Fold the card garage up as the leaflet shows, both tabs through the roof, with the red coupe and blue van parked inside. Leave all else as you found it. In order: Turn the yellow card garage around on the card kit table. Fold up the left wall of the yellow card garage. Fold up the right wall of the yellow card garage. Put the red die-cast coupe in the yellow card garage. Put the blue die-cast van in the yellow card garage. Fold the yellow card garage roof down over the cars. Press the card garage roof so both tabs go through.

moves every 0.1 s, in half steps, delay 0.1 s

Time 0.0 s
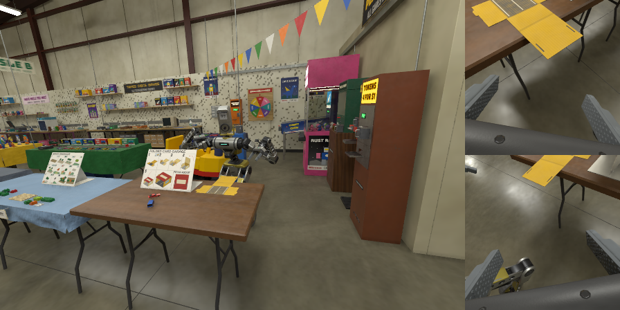C514 R425587708544564437416504446110e357603771 L532609642437565458457516589110e590627708

hold
R500496500 L500496500
R500486500e500486500 L500486500e500486500
R500474500e499474502 L500474500e499472502
R500462500e499462502 L500462500e499462502
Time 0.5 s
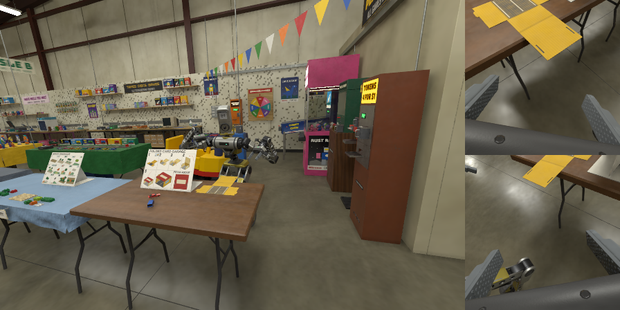C514 R425584708544564437416505446110e357600770 L532606642437565458457516589110e590624708

R500452500e500454497 L500452500e501454496
R500446500e500448493 L500446500e503450492
R500452500e499454494 L500452500e501454496
R500458500e501458498 L500458500e500458500
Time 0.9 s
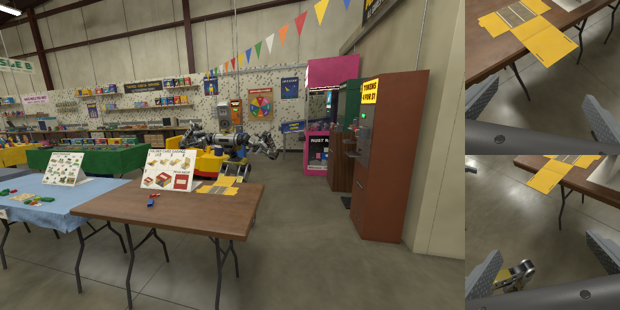C514 R425574708544564437416505446110e357590769 L532595642437565458457516589110e590614707

R500458500e500458500 L500458500e499458502
R500458500e499458502 L500458500e500458503
R500460500e499458502 L500460500e499458502
R500458500e500456500 L500458500e500458500
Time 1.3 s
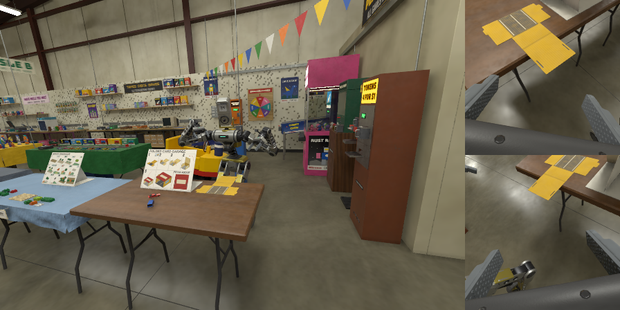C514 R425565708544564437416505446110e357581770 L532586642437565458457516589110e590605707

R500458500e500458500 L500458500e500458500
R500458500e500458500 L500458500e500458500
R500458500e500458500 L500458500e500458500
R500458500e500458500 L500458500e500458500
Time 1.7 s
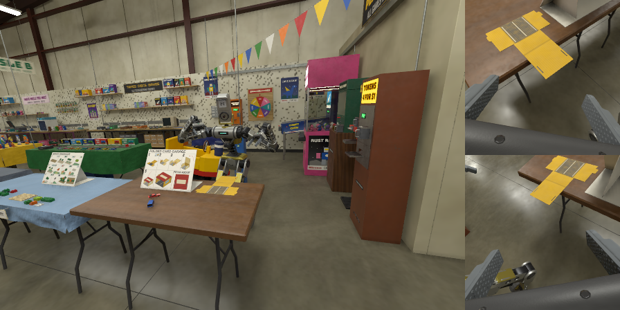C514 R425555708544564437416504446110e357572770 L532577642437565458457516589110e590596707

R500462500e500462503 L500462500e499460502
R500472500e501468508 L500472500e497466508
R500484500e501480508 L500484500e497480508
hold
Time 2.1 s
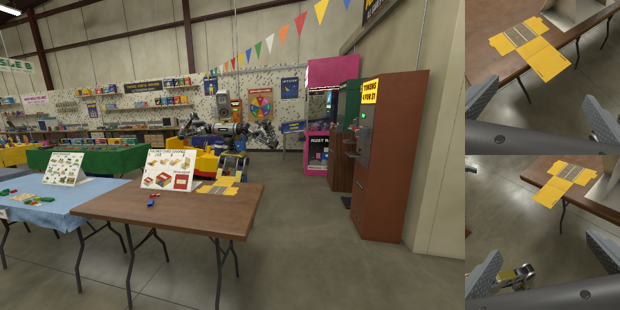C514 R425549708544564437416504446110e358565771 L532571642437565458457516589110e590589708

hold
hold
hold
hold
B500500502
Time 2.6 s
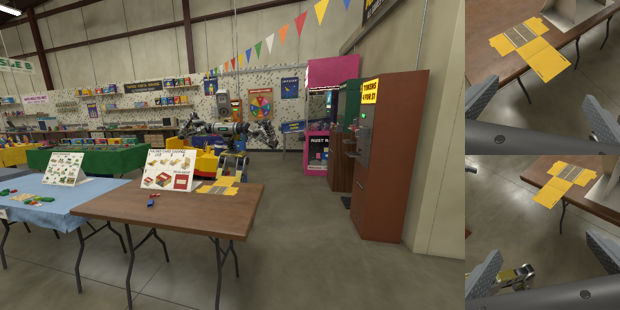C514 R425549708544564437416504446110e358565771 L532571642437565458457516589110e590589708

B500500507
B500500515
B500500523
L502500501 B500500530
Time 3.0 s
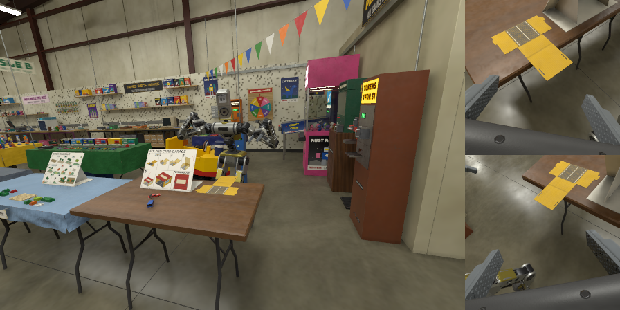C514 R427549706547564439419505442110e357565766 L537571644438565455454516587110e592589712

R501500498 B500500538
B500500545
B500500552
B500500558
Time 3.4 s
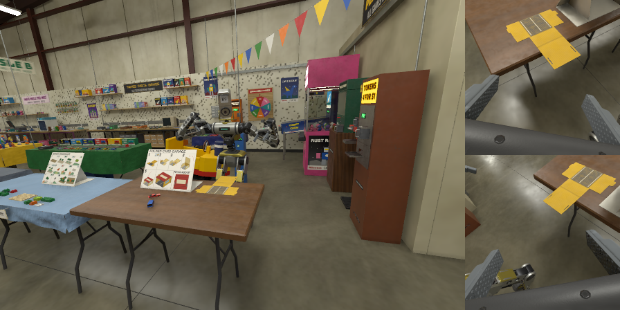C514 R435549699554564445427505432110e358565749 L552571652445565448443516580110e597589726

L502500501 B500500563
B500500568
B500500573
B500500577
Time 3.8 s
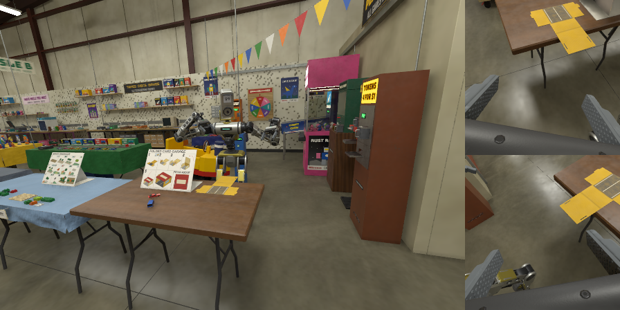C514 R449549690564564457442505419110e363565724 L573571667456565438428516567110e602589750

B500500580
B500500582
B500500584
B500500585
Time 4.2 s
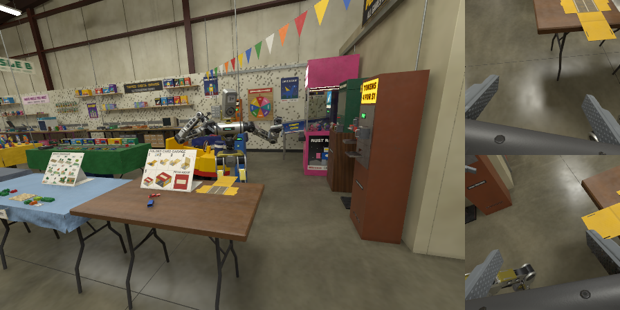C514 R467549683573564474463505407110e376565695 L593571692473565429414516548110e601589778

R502500501 L502500501 B500500585
B500500584
L500500500 B500500582
B500500580
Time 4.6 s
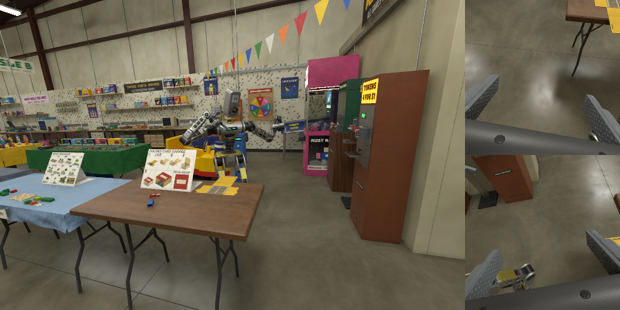C514 R488549682577564493488505401110e396565670 L608571721491565424404516525110e593589807

B500500577
B500500574
B500500570
B500500565
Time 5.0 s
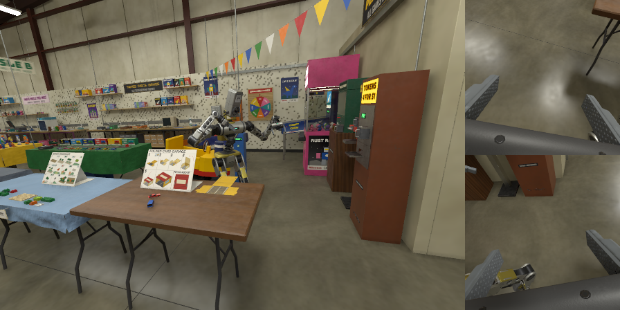C514 R505549684576564510510505401110e419565653 L614571749508565424401516503110e581589830

B500500559
R498500499 B500500553
L500500497 B500500547
B500500540
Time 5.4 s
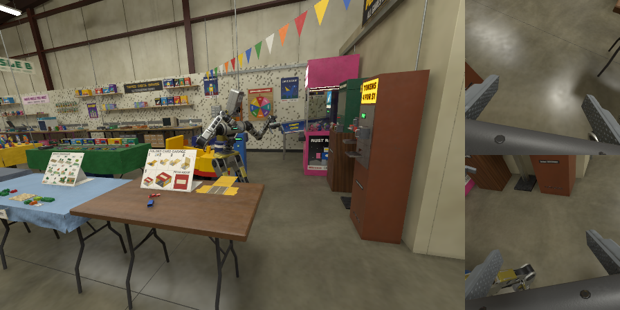C514 R517549688574564523526505403110e437565643 L614571770520565427402516487110e568589844

B500500532
B500500524
B500500517
R498500499 L501500498 B500500509
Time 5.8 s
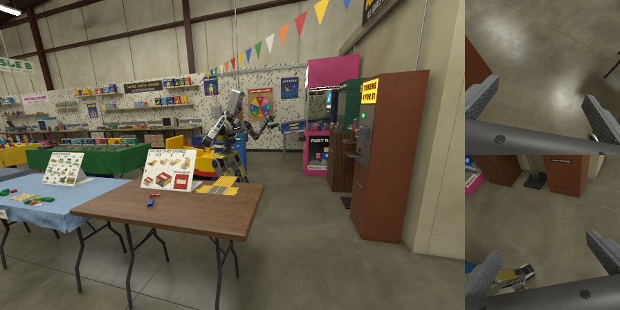C514 R523549691572564528533505406110e446565640 L613571780526565428403516479110e562589851

B502500503
B508500500
B516500500
B525500500
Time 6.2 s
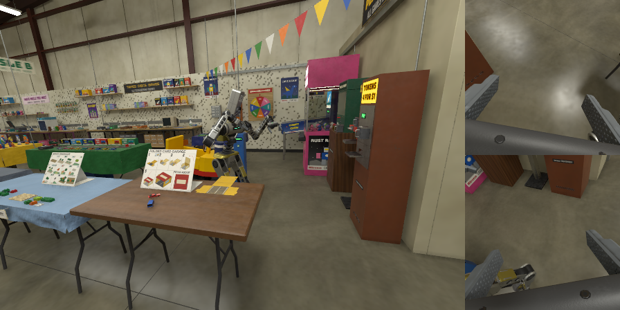C514 R525549689572564529534504406110e449565638 L615571778526565429404516479110e564589849

B534500501
R501500498 B542500501
B548500501
B554500500
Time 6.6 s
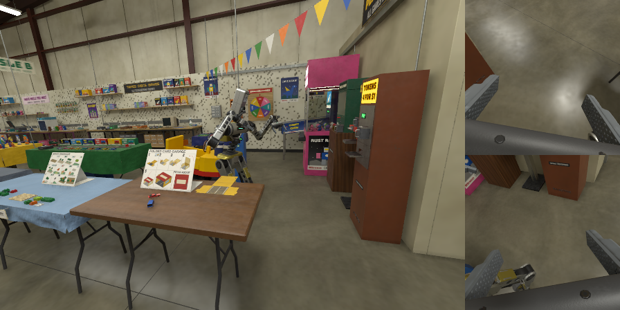C514 R538549678572564529534504406110e462565626 L628571767527565429404516479110e576589838

B560500500
B564500501
B567500501
B570500501
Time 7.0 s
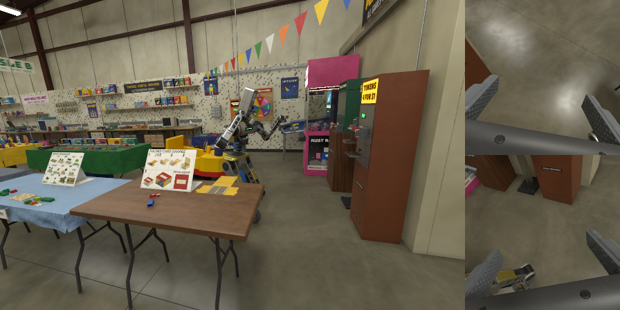C514 R558549659571564529534504406110e482565608 L647571749527565429404516478110e596589819

B571500501
B571500501
B570500501
B569500501
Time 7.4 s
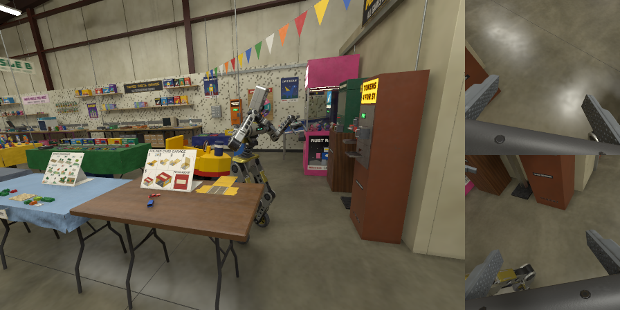C514 R581549639571564529534504406110e505565587 L670571728527565429404516478110e618589799

B565500500
B561500500
B556500501
B550500501
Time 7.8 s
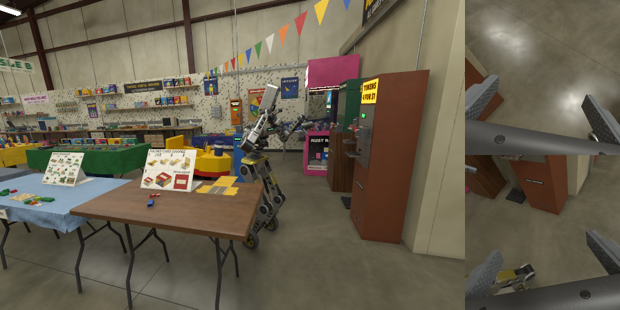C514 R600549621571564529534505406110e524565569 L689571711527565429404516478110e637589781

B543500500
B536500500
B528500501
B519500501
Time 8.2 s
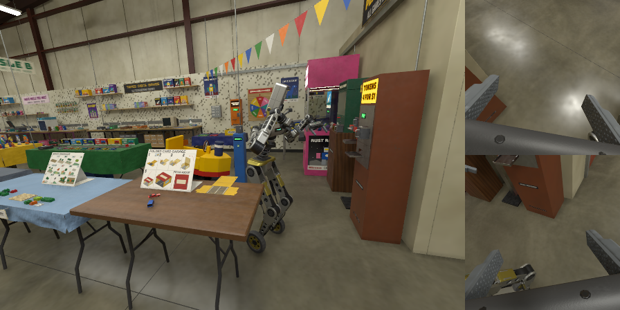C514 R613549610571564530535505406110e536565558 L701571700527565429404516478110e649589770

B511500500
hold
B504500497
B509500493
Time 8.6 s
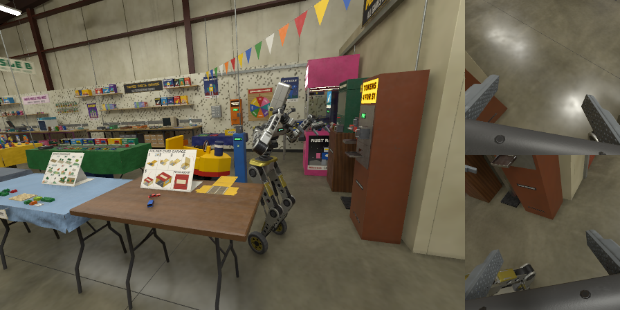C514 R614549608571564529534504406110e538565556 L703571698527565429404516478110e652589768

B516500488
B521500484
B526500480
B531499477
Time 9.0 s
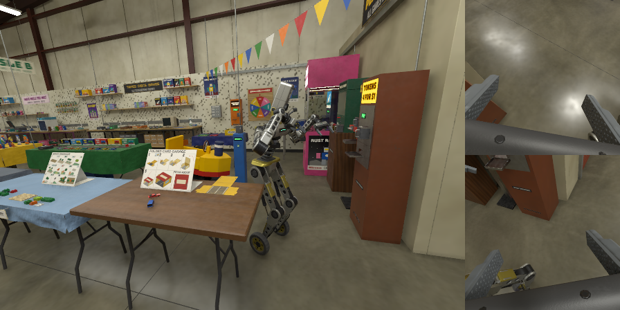C514 R617549601573564526530504405110e539565552 L710571686524565428403516482110e662589759

L501500496 B536499473
L501500496 B540499470
B545499466
R500500500 B549498463
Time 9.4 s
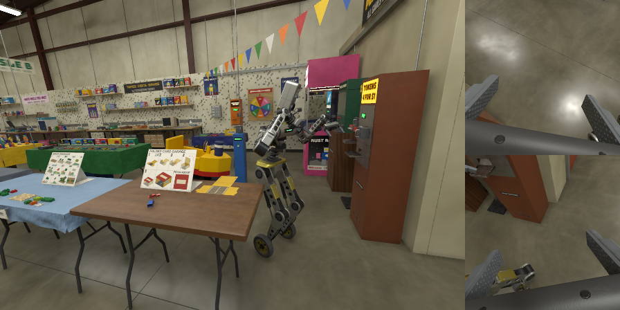C514 R622549585575564519522504402110e540565544 L722571662517565426402516491110e681589739

B553498460
B556498457
B560498454
B563497452
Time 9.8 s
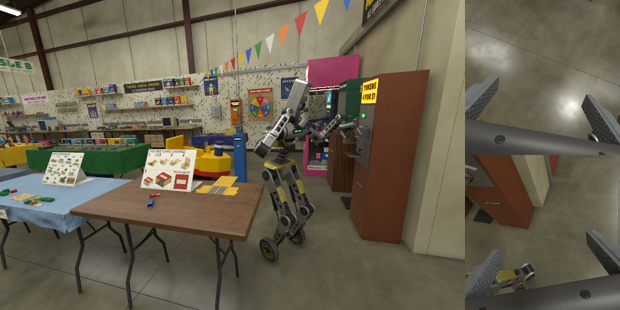C514 R627549563576564510509504400110e540565532 L736571626508565424401516504110e704589708

B566497450
B569496448
B571496446
B572496444
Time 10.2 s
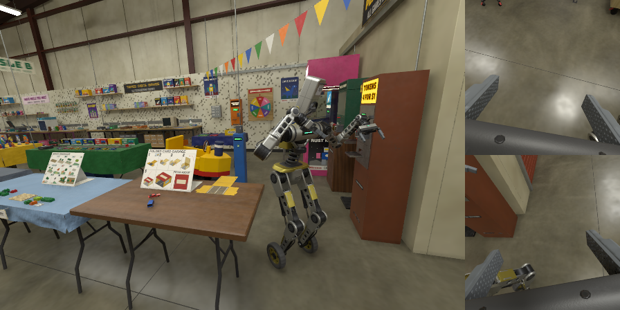C514 R628549535577564498493504400110e537565518 L746571581496565424403516519110e727589666

R498500499 L498500499 B573496443
B575496443
B576497443
B576497443
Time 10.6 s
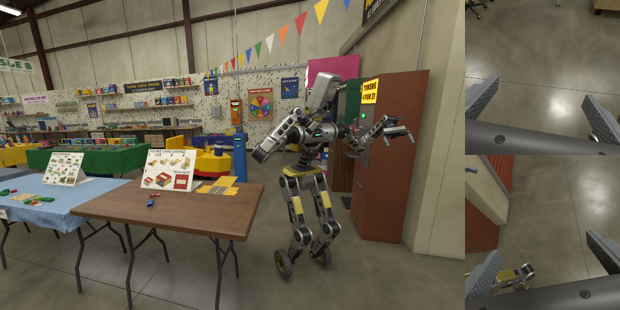C514 R625549504576564485477504403110e533565503 L748571529483565426408516535110e745589617

B575496443
B574495443
B574496443
B573496444
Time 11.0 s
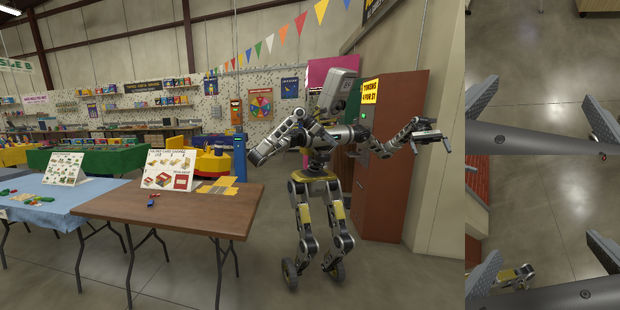C514 R616549475572564472460504408110e525565490 L742571478471565430415516550110e753589565

B571497446
B569497448
B566497449
B564497451
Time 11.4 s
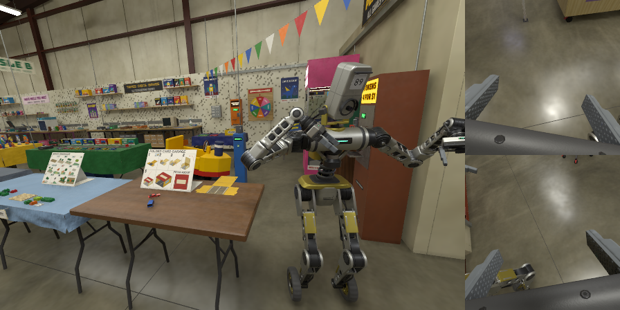C514 R604549449567564461446505416110e516565478 L729571433460565435424516563110e754589517

B561497454
B558498457
B554498459
B549498462
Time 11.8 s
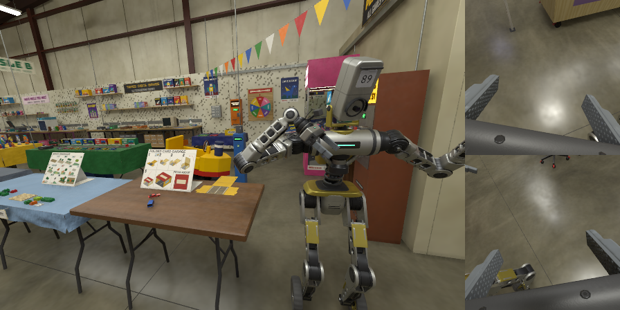C514 R590549429561564453436505423110e508565469 L712571396452565441433516573110e748589477

B545498465
B541499468
L502500501 B537500472
B532500476
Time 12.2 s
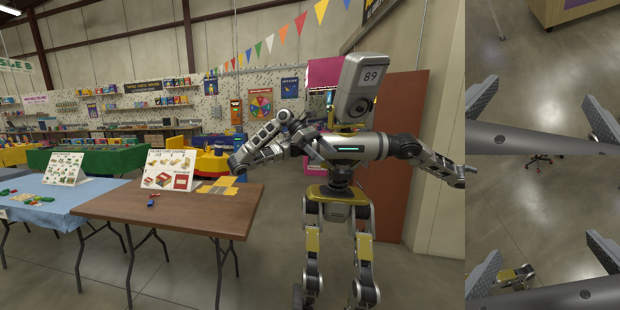C514 R579549416556564447429505430110e501565464 L697571372446565446440516579110e741589448

R502500501 B527499480
B521499484
L500498503 B516500488
B511500491
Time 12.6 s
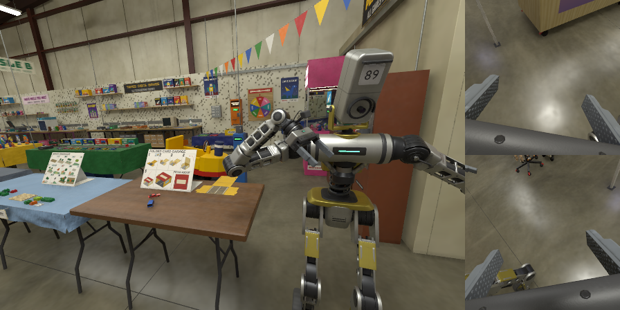C514 R573549410553564444425505434110e497565461 L689571359444565449444516582110e736589434

L502500501
B503500498
B505500496
R501500498 B511500492
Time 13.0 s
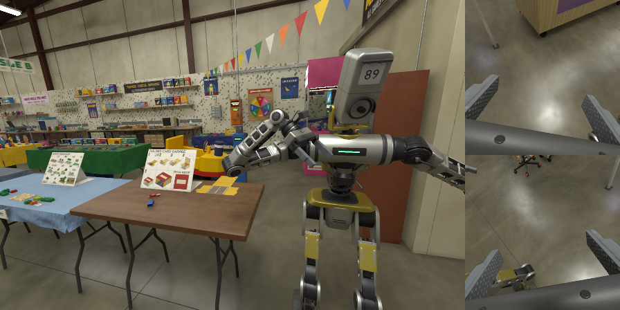C514 R571549409553564444424504435110e496565461 L687571357443565450445516582110e734589430

B517500488
B522500484
B527500480
B532499476
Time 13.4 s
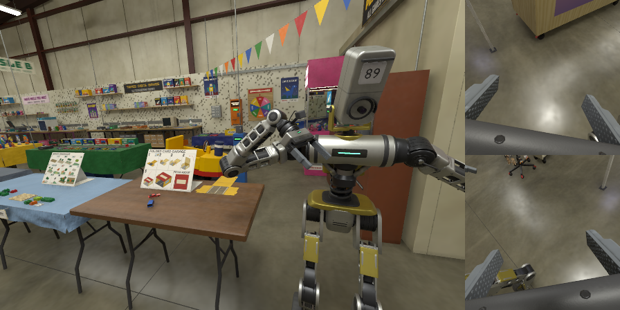C514 R565549403550564441422504438110e492565459 L678571346441565452449516585110e729589417

B537499472
B542499468
L498500499 B546499465
B550498463
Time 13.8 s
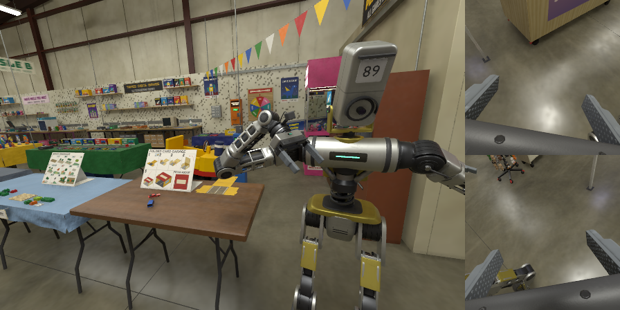C514 R552549392544564437416504446110e485565455 L659571325436565458457516589110e717589391

R497500500 B554498460
B558498457
B561497454
B564497451
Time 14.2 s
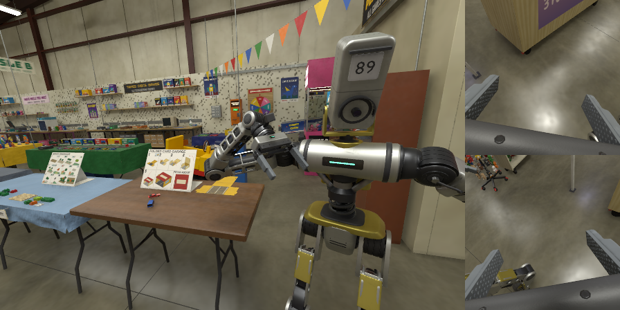C514 R532549380536564432410504457110e473565451 L630571300432565466469516594110e695589358

B567497449
B570497448
B571496447
B573496445
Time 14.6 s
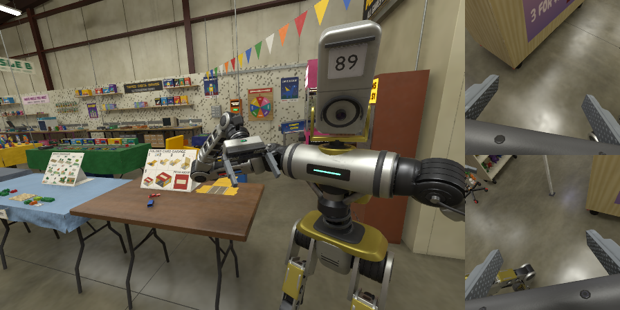C514 R506549368525564427404504471110e459565448 L591571274427565477484516597110e664589322

B574496444
B575496444
B575496444
B575496443
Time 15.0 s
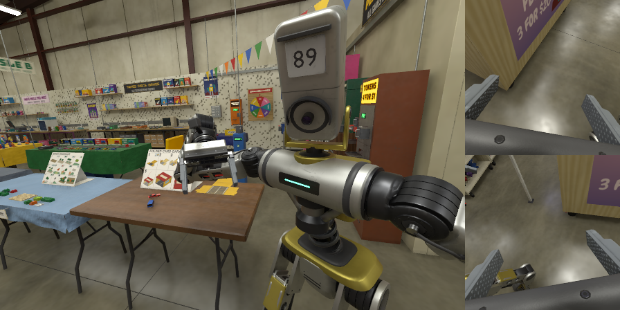C514 R477549361512564424401504488110e443565447 L544571254425565490500516599110e624589288

B575496443
B575496444
B573497445
B572497446
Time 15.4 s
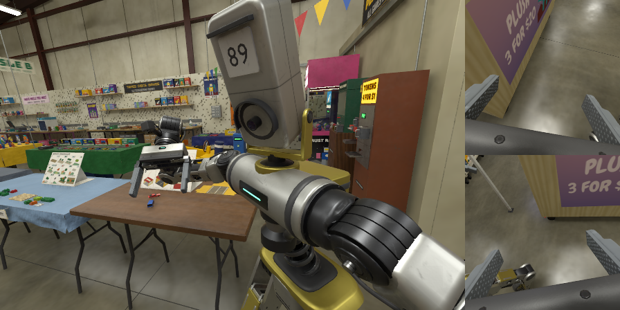C514 R446549358499564423400505504110e428565449 L495571242424565503517516597110e580589262

B570497448
B568497449
B564497451
B561497453
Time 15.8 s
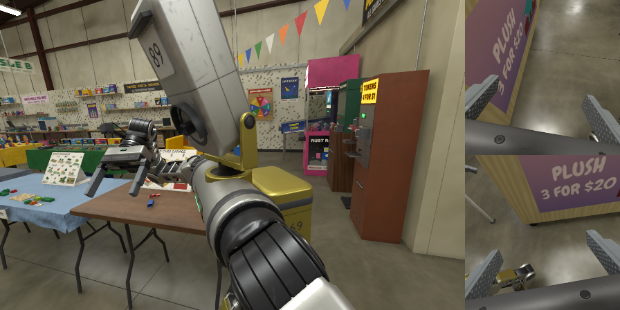C514 R418549360488564424402505520110e414565452 L448571238425565514532516594110e536589245

B559497456
B555498459
B551499462
R503500500 B547499465
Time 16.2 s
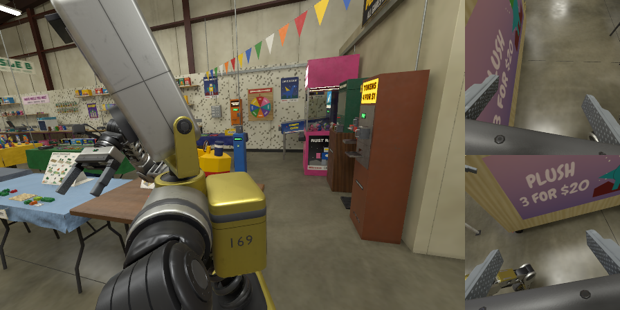C514 R396549365478564426405505532110e403565457 L411571240428565523543516589110e498589236

B543499468
B538499471
B533499475
B528499479
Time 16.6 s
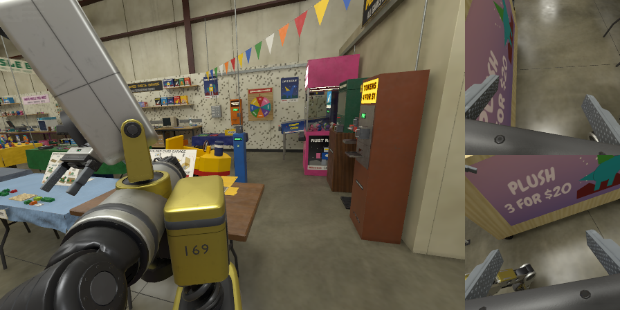C514 R381549370472564428408505540110e396565461 L384571244430565530551516585110e471589233

B523499483
L503500500 B517500487
B512500491
B507500495
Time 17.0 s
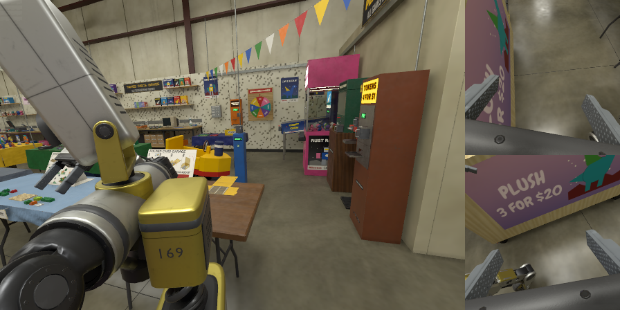C514 R374549373469564429410505544110e393565463 L372571247431565533554516583110e459589232

hold
hold
hold
hold
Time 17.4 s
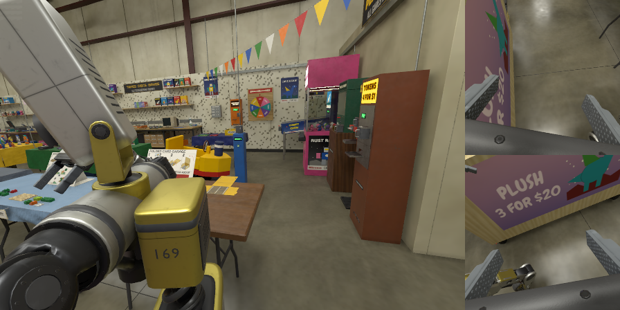C514 R374549373469564430410504544110e393565463 L372571247431565533554516582110e458589232

R498500499
hold
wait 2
B500500499
B502500495
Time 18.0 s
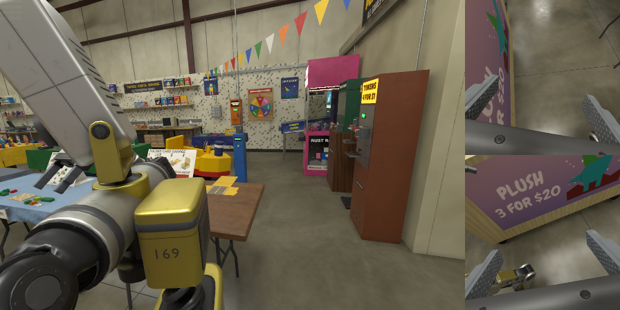C514 R374549373469564430410504544110e392565463 L372571247431565533554516582110e458589232

B505500489
B509500483
B512500476
B514500470
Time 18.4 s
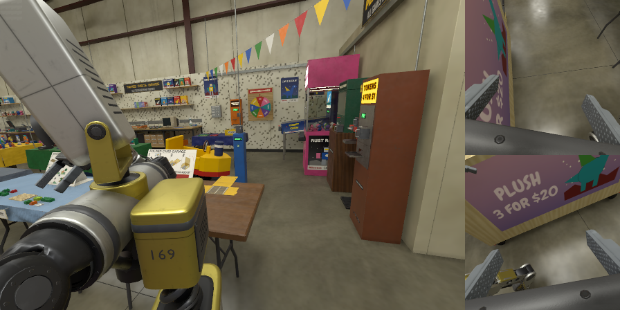C514 R372549376466564431412504547110e395565466 L365571250433565535557516580110e449589232

L499500502 B517499464
L499500502 B519499459
R499500502 B522499454
B525499448
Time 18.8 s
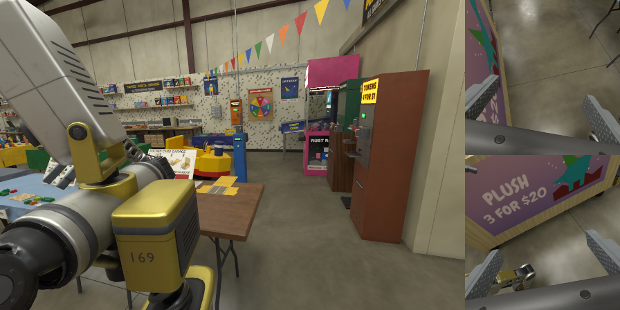C514 R368549385459564435418505557110e401565472 L347571261437565543566516573110e426589233

B527499443
B529498439
L499500502 B531498435
B533498430
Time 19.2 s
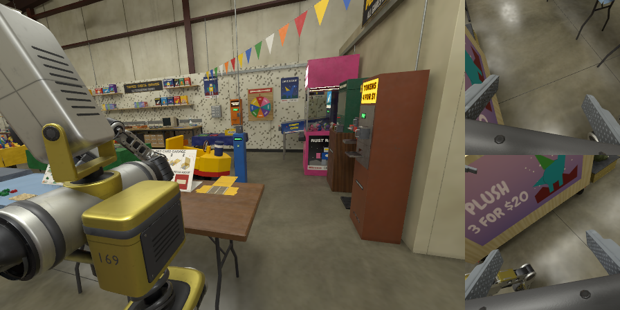C514 R363549399448564443429504570110e412565480 L321571281445565553578516561110e394589240

B535498426
R502500501 B536497424
B537497421
B538497419
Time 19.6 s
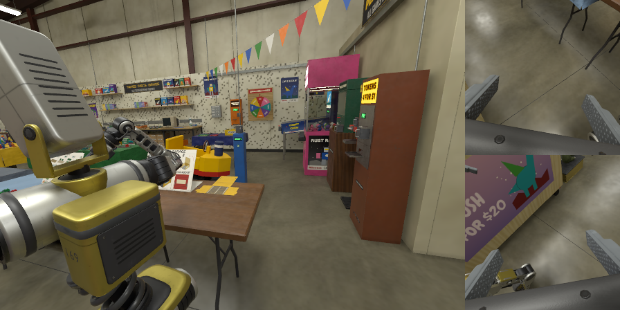C514 R362549419437564456446505584110e427565487 L294571312458565564589516542110e355589257

B540497416
B540497415
B541497414
B541497414
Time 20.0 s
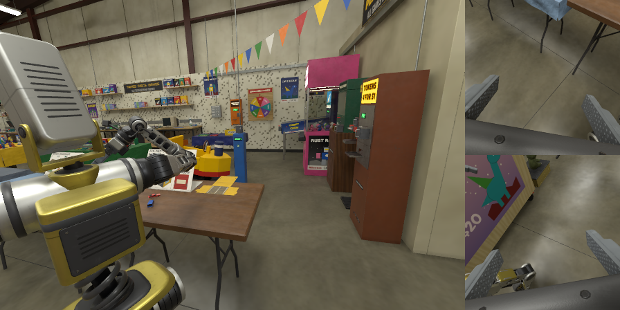C514 R365549440428564473469505595110e445565490 L273571354476565572597516519110e318589286

B541497413
B540496413
B540496414
B540497416
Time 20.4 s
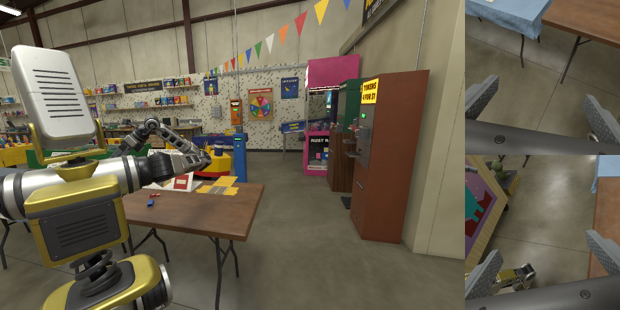C514 R374549461423564493494504600110e464565488 L262571401495565576598516493110e288589324

B539498418
B538498420
B537497422
B536497425
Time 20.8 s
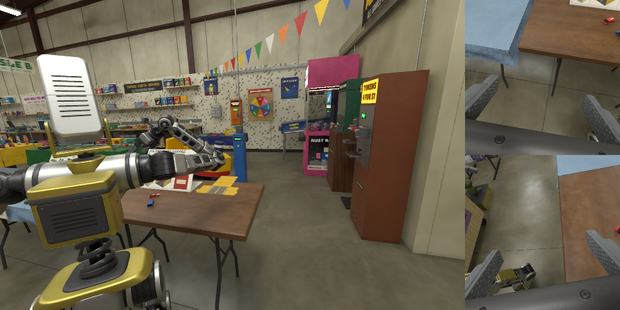C514 R386549478424564512519504598110e480565483 L264571447514565575594516469110e270589365

B534498428
R500500500 B532498432
B530498436
B528498441
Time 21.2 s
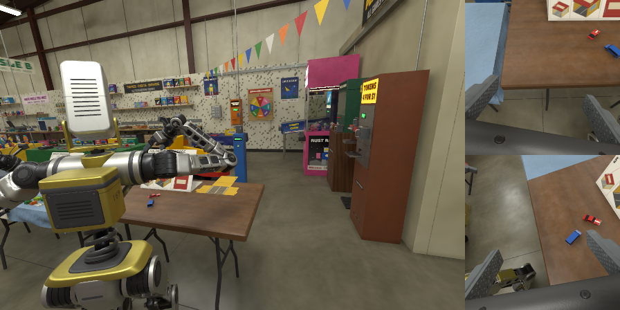C514 R401549490428564527539504592110e493565475 L274571485529565570585516450110e264589403

B526499445
B523499450
B521499456
L500498497 B518499462
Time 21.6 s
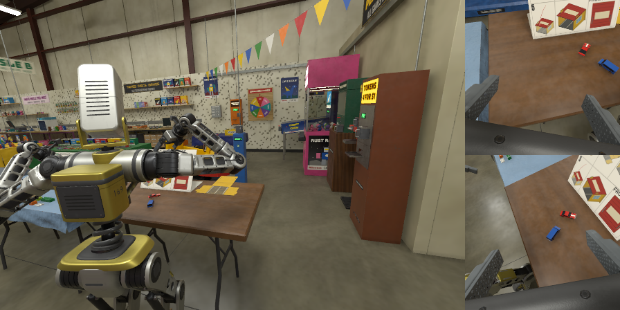C514 R413549497433564538553505585110e501565468 L288571512540565565576516437110e263589431

B515500467
R498500499 B512500473
B510500479
B507500486
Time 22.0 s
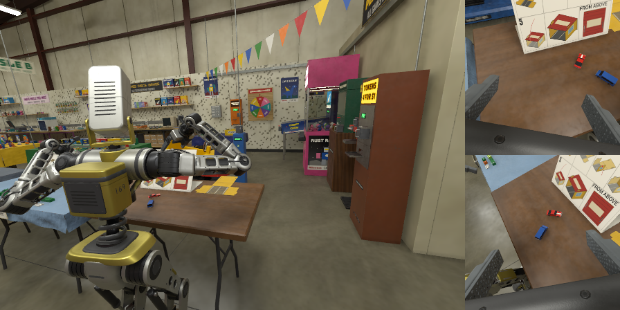C514 R420549499437564544561505579110e505565463 L297571526546565561570516431110e265589446

R499500502 L498500499 B504500492
hold
hold
R507502507500506500460 L502496504501500498500
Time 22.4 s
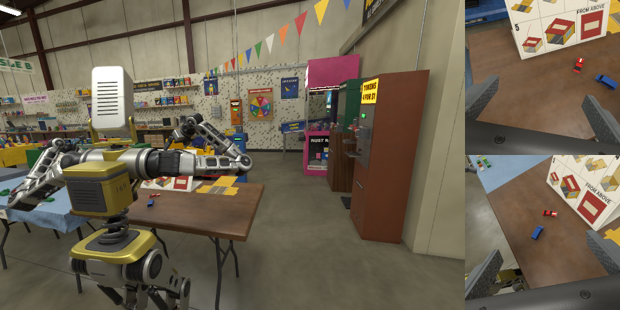C514 R422549500438564546562504578110e506565462 L299571529547565560569516429110e266589448

R514506518497512500460 L505494511503498495500
R524510532496520502460 L509488519506496492500
R535514544496528502480 L513484524506494487500
R540518550496534502500 L515480528509494484500
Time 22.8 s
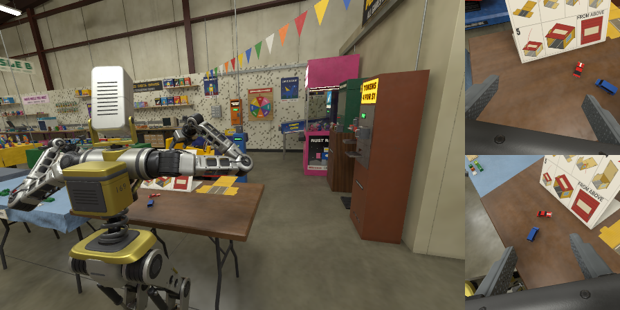C514 R426551505443564551570506571050e507565460 L300569532548561563571515431110e266589450

R542522552494538501500 L515478530512494484500
R542526552494538501500 L515478530512492484500
R542528552494538501500 L515478530509492484500
R540532548494538501500 L515478530509494484500
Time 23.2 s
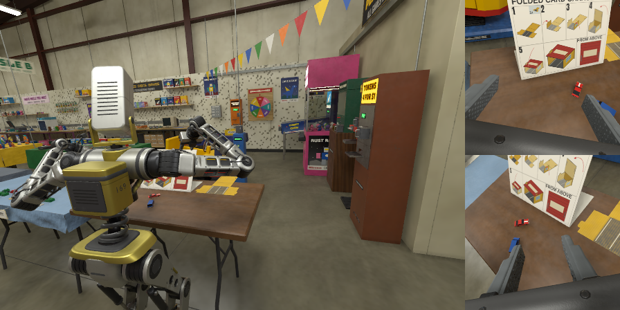C514 R434556516457566562587510549050e508566458 L304564538552550569576511436110e266590452

R539534542496538502500 L512478531512494484500
R535538537496538502500 L514478529512494484500
R534542531494538501500 L514478529509492484500
R532544528494538501500 L515478530509492484500
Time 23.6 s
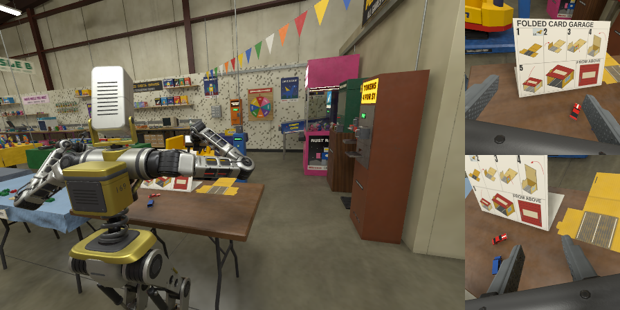C514 R442563525475568569597513523050e507568458 L307560545554539575580506440110e266590455

R530546524494538501500 L514480529510494485500
R529546518494538501500 L513482524509496487500
R530546514495538504500 L509486519506496487500
R529546508495536504500 L505490511
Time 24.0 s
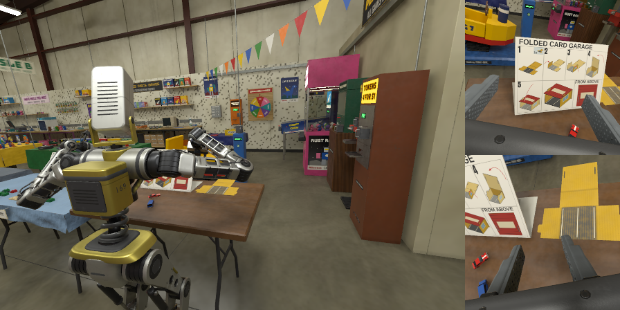C514 R449573530494571570599514494050e506571459 L310556551554528579583501444110e267590457

R528546502494536501500 L501494506502498497500
R528546498494538501500
R529544494494538501500
R531542495494538501500
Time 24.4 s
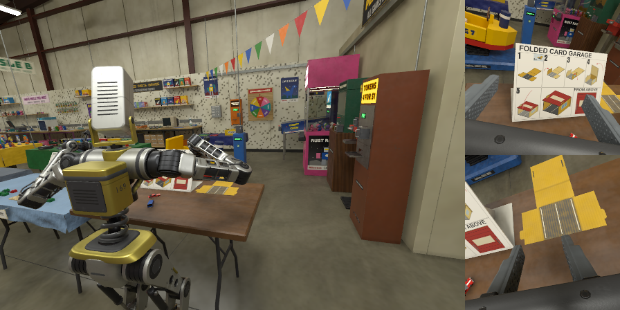C514 R455583530512574567593515467050e504575460 L310555552554526580583500445110e267590457

R530540502494538501500e491508513
R531538512493538503500e496492517
R533536519493536503500e500478517
R534536521494536501500e498478520
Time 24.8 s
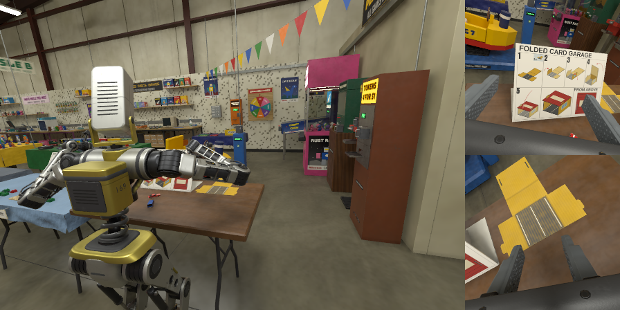C514 R462592532528577558580514442050e503574463 L310555552554526580583500445110e267590457

R534536521494538501500e495480524
R534536521493538503500e495480524
R534536521495536504500e493478524
R532536520496536502500e489482526
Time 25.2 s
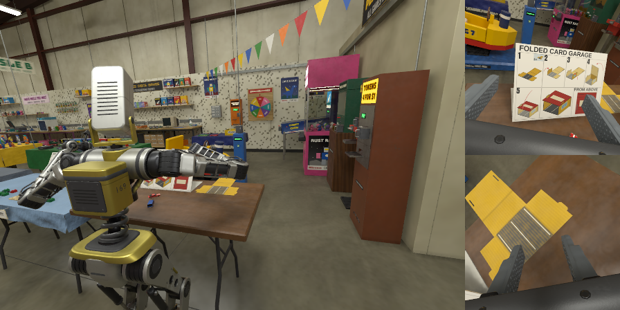C514 R469600536542579544560512421050e502570468 L310555552554526580583500445110e267591457

R531536519494538501500e485482531
R531536519494538501500e486482530
R531536522494536501500e482494529
R531536519495536504500e480496528
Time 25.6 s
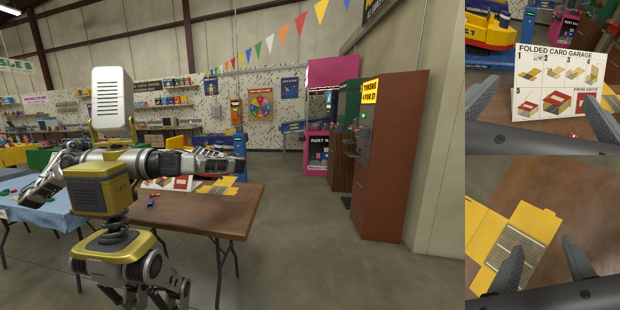C514 R476608541551581528536509407050e498567475 L310555552554526580583500445110e267591457

R531536519495538504500e479494529
R529534521496538502500e474506530
R528536520494536501500e469516530
R529538518493536503500e468512531
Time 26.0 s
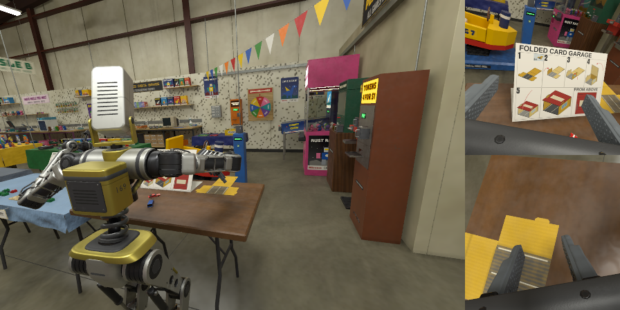C514 R483615545555583510509506401050e493568481 L310555552554526580583500445110e267590457

R528536520493536503500e464510533
R527532521496534502500e462512532
R522530518497532500500
R518524513497524500500
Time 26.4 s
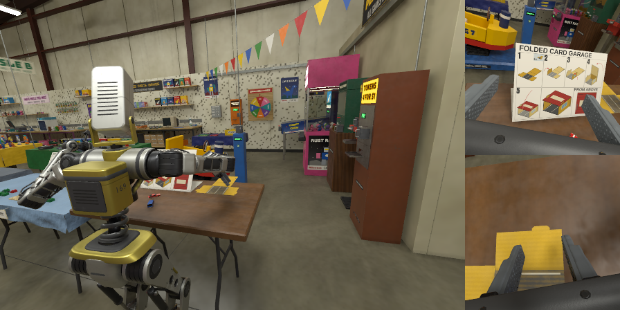C514 R489623549554584491482501402050e485570488 L310555552554526580583500445110e267590457

R511516508497516500500
hold
hold
hold
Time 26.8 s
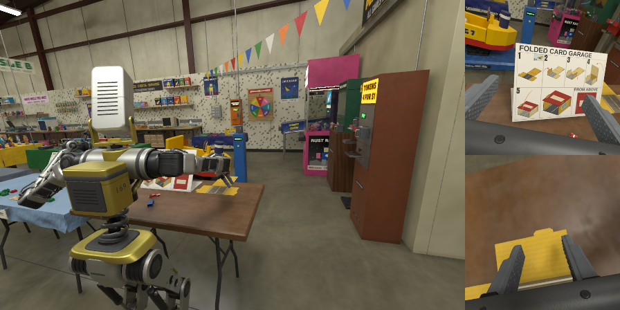C514 R490626551552584485472500404050e481571490 L310555552554526580583500445110e267590457

hold
R507506497
R515514496
R525526493
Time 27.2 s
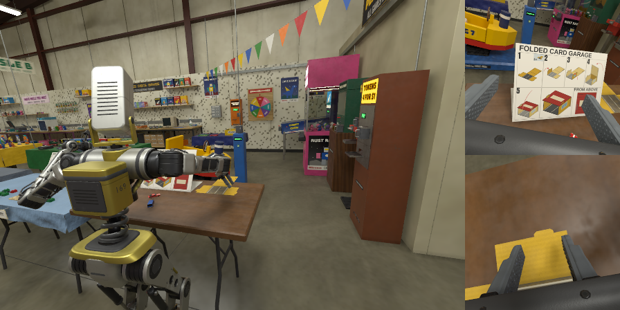C514 R492627550552584485472500404050e482571490 L310555552554526580583500445110e267590457

R530534489
R531536490
R527532492
R517528493
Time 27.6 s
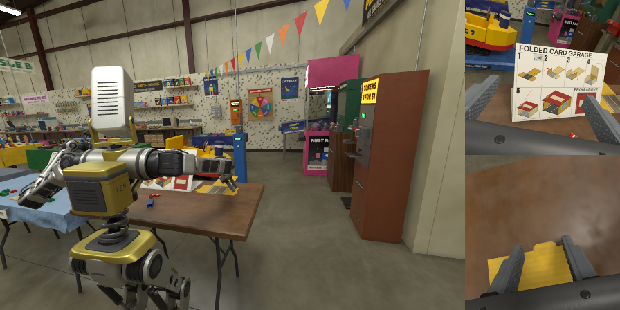C514 R498634548552584485472500404050e484574487 L310555552554526580583500445110e267590457

R510520497
R503512500
R499508502
R500504500
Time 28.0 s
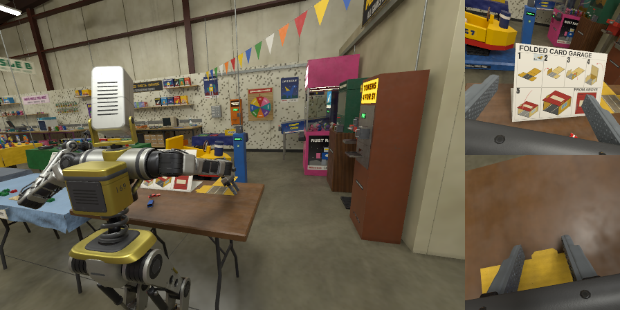C514 R499637548553584485472500404050e483575487 L310555552554526580583500445110e267590457

hold
hold
R500502500502500501477
hold
hold
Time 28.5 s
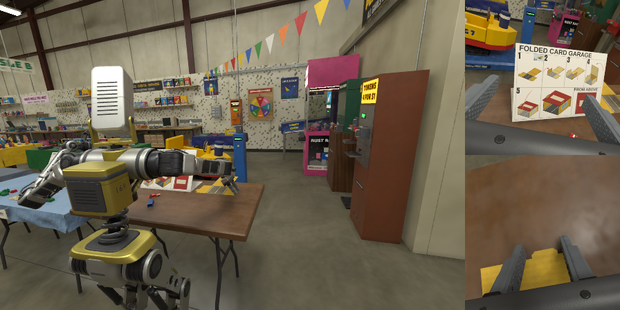C514 R499637548552584485472500404033e484575487 L310555552554526580583500445110e267591457

hold
R500502500500500500492
hold
hold
R500500500
R500498500
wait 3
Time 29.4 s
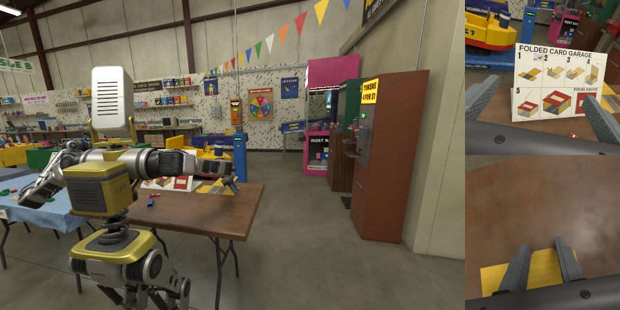C514 R499637548552584485472500404033e484575487 L310555552554526580583500445110e267590457

hold
B492500497
B479500492
B464500487
B452501483
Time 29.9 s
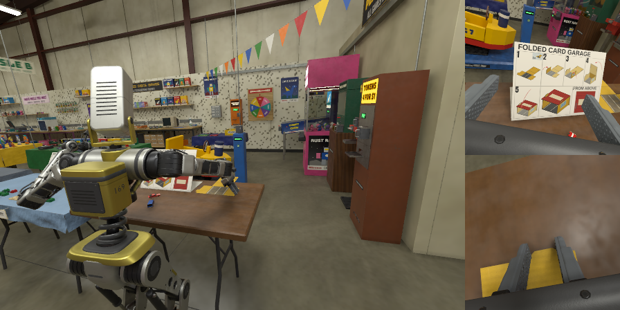C514 R500637541552584484471500404033e483575477 L311555548555526579582500443110e266590452

B444501480
B440501479
R501498498 L501500498 B440501479
B444501480
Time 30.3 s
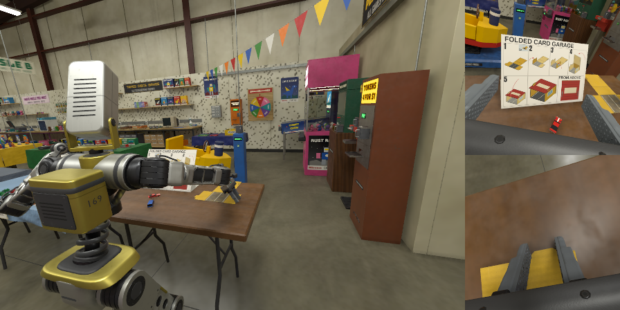C514 R501637510551584481465500406033e481575446 L312555528559526576579500439110e262590435

B453501483
B466501487
R499502504 B480500493
hold
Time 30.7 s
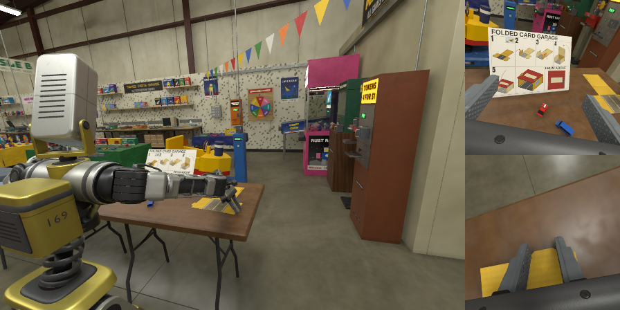C514 R501636486550584479461501408033e478575427 L313554513563526573576500435110e258591424

hold
hold
hold
hold
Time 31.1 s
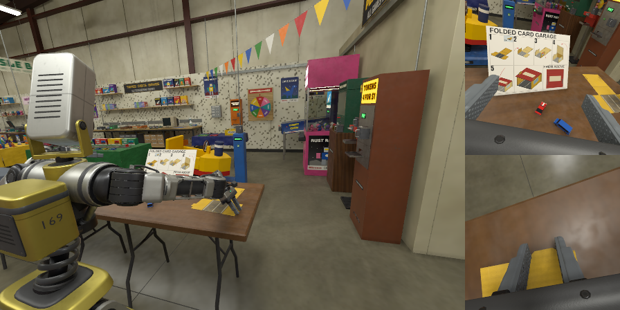C514 R500637486550584479461500408033e478575427 L313555513563526573576500435110e259591424

hold
hold
R504500505500494500500
R507500510500488500500
R512500518500478500500
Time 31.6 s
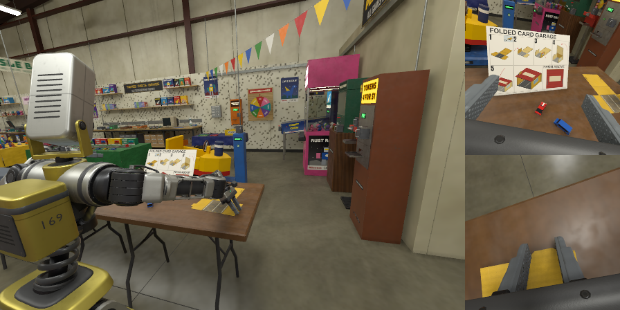C514 R501637487550584480464500407033e478575427 L313555513563526573576500435110e259591424

R514500525500468500500
R515500530500464500500
R513498534501462498500
R509498536501460498500
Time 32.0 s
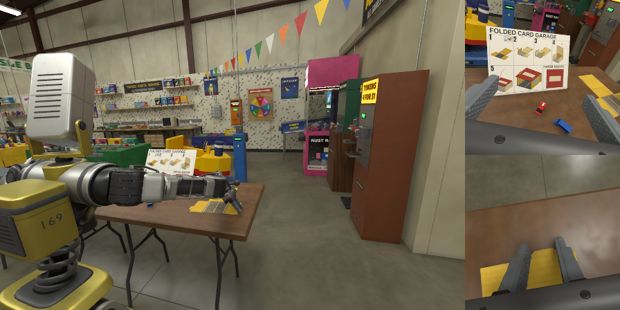C514 R504637492554584492486500401033e479574426 L313555512563526573576500435110e259591424

R505500535500460500500
R501500537502462501500
R496500537502462501500
R492500539500460500500
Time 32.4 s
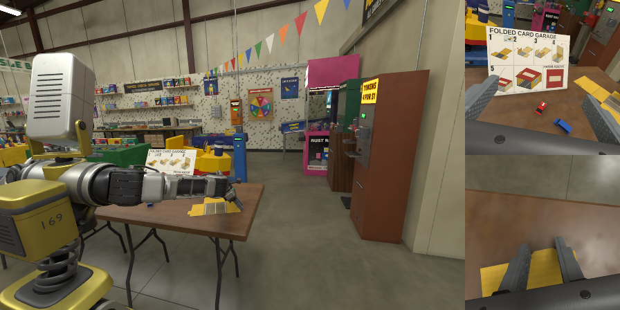C514 R505637500554584508515500401033e480573425 L313555513563526573576500435110e259591424

R488500538500460500500
R483500537500460500500
R482500536500462500500
R477500535502462501500
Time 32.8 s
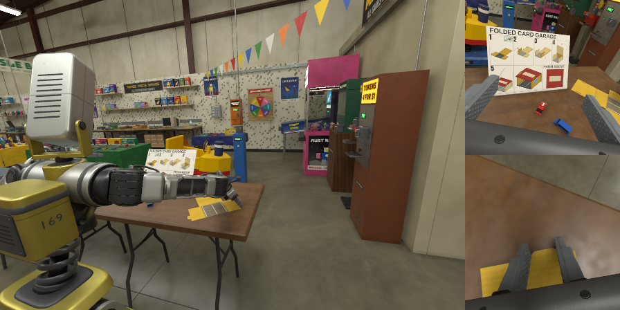C514 R502637508549584523543500410033e480573425 L313555513563526573576500435110e259591424

R473500535502460501500 L502502501
R469500534501460498500 L507508500499504502500
R465500532501462498500 L517514500499508504500
R461500531500462500500 L530526502498514506500
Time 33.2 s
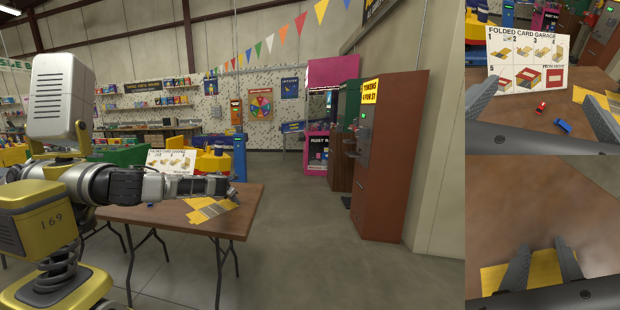C514 R496636515540584537567500426033e480573425 L314556513564527572575500433110e258590424

R458500529500460500500 L543538501497518508500
R453500528500460500500 L550546501497522510500
R450500526502462501500 L552550503497524510500
R448500525502462501500 L552550503497524510500
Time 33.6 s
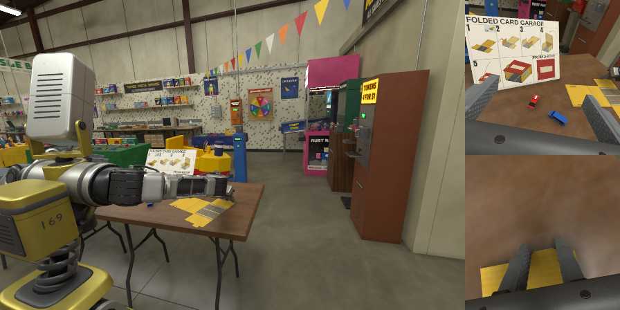C514 R486636522528584547586500449033e479573426 L324564513572532562564504424110e258588427

R446500521500460500500 L553548501496524512500
R443500518500460500500 L553548501496524512500
R440500516500462500500 L553550501496524512500
R438500512500462500500 L553550501497524510500
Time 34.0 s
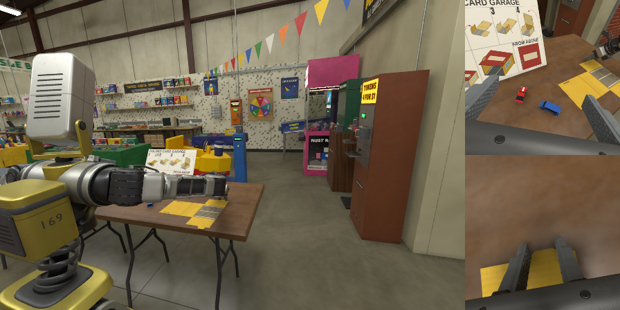C514 R474636526513583553597500476033e478574427 L335575513578540547549506413110e256583433

R434500510499460502500 L553548501497524510500
R432500506499460502500 L550548501497524510500
R432500503500462500500 L550548501496524512500
R430498499500462500500 L550550501496524512500
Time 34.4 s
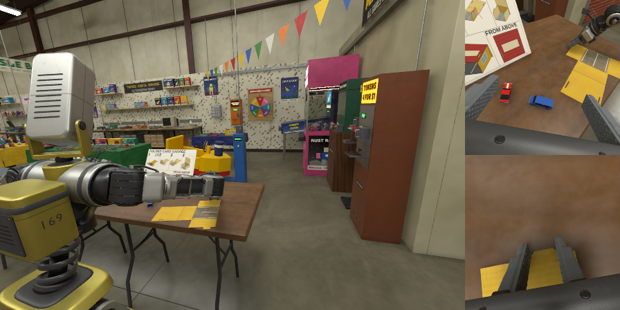C514 R460637528497584554600500505033e476574429 L346586514582548532532508406110e259580443

R430498499500460500500 L552550503497524510500
R429500496500460500500 L553550501497524510500
R427500492500462500500 L552548500496524512500
R426500487500462500500 L550548499496524512500
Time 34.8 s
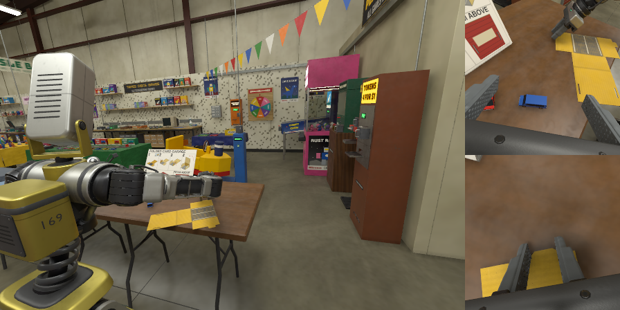C514 R445636527482584552594500533033e473575431 L357596514582555516514507401110e269587453

R427500485500460500500 L549548500497524510500
R427500482500460500500 L550548501497524510500
R426500480499460502500 L550550501496524512500
R429500476499462502500 L549550500496524512500
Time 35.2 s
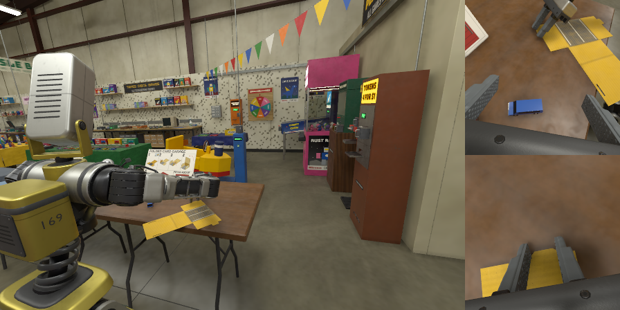C514 R429636524468584544581500559033e470577433 L368607514578562500495505400110e282591462

R427500475500462500500 L548548502498522513500
R428500474500460500500 L546546501499522512500
R429500472500460500500 L543544501497522510500
R433500470500462500500 L533534501497516508500
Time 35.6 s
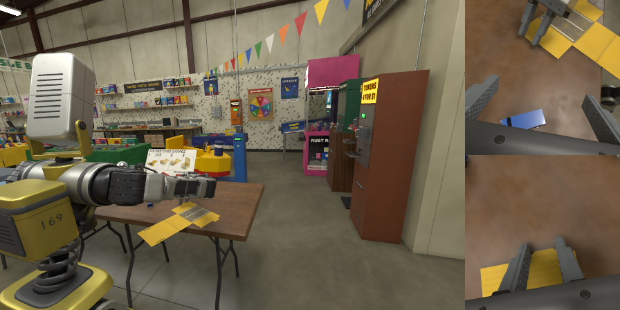C514 R414636518456584533560500580033e466578435 L378617514571568485478502403110e295593469

R432500469500462500500 L523522502498510506500
R439500469500464500500 L510512500500506503500
R448502473500468500500 L504504501
R465502480500478500500
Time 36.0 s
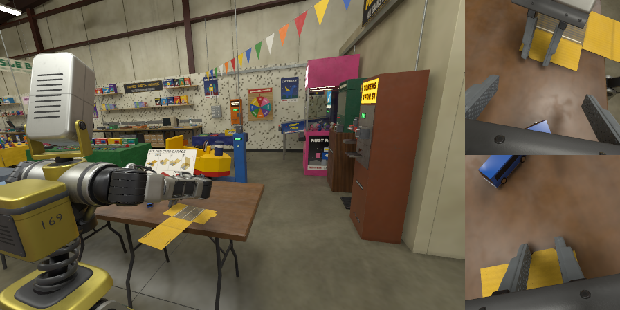C514 R400636512449584520536499593033e461579438 L382621515568571479470500405110e300592471

R481502489499488502500
R491502496
hold
R500500500
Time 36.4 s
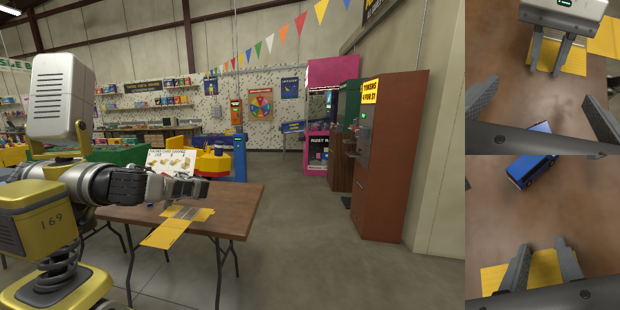C514 R396637510447583516529500596033e460580438 L382621515568571479470500405110e300592471

hold
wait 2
R500500500501500498517 L500500500500500500460
L500500500500500500460
L500500500500500500460
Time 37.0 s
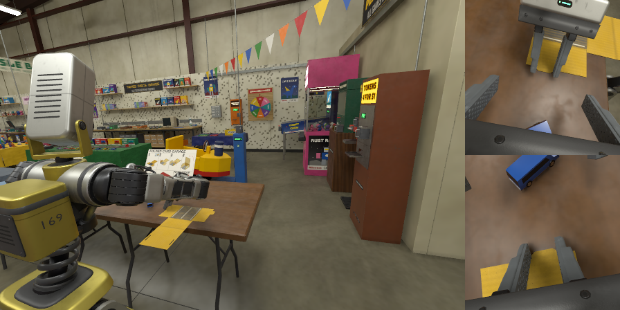C514 R396637509448584516529499596046e460580438 L382621515568571479470500404096e300592471

L500500500500500500460
L500500500500500500460
L500500500500500500460
hold
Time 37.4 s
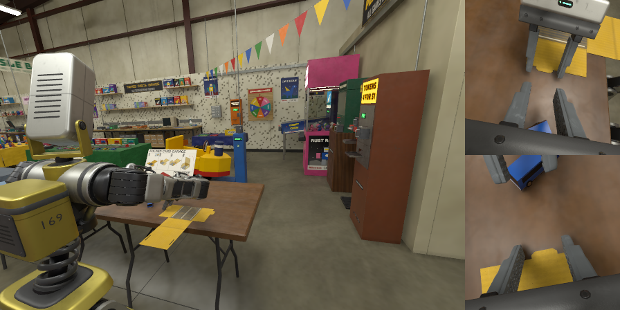C514 R396637509448584516529499596050e460580438 L382621515568571479470500404016e300592471

hold
R500498500
R500494500
R507488497 L504502498
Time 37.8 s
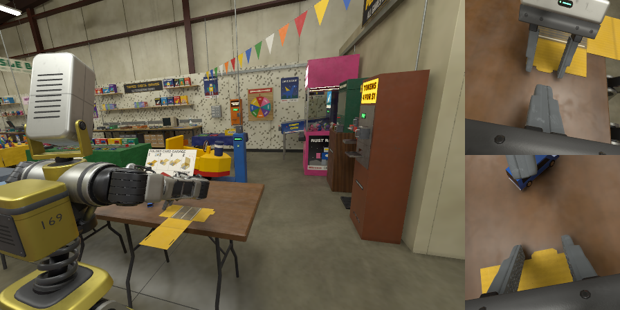C514 R396636509448584516529499596050e460579438 L382621515568571479470500404000e300592471

R519484494499500502500 L513504492
R540486489499500504500 L530508482
R563490481501500506500 L549510469
R581494472503500507500 L569516458
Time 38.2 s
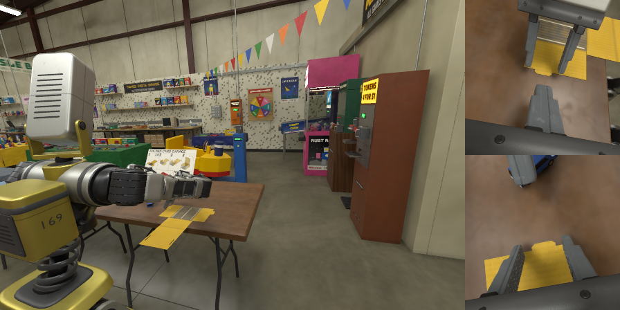C514 R402634508446583516529500596050e467579434 L387623512568571479470500404000e302594471

R592496470503500510500 L582520450
R598496469503500510500 L587520446
R598498469501500508500 L587520446e553524491
R596498468501500508500 L584520447
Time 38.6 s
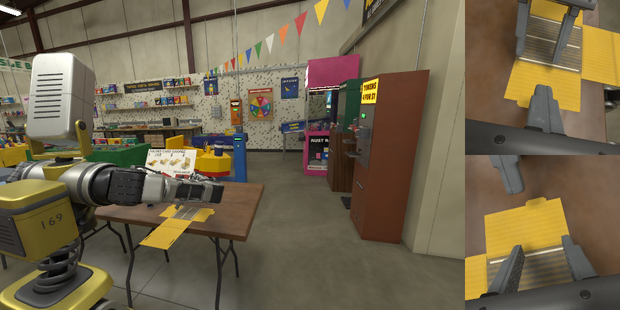C514 R422632501441579518529499596050e479580422 L404627502568571479470500405000e312598469

R596498468501500508500 L580518449
R598498469501500508500 L568514460
R598498469501500508500 L547512472
R594498471501500508500 L526506484
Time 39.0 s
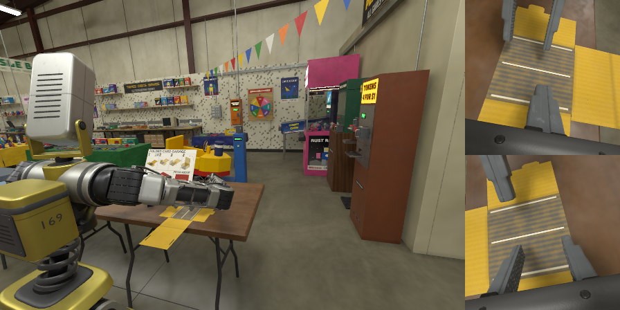C514 R443632495436575520529500596050e487579412 L420630492568571479470500405000e321601468

R587498471503498507500 L510502493
R573498476503498507500 L504500498
R552498483
R529500491500500503500
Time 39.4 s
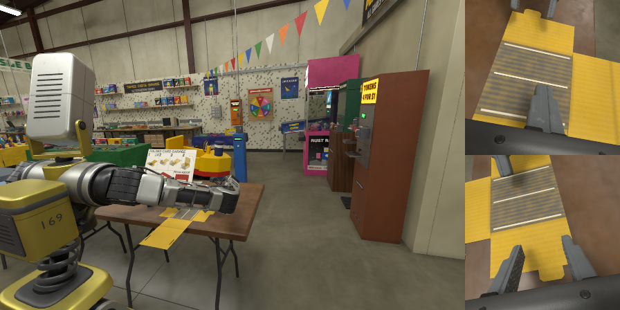C514 R460631489432571520529500596050e490579407 L422631490568571479470500404000e322601468

hold
hold
hold
R500500500
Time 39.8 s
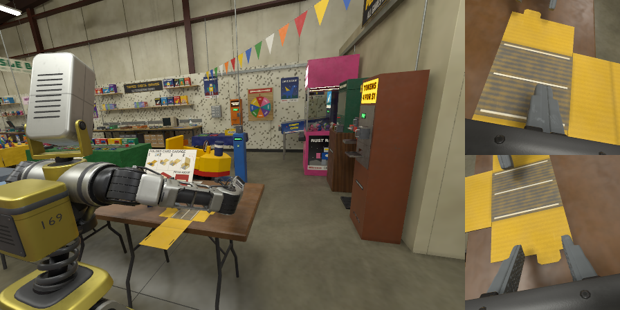C514 R462631488432570521529500596050e490579407 L422631490568571479470500404000e322601468

R500502500
R502506501 L499506502
R502512501 L502512501
R503518502 L502518501
R503520502 L502520501
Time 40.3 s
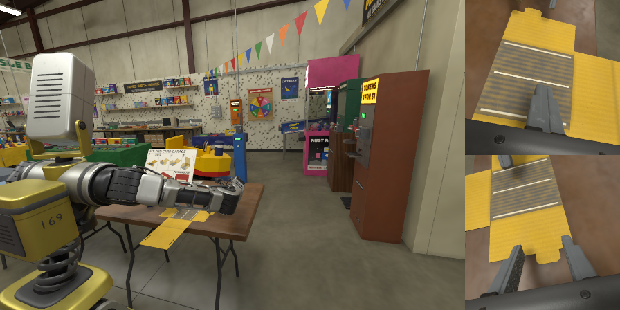C514 R463633488432570520529500596050e489580408 L422633491568571479470500404000e323602467

R500518503 L502520501
R500514503 L501516498
R500510500 L501510498
L500506500
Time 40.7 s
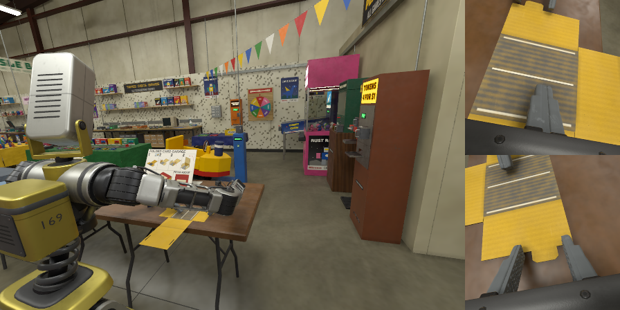C514 R463637489432570520529500596050e488581409 L422636491568571479470500404000e323603466

R500504500498502499500
hold
hold
R500502500500500500477
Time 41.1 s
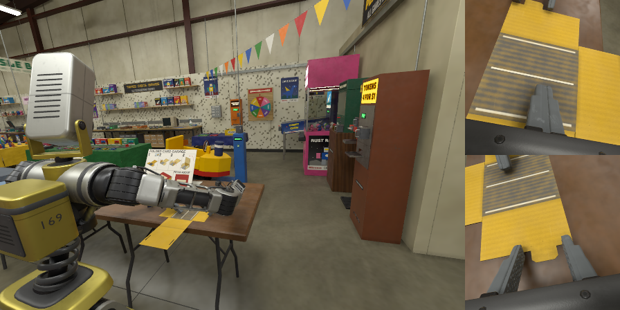C514 R463637489432571521529500596050e488581409 L423636491568570479470500404000e323603466

Re503492500
hold
R500500500
hold
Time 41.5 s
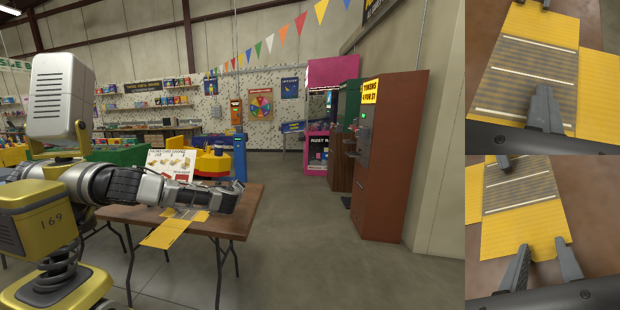C514 R463637489432571521529500596033e488580409 L423636491568570479470500404000e323603466

R500500500500500500492
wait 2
R498496499499500494500
R497488500498500489500
R496478502494500481500
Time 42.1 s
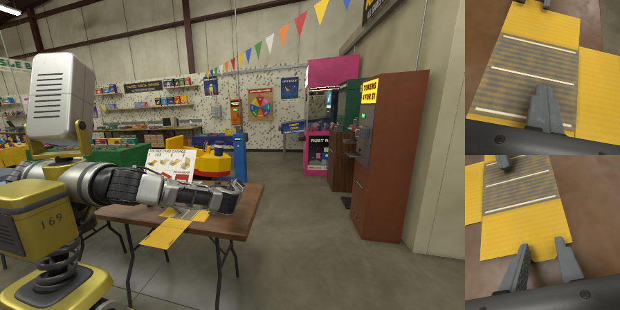C514 R463636489436574520530500595033e489578408 L423636491568570479470500405000e323603466

R492470504491500474500
R487464505489498470500
R482464505490498469500
R477464505490500469500
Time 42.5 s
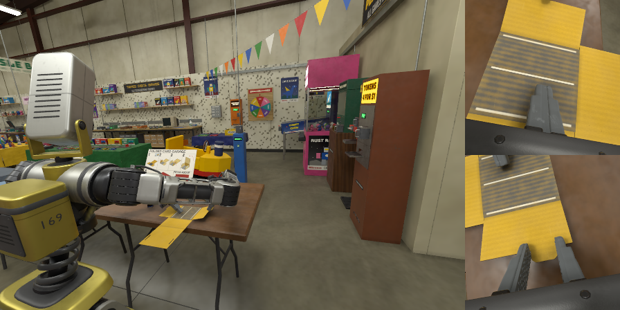C514 R461629489454587514529500596033e491571410 L422636491568570479470500404000e323602467

R473466508489500468500
R469470510489500468500
R468474511490500466500
R467478509489498468500
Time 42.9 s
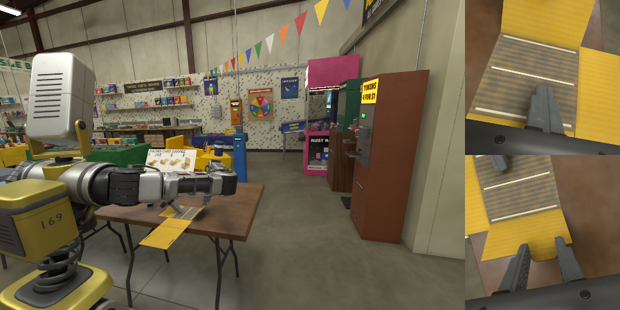C514 R456623491477597507530500595033e488565418 L422636491568571479470500404000e323602466

R469482510491498471500
R475488507493500478500
R482492505495500487500
R490496503497500493500
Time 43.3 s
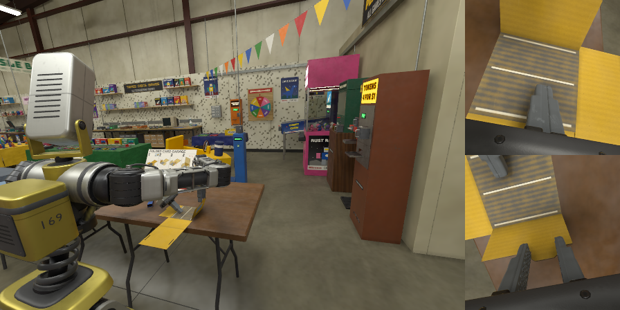C514 R451620493495600502530500596033e483561426 L422636491568570479470500404000e323602466

hold
hold
hold
R503502500501500506513
R504504498501500508500
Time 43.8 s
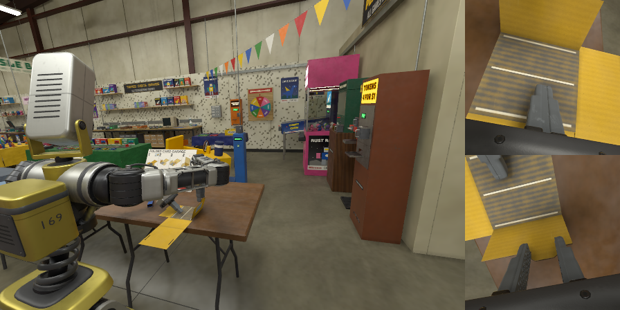C514 R450620493495600502530500596033e483561426 L422636491568570479470500404000e323602466

R511506495504500512500
R516508494506500516500
R523512492507500522500
R526514491509500526500
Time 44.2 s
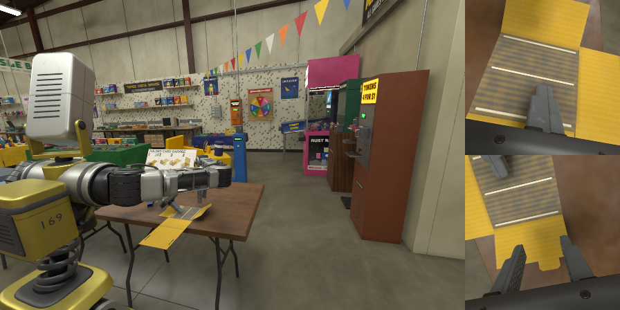C514 R453621492485599505529500596046e487564420 L422636491568570479470500404000e323603466

R532518489508500530500
R537520489510500534500
R540526489512500535500
R535532488512500535500
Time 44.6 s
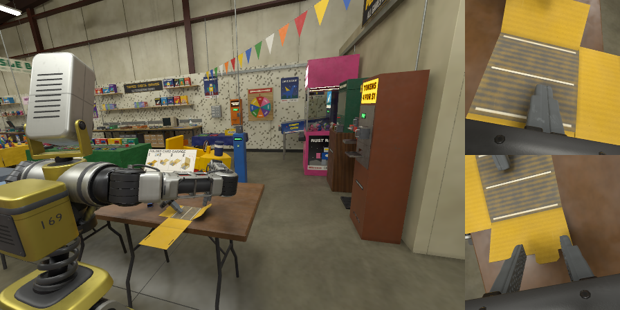C514 R460625489463592511529500596046e491569411 L422636491568570479470500404000e323603466

R526538491511500537500
R517538497512500535500
R499534502511500530500
R481524506508500523500
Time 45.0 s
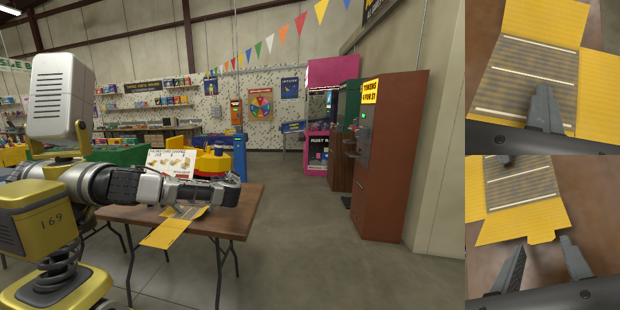C514 R465632488440578518529500596046e490576407 L422636491568570479470500404000e323603466

R469506510504500515500
R459486513501500508500
R454468514501500506500
R451458517
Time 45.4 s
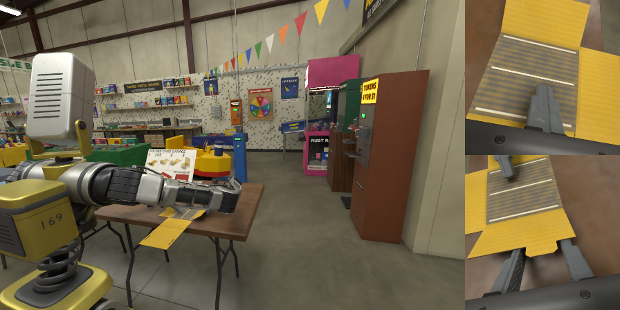C514 R458632490433571521529500596046e489578408 L422636491568570479470500404000e323603466

R443462518
R433476521
R428500522500500500500
R431520522
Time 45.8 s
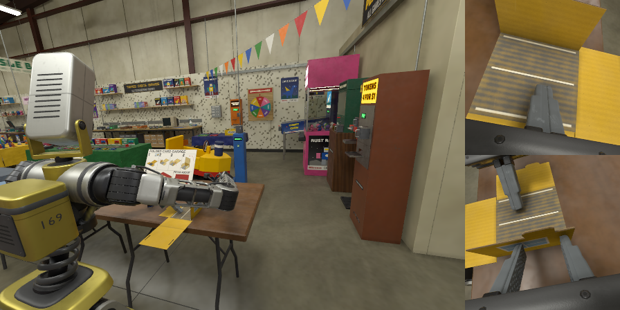C514 R445626494432571521530500596046e487578412 L422636491568570479470500404000e323603466

R444534517
R459538513
R477530508
R488518504
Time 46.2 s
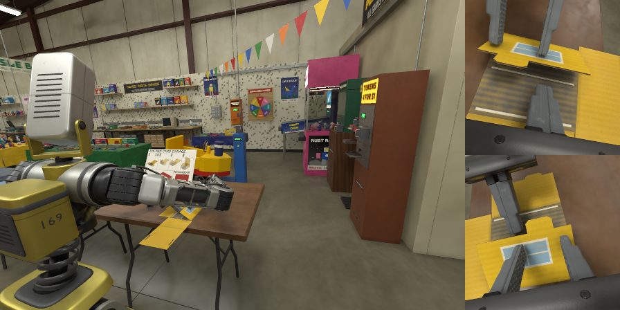C514 R434632497432571521530500596046e483582416 L422636491568570479470500404000e323603466

R497508500
hold
R502500501
R504494501
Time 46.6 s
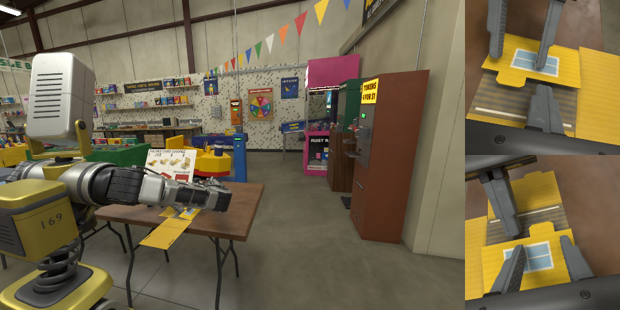C514 R433634498432571521530500596046e483582416 L422636491568570479470500404000e323603466

R514482498
R526470491
R542464486
R557466482e526474477
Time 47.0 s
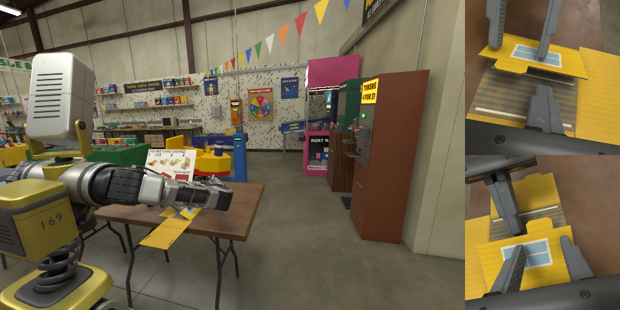C514 R437629496432571521530500596046e486579414 L422636491568570479470500404000e323603466

R565478480
R564494482
R550506484
R532508489
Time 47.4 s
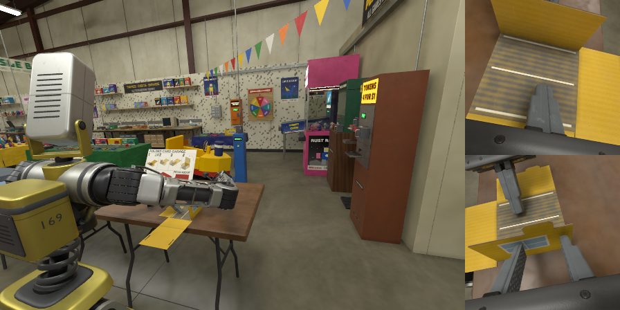C514 R450626492432571521530500595046e489576409 L422636491568570479470500404000e323603466

R516506494
hold
hold
hold
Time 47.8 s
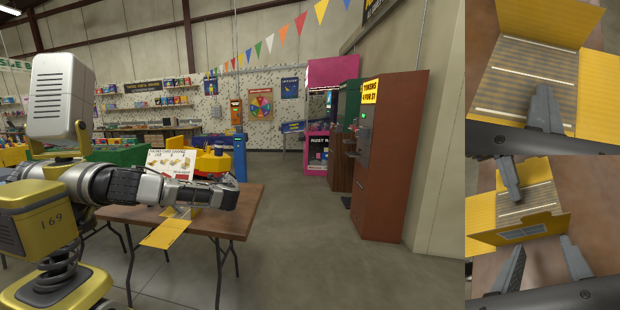C514 R453627491432570521530500596046e490577408 L422636491568570479470500404000e323603466

hold
R500502503
hold
R500500503
hold
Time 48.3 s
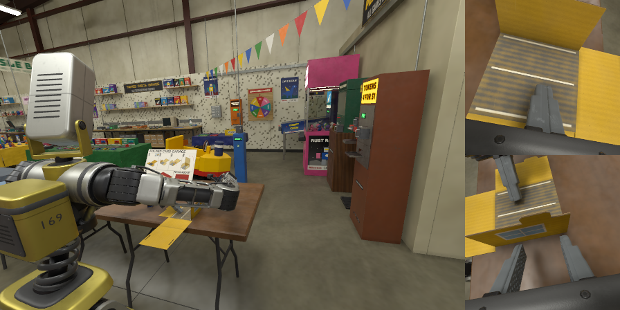C514 R453627492432571521530500596046e489577409 L422636491568570479470500404000e323603466

hold
hold
R501492496500506500460 L497496500499500502540
R501484491498514499460 L493486503499500502540
R503470485498522499471 L487474508500500500540
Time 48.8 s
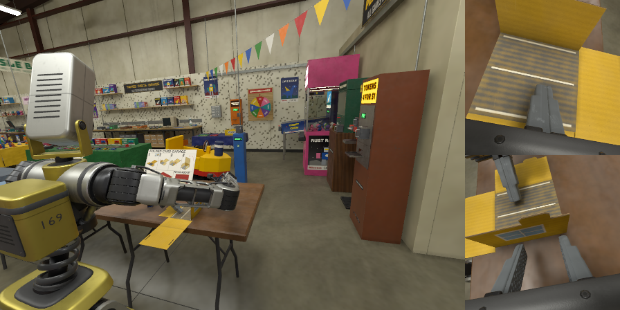C514 R453626491433571523533500595013e491576406 L422636491567571479470500404018e323602467

R502458480498530499500 L479470512500500500517
R500452476500536500500 L469478520
R494454474500538500500 L463486528
R484466474498540499500 L459492534
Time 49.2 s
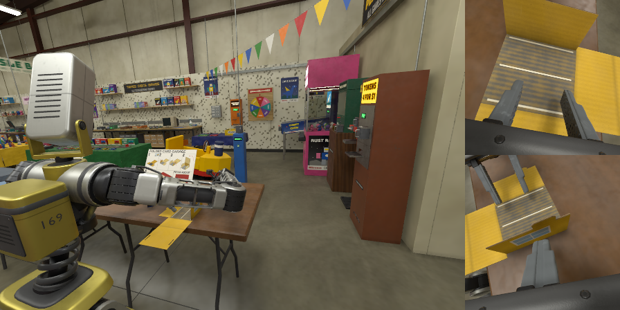C514 R454617487441571537553500585000e497570394 L417631494567571479470500404051e318600469

R472478473498540499500 L457494536
R462488471498538499500 L459496537
R456494469497538500500 L459498534
R453498469497540500500 L459500534
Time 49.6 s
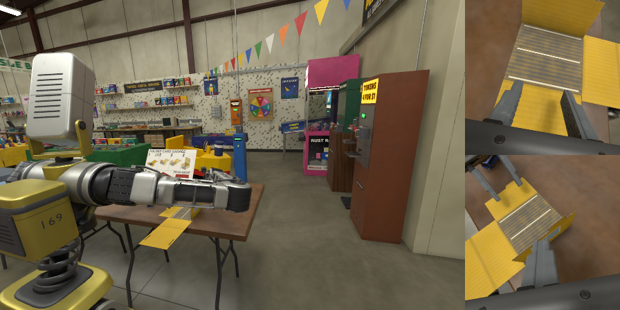C514 R447613481455573552575500566000e499565385 L408630502567571479470500404051e313598470

R453498469497540500500 L461502534
R453496469498540499500 L470510525
R455500470498540499500 L480516518
R463512483500538500500 L489516509
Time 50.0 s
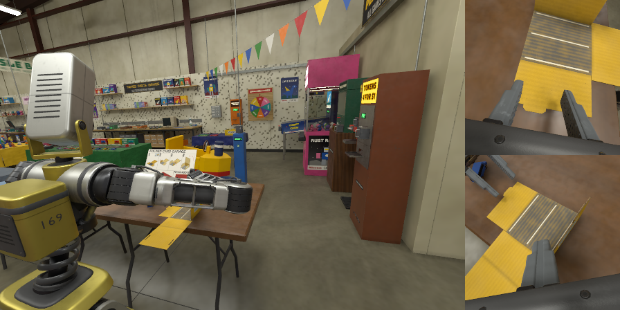C514 R437612474472574561591500542000e499568386 L401631508567571479470500405051e311597471

R472528498500536500500 L497512505
R483550517498530499500e479546547 L499508502
R492568531498524499500
R503572537500514500500 L500502500
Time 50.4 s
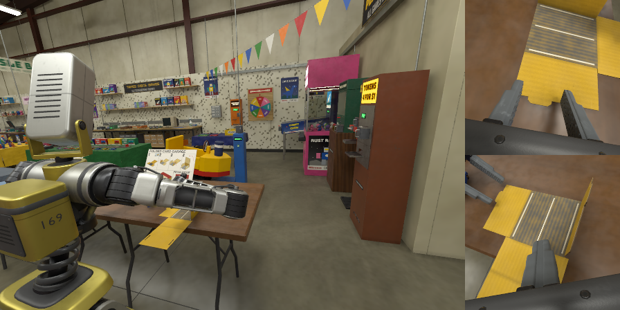C514 R432620475487574566598500519000e494578395 L400633509567571479470500405051e311597470

R507564532500508500500
R508546523
R504528515
R503512507
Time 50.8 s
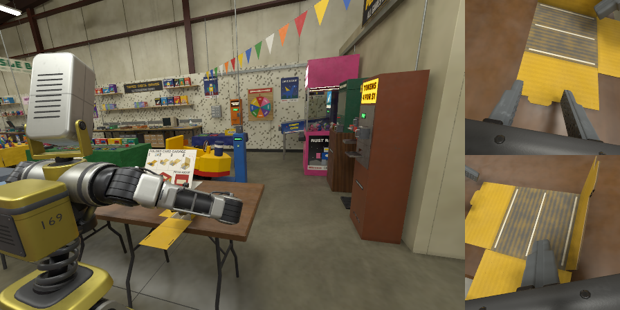C514 R433632481491574566599500513000e491583397 L400633509567571479470500404051e311597470

hold
R500500500
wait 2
R500504500 L500504500
R497508500 L498508499
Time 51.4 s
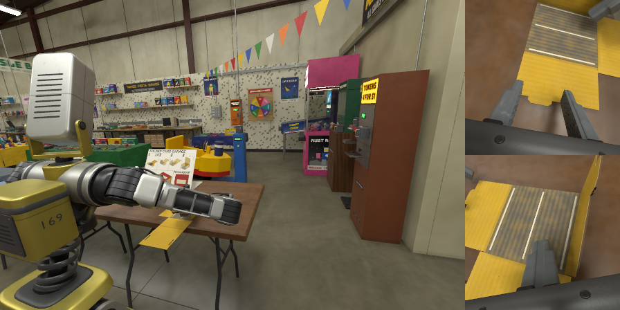C514 R433633481491574566599500513000e491583397 L400633509567571479470500404051e311597470

R497512500 L498512499
R498514499 L498516499
R501514498 L500514497
R500512500 L501512498
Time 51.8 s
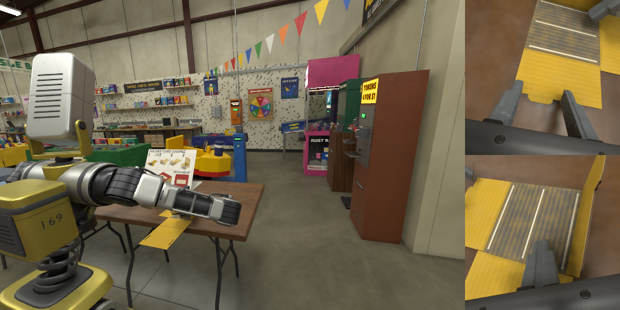C514 R432635481491574566599500513000e490585397 L399636508567571479470499404051e311598470

R500510500499498502500 L500508500
R500506500
hold
hold
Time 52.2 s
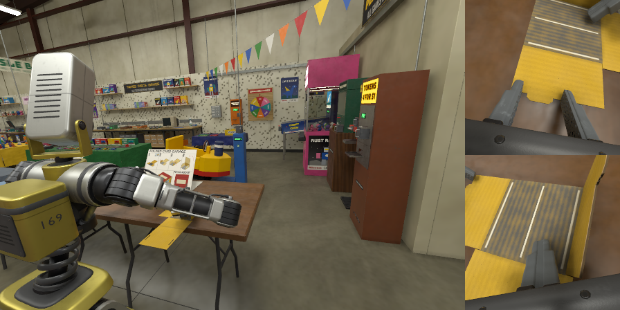C514 R432636481490574566599500514000e490585397 L399637508568571479470500404050e311598469

L500502500500500500477
hold
L502500501
Le503506495
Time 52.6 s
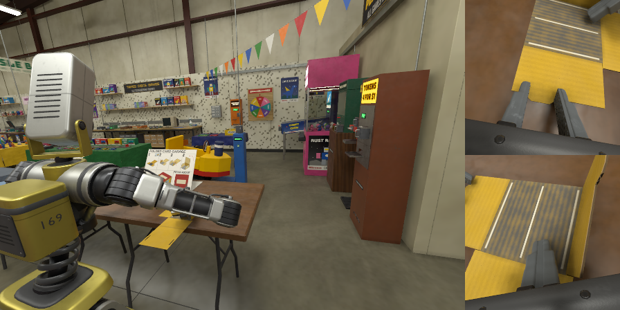C514 R432636481490574566599500514000e491585397 L399637508568571479470500404033e311598469

L502500501500500500492
hold
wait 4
L502500501
hold
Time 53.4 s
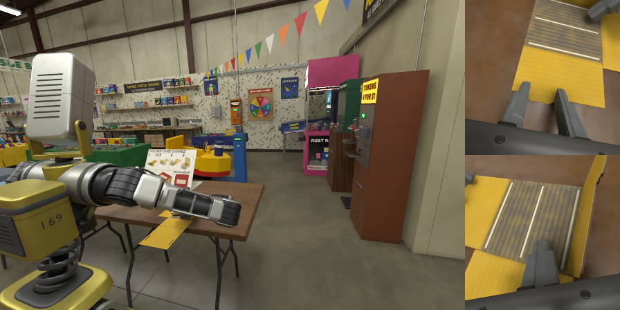C514 R432636481490574566599500514000e491585397 L399637508567571479470500405033e312599469

hold
L502496501502498504500
L504490501505498511500
L506480499506500519500
L510470497509500526500
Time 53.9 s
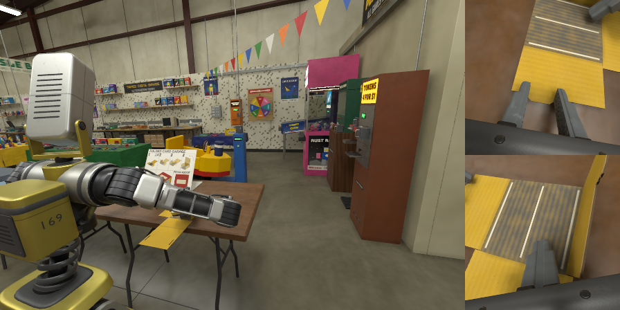C514 R433636482490574566599500514000e491585397 L400636508563575480470500404033e313597471

L513466495508500530500
L516466494510500531500
L522466493510500534500
L526468491510500534500
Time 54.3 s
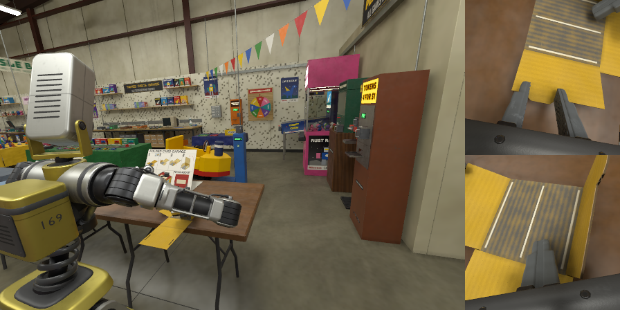C514 R433636482490574566599500514000e491585397 L402629508544589487471500404033e320589477

L529472491510500534500
L530476489510502534500
L531480488510502531500
L530484489509500529500
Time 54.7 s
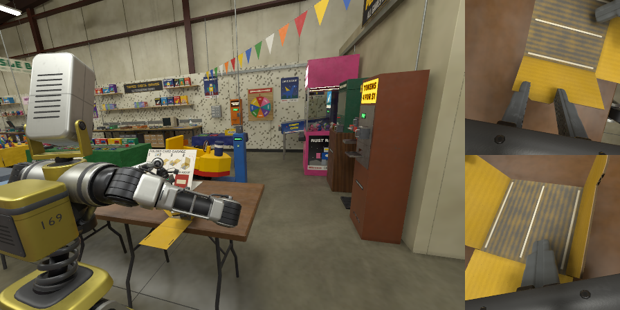C514 R433636482490574566599500514000e491585397 L408623506520598494471500404033e334580480

L523488492507500522500
L516492494502500514500
L508496496501500506500
hold
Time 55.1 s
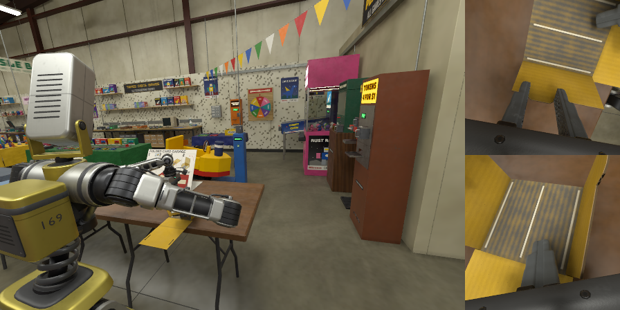C514 R433636482490574566599500514000e491585397 L412621505505600499471500404033e343575480

hold
hold
L499502502497500498513
L496504502496500495500
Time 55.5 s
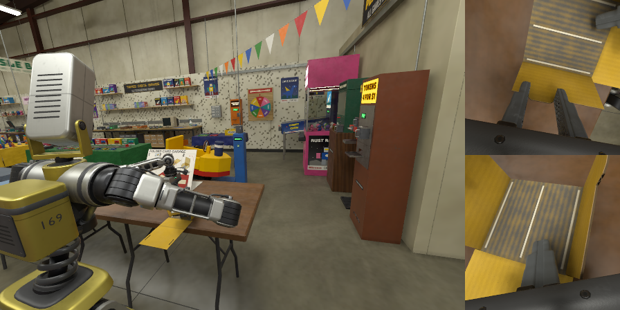C514 R433636481490574566599500514000e491585397 L412621505506600499471501404035e342576480

L488506504496500488500
L483508507494502481500
L476510510492502477500
L473512510491500474500
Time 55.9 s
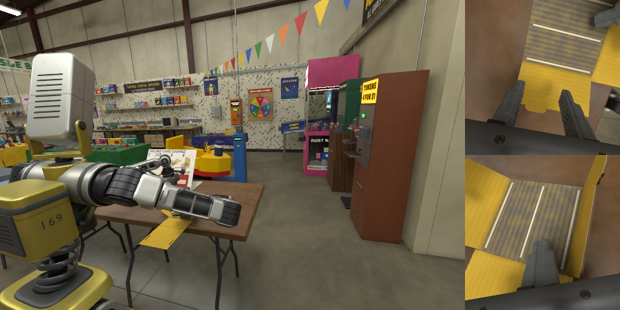C514 R433636481490574566599500514000e491585397 L409622506516599495470500405046e334580480

L466514513490500469500
L461518514488500465500
L461526514488500465500
L466532510488500465500e440546470
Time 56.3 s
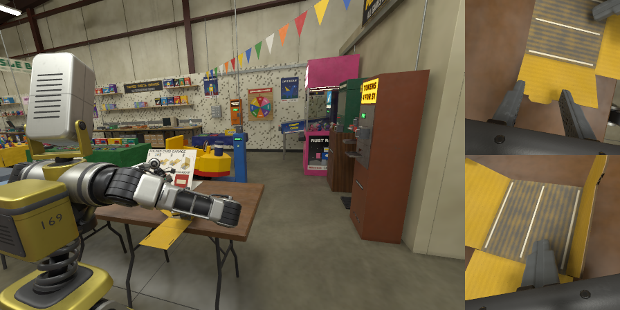C514 R433636481490574566599500514000e491585397 L402625508538592488470500405046e318587478

L475536507488500465500
L487538505490500466500
L504534501491500471500
L521524495492500477500
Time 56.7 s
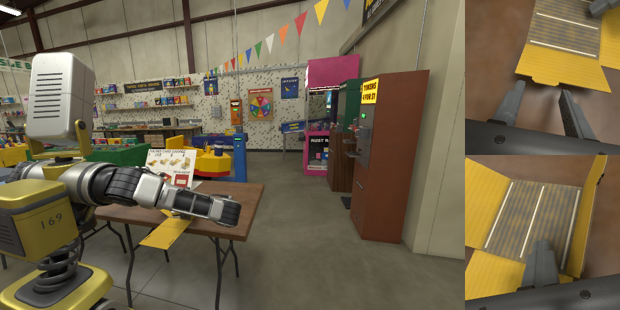C514 R433636481490574566599500514000e491585397 L397633509560578481470500405046e311596471

L534502490496500485500
L541482487499500492500
L548464485
L550458484
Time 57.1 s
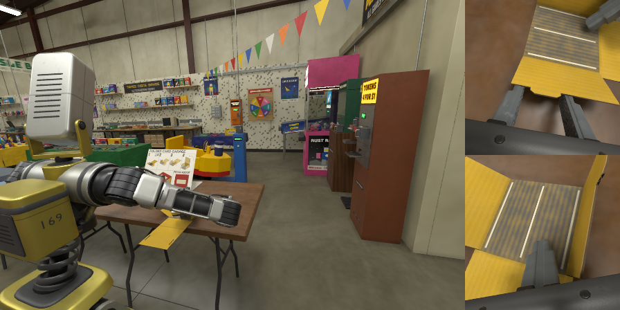C514 R433636481490574566599500514000e490585397 L405632507567571479470501405046e315597471

L560464481
L567480479
L571502476
L567522479
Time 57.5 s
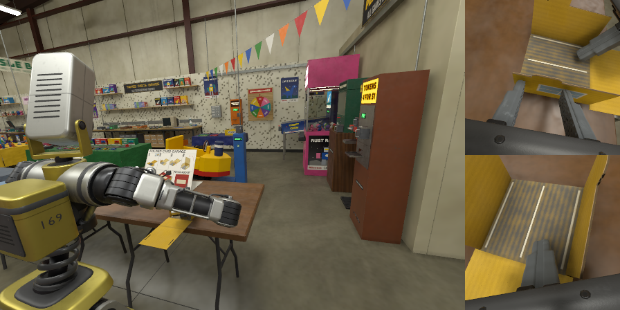C514 R433636482490574566599500514000e490585397 L418626503567571479470500405046e325595472

L553536484
L540538489
L522530493
L511516498
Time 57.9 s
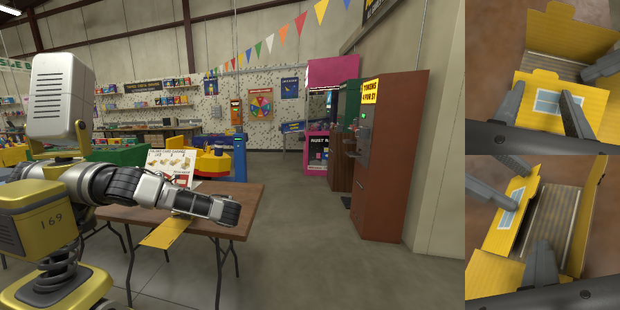C514 R433636482490574566599500514000e490585397 L428633500567571479470500405046e332596471

hold
L500502500
hold
L496496502
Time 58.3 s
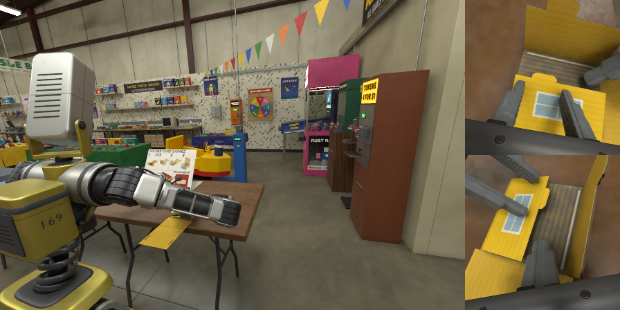C514 R433636482490574566599500514000e490585397 L429634500567571479470501405046e332597470

L487482505
L474468509
L458464514
L443466518
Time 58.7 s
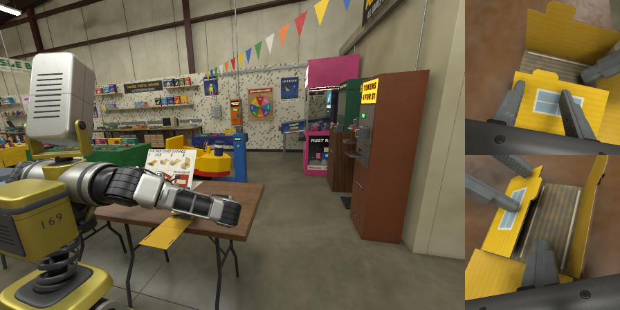C514 R433636482490574566599500514000e490585397 L425629501567571479470501405046e327595472

L436480521e453502501
L437496519498500499500
L451506517
L468508511
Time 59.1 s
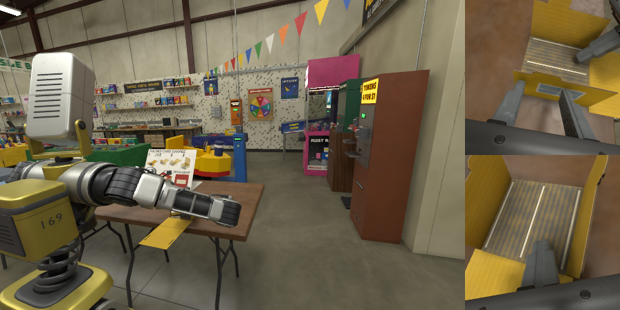C514 R433636482490574566599500514000e490585397 L412626505568571479470500404046e318596472

L485506504
L496504502
hold
hold
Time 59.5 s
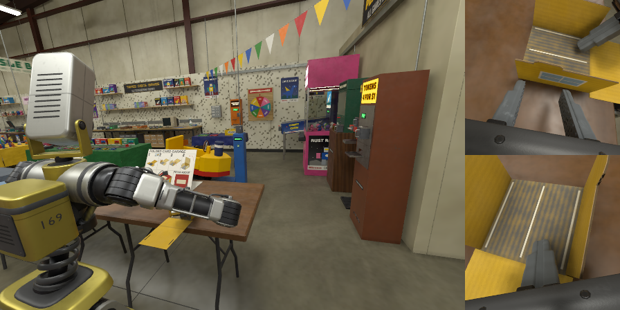C514 R433636482490574566599500514000e490585397 L409627506568570479470500405046e317596472

R498498496 L495486504499496502509
R497486493 L485470507500490503500
R496464488 L471452516500480503500
R495444482e513474499 L457442526500474503500
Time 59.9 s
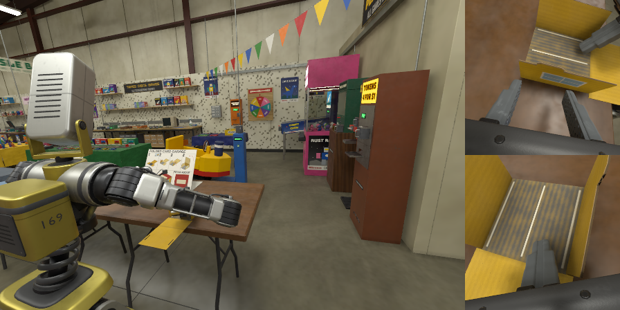C514 R432634481490574566599501514000e491583396 L407623507568571483475500403055e313595472

R492426477e516466502 L441442542499468504500
R492416473e516464499 L430456554499466504500
R499416480500498500500e516462494 L422474562498466503500
R510428490503492500500 L418492567498466503500
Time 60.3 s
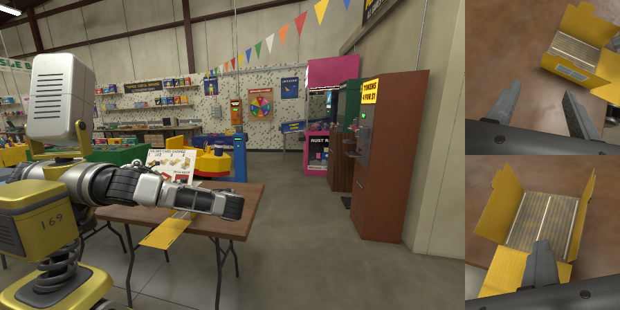C514 R431618475490574566599501514000e495576396 L394612516568573499499499400055e302591473

R524450490506484502500 L416508570499466504500
R539470486507476505500 L415518572499466504500
R551488490508468506500 L414522569499466504500
R560498498511466505500 L415524568499466504500
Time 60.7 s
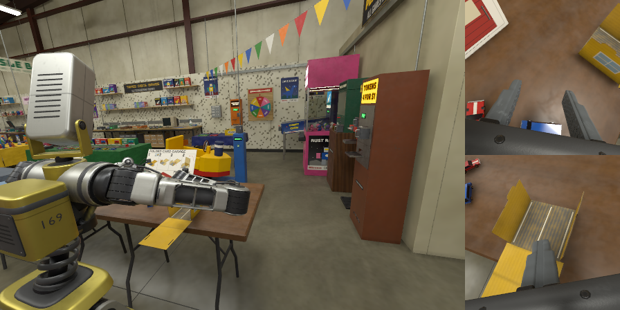C514 R437608473480572567596502528000e499566382 L375614531564575515524499403055e293588471

R560502501511468505500 L424524562501470506500
R558502502509470504500 L435520554499474504500
R554502504509470504500 L448514542500480503500
R554504504509470504500 L465510529502486501500
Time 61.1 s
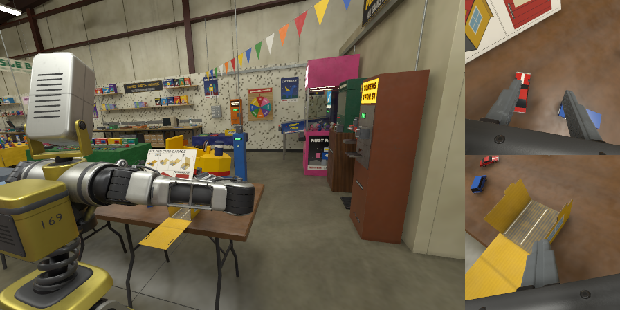C514 R450609473462566565587502549000e500560372 L360618544557577527544499410055e289587469

R555504502509470504500 L477508518500490503500
R553504501509470504500 L487504511
R550502501508470506500 L495500504500498500500
R538500502507476505500
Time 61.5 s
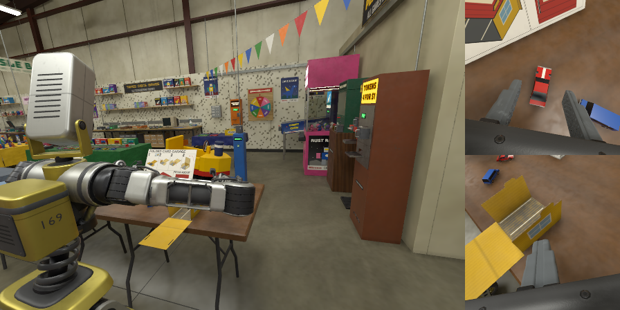C514 R462610474446560559575501567000e500561372 L356619547555578531549500413055e289587469

R524500500506484502500 L501500498
R510500500
hold
hold
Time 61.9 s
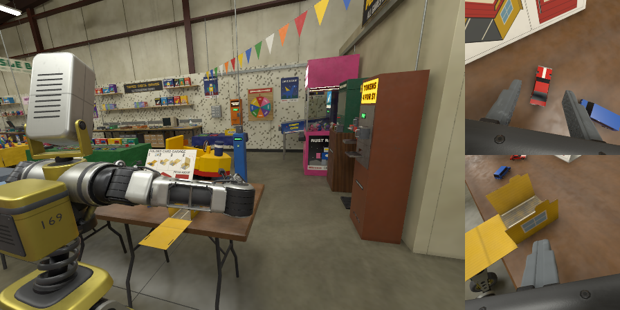C514 R466610474440557555568500574000e500562373 L356619547555578531549500413055e288587469

hold
L506508502500502500500
L513518506
L520532509500504500500
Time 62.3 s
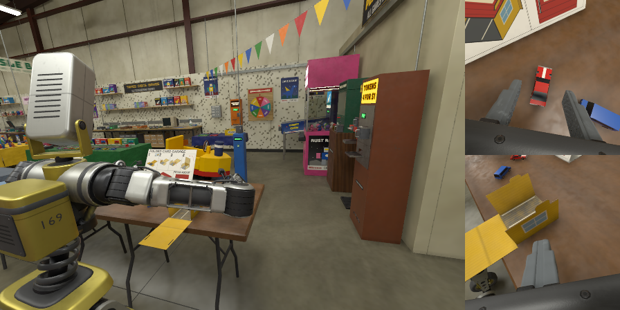C514 R466610474440557555568500574000e500562373 L356620547555578531548500413055e290588470

L525544510500504500500
L523550509500504500500
L517550507
L508544506
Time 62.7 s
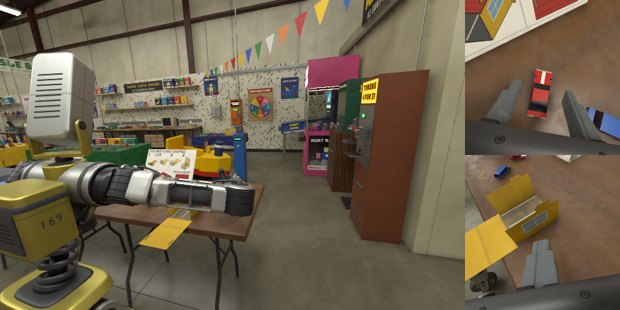C514 R466610474440558555568500574000e500562373 L361629550556578529546500411055e296590471

L503536502
L502522501
L500514500
hold
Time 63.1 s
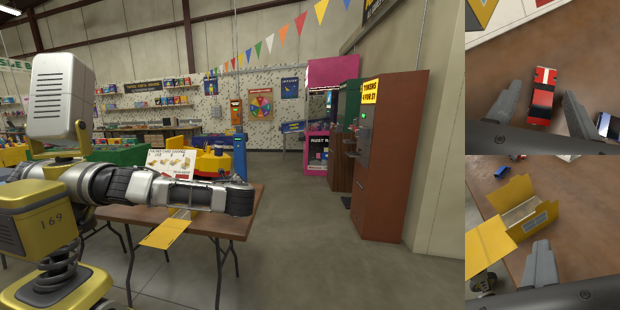C514 R466610474440557555568500574000e500562373 L362636550556577529546500411055e298592470

L500502500
hold
hold
L500500500500500500465
hold
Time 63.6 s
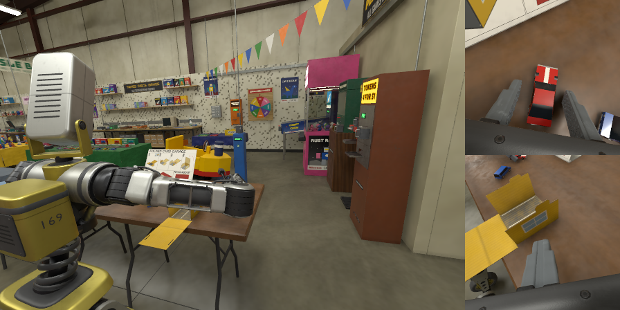C514 R466610474440557555568500574000e500562373 L362637550556578529546500411053e298592470

hold
hold
hold
hold
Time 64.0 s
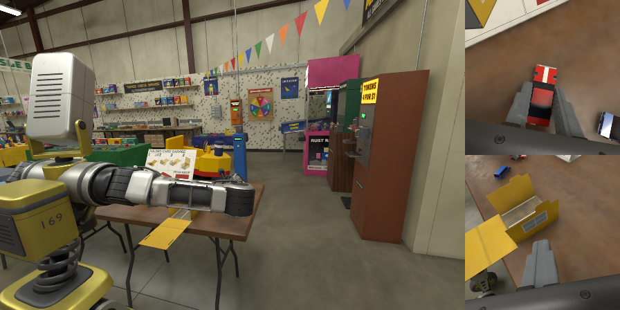C514 R466610474440557555568500574000e500562373 L362637550556577529546500411027e298592470

L500500500500500500490
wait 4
L500490500e502502501
L501478498
L510462490500496500500
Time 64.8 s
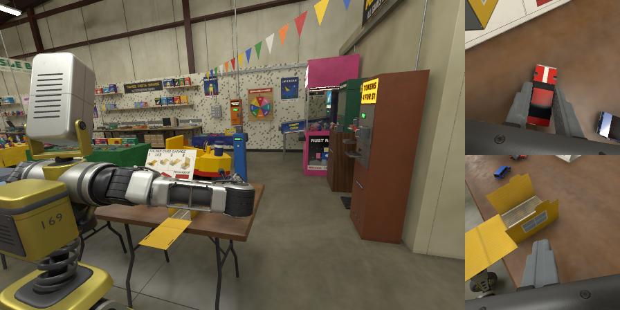C514 R466610474440557555568500574000e500562373 L362635550556578529546500411027e298592470

L519446479500492500500
L534436465500488500500
L548432453500484500500
L554432445500480500500
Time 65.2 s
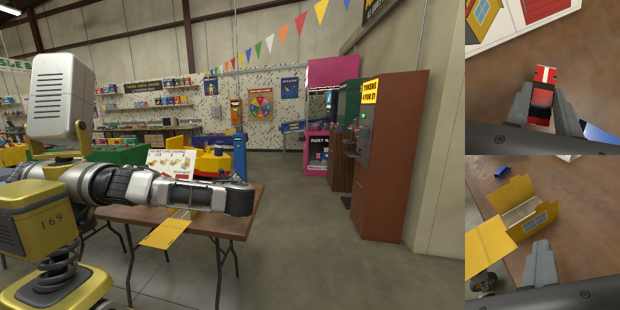C514 R466610474440557555568500574000e500562373 L369622543553578534554500416027e294591470

L556436442500478500500
L560446440498478499500e525508506
L565462436498478499500
L568480431497478500500
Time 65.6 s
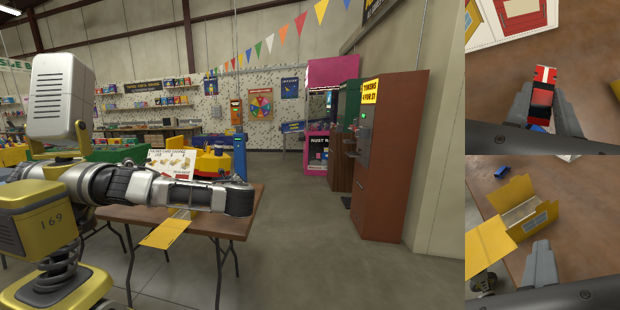C514 R466610474440557555568500574000e500562373 L381610530547578542567500426027e298592471

L571490428500478500500
L573496424500478500500
L571500423500478500500
L573498424498478499500e578510504
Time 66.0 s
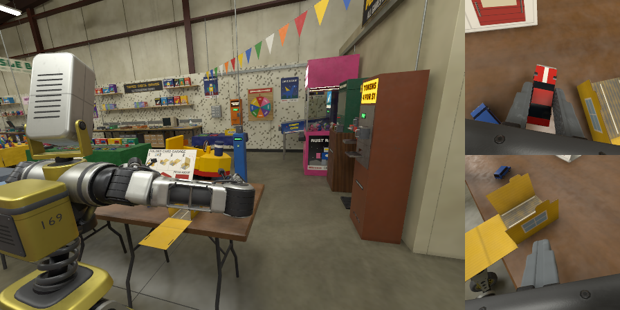C514 R466610474440558555568500574000e500562373 L397609514539578549578500437027e312596471

L573498424498478499500e576488514
L571500423499478502500e577468523
L571500423499478502500e584456523
L571500423498478499500e591452517
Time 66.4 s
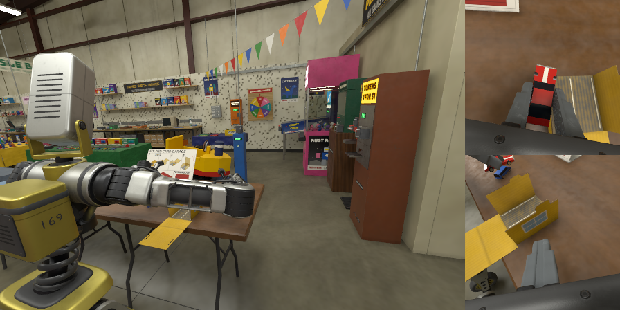C514 R466610474440558555568500574000e500562373 L412609498530578555587500451027e329591475

L571500423498478499500e596448509
L569500426500480500500e599446499
L562498433500482500500e592444491
L546498449498486499500e569454490
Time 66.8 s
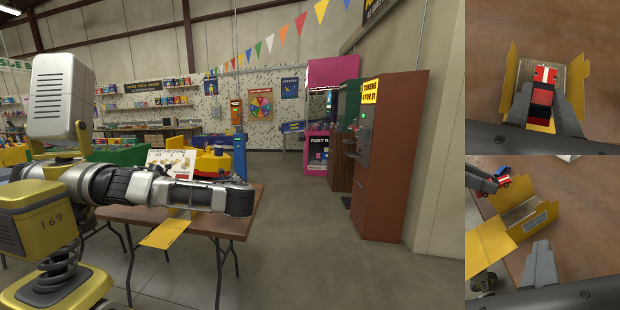C514 R466610474440558555568500574000e500562373 L427609482522577559594500465027e349580475

L529500466498490499500e545466492
R500500500 L513500485
hold
L500500500
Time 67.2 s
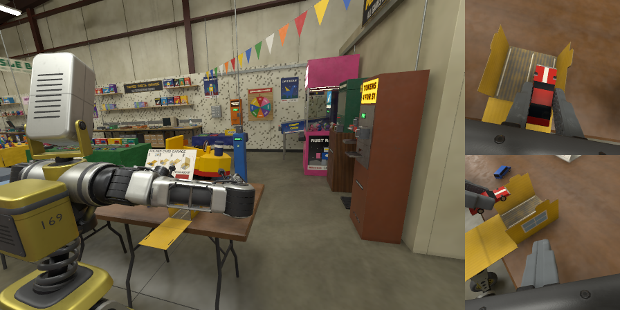C514 R466610474440557555568500574000e500562373 L431609478519578560595500469027e355575474

hold
hold
L500508503e499498502
L501518506e499490504
L502532511e498488506
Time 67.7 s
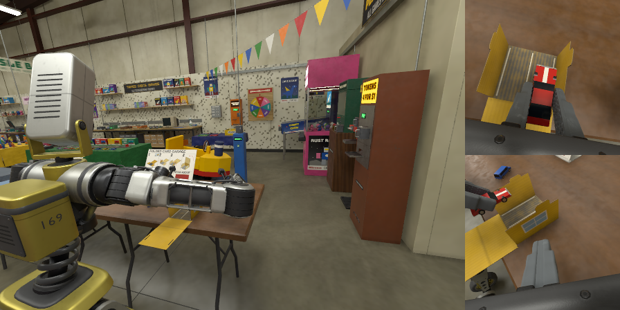C514 R466610474440557555568500574000e500562373 L431611479519578560595500469027e355574475

L504544515e499488504
L505554521e498494503
L505560523e500510497
L507564525e500520493
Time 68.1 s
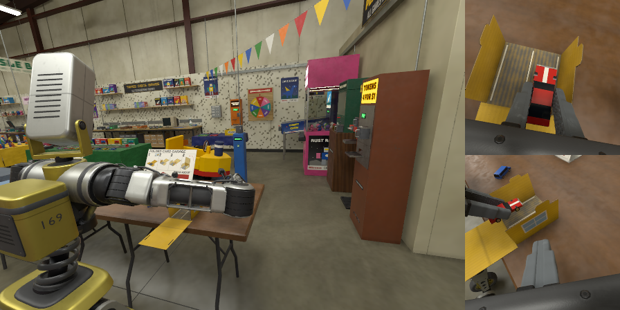C514 R466610474440558556568500573000e500562373 L432622483519578560595500469027e354574475

L508560523500500500500
L507550517
L504542512
L501530508
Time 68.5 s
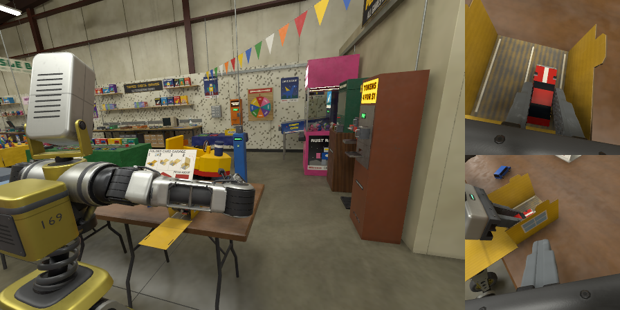C514 R466610474440557555568500574000e500562373 L433633487519578560595500470027e355578473

L502520504e506498499
L503512502e506488502
L502506501e506488502
L500502500e503492502
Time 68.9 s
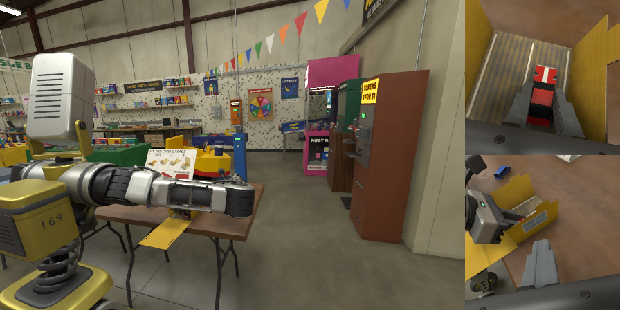C514 R466610474440557555568500574000e500562373 L434636488519578560595500470027e356577473

hold
hold
hold
L500502500500500500510
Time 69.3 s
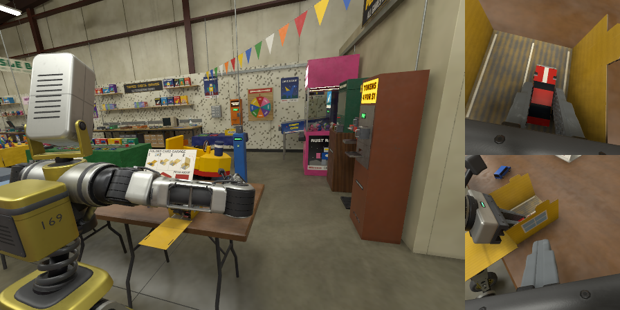C514 R466610474440557555568500574000e500562373 L434636488519578560595500469027e356577473

L500502500500500500509
hold
hold
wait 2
L500490497
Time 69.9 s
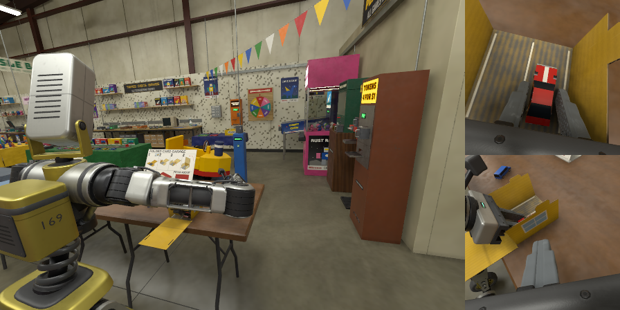C514 R466610474440557555568500574000e500562373 L434636488519578560595500469036e356577473

R498500499 L497478493
L496460488
L493444483
L492426477
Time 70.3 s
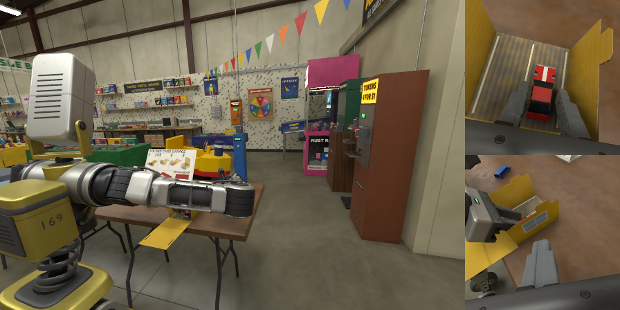C514 R466610474440557555568500574000e500562373 L433630486519577560595500469036e355573475

L488416472
L479418478499496502500
L465428490499492502500e487450518
L443454511499486502500e468454524
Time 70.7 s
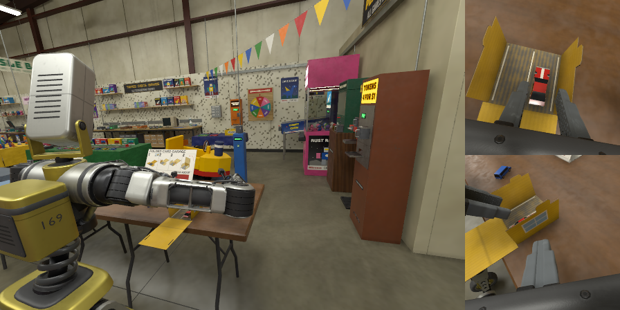C514 R466610474440557555568500574000e500562373 L430613481518578560596500471036e354565478

L422478528498480499500e449470527
R497502500 L407498542497474500500e433480529
L400504547497472500500e427474527
R500500500 L398508550497472500500
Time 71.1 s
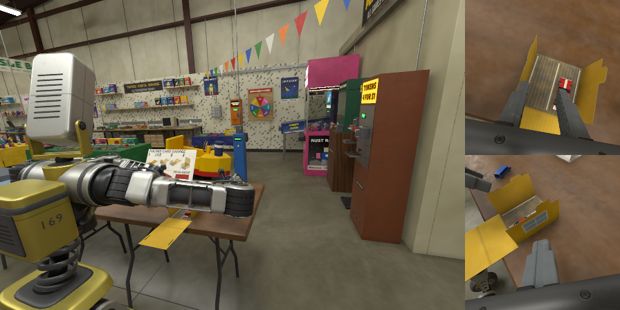C514 R466610474440557555568500574000e500562373 L412609487509579561599500486036e340559484

L398508550497472500500
L399512549497472500500
L400514547499472502500
L404516545499474502500
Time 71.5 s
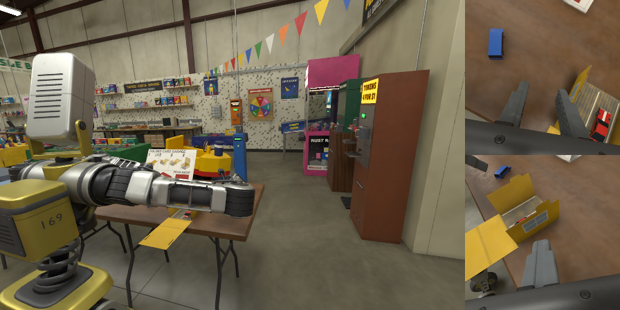C514 R466610474440557555568500574000e500562373 L391611497497580560600499506036e322559487

L412516541497476500500
L434514531497482500500e446496496
L459508520499488502500
L480502511
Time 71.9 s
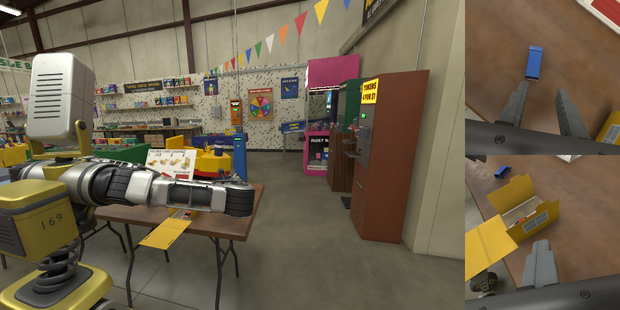C514 R466610474440557555568500574000e500562373 L374614505488581558598500522036e311559486

hold
hold
hold
L499508509500500500519
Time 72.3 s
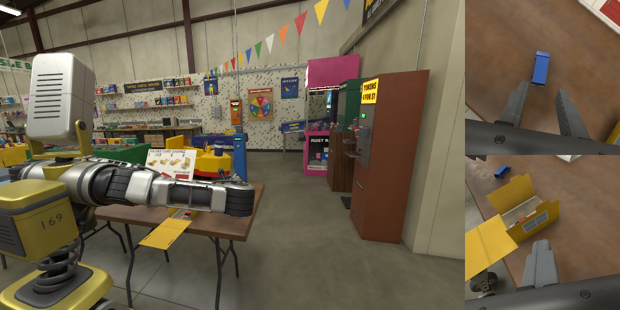C514 R466610474440557555568500574000e500562373 L373614506486580558597500523036e310559486

L493518520500498500500
L489532534
L488542545500496500500
L485548548
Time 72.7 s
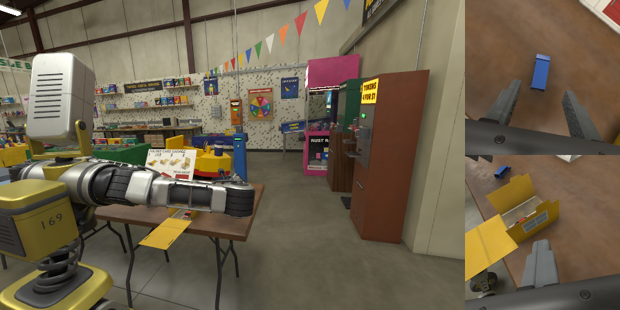C514 R466610474440557555568500574000e500562373 L371619511485581557597500524055e309562485

L486548544501498498500
L490546532501498498500
L495546521
L499544512
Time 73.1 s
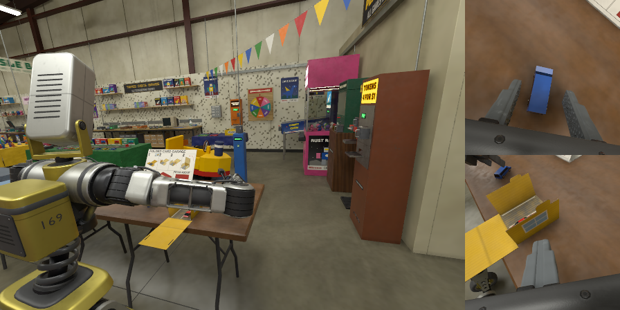C514 R466610474440558555568500574000e500562373 L368629519484580557596500526055e308566484

L498538506
L499524502
L500514500
L500506500
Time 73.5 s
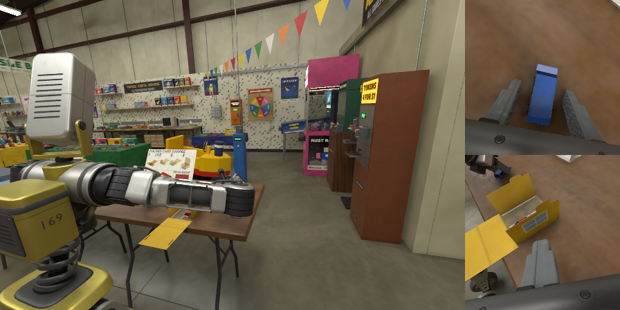C514 R466610474440558555568500574000e500562373 L368636520484580557596500526055e309569484

hold
hold
L501492498
L501482498
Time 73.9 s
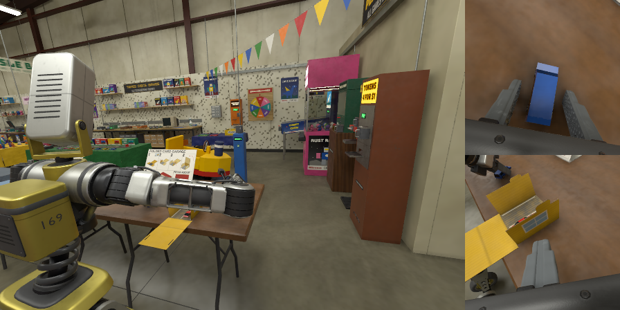C514 R466610474440557555568500574000e500562373 L368636520485580557596500526055e309569484

L500470500
L502460497500496500500e501476506
L507452490500490500500
L512450484500484500500
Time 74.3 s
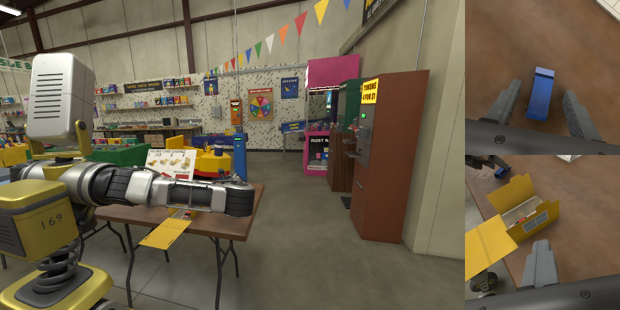C514 R466610474440557555568500574000e500562373 L369628519483580557596500529055e309565485

L516456477500480500500
L517464473499478502500
L516474477499480502500
L510484485500486500500
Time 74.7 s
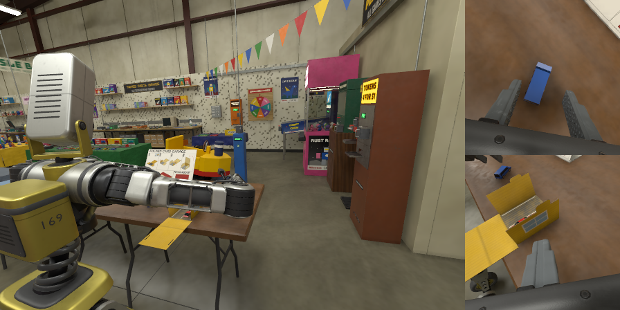C514 R466610474440557555568500574000e500562373 L372620514474580554590500543055e316563486

L505494493
L501498498500498500500
hold
hold
L497504505500504500500
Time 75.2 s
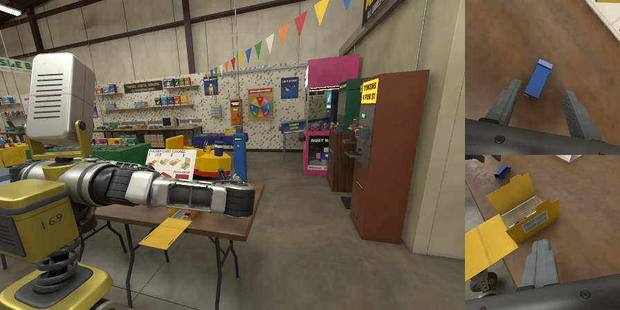C514 R466610474440557555568500574000e500562373 L373619514473580553589500546055e317563486

L493510510500510500500
L487520515500518500500
L486528520500524500500
L484536523500524500500
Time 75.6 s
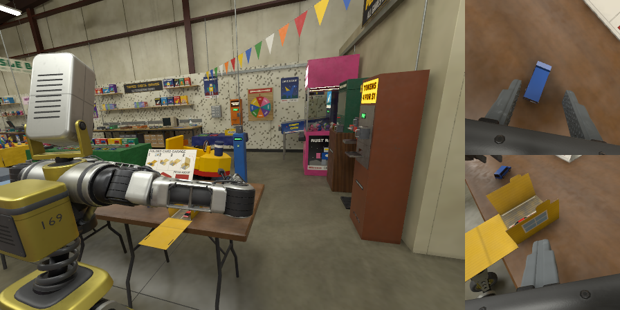C514 R466610474440557555568500574000e500562373 L371622516478580555593500537055e312564485

L485540521500520500500
L490542515500514500500
L495540511
L498536506500502500500
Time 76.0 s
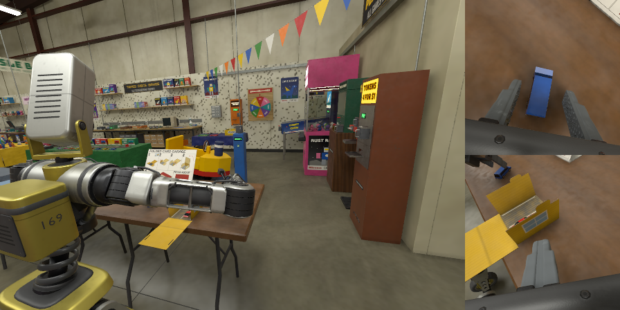C514 R466610474440557555568500574000e500562373 L368631520485580557597500525055e308567484

L499530502
L499520502
L500512500
L500506500
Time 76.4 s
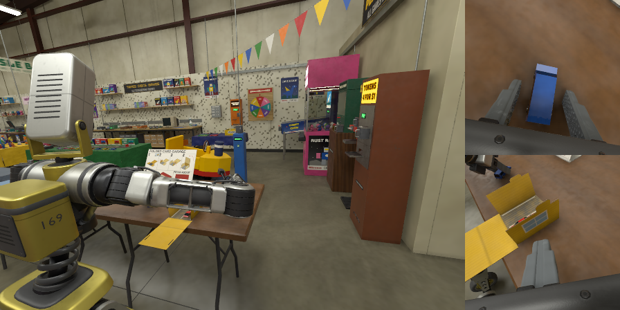C514 R466610474440558555568500574000e500562373 L368636521485580558597500525055e308569484

hold
L500500500
hold
L500498500
L500492500
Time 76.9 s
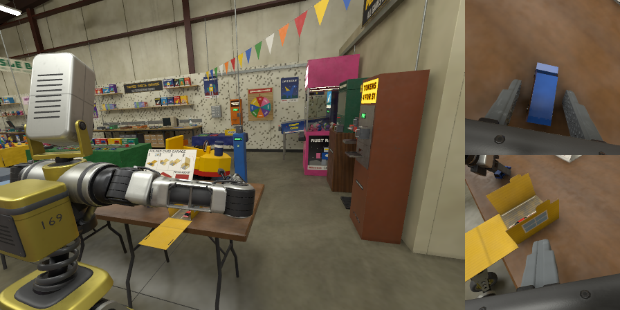C514 R466610474440557555568500574000e500562373 L368637520485580558597500525055e308569484

L500482500e498484503
L501468498
L502458497500496500500
L507452490500490500500
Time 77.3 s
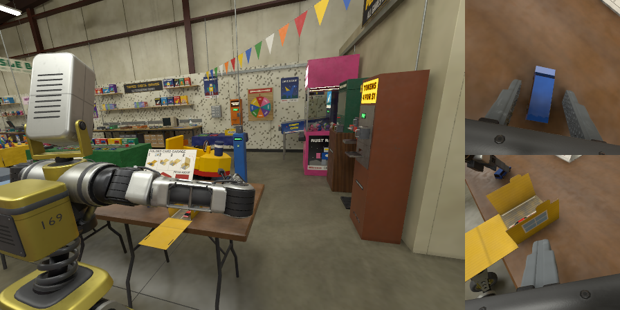C514 R466610474440557555568500574000e500562373 L368631520485580557597500526055e308566484

L513452482500484500500
L517456476500478500500
L517464473500474500500
L513476478500478500500
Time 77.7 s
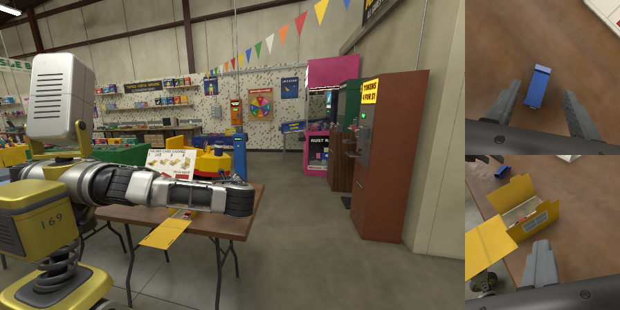C514 R466610474440557555568500574000e500562373 L371621515476580555592500540055e314563486

L509484487500486500500
L505494493
L501498498500498500500
L500500500
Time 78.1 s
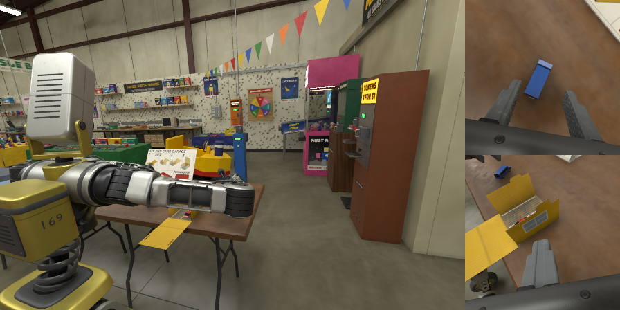C514 R466610474440557555568500574000e500562373 L373619514473580553589500546055e317563486

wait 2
L498506503500504500500
L494512508500510500500
L487520515500518500500
L483526520500524500500
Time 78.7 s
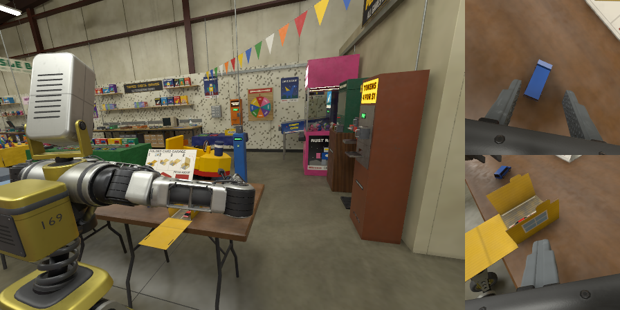C514 R466610474440557555568500574000e500562373 L372621515476580554591500541055e314564486

L482534522500524500500
L486540520500520500500
L491542516500512500500
L495540511500506500500e497510498
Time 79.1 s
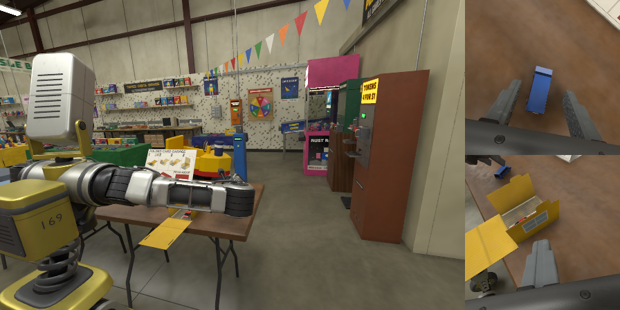C514 R466610474440557555568500574000e500562373 L369629519484580557596500527055e308566484

L495536507
L499530504
L500522500
L500512500
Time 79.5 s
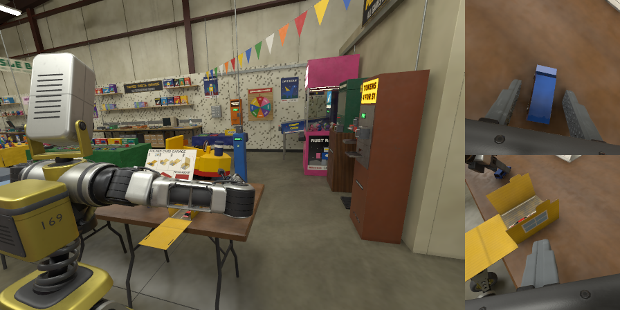C514 R466610474440558555568500574000e500562373 L368636520485581557597500525055e308568484

hold
hold
hold
L501492498
L501484498
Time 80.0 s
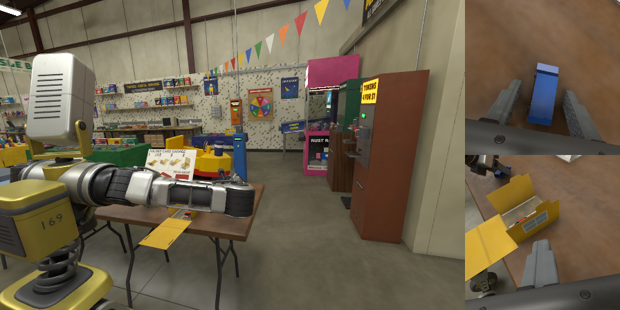C514 R466610474440557555568500574000e500562373 L368637520485581557597500525055e308568484

L501470498
L501458498500498500500
L506450492500492500500
L512452484500484500500
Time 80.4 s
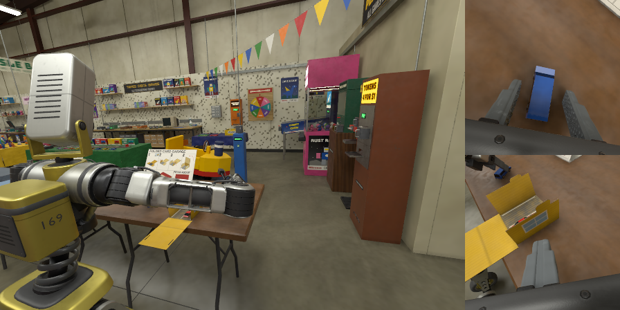C514 R466610474440557555568500574000e500562373 L368629520485580557596500526055e308565485

L517458476500478500500
L518464474500476500500
L513474478500482503500
L509484487500488503500
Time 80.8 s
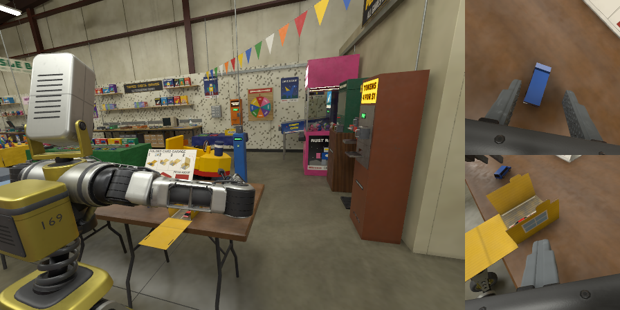C514 R466610474440557555568500574000e500562373 L372621515476580555591500540055e315564486

L505492493500492500500
hold
hold
hold
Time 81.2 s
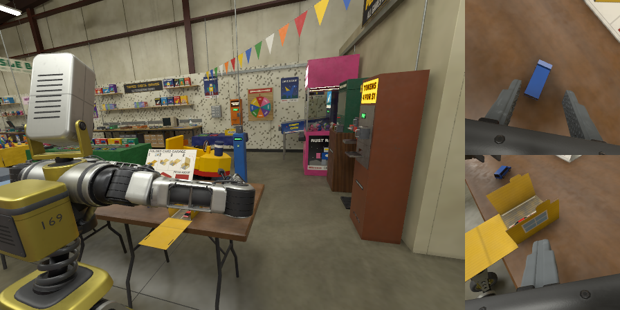C514 R466610474440557555568500574000e500562373 L373619514473580553589500545055e316563486

L498506503500506500500
L494512508500510500500
L488520516500516500500
L484528523500522500500
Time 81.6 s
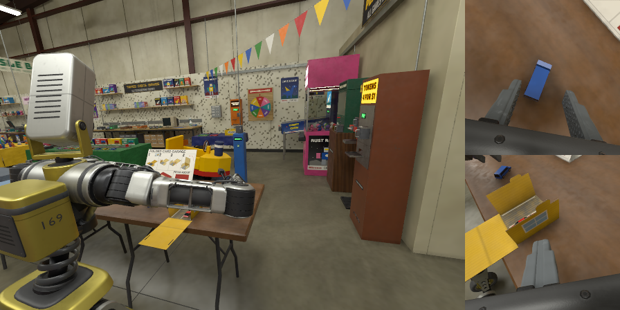C514 R466610474440557555568500574000e500562373 L372621515476580555592500540055e313564486

L484536523500522500500
L486542520500518500500e476504495
L490544515500512500500
L495540511500506500500
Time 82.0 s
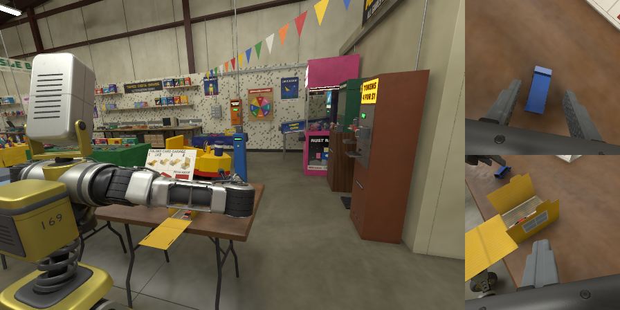C514 R466610474440557555568500574000e500562373 L369629519484580558596500527055e308565485

L498536506
L500528503500502500500
L500520500
L500512500
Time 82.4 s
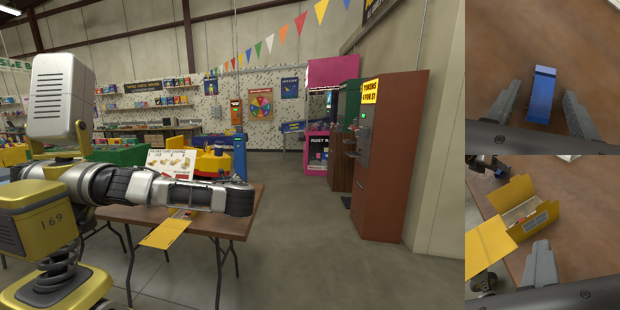C514 R466610474440558555568500574000e500562373 L368636520485580558597500524055e309568484

hold
hold
hold
L500500500500500500465
hold
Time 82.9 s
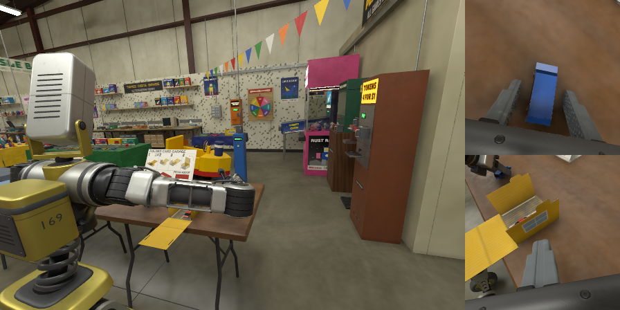C514 R466610474440557555568500574000e500562373 L368637521485580558597500524055e309569484

hold
hold
hold
hold
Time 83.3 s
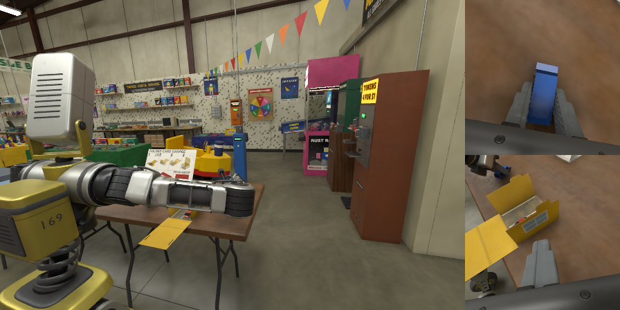C514 R466610474440557555568500574000e500562373 L368637521485580558597500524028e309569484

L500490500500500500490
L501480498
L510466493500502500500
L520452485500508500500
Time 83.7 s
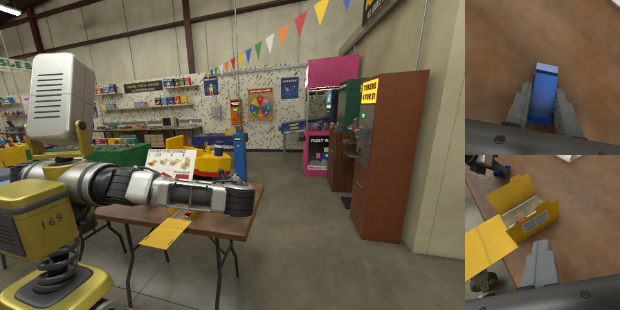C514 R466610474440557555568500574000e500562373 L368634520485580558597500524027e308567484

L536442474500514500500
L548436463500518500500
L558434456500520500500
L563436452500522500500e536468508
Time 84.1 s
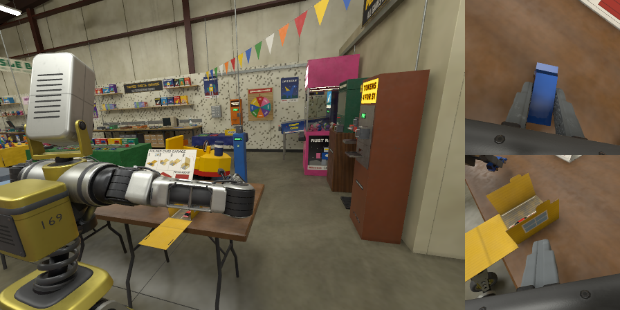C514 R466610474440557555568500574000e500562373 L377621514492580559599500513027e312562486

L566446449500524500500e544470507
L570456446500524500500e551480504
L575472443500524500500e558488502
L578484438500524500500
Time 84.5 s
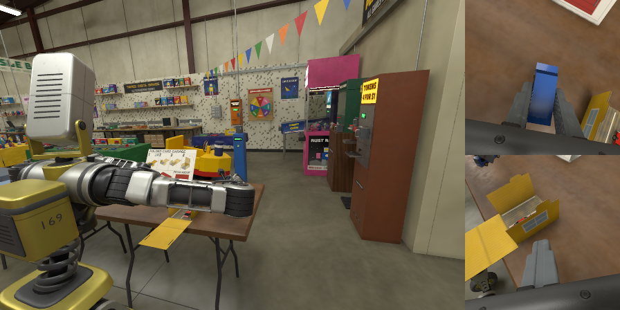C514 R466610474440558555568500574000e500562373 L392611503502580560600500496027e323557487

L581492437500522500500
L581496437500522500500
L577498439498522499500
L568498445498520499500
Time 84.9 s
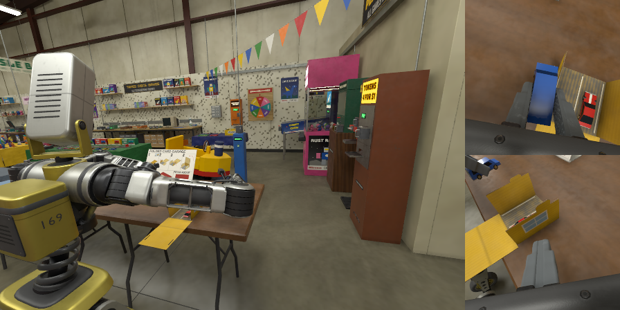C514 R466610474440558555568500574000e500562373 L409609489512580558598501479027e338557485

L550500460500516500500
L533500474500510500500
L516500487
hold
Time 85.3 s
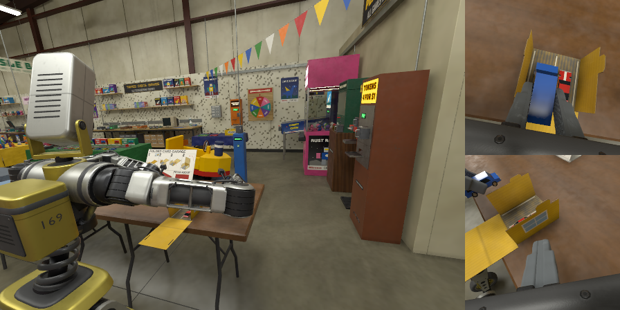C514 R466610474440558555568500574000e500562373 L419609482518581557595500470027e345558483

hold
hold
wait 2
L497500500
hold
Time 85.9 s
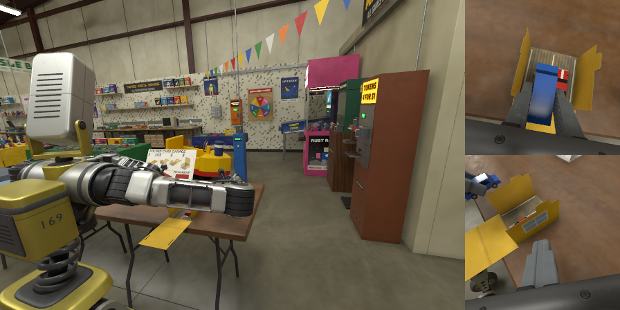C514 R466610474440557555568500574000e500562373 L419609482518581556595500470027e345558483

hold
hold
L500508503
L503516507
L505532511
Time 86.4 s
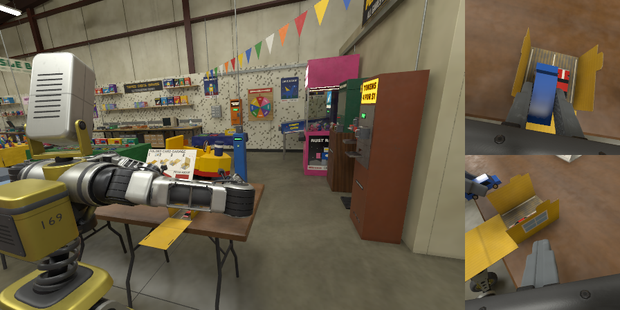C514 R466610474440557555568500574000e500562373 L419611482518581557595500470027e345559483

L507544515
L508556520
L510560524
L509562526e501524496
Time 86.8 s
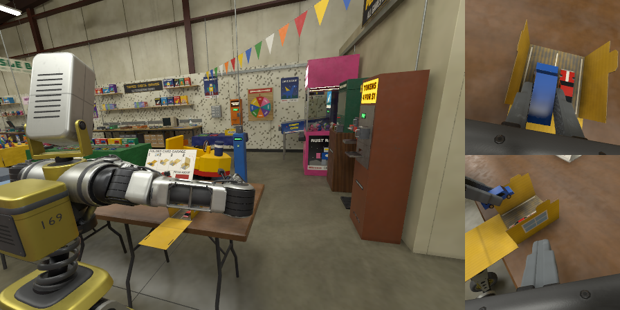C514 R466610474440558555568500574000e500562373 L420622486517581557595500470027e345564482

L507560522e501520496
L506552519
L505542513
L504530508
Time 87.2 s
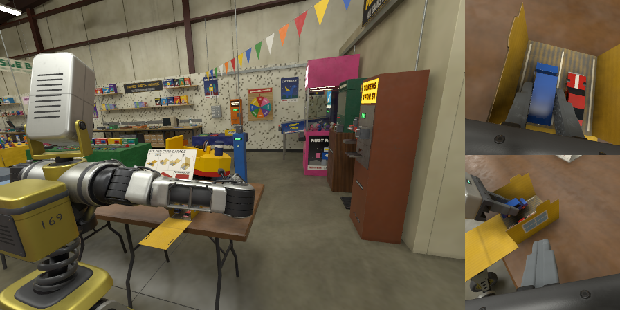C514 R466610474440558555568500574000e500562373 L422633491517581557595500470027e346569480

L502520504
L500510503
L499506502
L499504502
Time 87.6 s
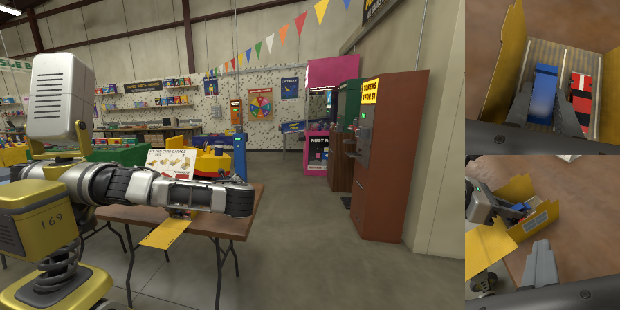C514 R466610474440557555568500574000e500562373 L422636491518581557595500470027e346571480

L500502500
hold
hold
hold
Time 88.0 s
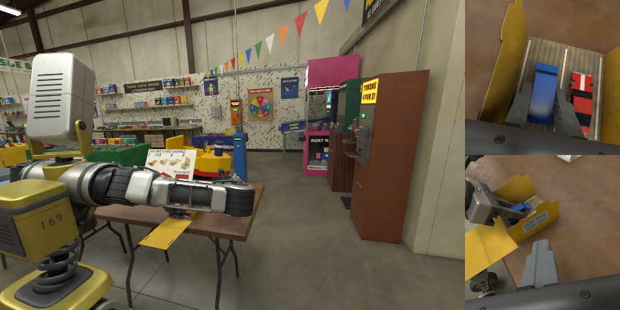C514 R466610474440557555568500574000e500562373 L422636491518581557595500470027e346571480

hold
L500500500500500500510
L500500500500500500509
hold
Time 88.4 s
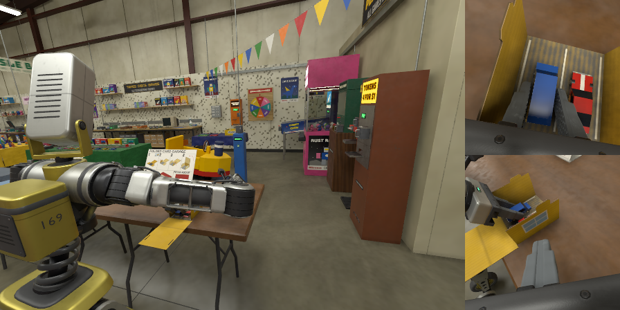C514 R466610474440557555568500574000e500562373 L422636491518581557595500470036e346571480

hold
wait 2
R485500504 L500492497
R468500511 L497480493
R442500520 L494460488
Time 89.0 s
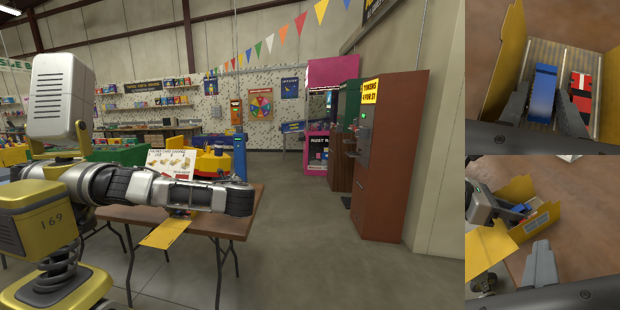C514 R463610475440557555568500574000e500563374 L422635491518581557595500470036e346570480

R423500526 L493444483
R418498525 L493426475
R428498522e498506538 L491416471
R452498515 L485420472496500499500
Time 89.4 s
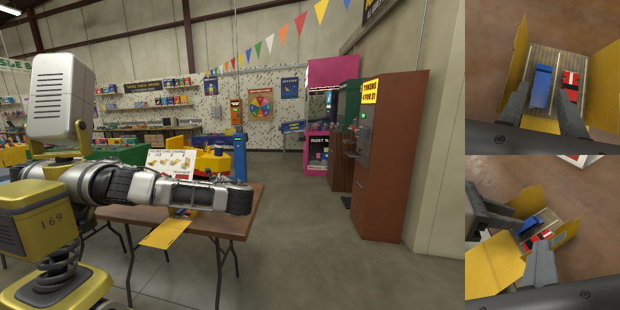C514 R446610480440558555568500574000e500565381 L420620486518580557595500470036e345563482

R475500507 L479434478491502499500
R490500503 L468462487481502499500
L459488496472502498500
L453508501468504497500
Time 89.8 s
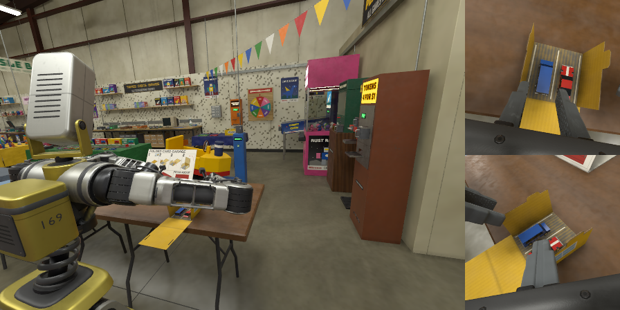C514 R443609481440557555568500574000e500565383 L413610482520587545595494469036e336559485

L449518503465504495500
L448522505463504496500
L448520505463504496500
L448520505462504495500
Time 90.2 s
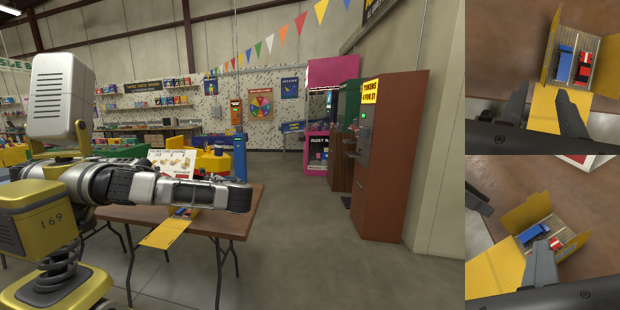C514 R443609481440557555568500574000e500565383 L402614483524595521594483469036e319563486

L448520505462504495500
L450518501465504495500
L455518495467504491500e439510486
L466520483473504483500e438518481
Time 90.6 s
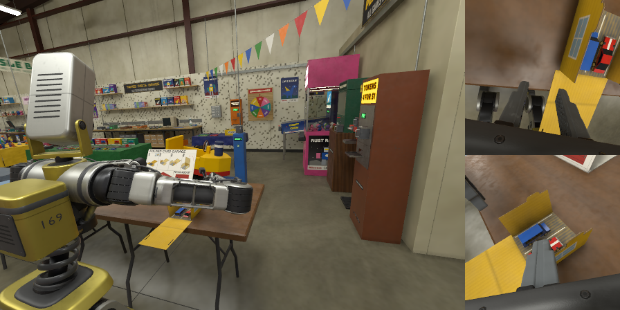C514 R443610481440557555568500574000e500565383 L392618483529595494591470472036e304567483

L474520472480502476500
L483520458485502470500
L490520451487500466500
L493518448490500466500
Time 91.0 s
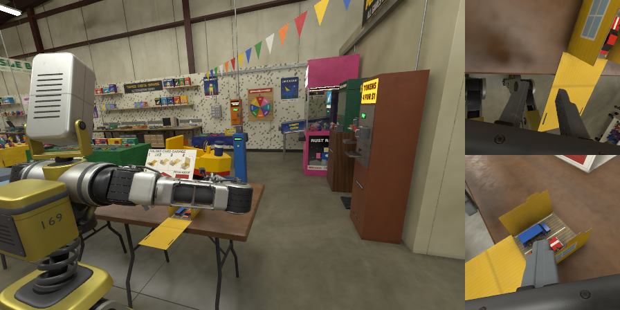C514 R443609481440557555568500574000e500565383 L388623475548586482582449476036e290573477

L491518447491500464500
L491518447489500463500
L491518450489500463500
L491516450489500463500
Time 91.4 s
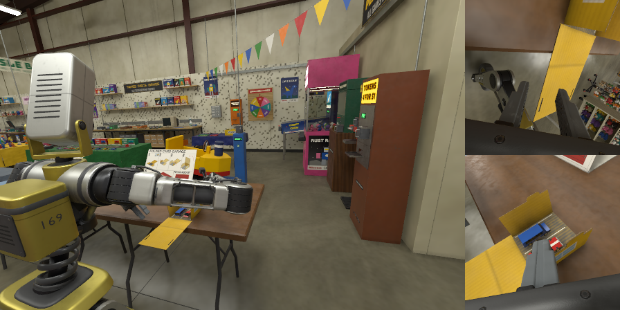C514 R443609481440557555568500574000e500565383 L386626464569568477566427481036e277579466

L490516449488500465500
L493518448488500465500
L496520450489500463500
L499522453491500464500
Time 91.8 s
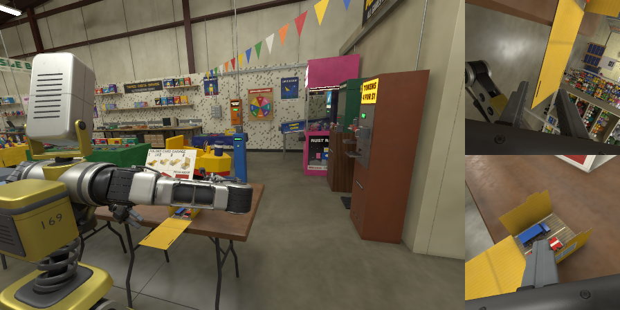C514 R443610481440557555568500574000e500565383 L384630453585545472544411488036e270584456

L504524453491500464500
L506524453491500464500
L505524452491500464500
L507520456491500464500
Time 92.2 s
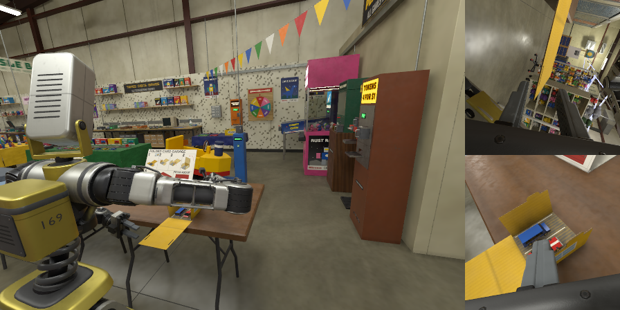C514 R443610481440557555568500574000e500565383 L385635443593520470519402495036e270597441

L511518464491500467500
L512514476495500477500
L511508488496500485500
L506502495
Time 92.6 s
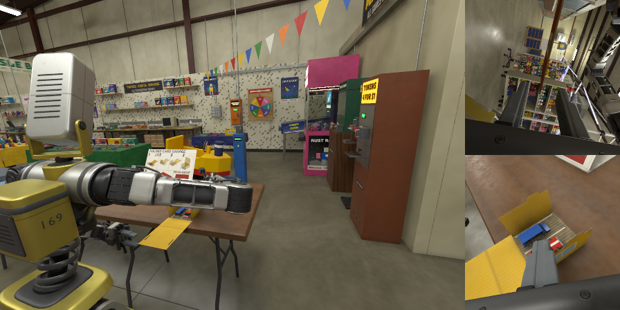C514 R443609481440558555568500574000e500565383 L388638437595501470501400500036e274606431

hold
L501500498500500500500
hold
L500500500500500500494
R500506500 L504500498
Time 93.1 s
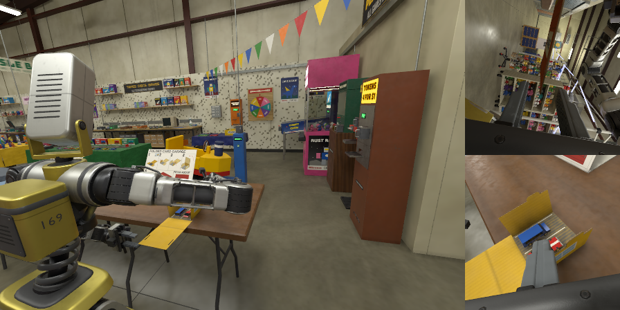C514 R443610481440557555568500574000e500565383 L388638437595500470500400500035e275607431

R498512499 L510502497
R497520500 L516500494500502500500
R497526500 L522500493
R496528499 L523500492
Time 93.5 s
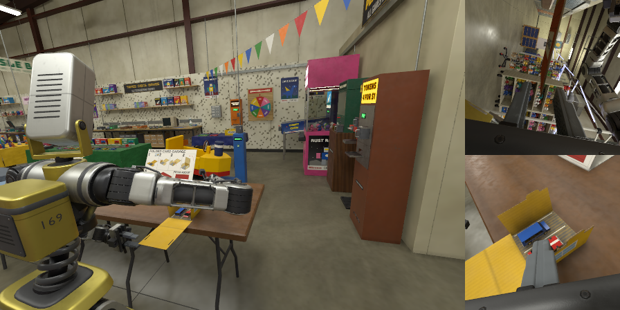C514 R443613481440558555568500574000e499567384 L390638436595500469500400500030e277609431

R496528499 L522500493
R497522500 L516500494
R500516500 L512500496
R502510501
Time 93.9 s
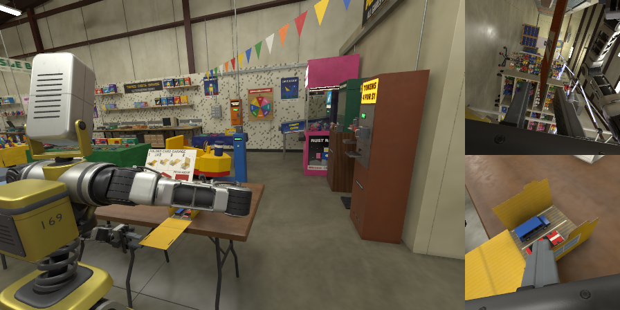C514 R442618481440558555568500574000e499569384 L395638435595500469500400500030e279610432

R500508500
hold
hold
L500500500500500500470
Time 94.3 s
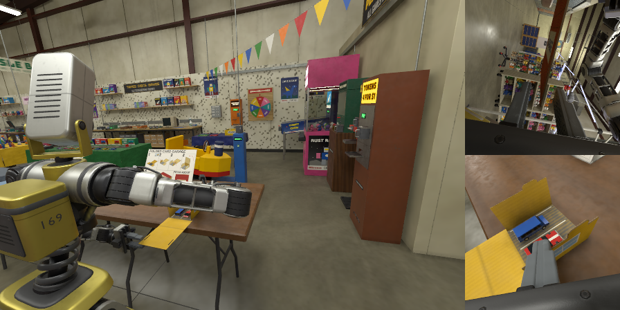C514 R442618481440557556568499573000e499569384 L395638435595500469500400500030e280610432

hold
hold
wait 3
L500494500494500501500
L502484501488500504500
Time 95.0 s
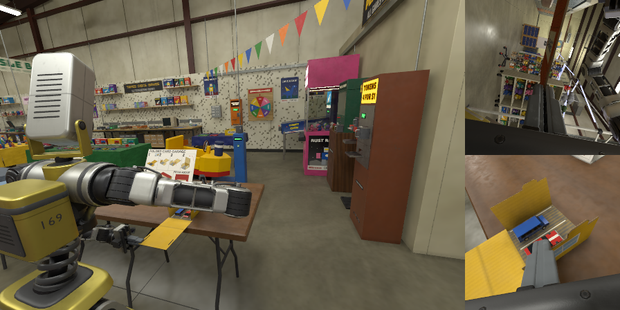C514 R442618481440557556568499573000e499569384 L395638435595500469500400500001e279610432

L502470504480500508500
L503458507471500509500
L503454510466500510500
L504450512465500512500
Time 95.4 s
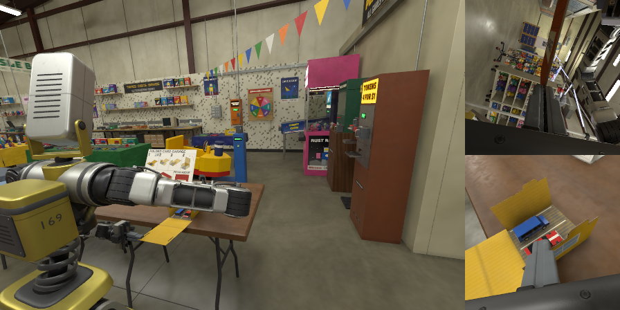C514 R442618481440557556568499573000e499569384 L395631435595500469506402517001e277606437

L506450516465500512500
L506450519463500511500
L507448522463500511500
L509448526465500512500
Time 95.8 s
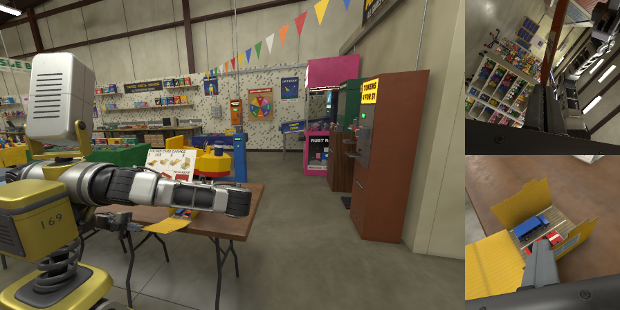C514 R442618481440557556568499573000e499569384 L396621438595500469514410542001e275601444

L511448530465500512500
L511450532463500511500
L513450536463500511500
L516452540463500511500
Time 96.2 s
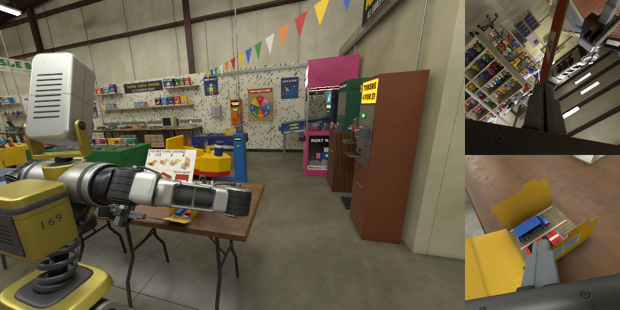C514 R442618481440557556568499573000e499569384 L398610444595500469521426564001e276594454

L516454543463500511500
L516458546465500512500
L517462549465500512500
L517466552463500511500
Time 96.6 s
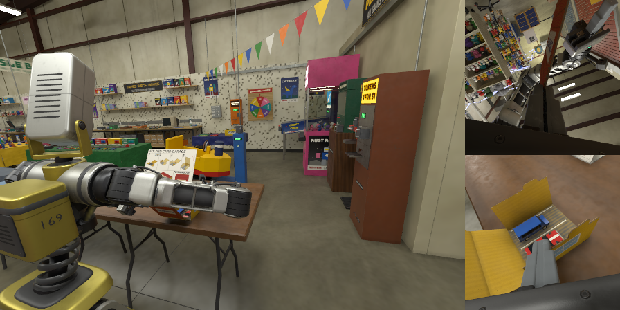C514 R442618481440557556568499573000e499569384 L401600454595500469527448581001e279587462

L519470553463500511500
L520474555465500512500
L521478557465500512500
L522482559465500512500
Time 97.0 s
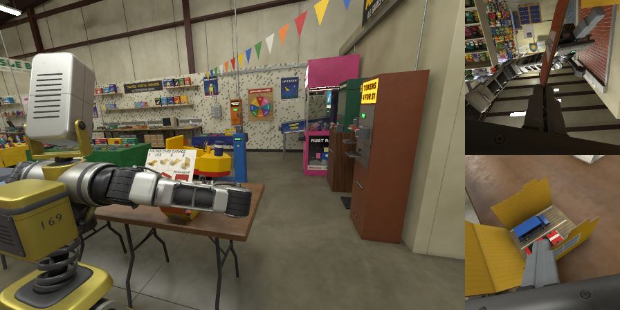C514 R442618481440557556568499573000e499569384 L405593465595500469530474592001e283582469

L522488559465500512500
L522492559465500512500
L522496559465500512500
L522500559465498512500
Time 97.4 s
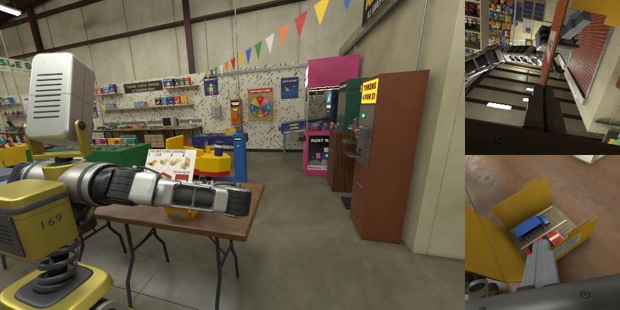C514 R442618481440557556568499573000e499569384 L409590477595500468532502595001e290577475

R500506497 L522506559464498513500
R500504497499496502500 L521510557464500513500
R501500498499490502500 L519514550465500512500
R502496497499486502500 L516518543465500512500
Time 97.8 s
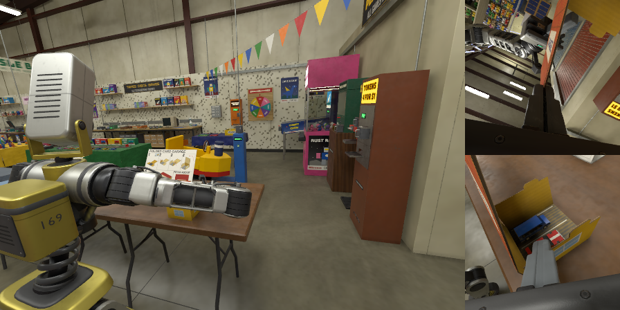C514 R442618481438556555566500575000e499570385 L413591490595500469530530590001e297575479

R513494492500484500500 L513520536464500513500
R526494491502482501500 L514522532464500513500
R533500499500480503500 L512526531465500512500
R532508513500478503500 L512528528465500512500
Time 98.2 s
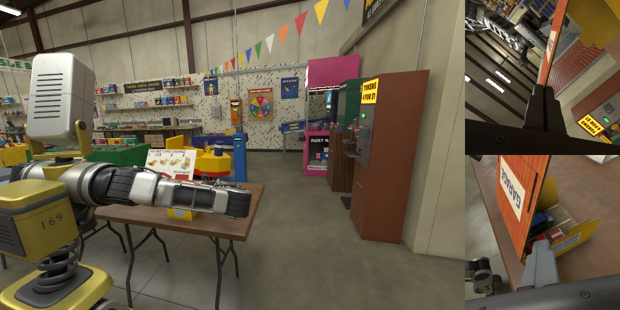C514 R446617479432556547557500582000e498571385 L415594498595500468526556579001e304575481

R527516534502478501500 L509530529465498512500
R520520548503480502500 L510532527466498513500
R514524554500480503500 L510534524465500512500
R509524553500480503500 L508534523465500512500
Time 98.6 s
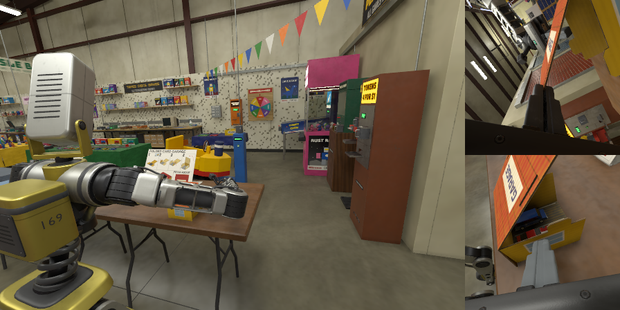C514 R451621487424554536543500590000e493577399 L418600504595500469520577561001e311576482

R502518543502484501500 L508536520465500512500
R493512527500488500500 L507538517466500513500
R494504513500492500500 L505536513468500511500
R497502505500496500500 L504534512470498511500
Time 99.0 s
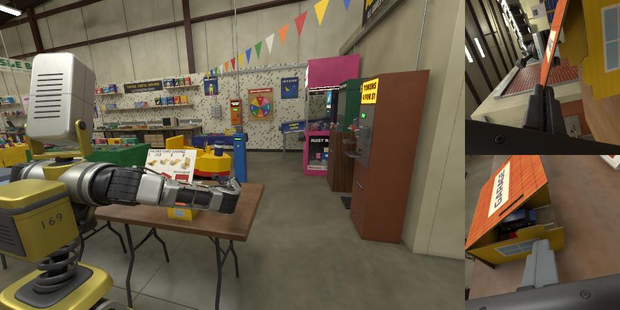C514 R451624495419553527532501595000e488579410 L419608508595500468513592538001e319578482

R499500502 L503526510479498509500
L504518505487500505500
L502510504493500503500
L502504501
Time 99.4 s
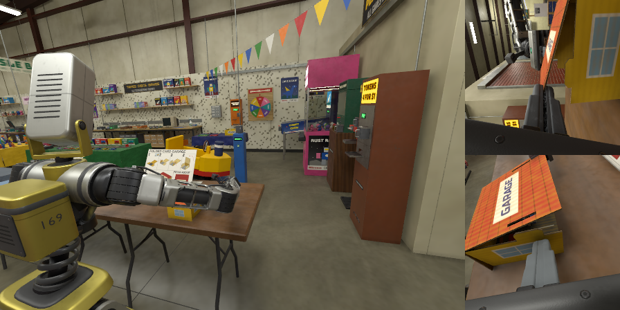C514 R450624495419553526531500595000e487579411 L419613510595500469508597523001e323580481

hold
hold
R497502500 L500500500503500500510
R494500501 L500500500503500500507
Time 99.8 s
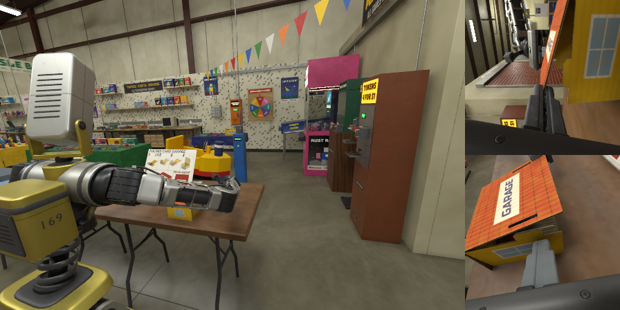C514 R450624495419553526531500595000e487579410 L419613510595500469508597523006e322580481

R492500501
R492500501
R493500500 L500502500
L500504500
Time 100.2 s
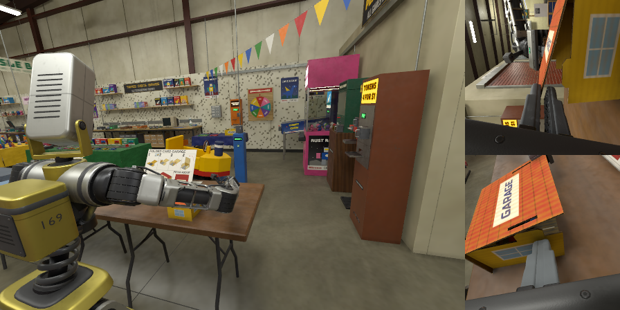C514 R449624495419553526531500595000e487580410 L420613510595500469508597524007e322580481

R500500500501500498500 L500508500
L500510500
L500510500
L500508500
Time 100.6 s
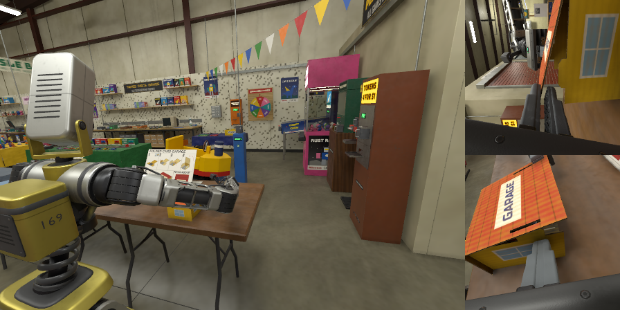C514 R449624495420553526531500595000e488580410 L419614510595500469508597524007e323581481

hold
hold
hold
L502502501
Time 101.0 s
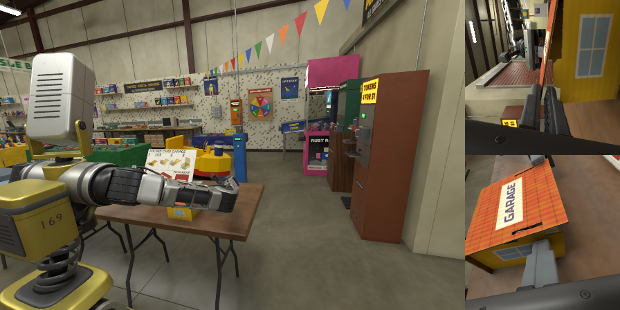C514 R449624495420553527531500595000e488580410 L419615510595500469508597524007e324581481

R504498498
R513496492500500497500 L500502500
R520490485498500496500
R515476469497500493500e526472470 L500502500
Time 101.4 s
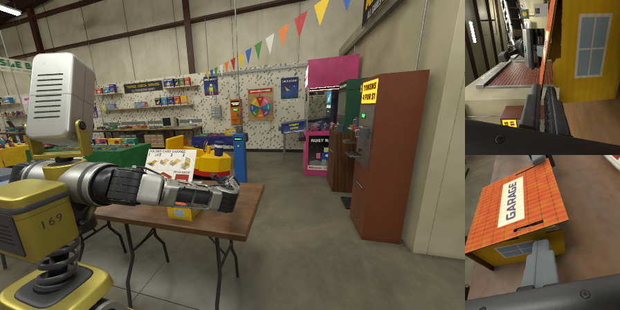C514 R451623494420555526531500595000e489578409 L420615510595500469508597524007e324582480

R502462460496500492500
R483456458496500492500
R465460466499500492500
R448474483499500492500
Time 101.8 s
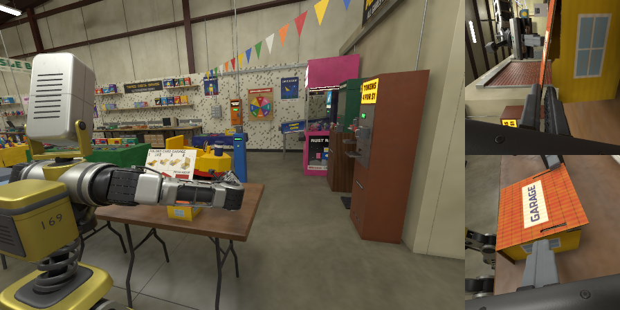C514 R448614486424560525531500595000e495572400 L420615510595500469508597524007e324582480

R440488502497500493500
R445502512496500495500
R459508513498500496500
R477512508 L497500500
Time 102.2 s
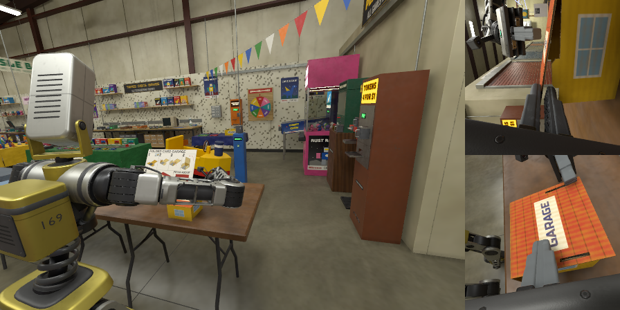C514 R437614487427564524532500595000e494571403 L420615510595500469508597524007e324582480

R490514503 L493500503
R497510500 L487500505
R500504500 L475500507499498502500
L470506504497496508500
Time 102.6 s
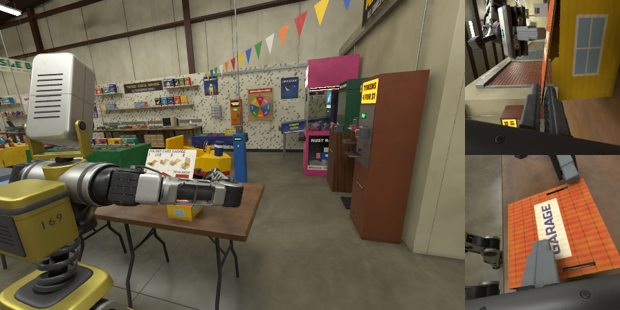C514 R436616487427564524532500595000e493572404 L417616511595500469507597523007e322581481

L473512500496492517500
L480520493495488524500e450468509
L486524485494486530500
L488528482491484533500
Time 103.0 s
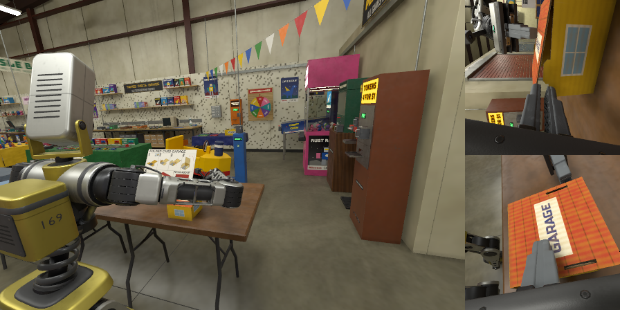C514 R436616487427564524532500595000e493572404 L412619509596515477490598520007e311575482

R500502500 L491528481491484533500
L497524483495486528500
L503518485495490521500
L505510489496494512500
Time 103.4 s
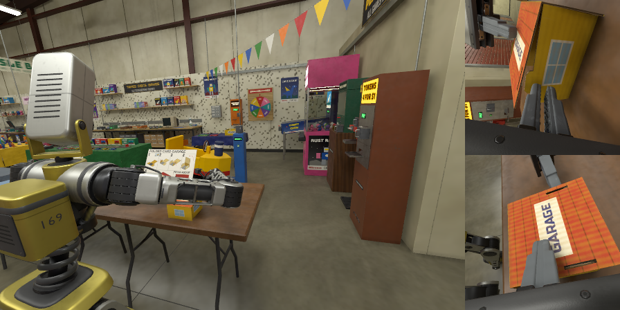C514 R436616487427564524532500595000e493572404 L411624506593533485468594512007e307569483

L507504493498498506500
L507502497500500503500
L503500500
hold
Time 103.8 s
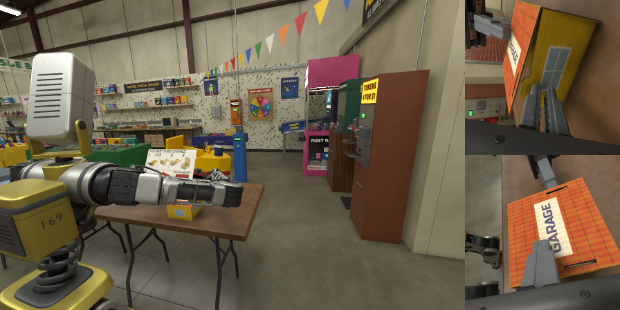C514 R436616487427564524532500595000e493572404 L412625505592536486465593512007e307568484

hold
L503498500
L507498497500498500500
L510498497
L508498496500498500500
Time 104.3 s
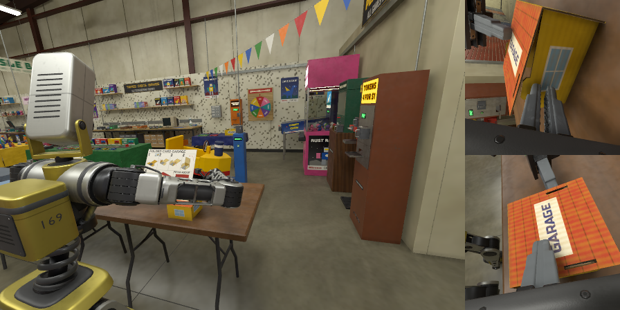C514 R436616487427564524532500595000e493572404 L413625504592536487465593511007e308567484

R500502500 L507498497
R500504500
R500506500
R500508500
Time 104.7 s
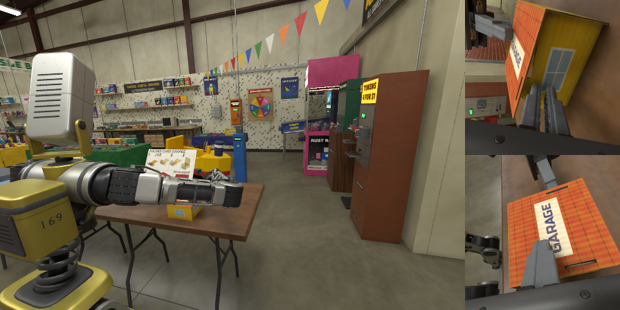C514 R436616487427564524532500595000e493572404 L414624504592536487465593511007e308567484

hold
hold
hold
R500502500 L493500503
R500506500 L485500504
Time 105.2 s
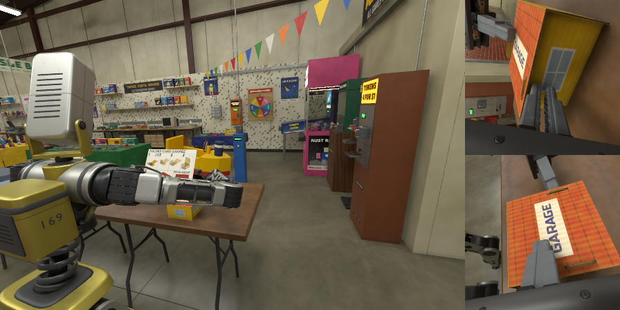C514 R436617487427564524532500595000e493572404 L414624504592536487465593511007e308567484

R499508502 L479500505
R499508502 L481500506
R502510501 L487500505
hold
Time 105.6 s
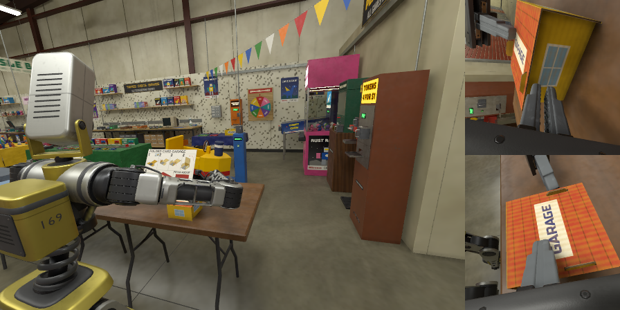C514 R436618487427564525532500595000e493573404 L410624505592536487465593511007e305567484

L499502502
hold
hold
hold
R508494496 L494482501
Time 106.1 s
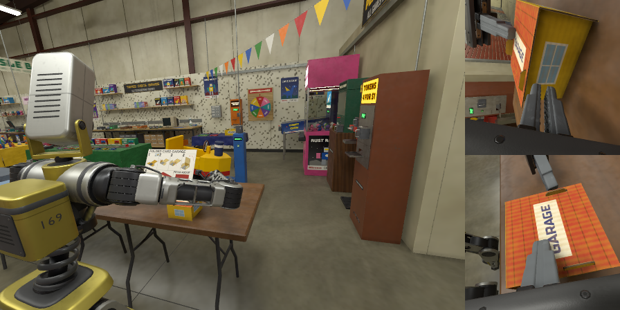C514 R436618488427563525532500595000e493573404 L410624505592536487465593511007e305567484

R515480493 L489462505
R516466494 L487452505
R513466495 L488456504
R510478497 L492472501
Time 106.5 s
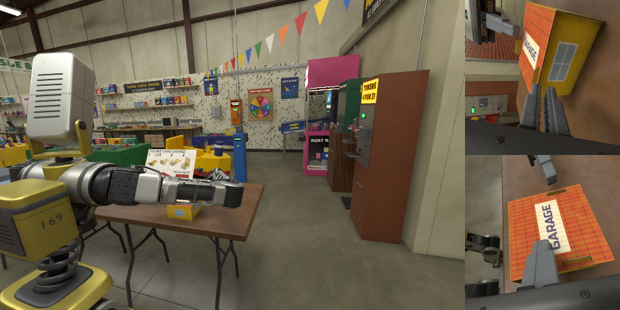C514 R439613486427564524532500595000e494570403 L408617506592536488465593511007e301560484

hold
hold
hold
R507494497500500500540 L493494500500500500540
R514486490500500500540 L483488503500500500540
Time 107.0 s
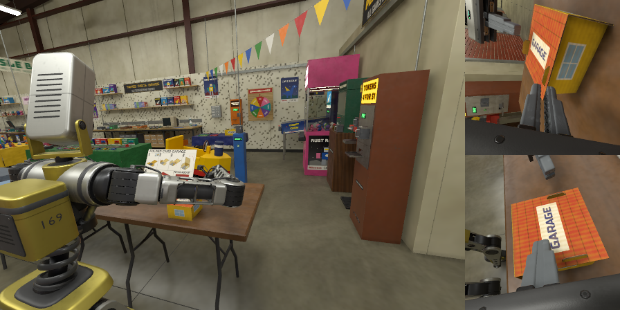C514 R440611486427564524531500595000e495570402 L407614506592536487465593511007e300559484

R526476484500500500540 L469478502500500500540
R536470477500500500540 L457470502500500500540
R544462472500500500540 L448460505500500500540
R548458470500500500532 L443460504500500500532
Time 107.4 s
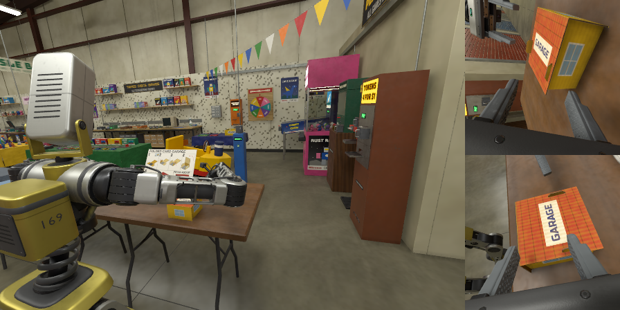C514 R446606482427564524532500595089e497567396 L399609507592536488465593511088e293554481

R547460472 L446462504
R540466474 L453466501
R530474482 L464474502
R520484489 L477484501
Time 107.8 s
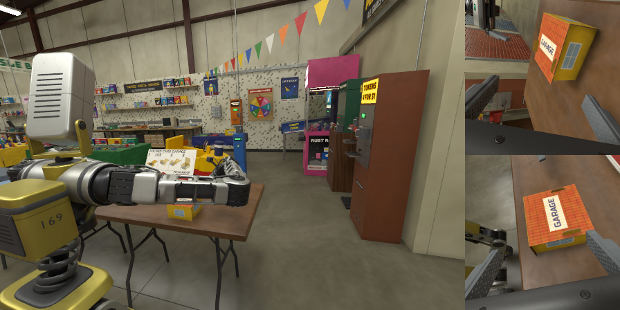C514 R455598476427564525532500595110e499563390 L389601507593536488465593511110e284548477

R511492495 L490492500
hold
hold
hold
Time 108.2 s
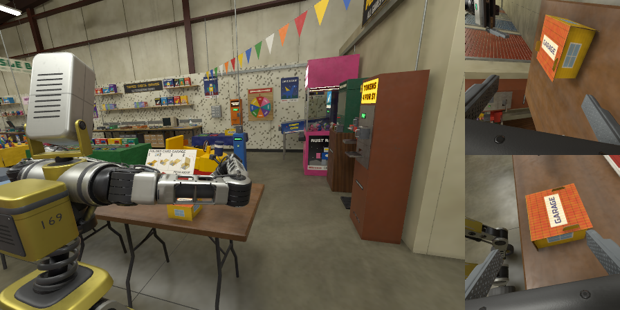C514 R457596475427564525532500595110e499563390 L386599507592536488465593511110e283548477

hold
hold
hold
hold
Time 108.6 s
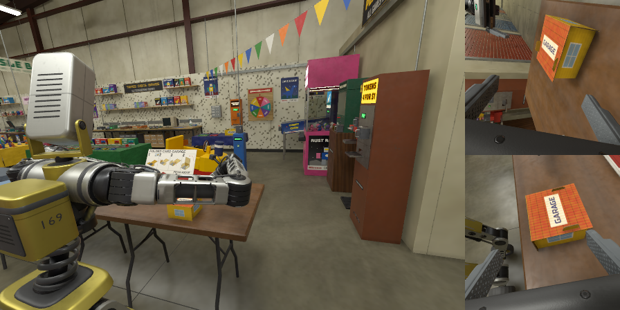C514 R457596476427564524532500595110e499563390 L386599507592536488465593511110e283548477

hold
hold
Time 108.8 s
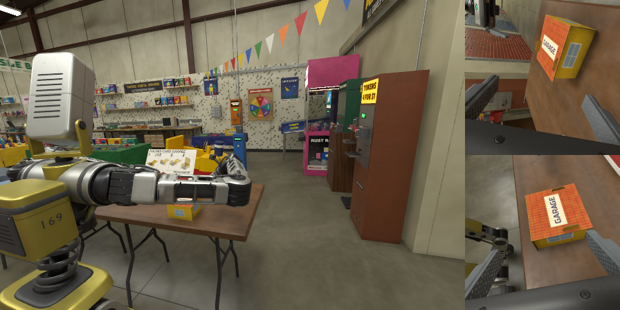C514 R457596476427564524532500595110e499563390 L386599507592536488465593511110e283548477

hold
hold
hold
hold
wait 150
done
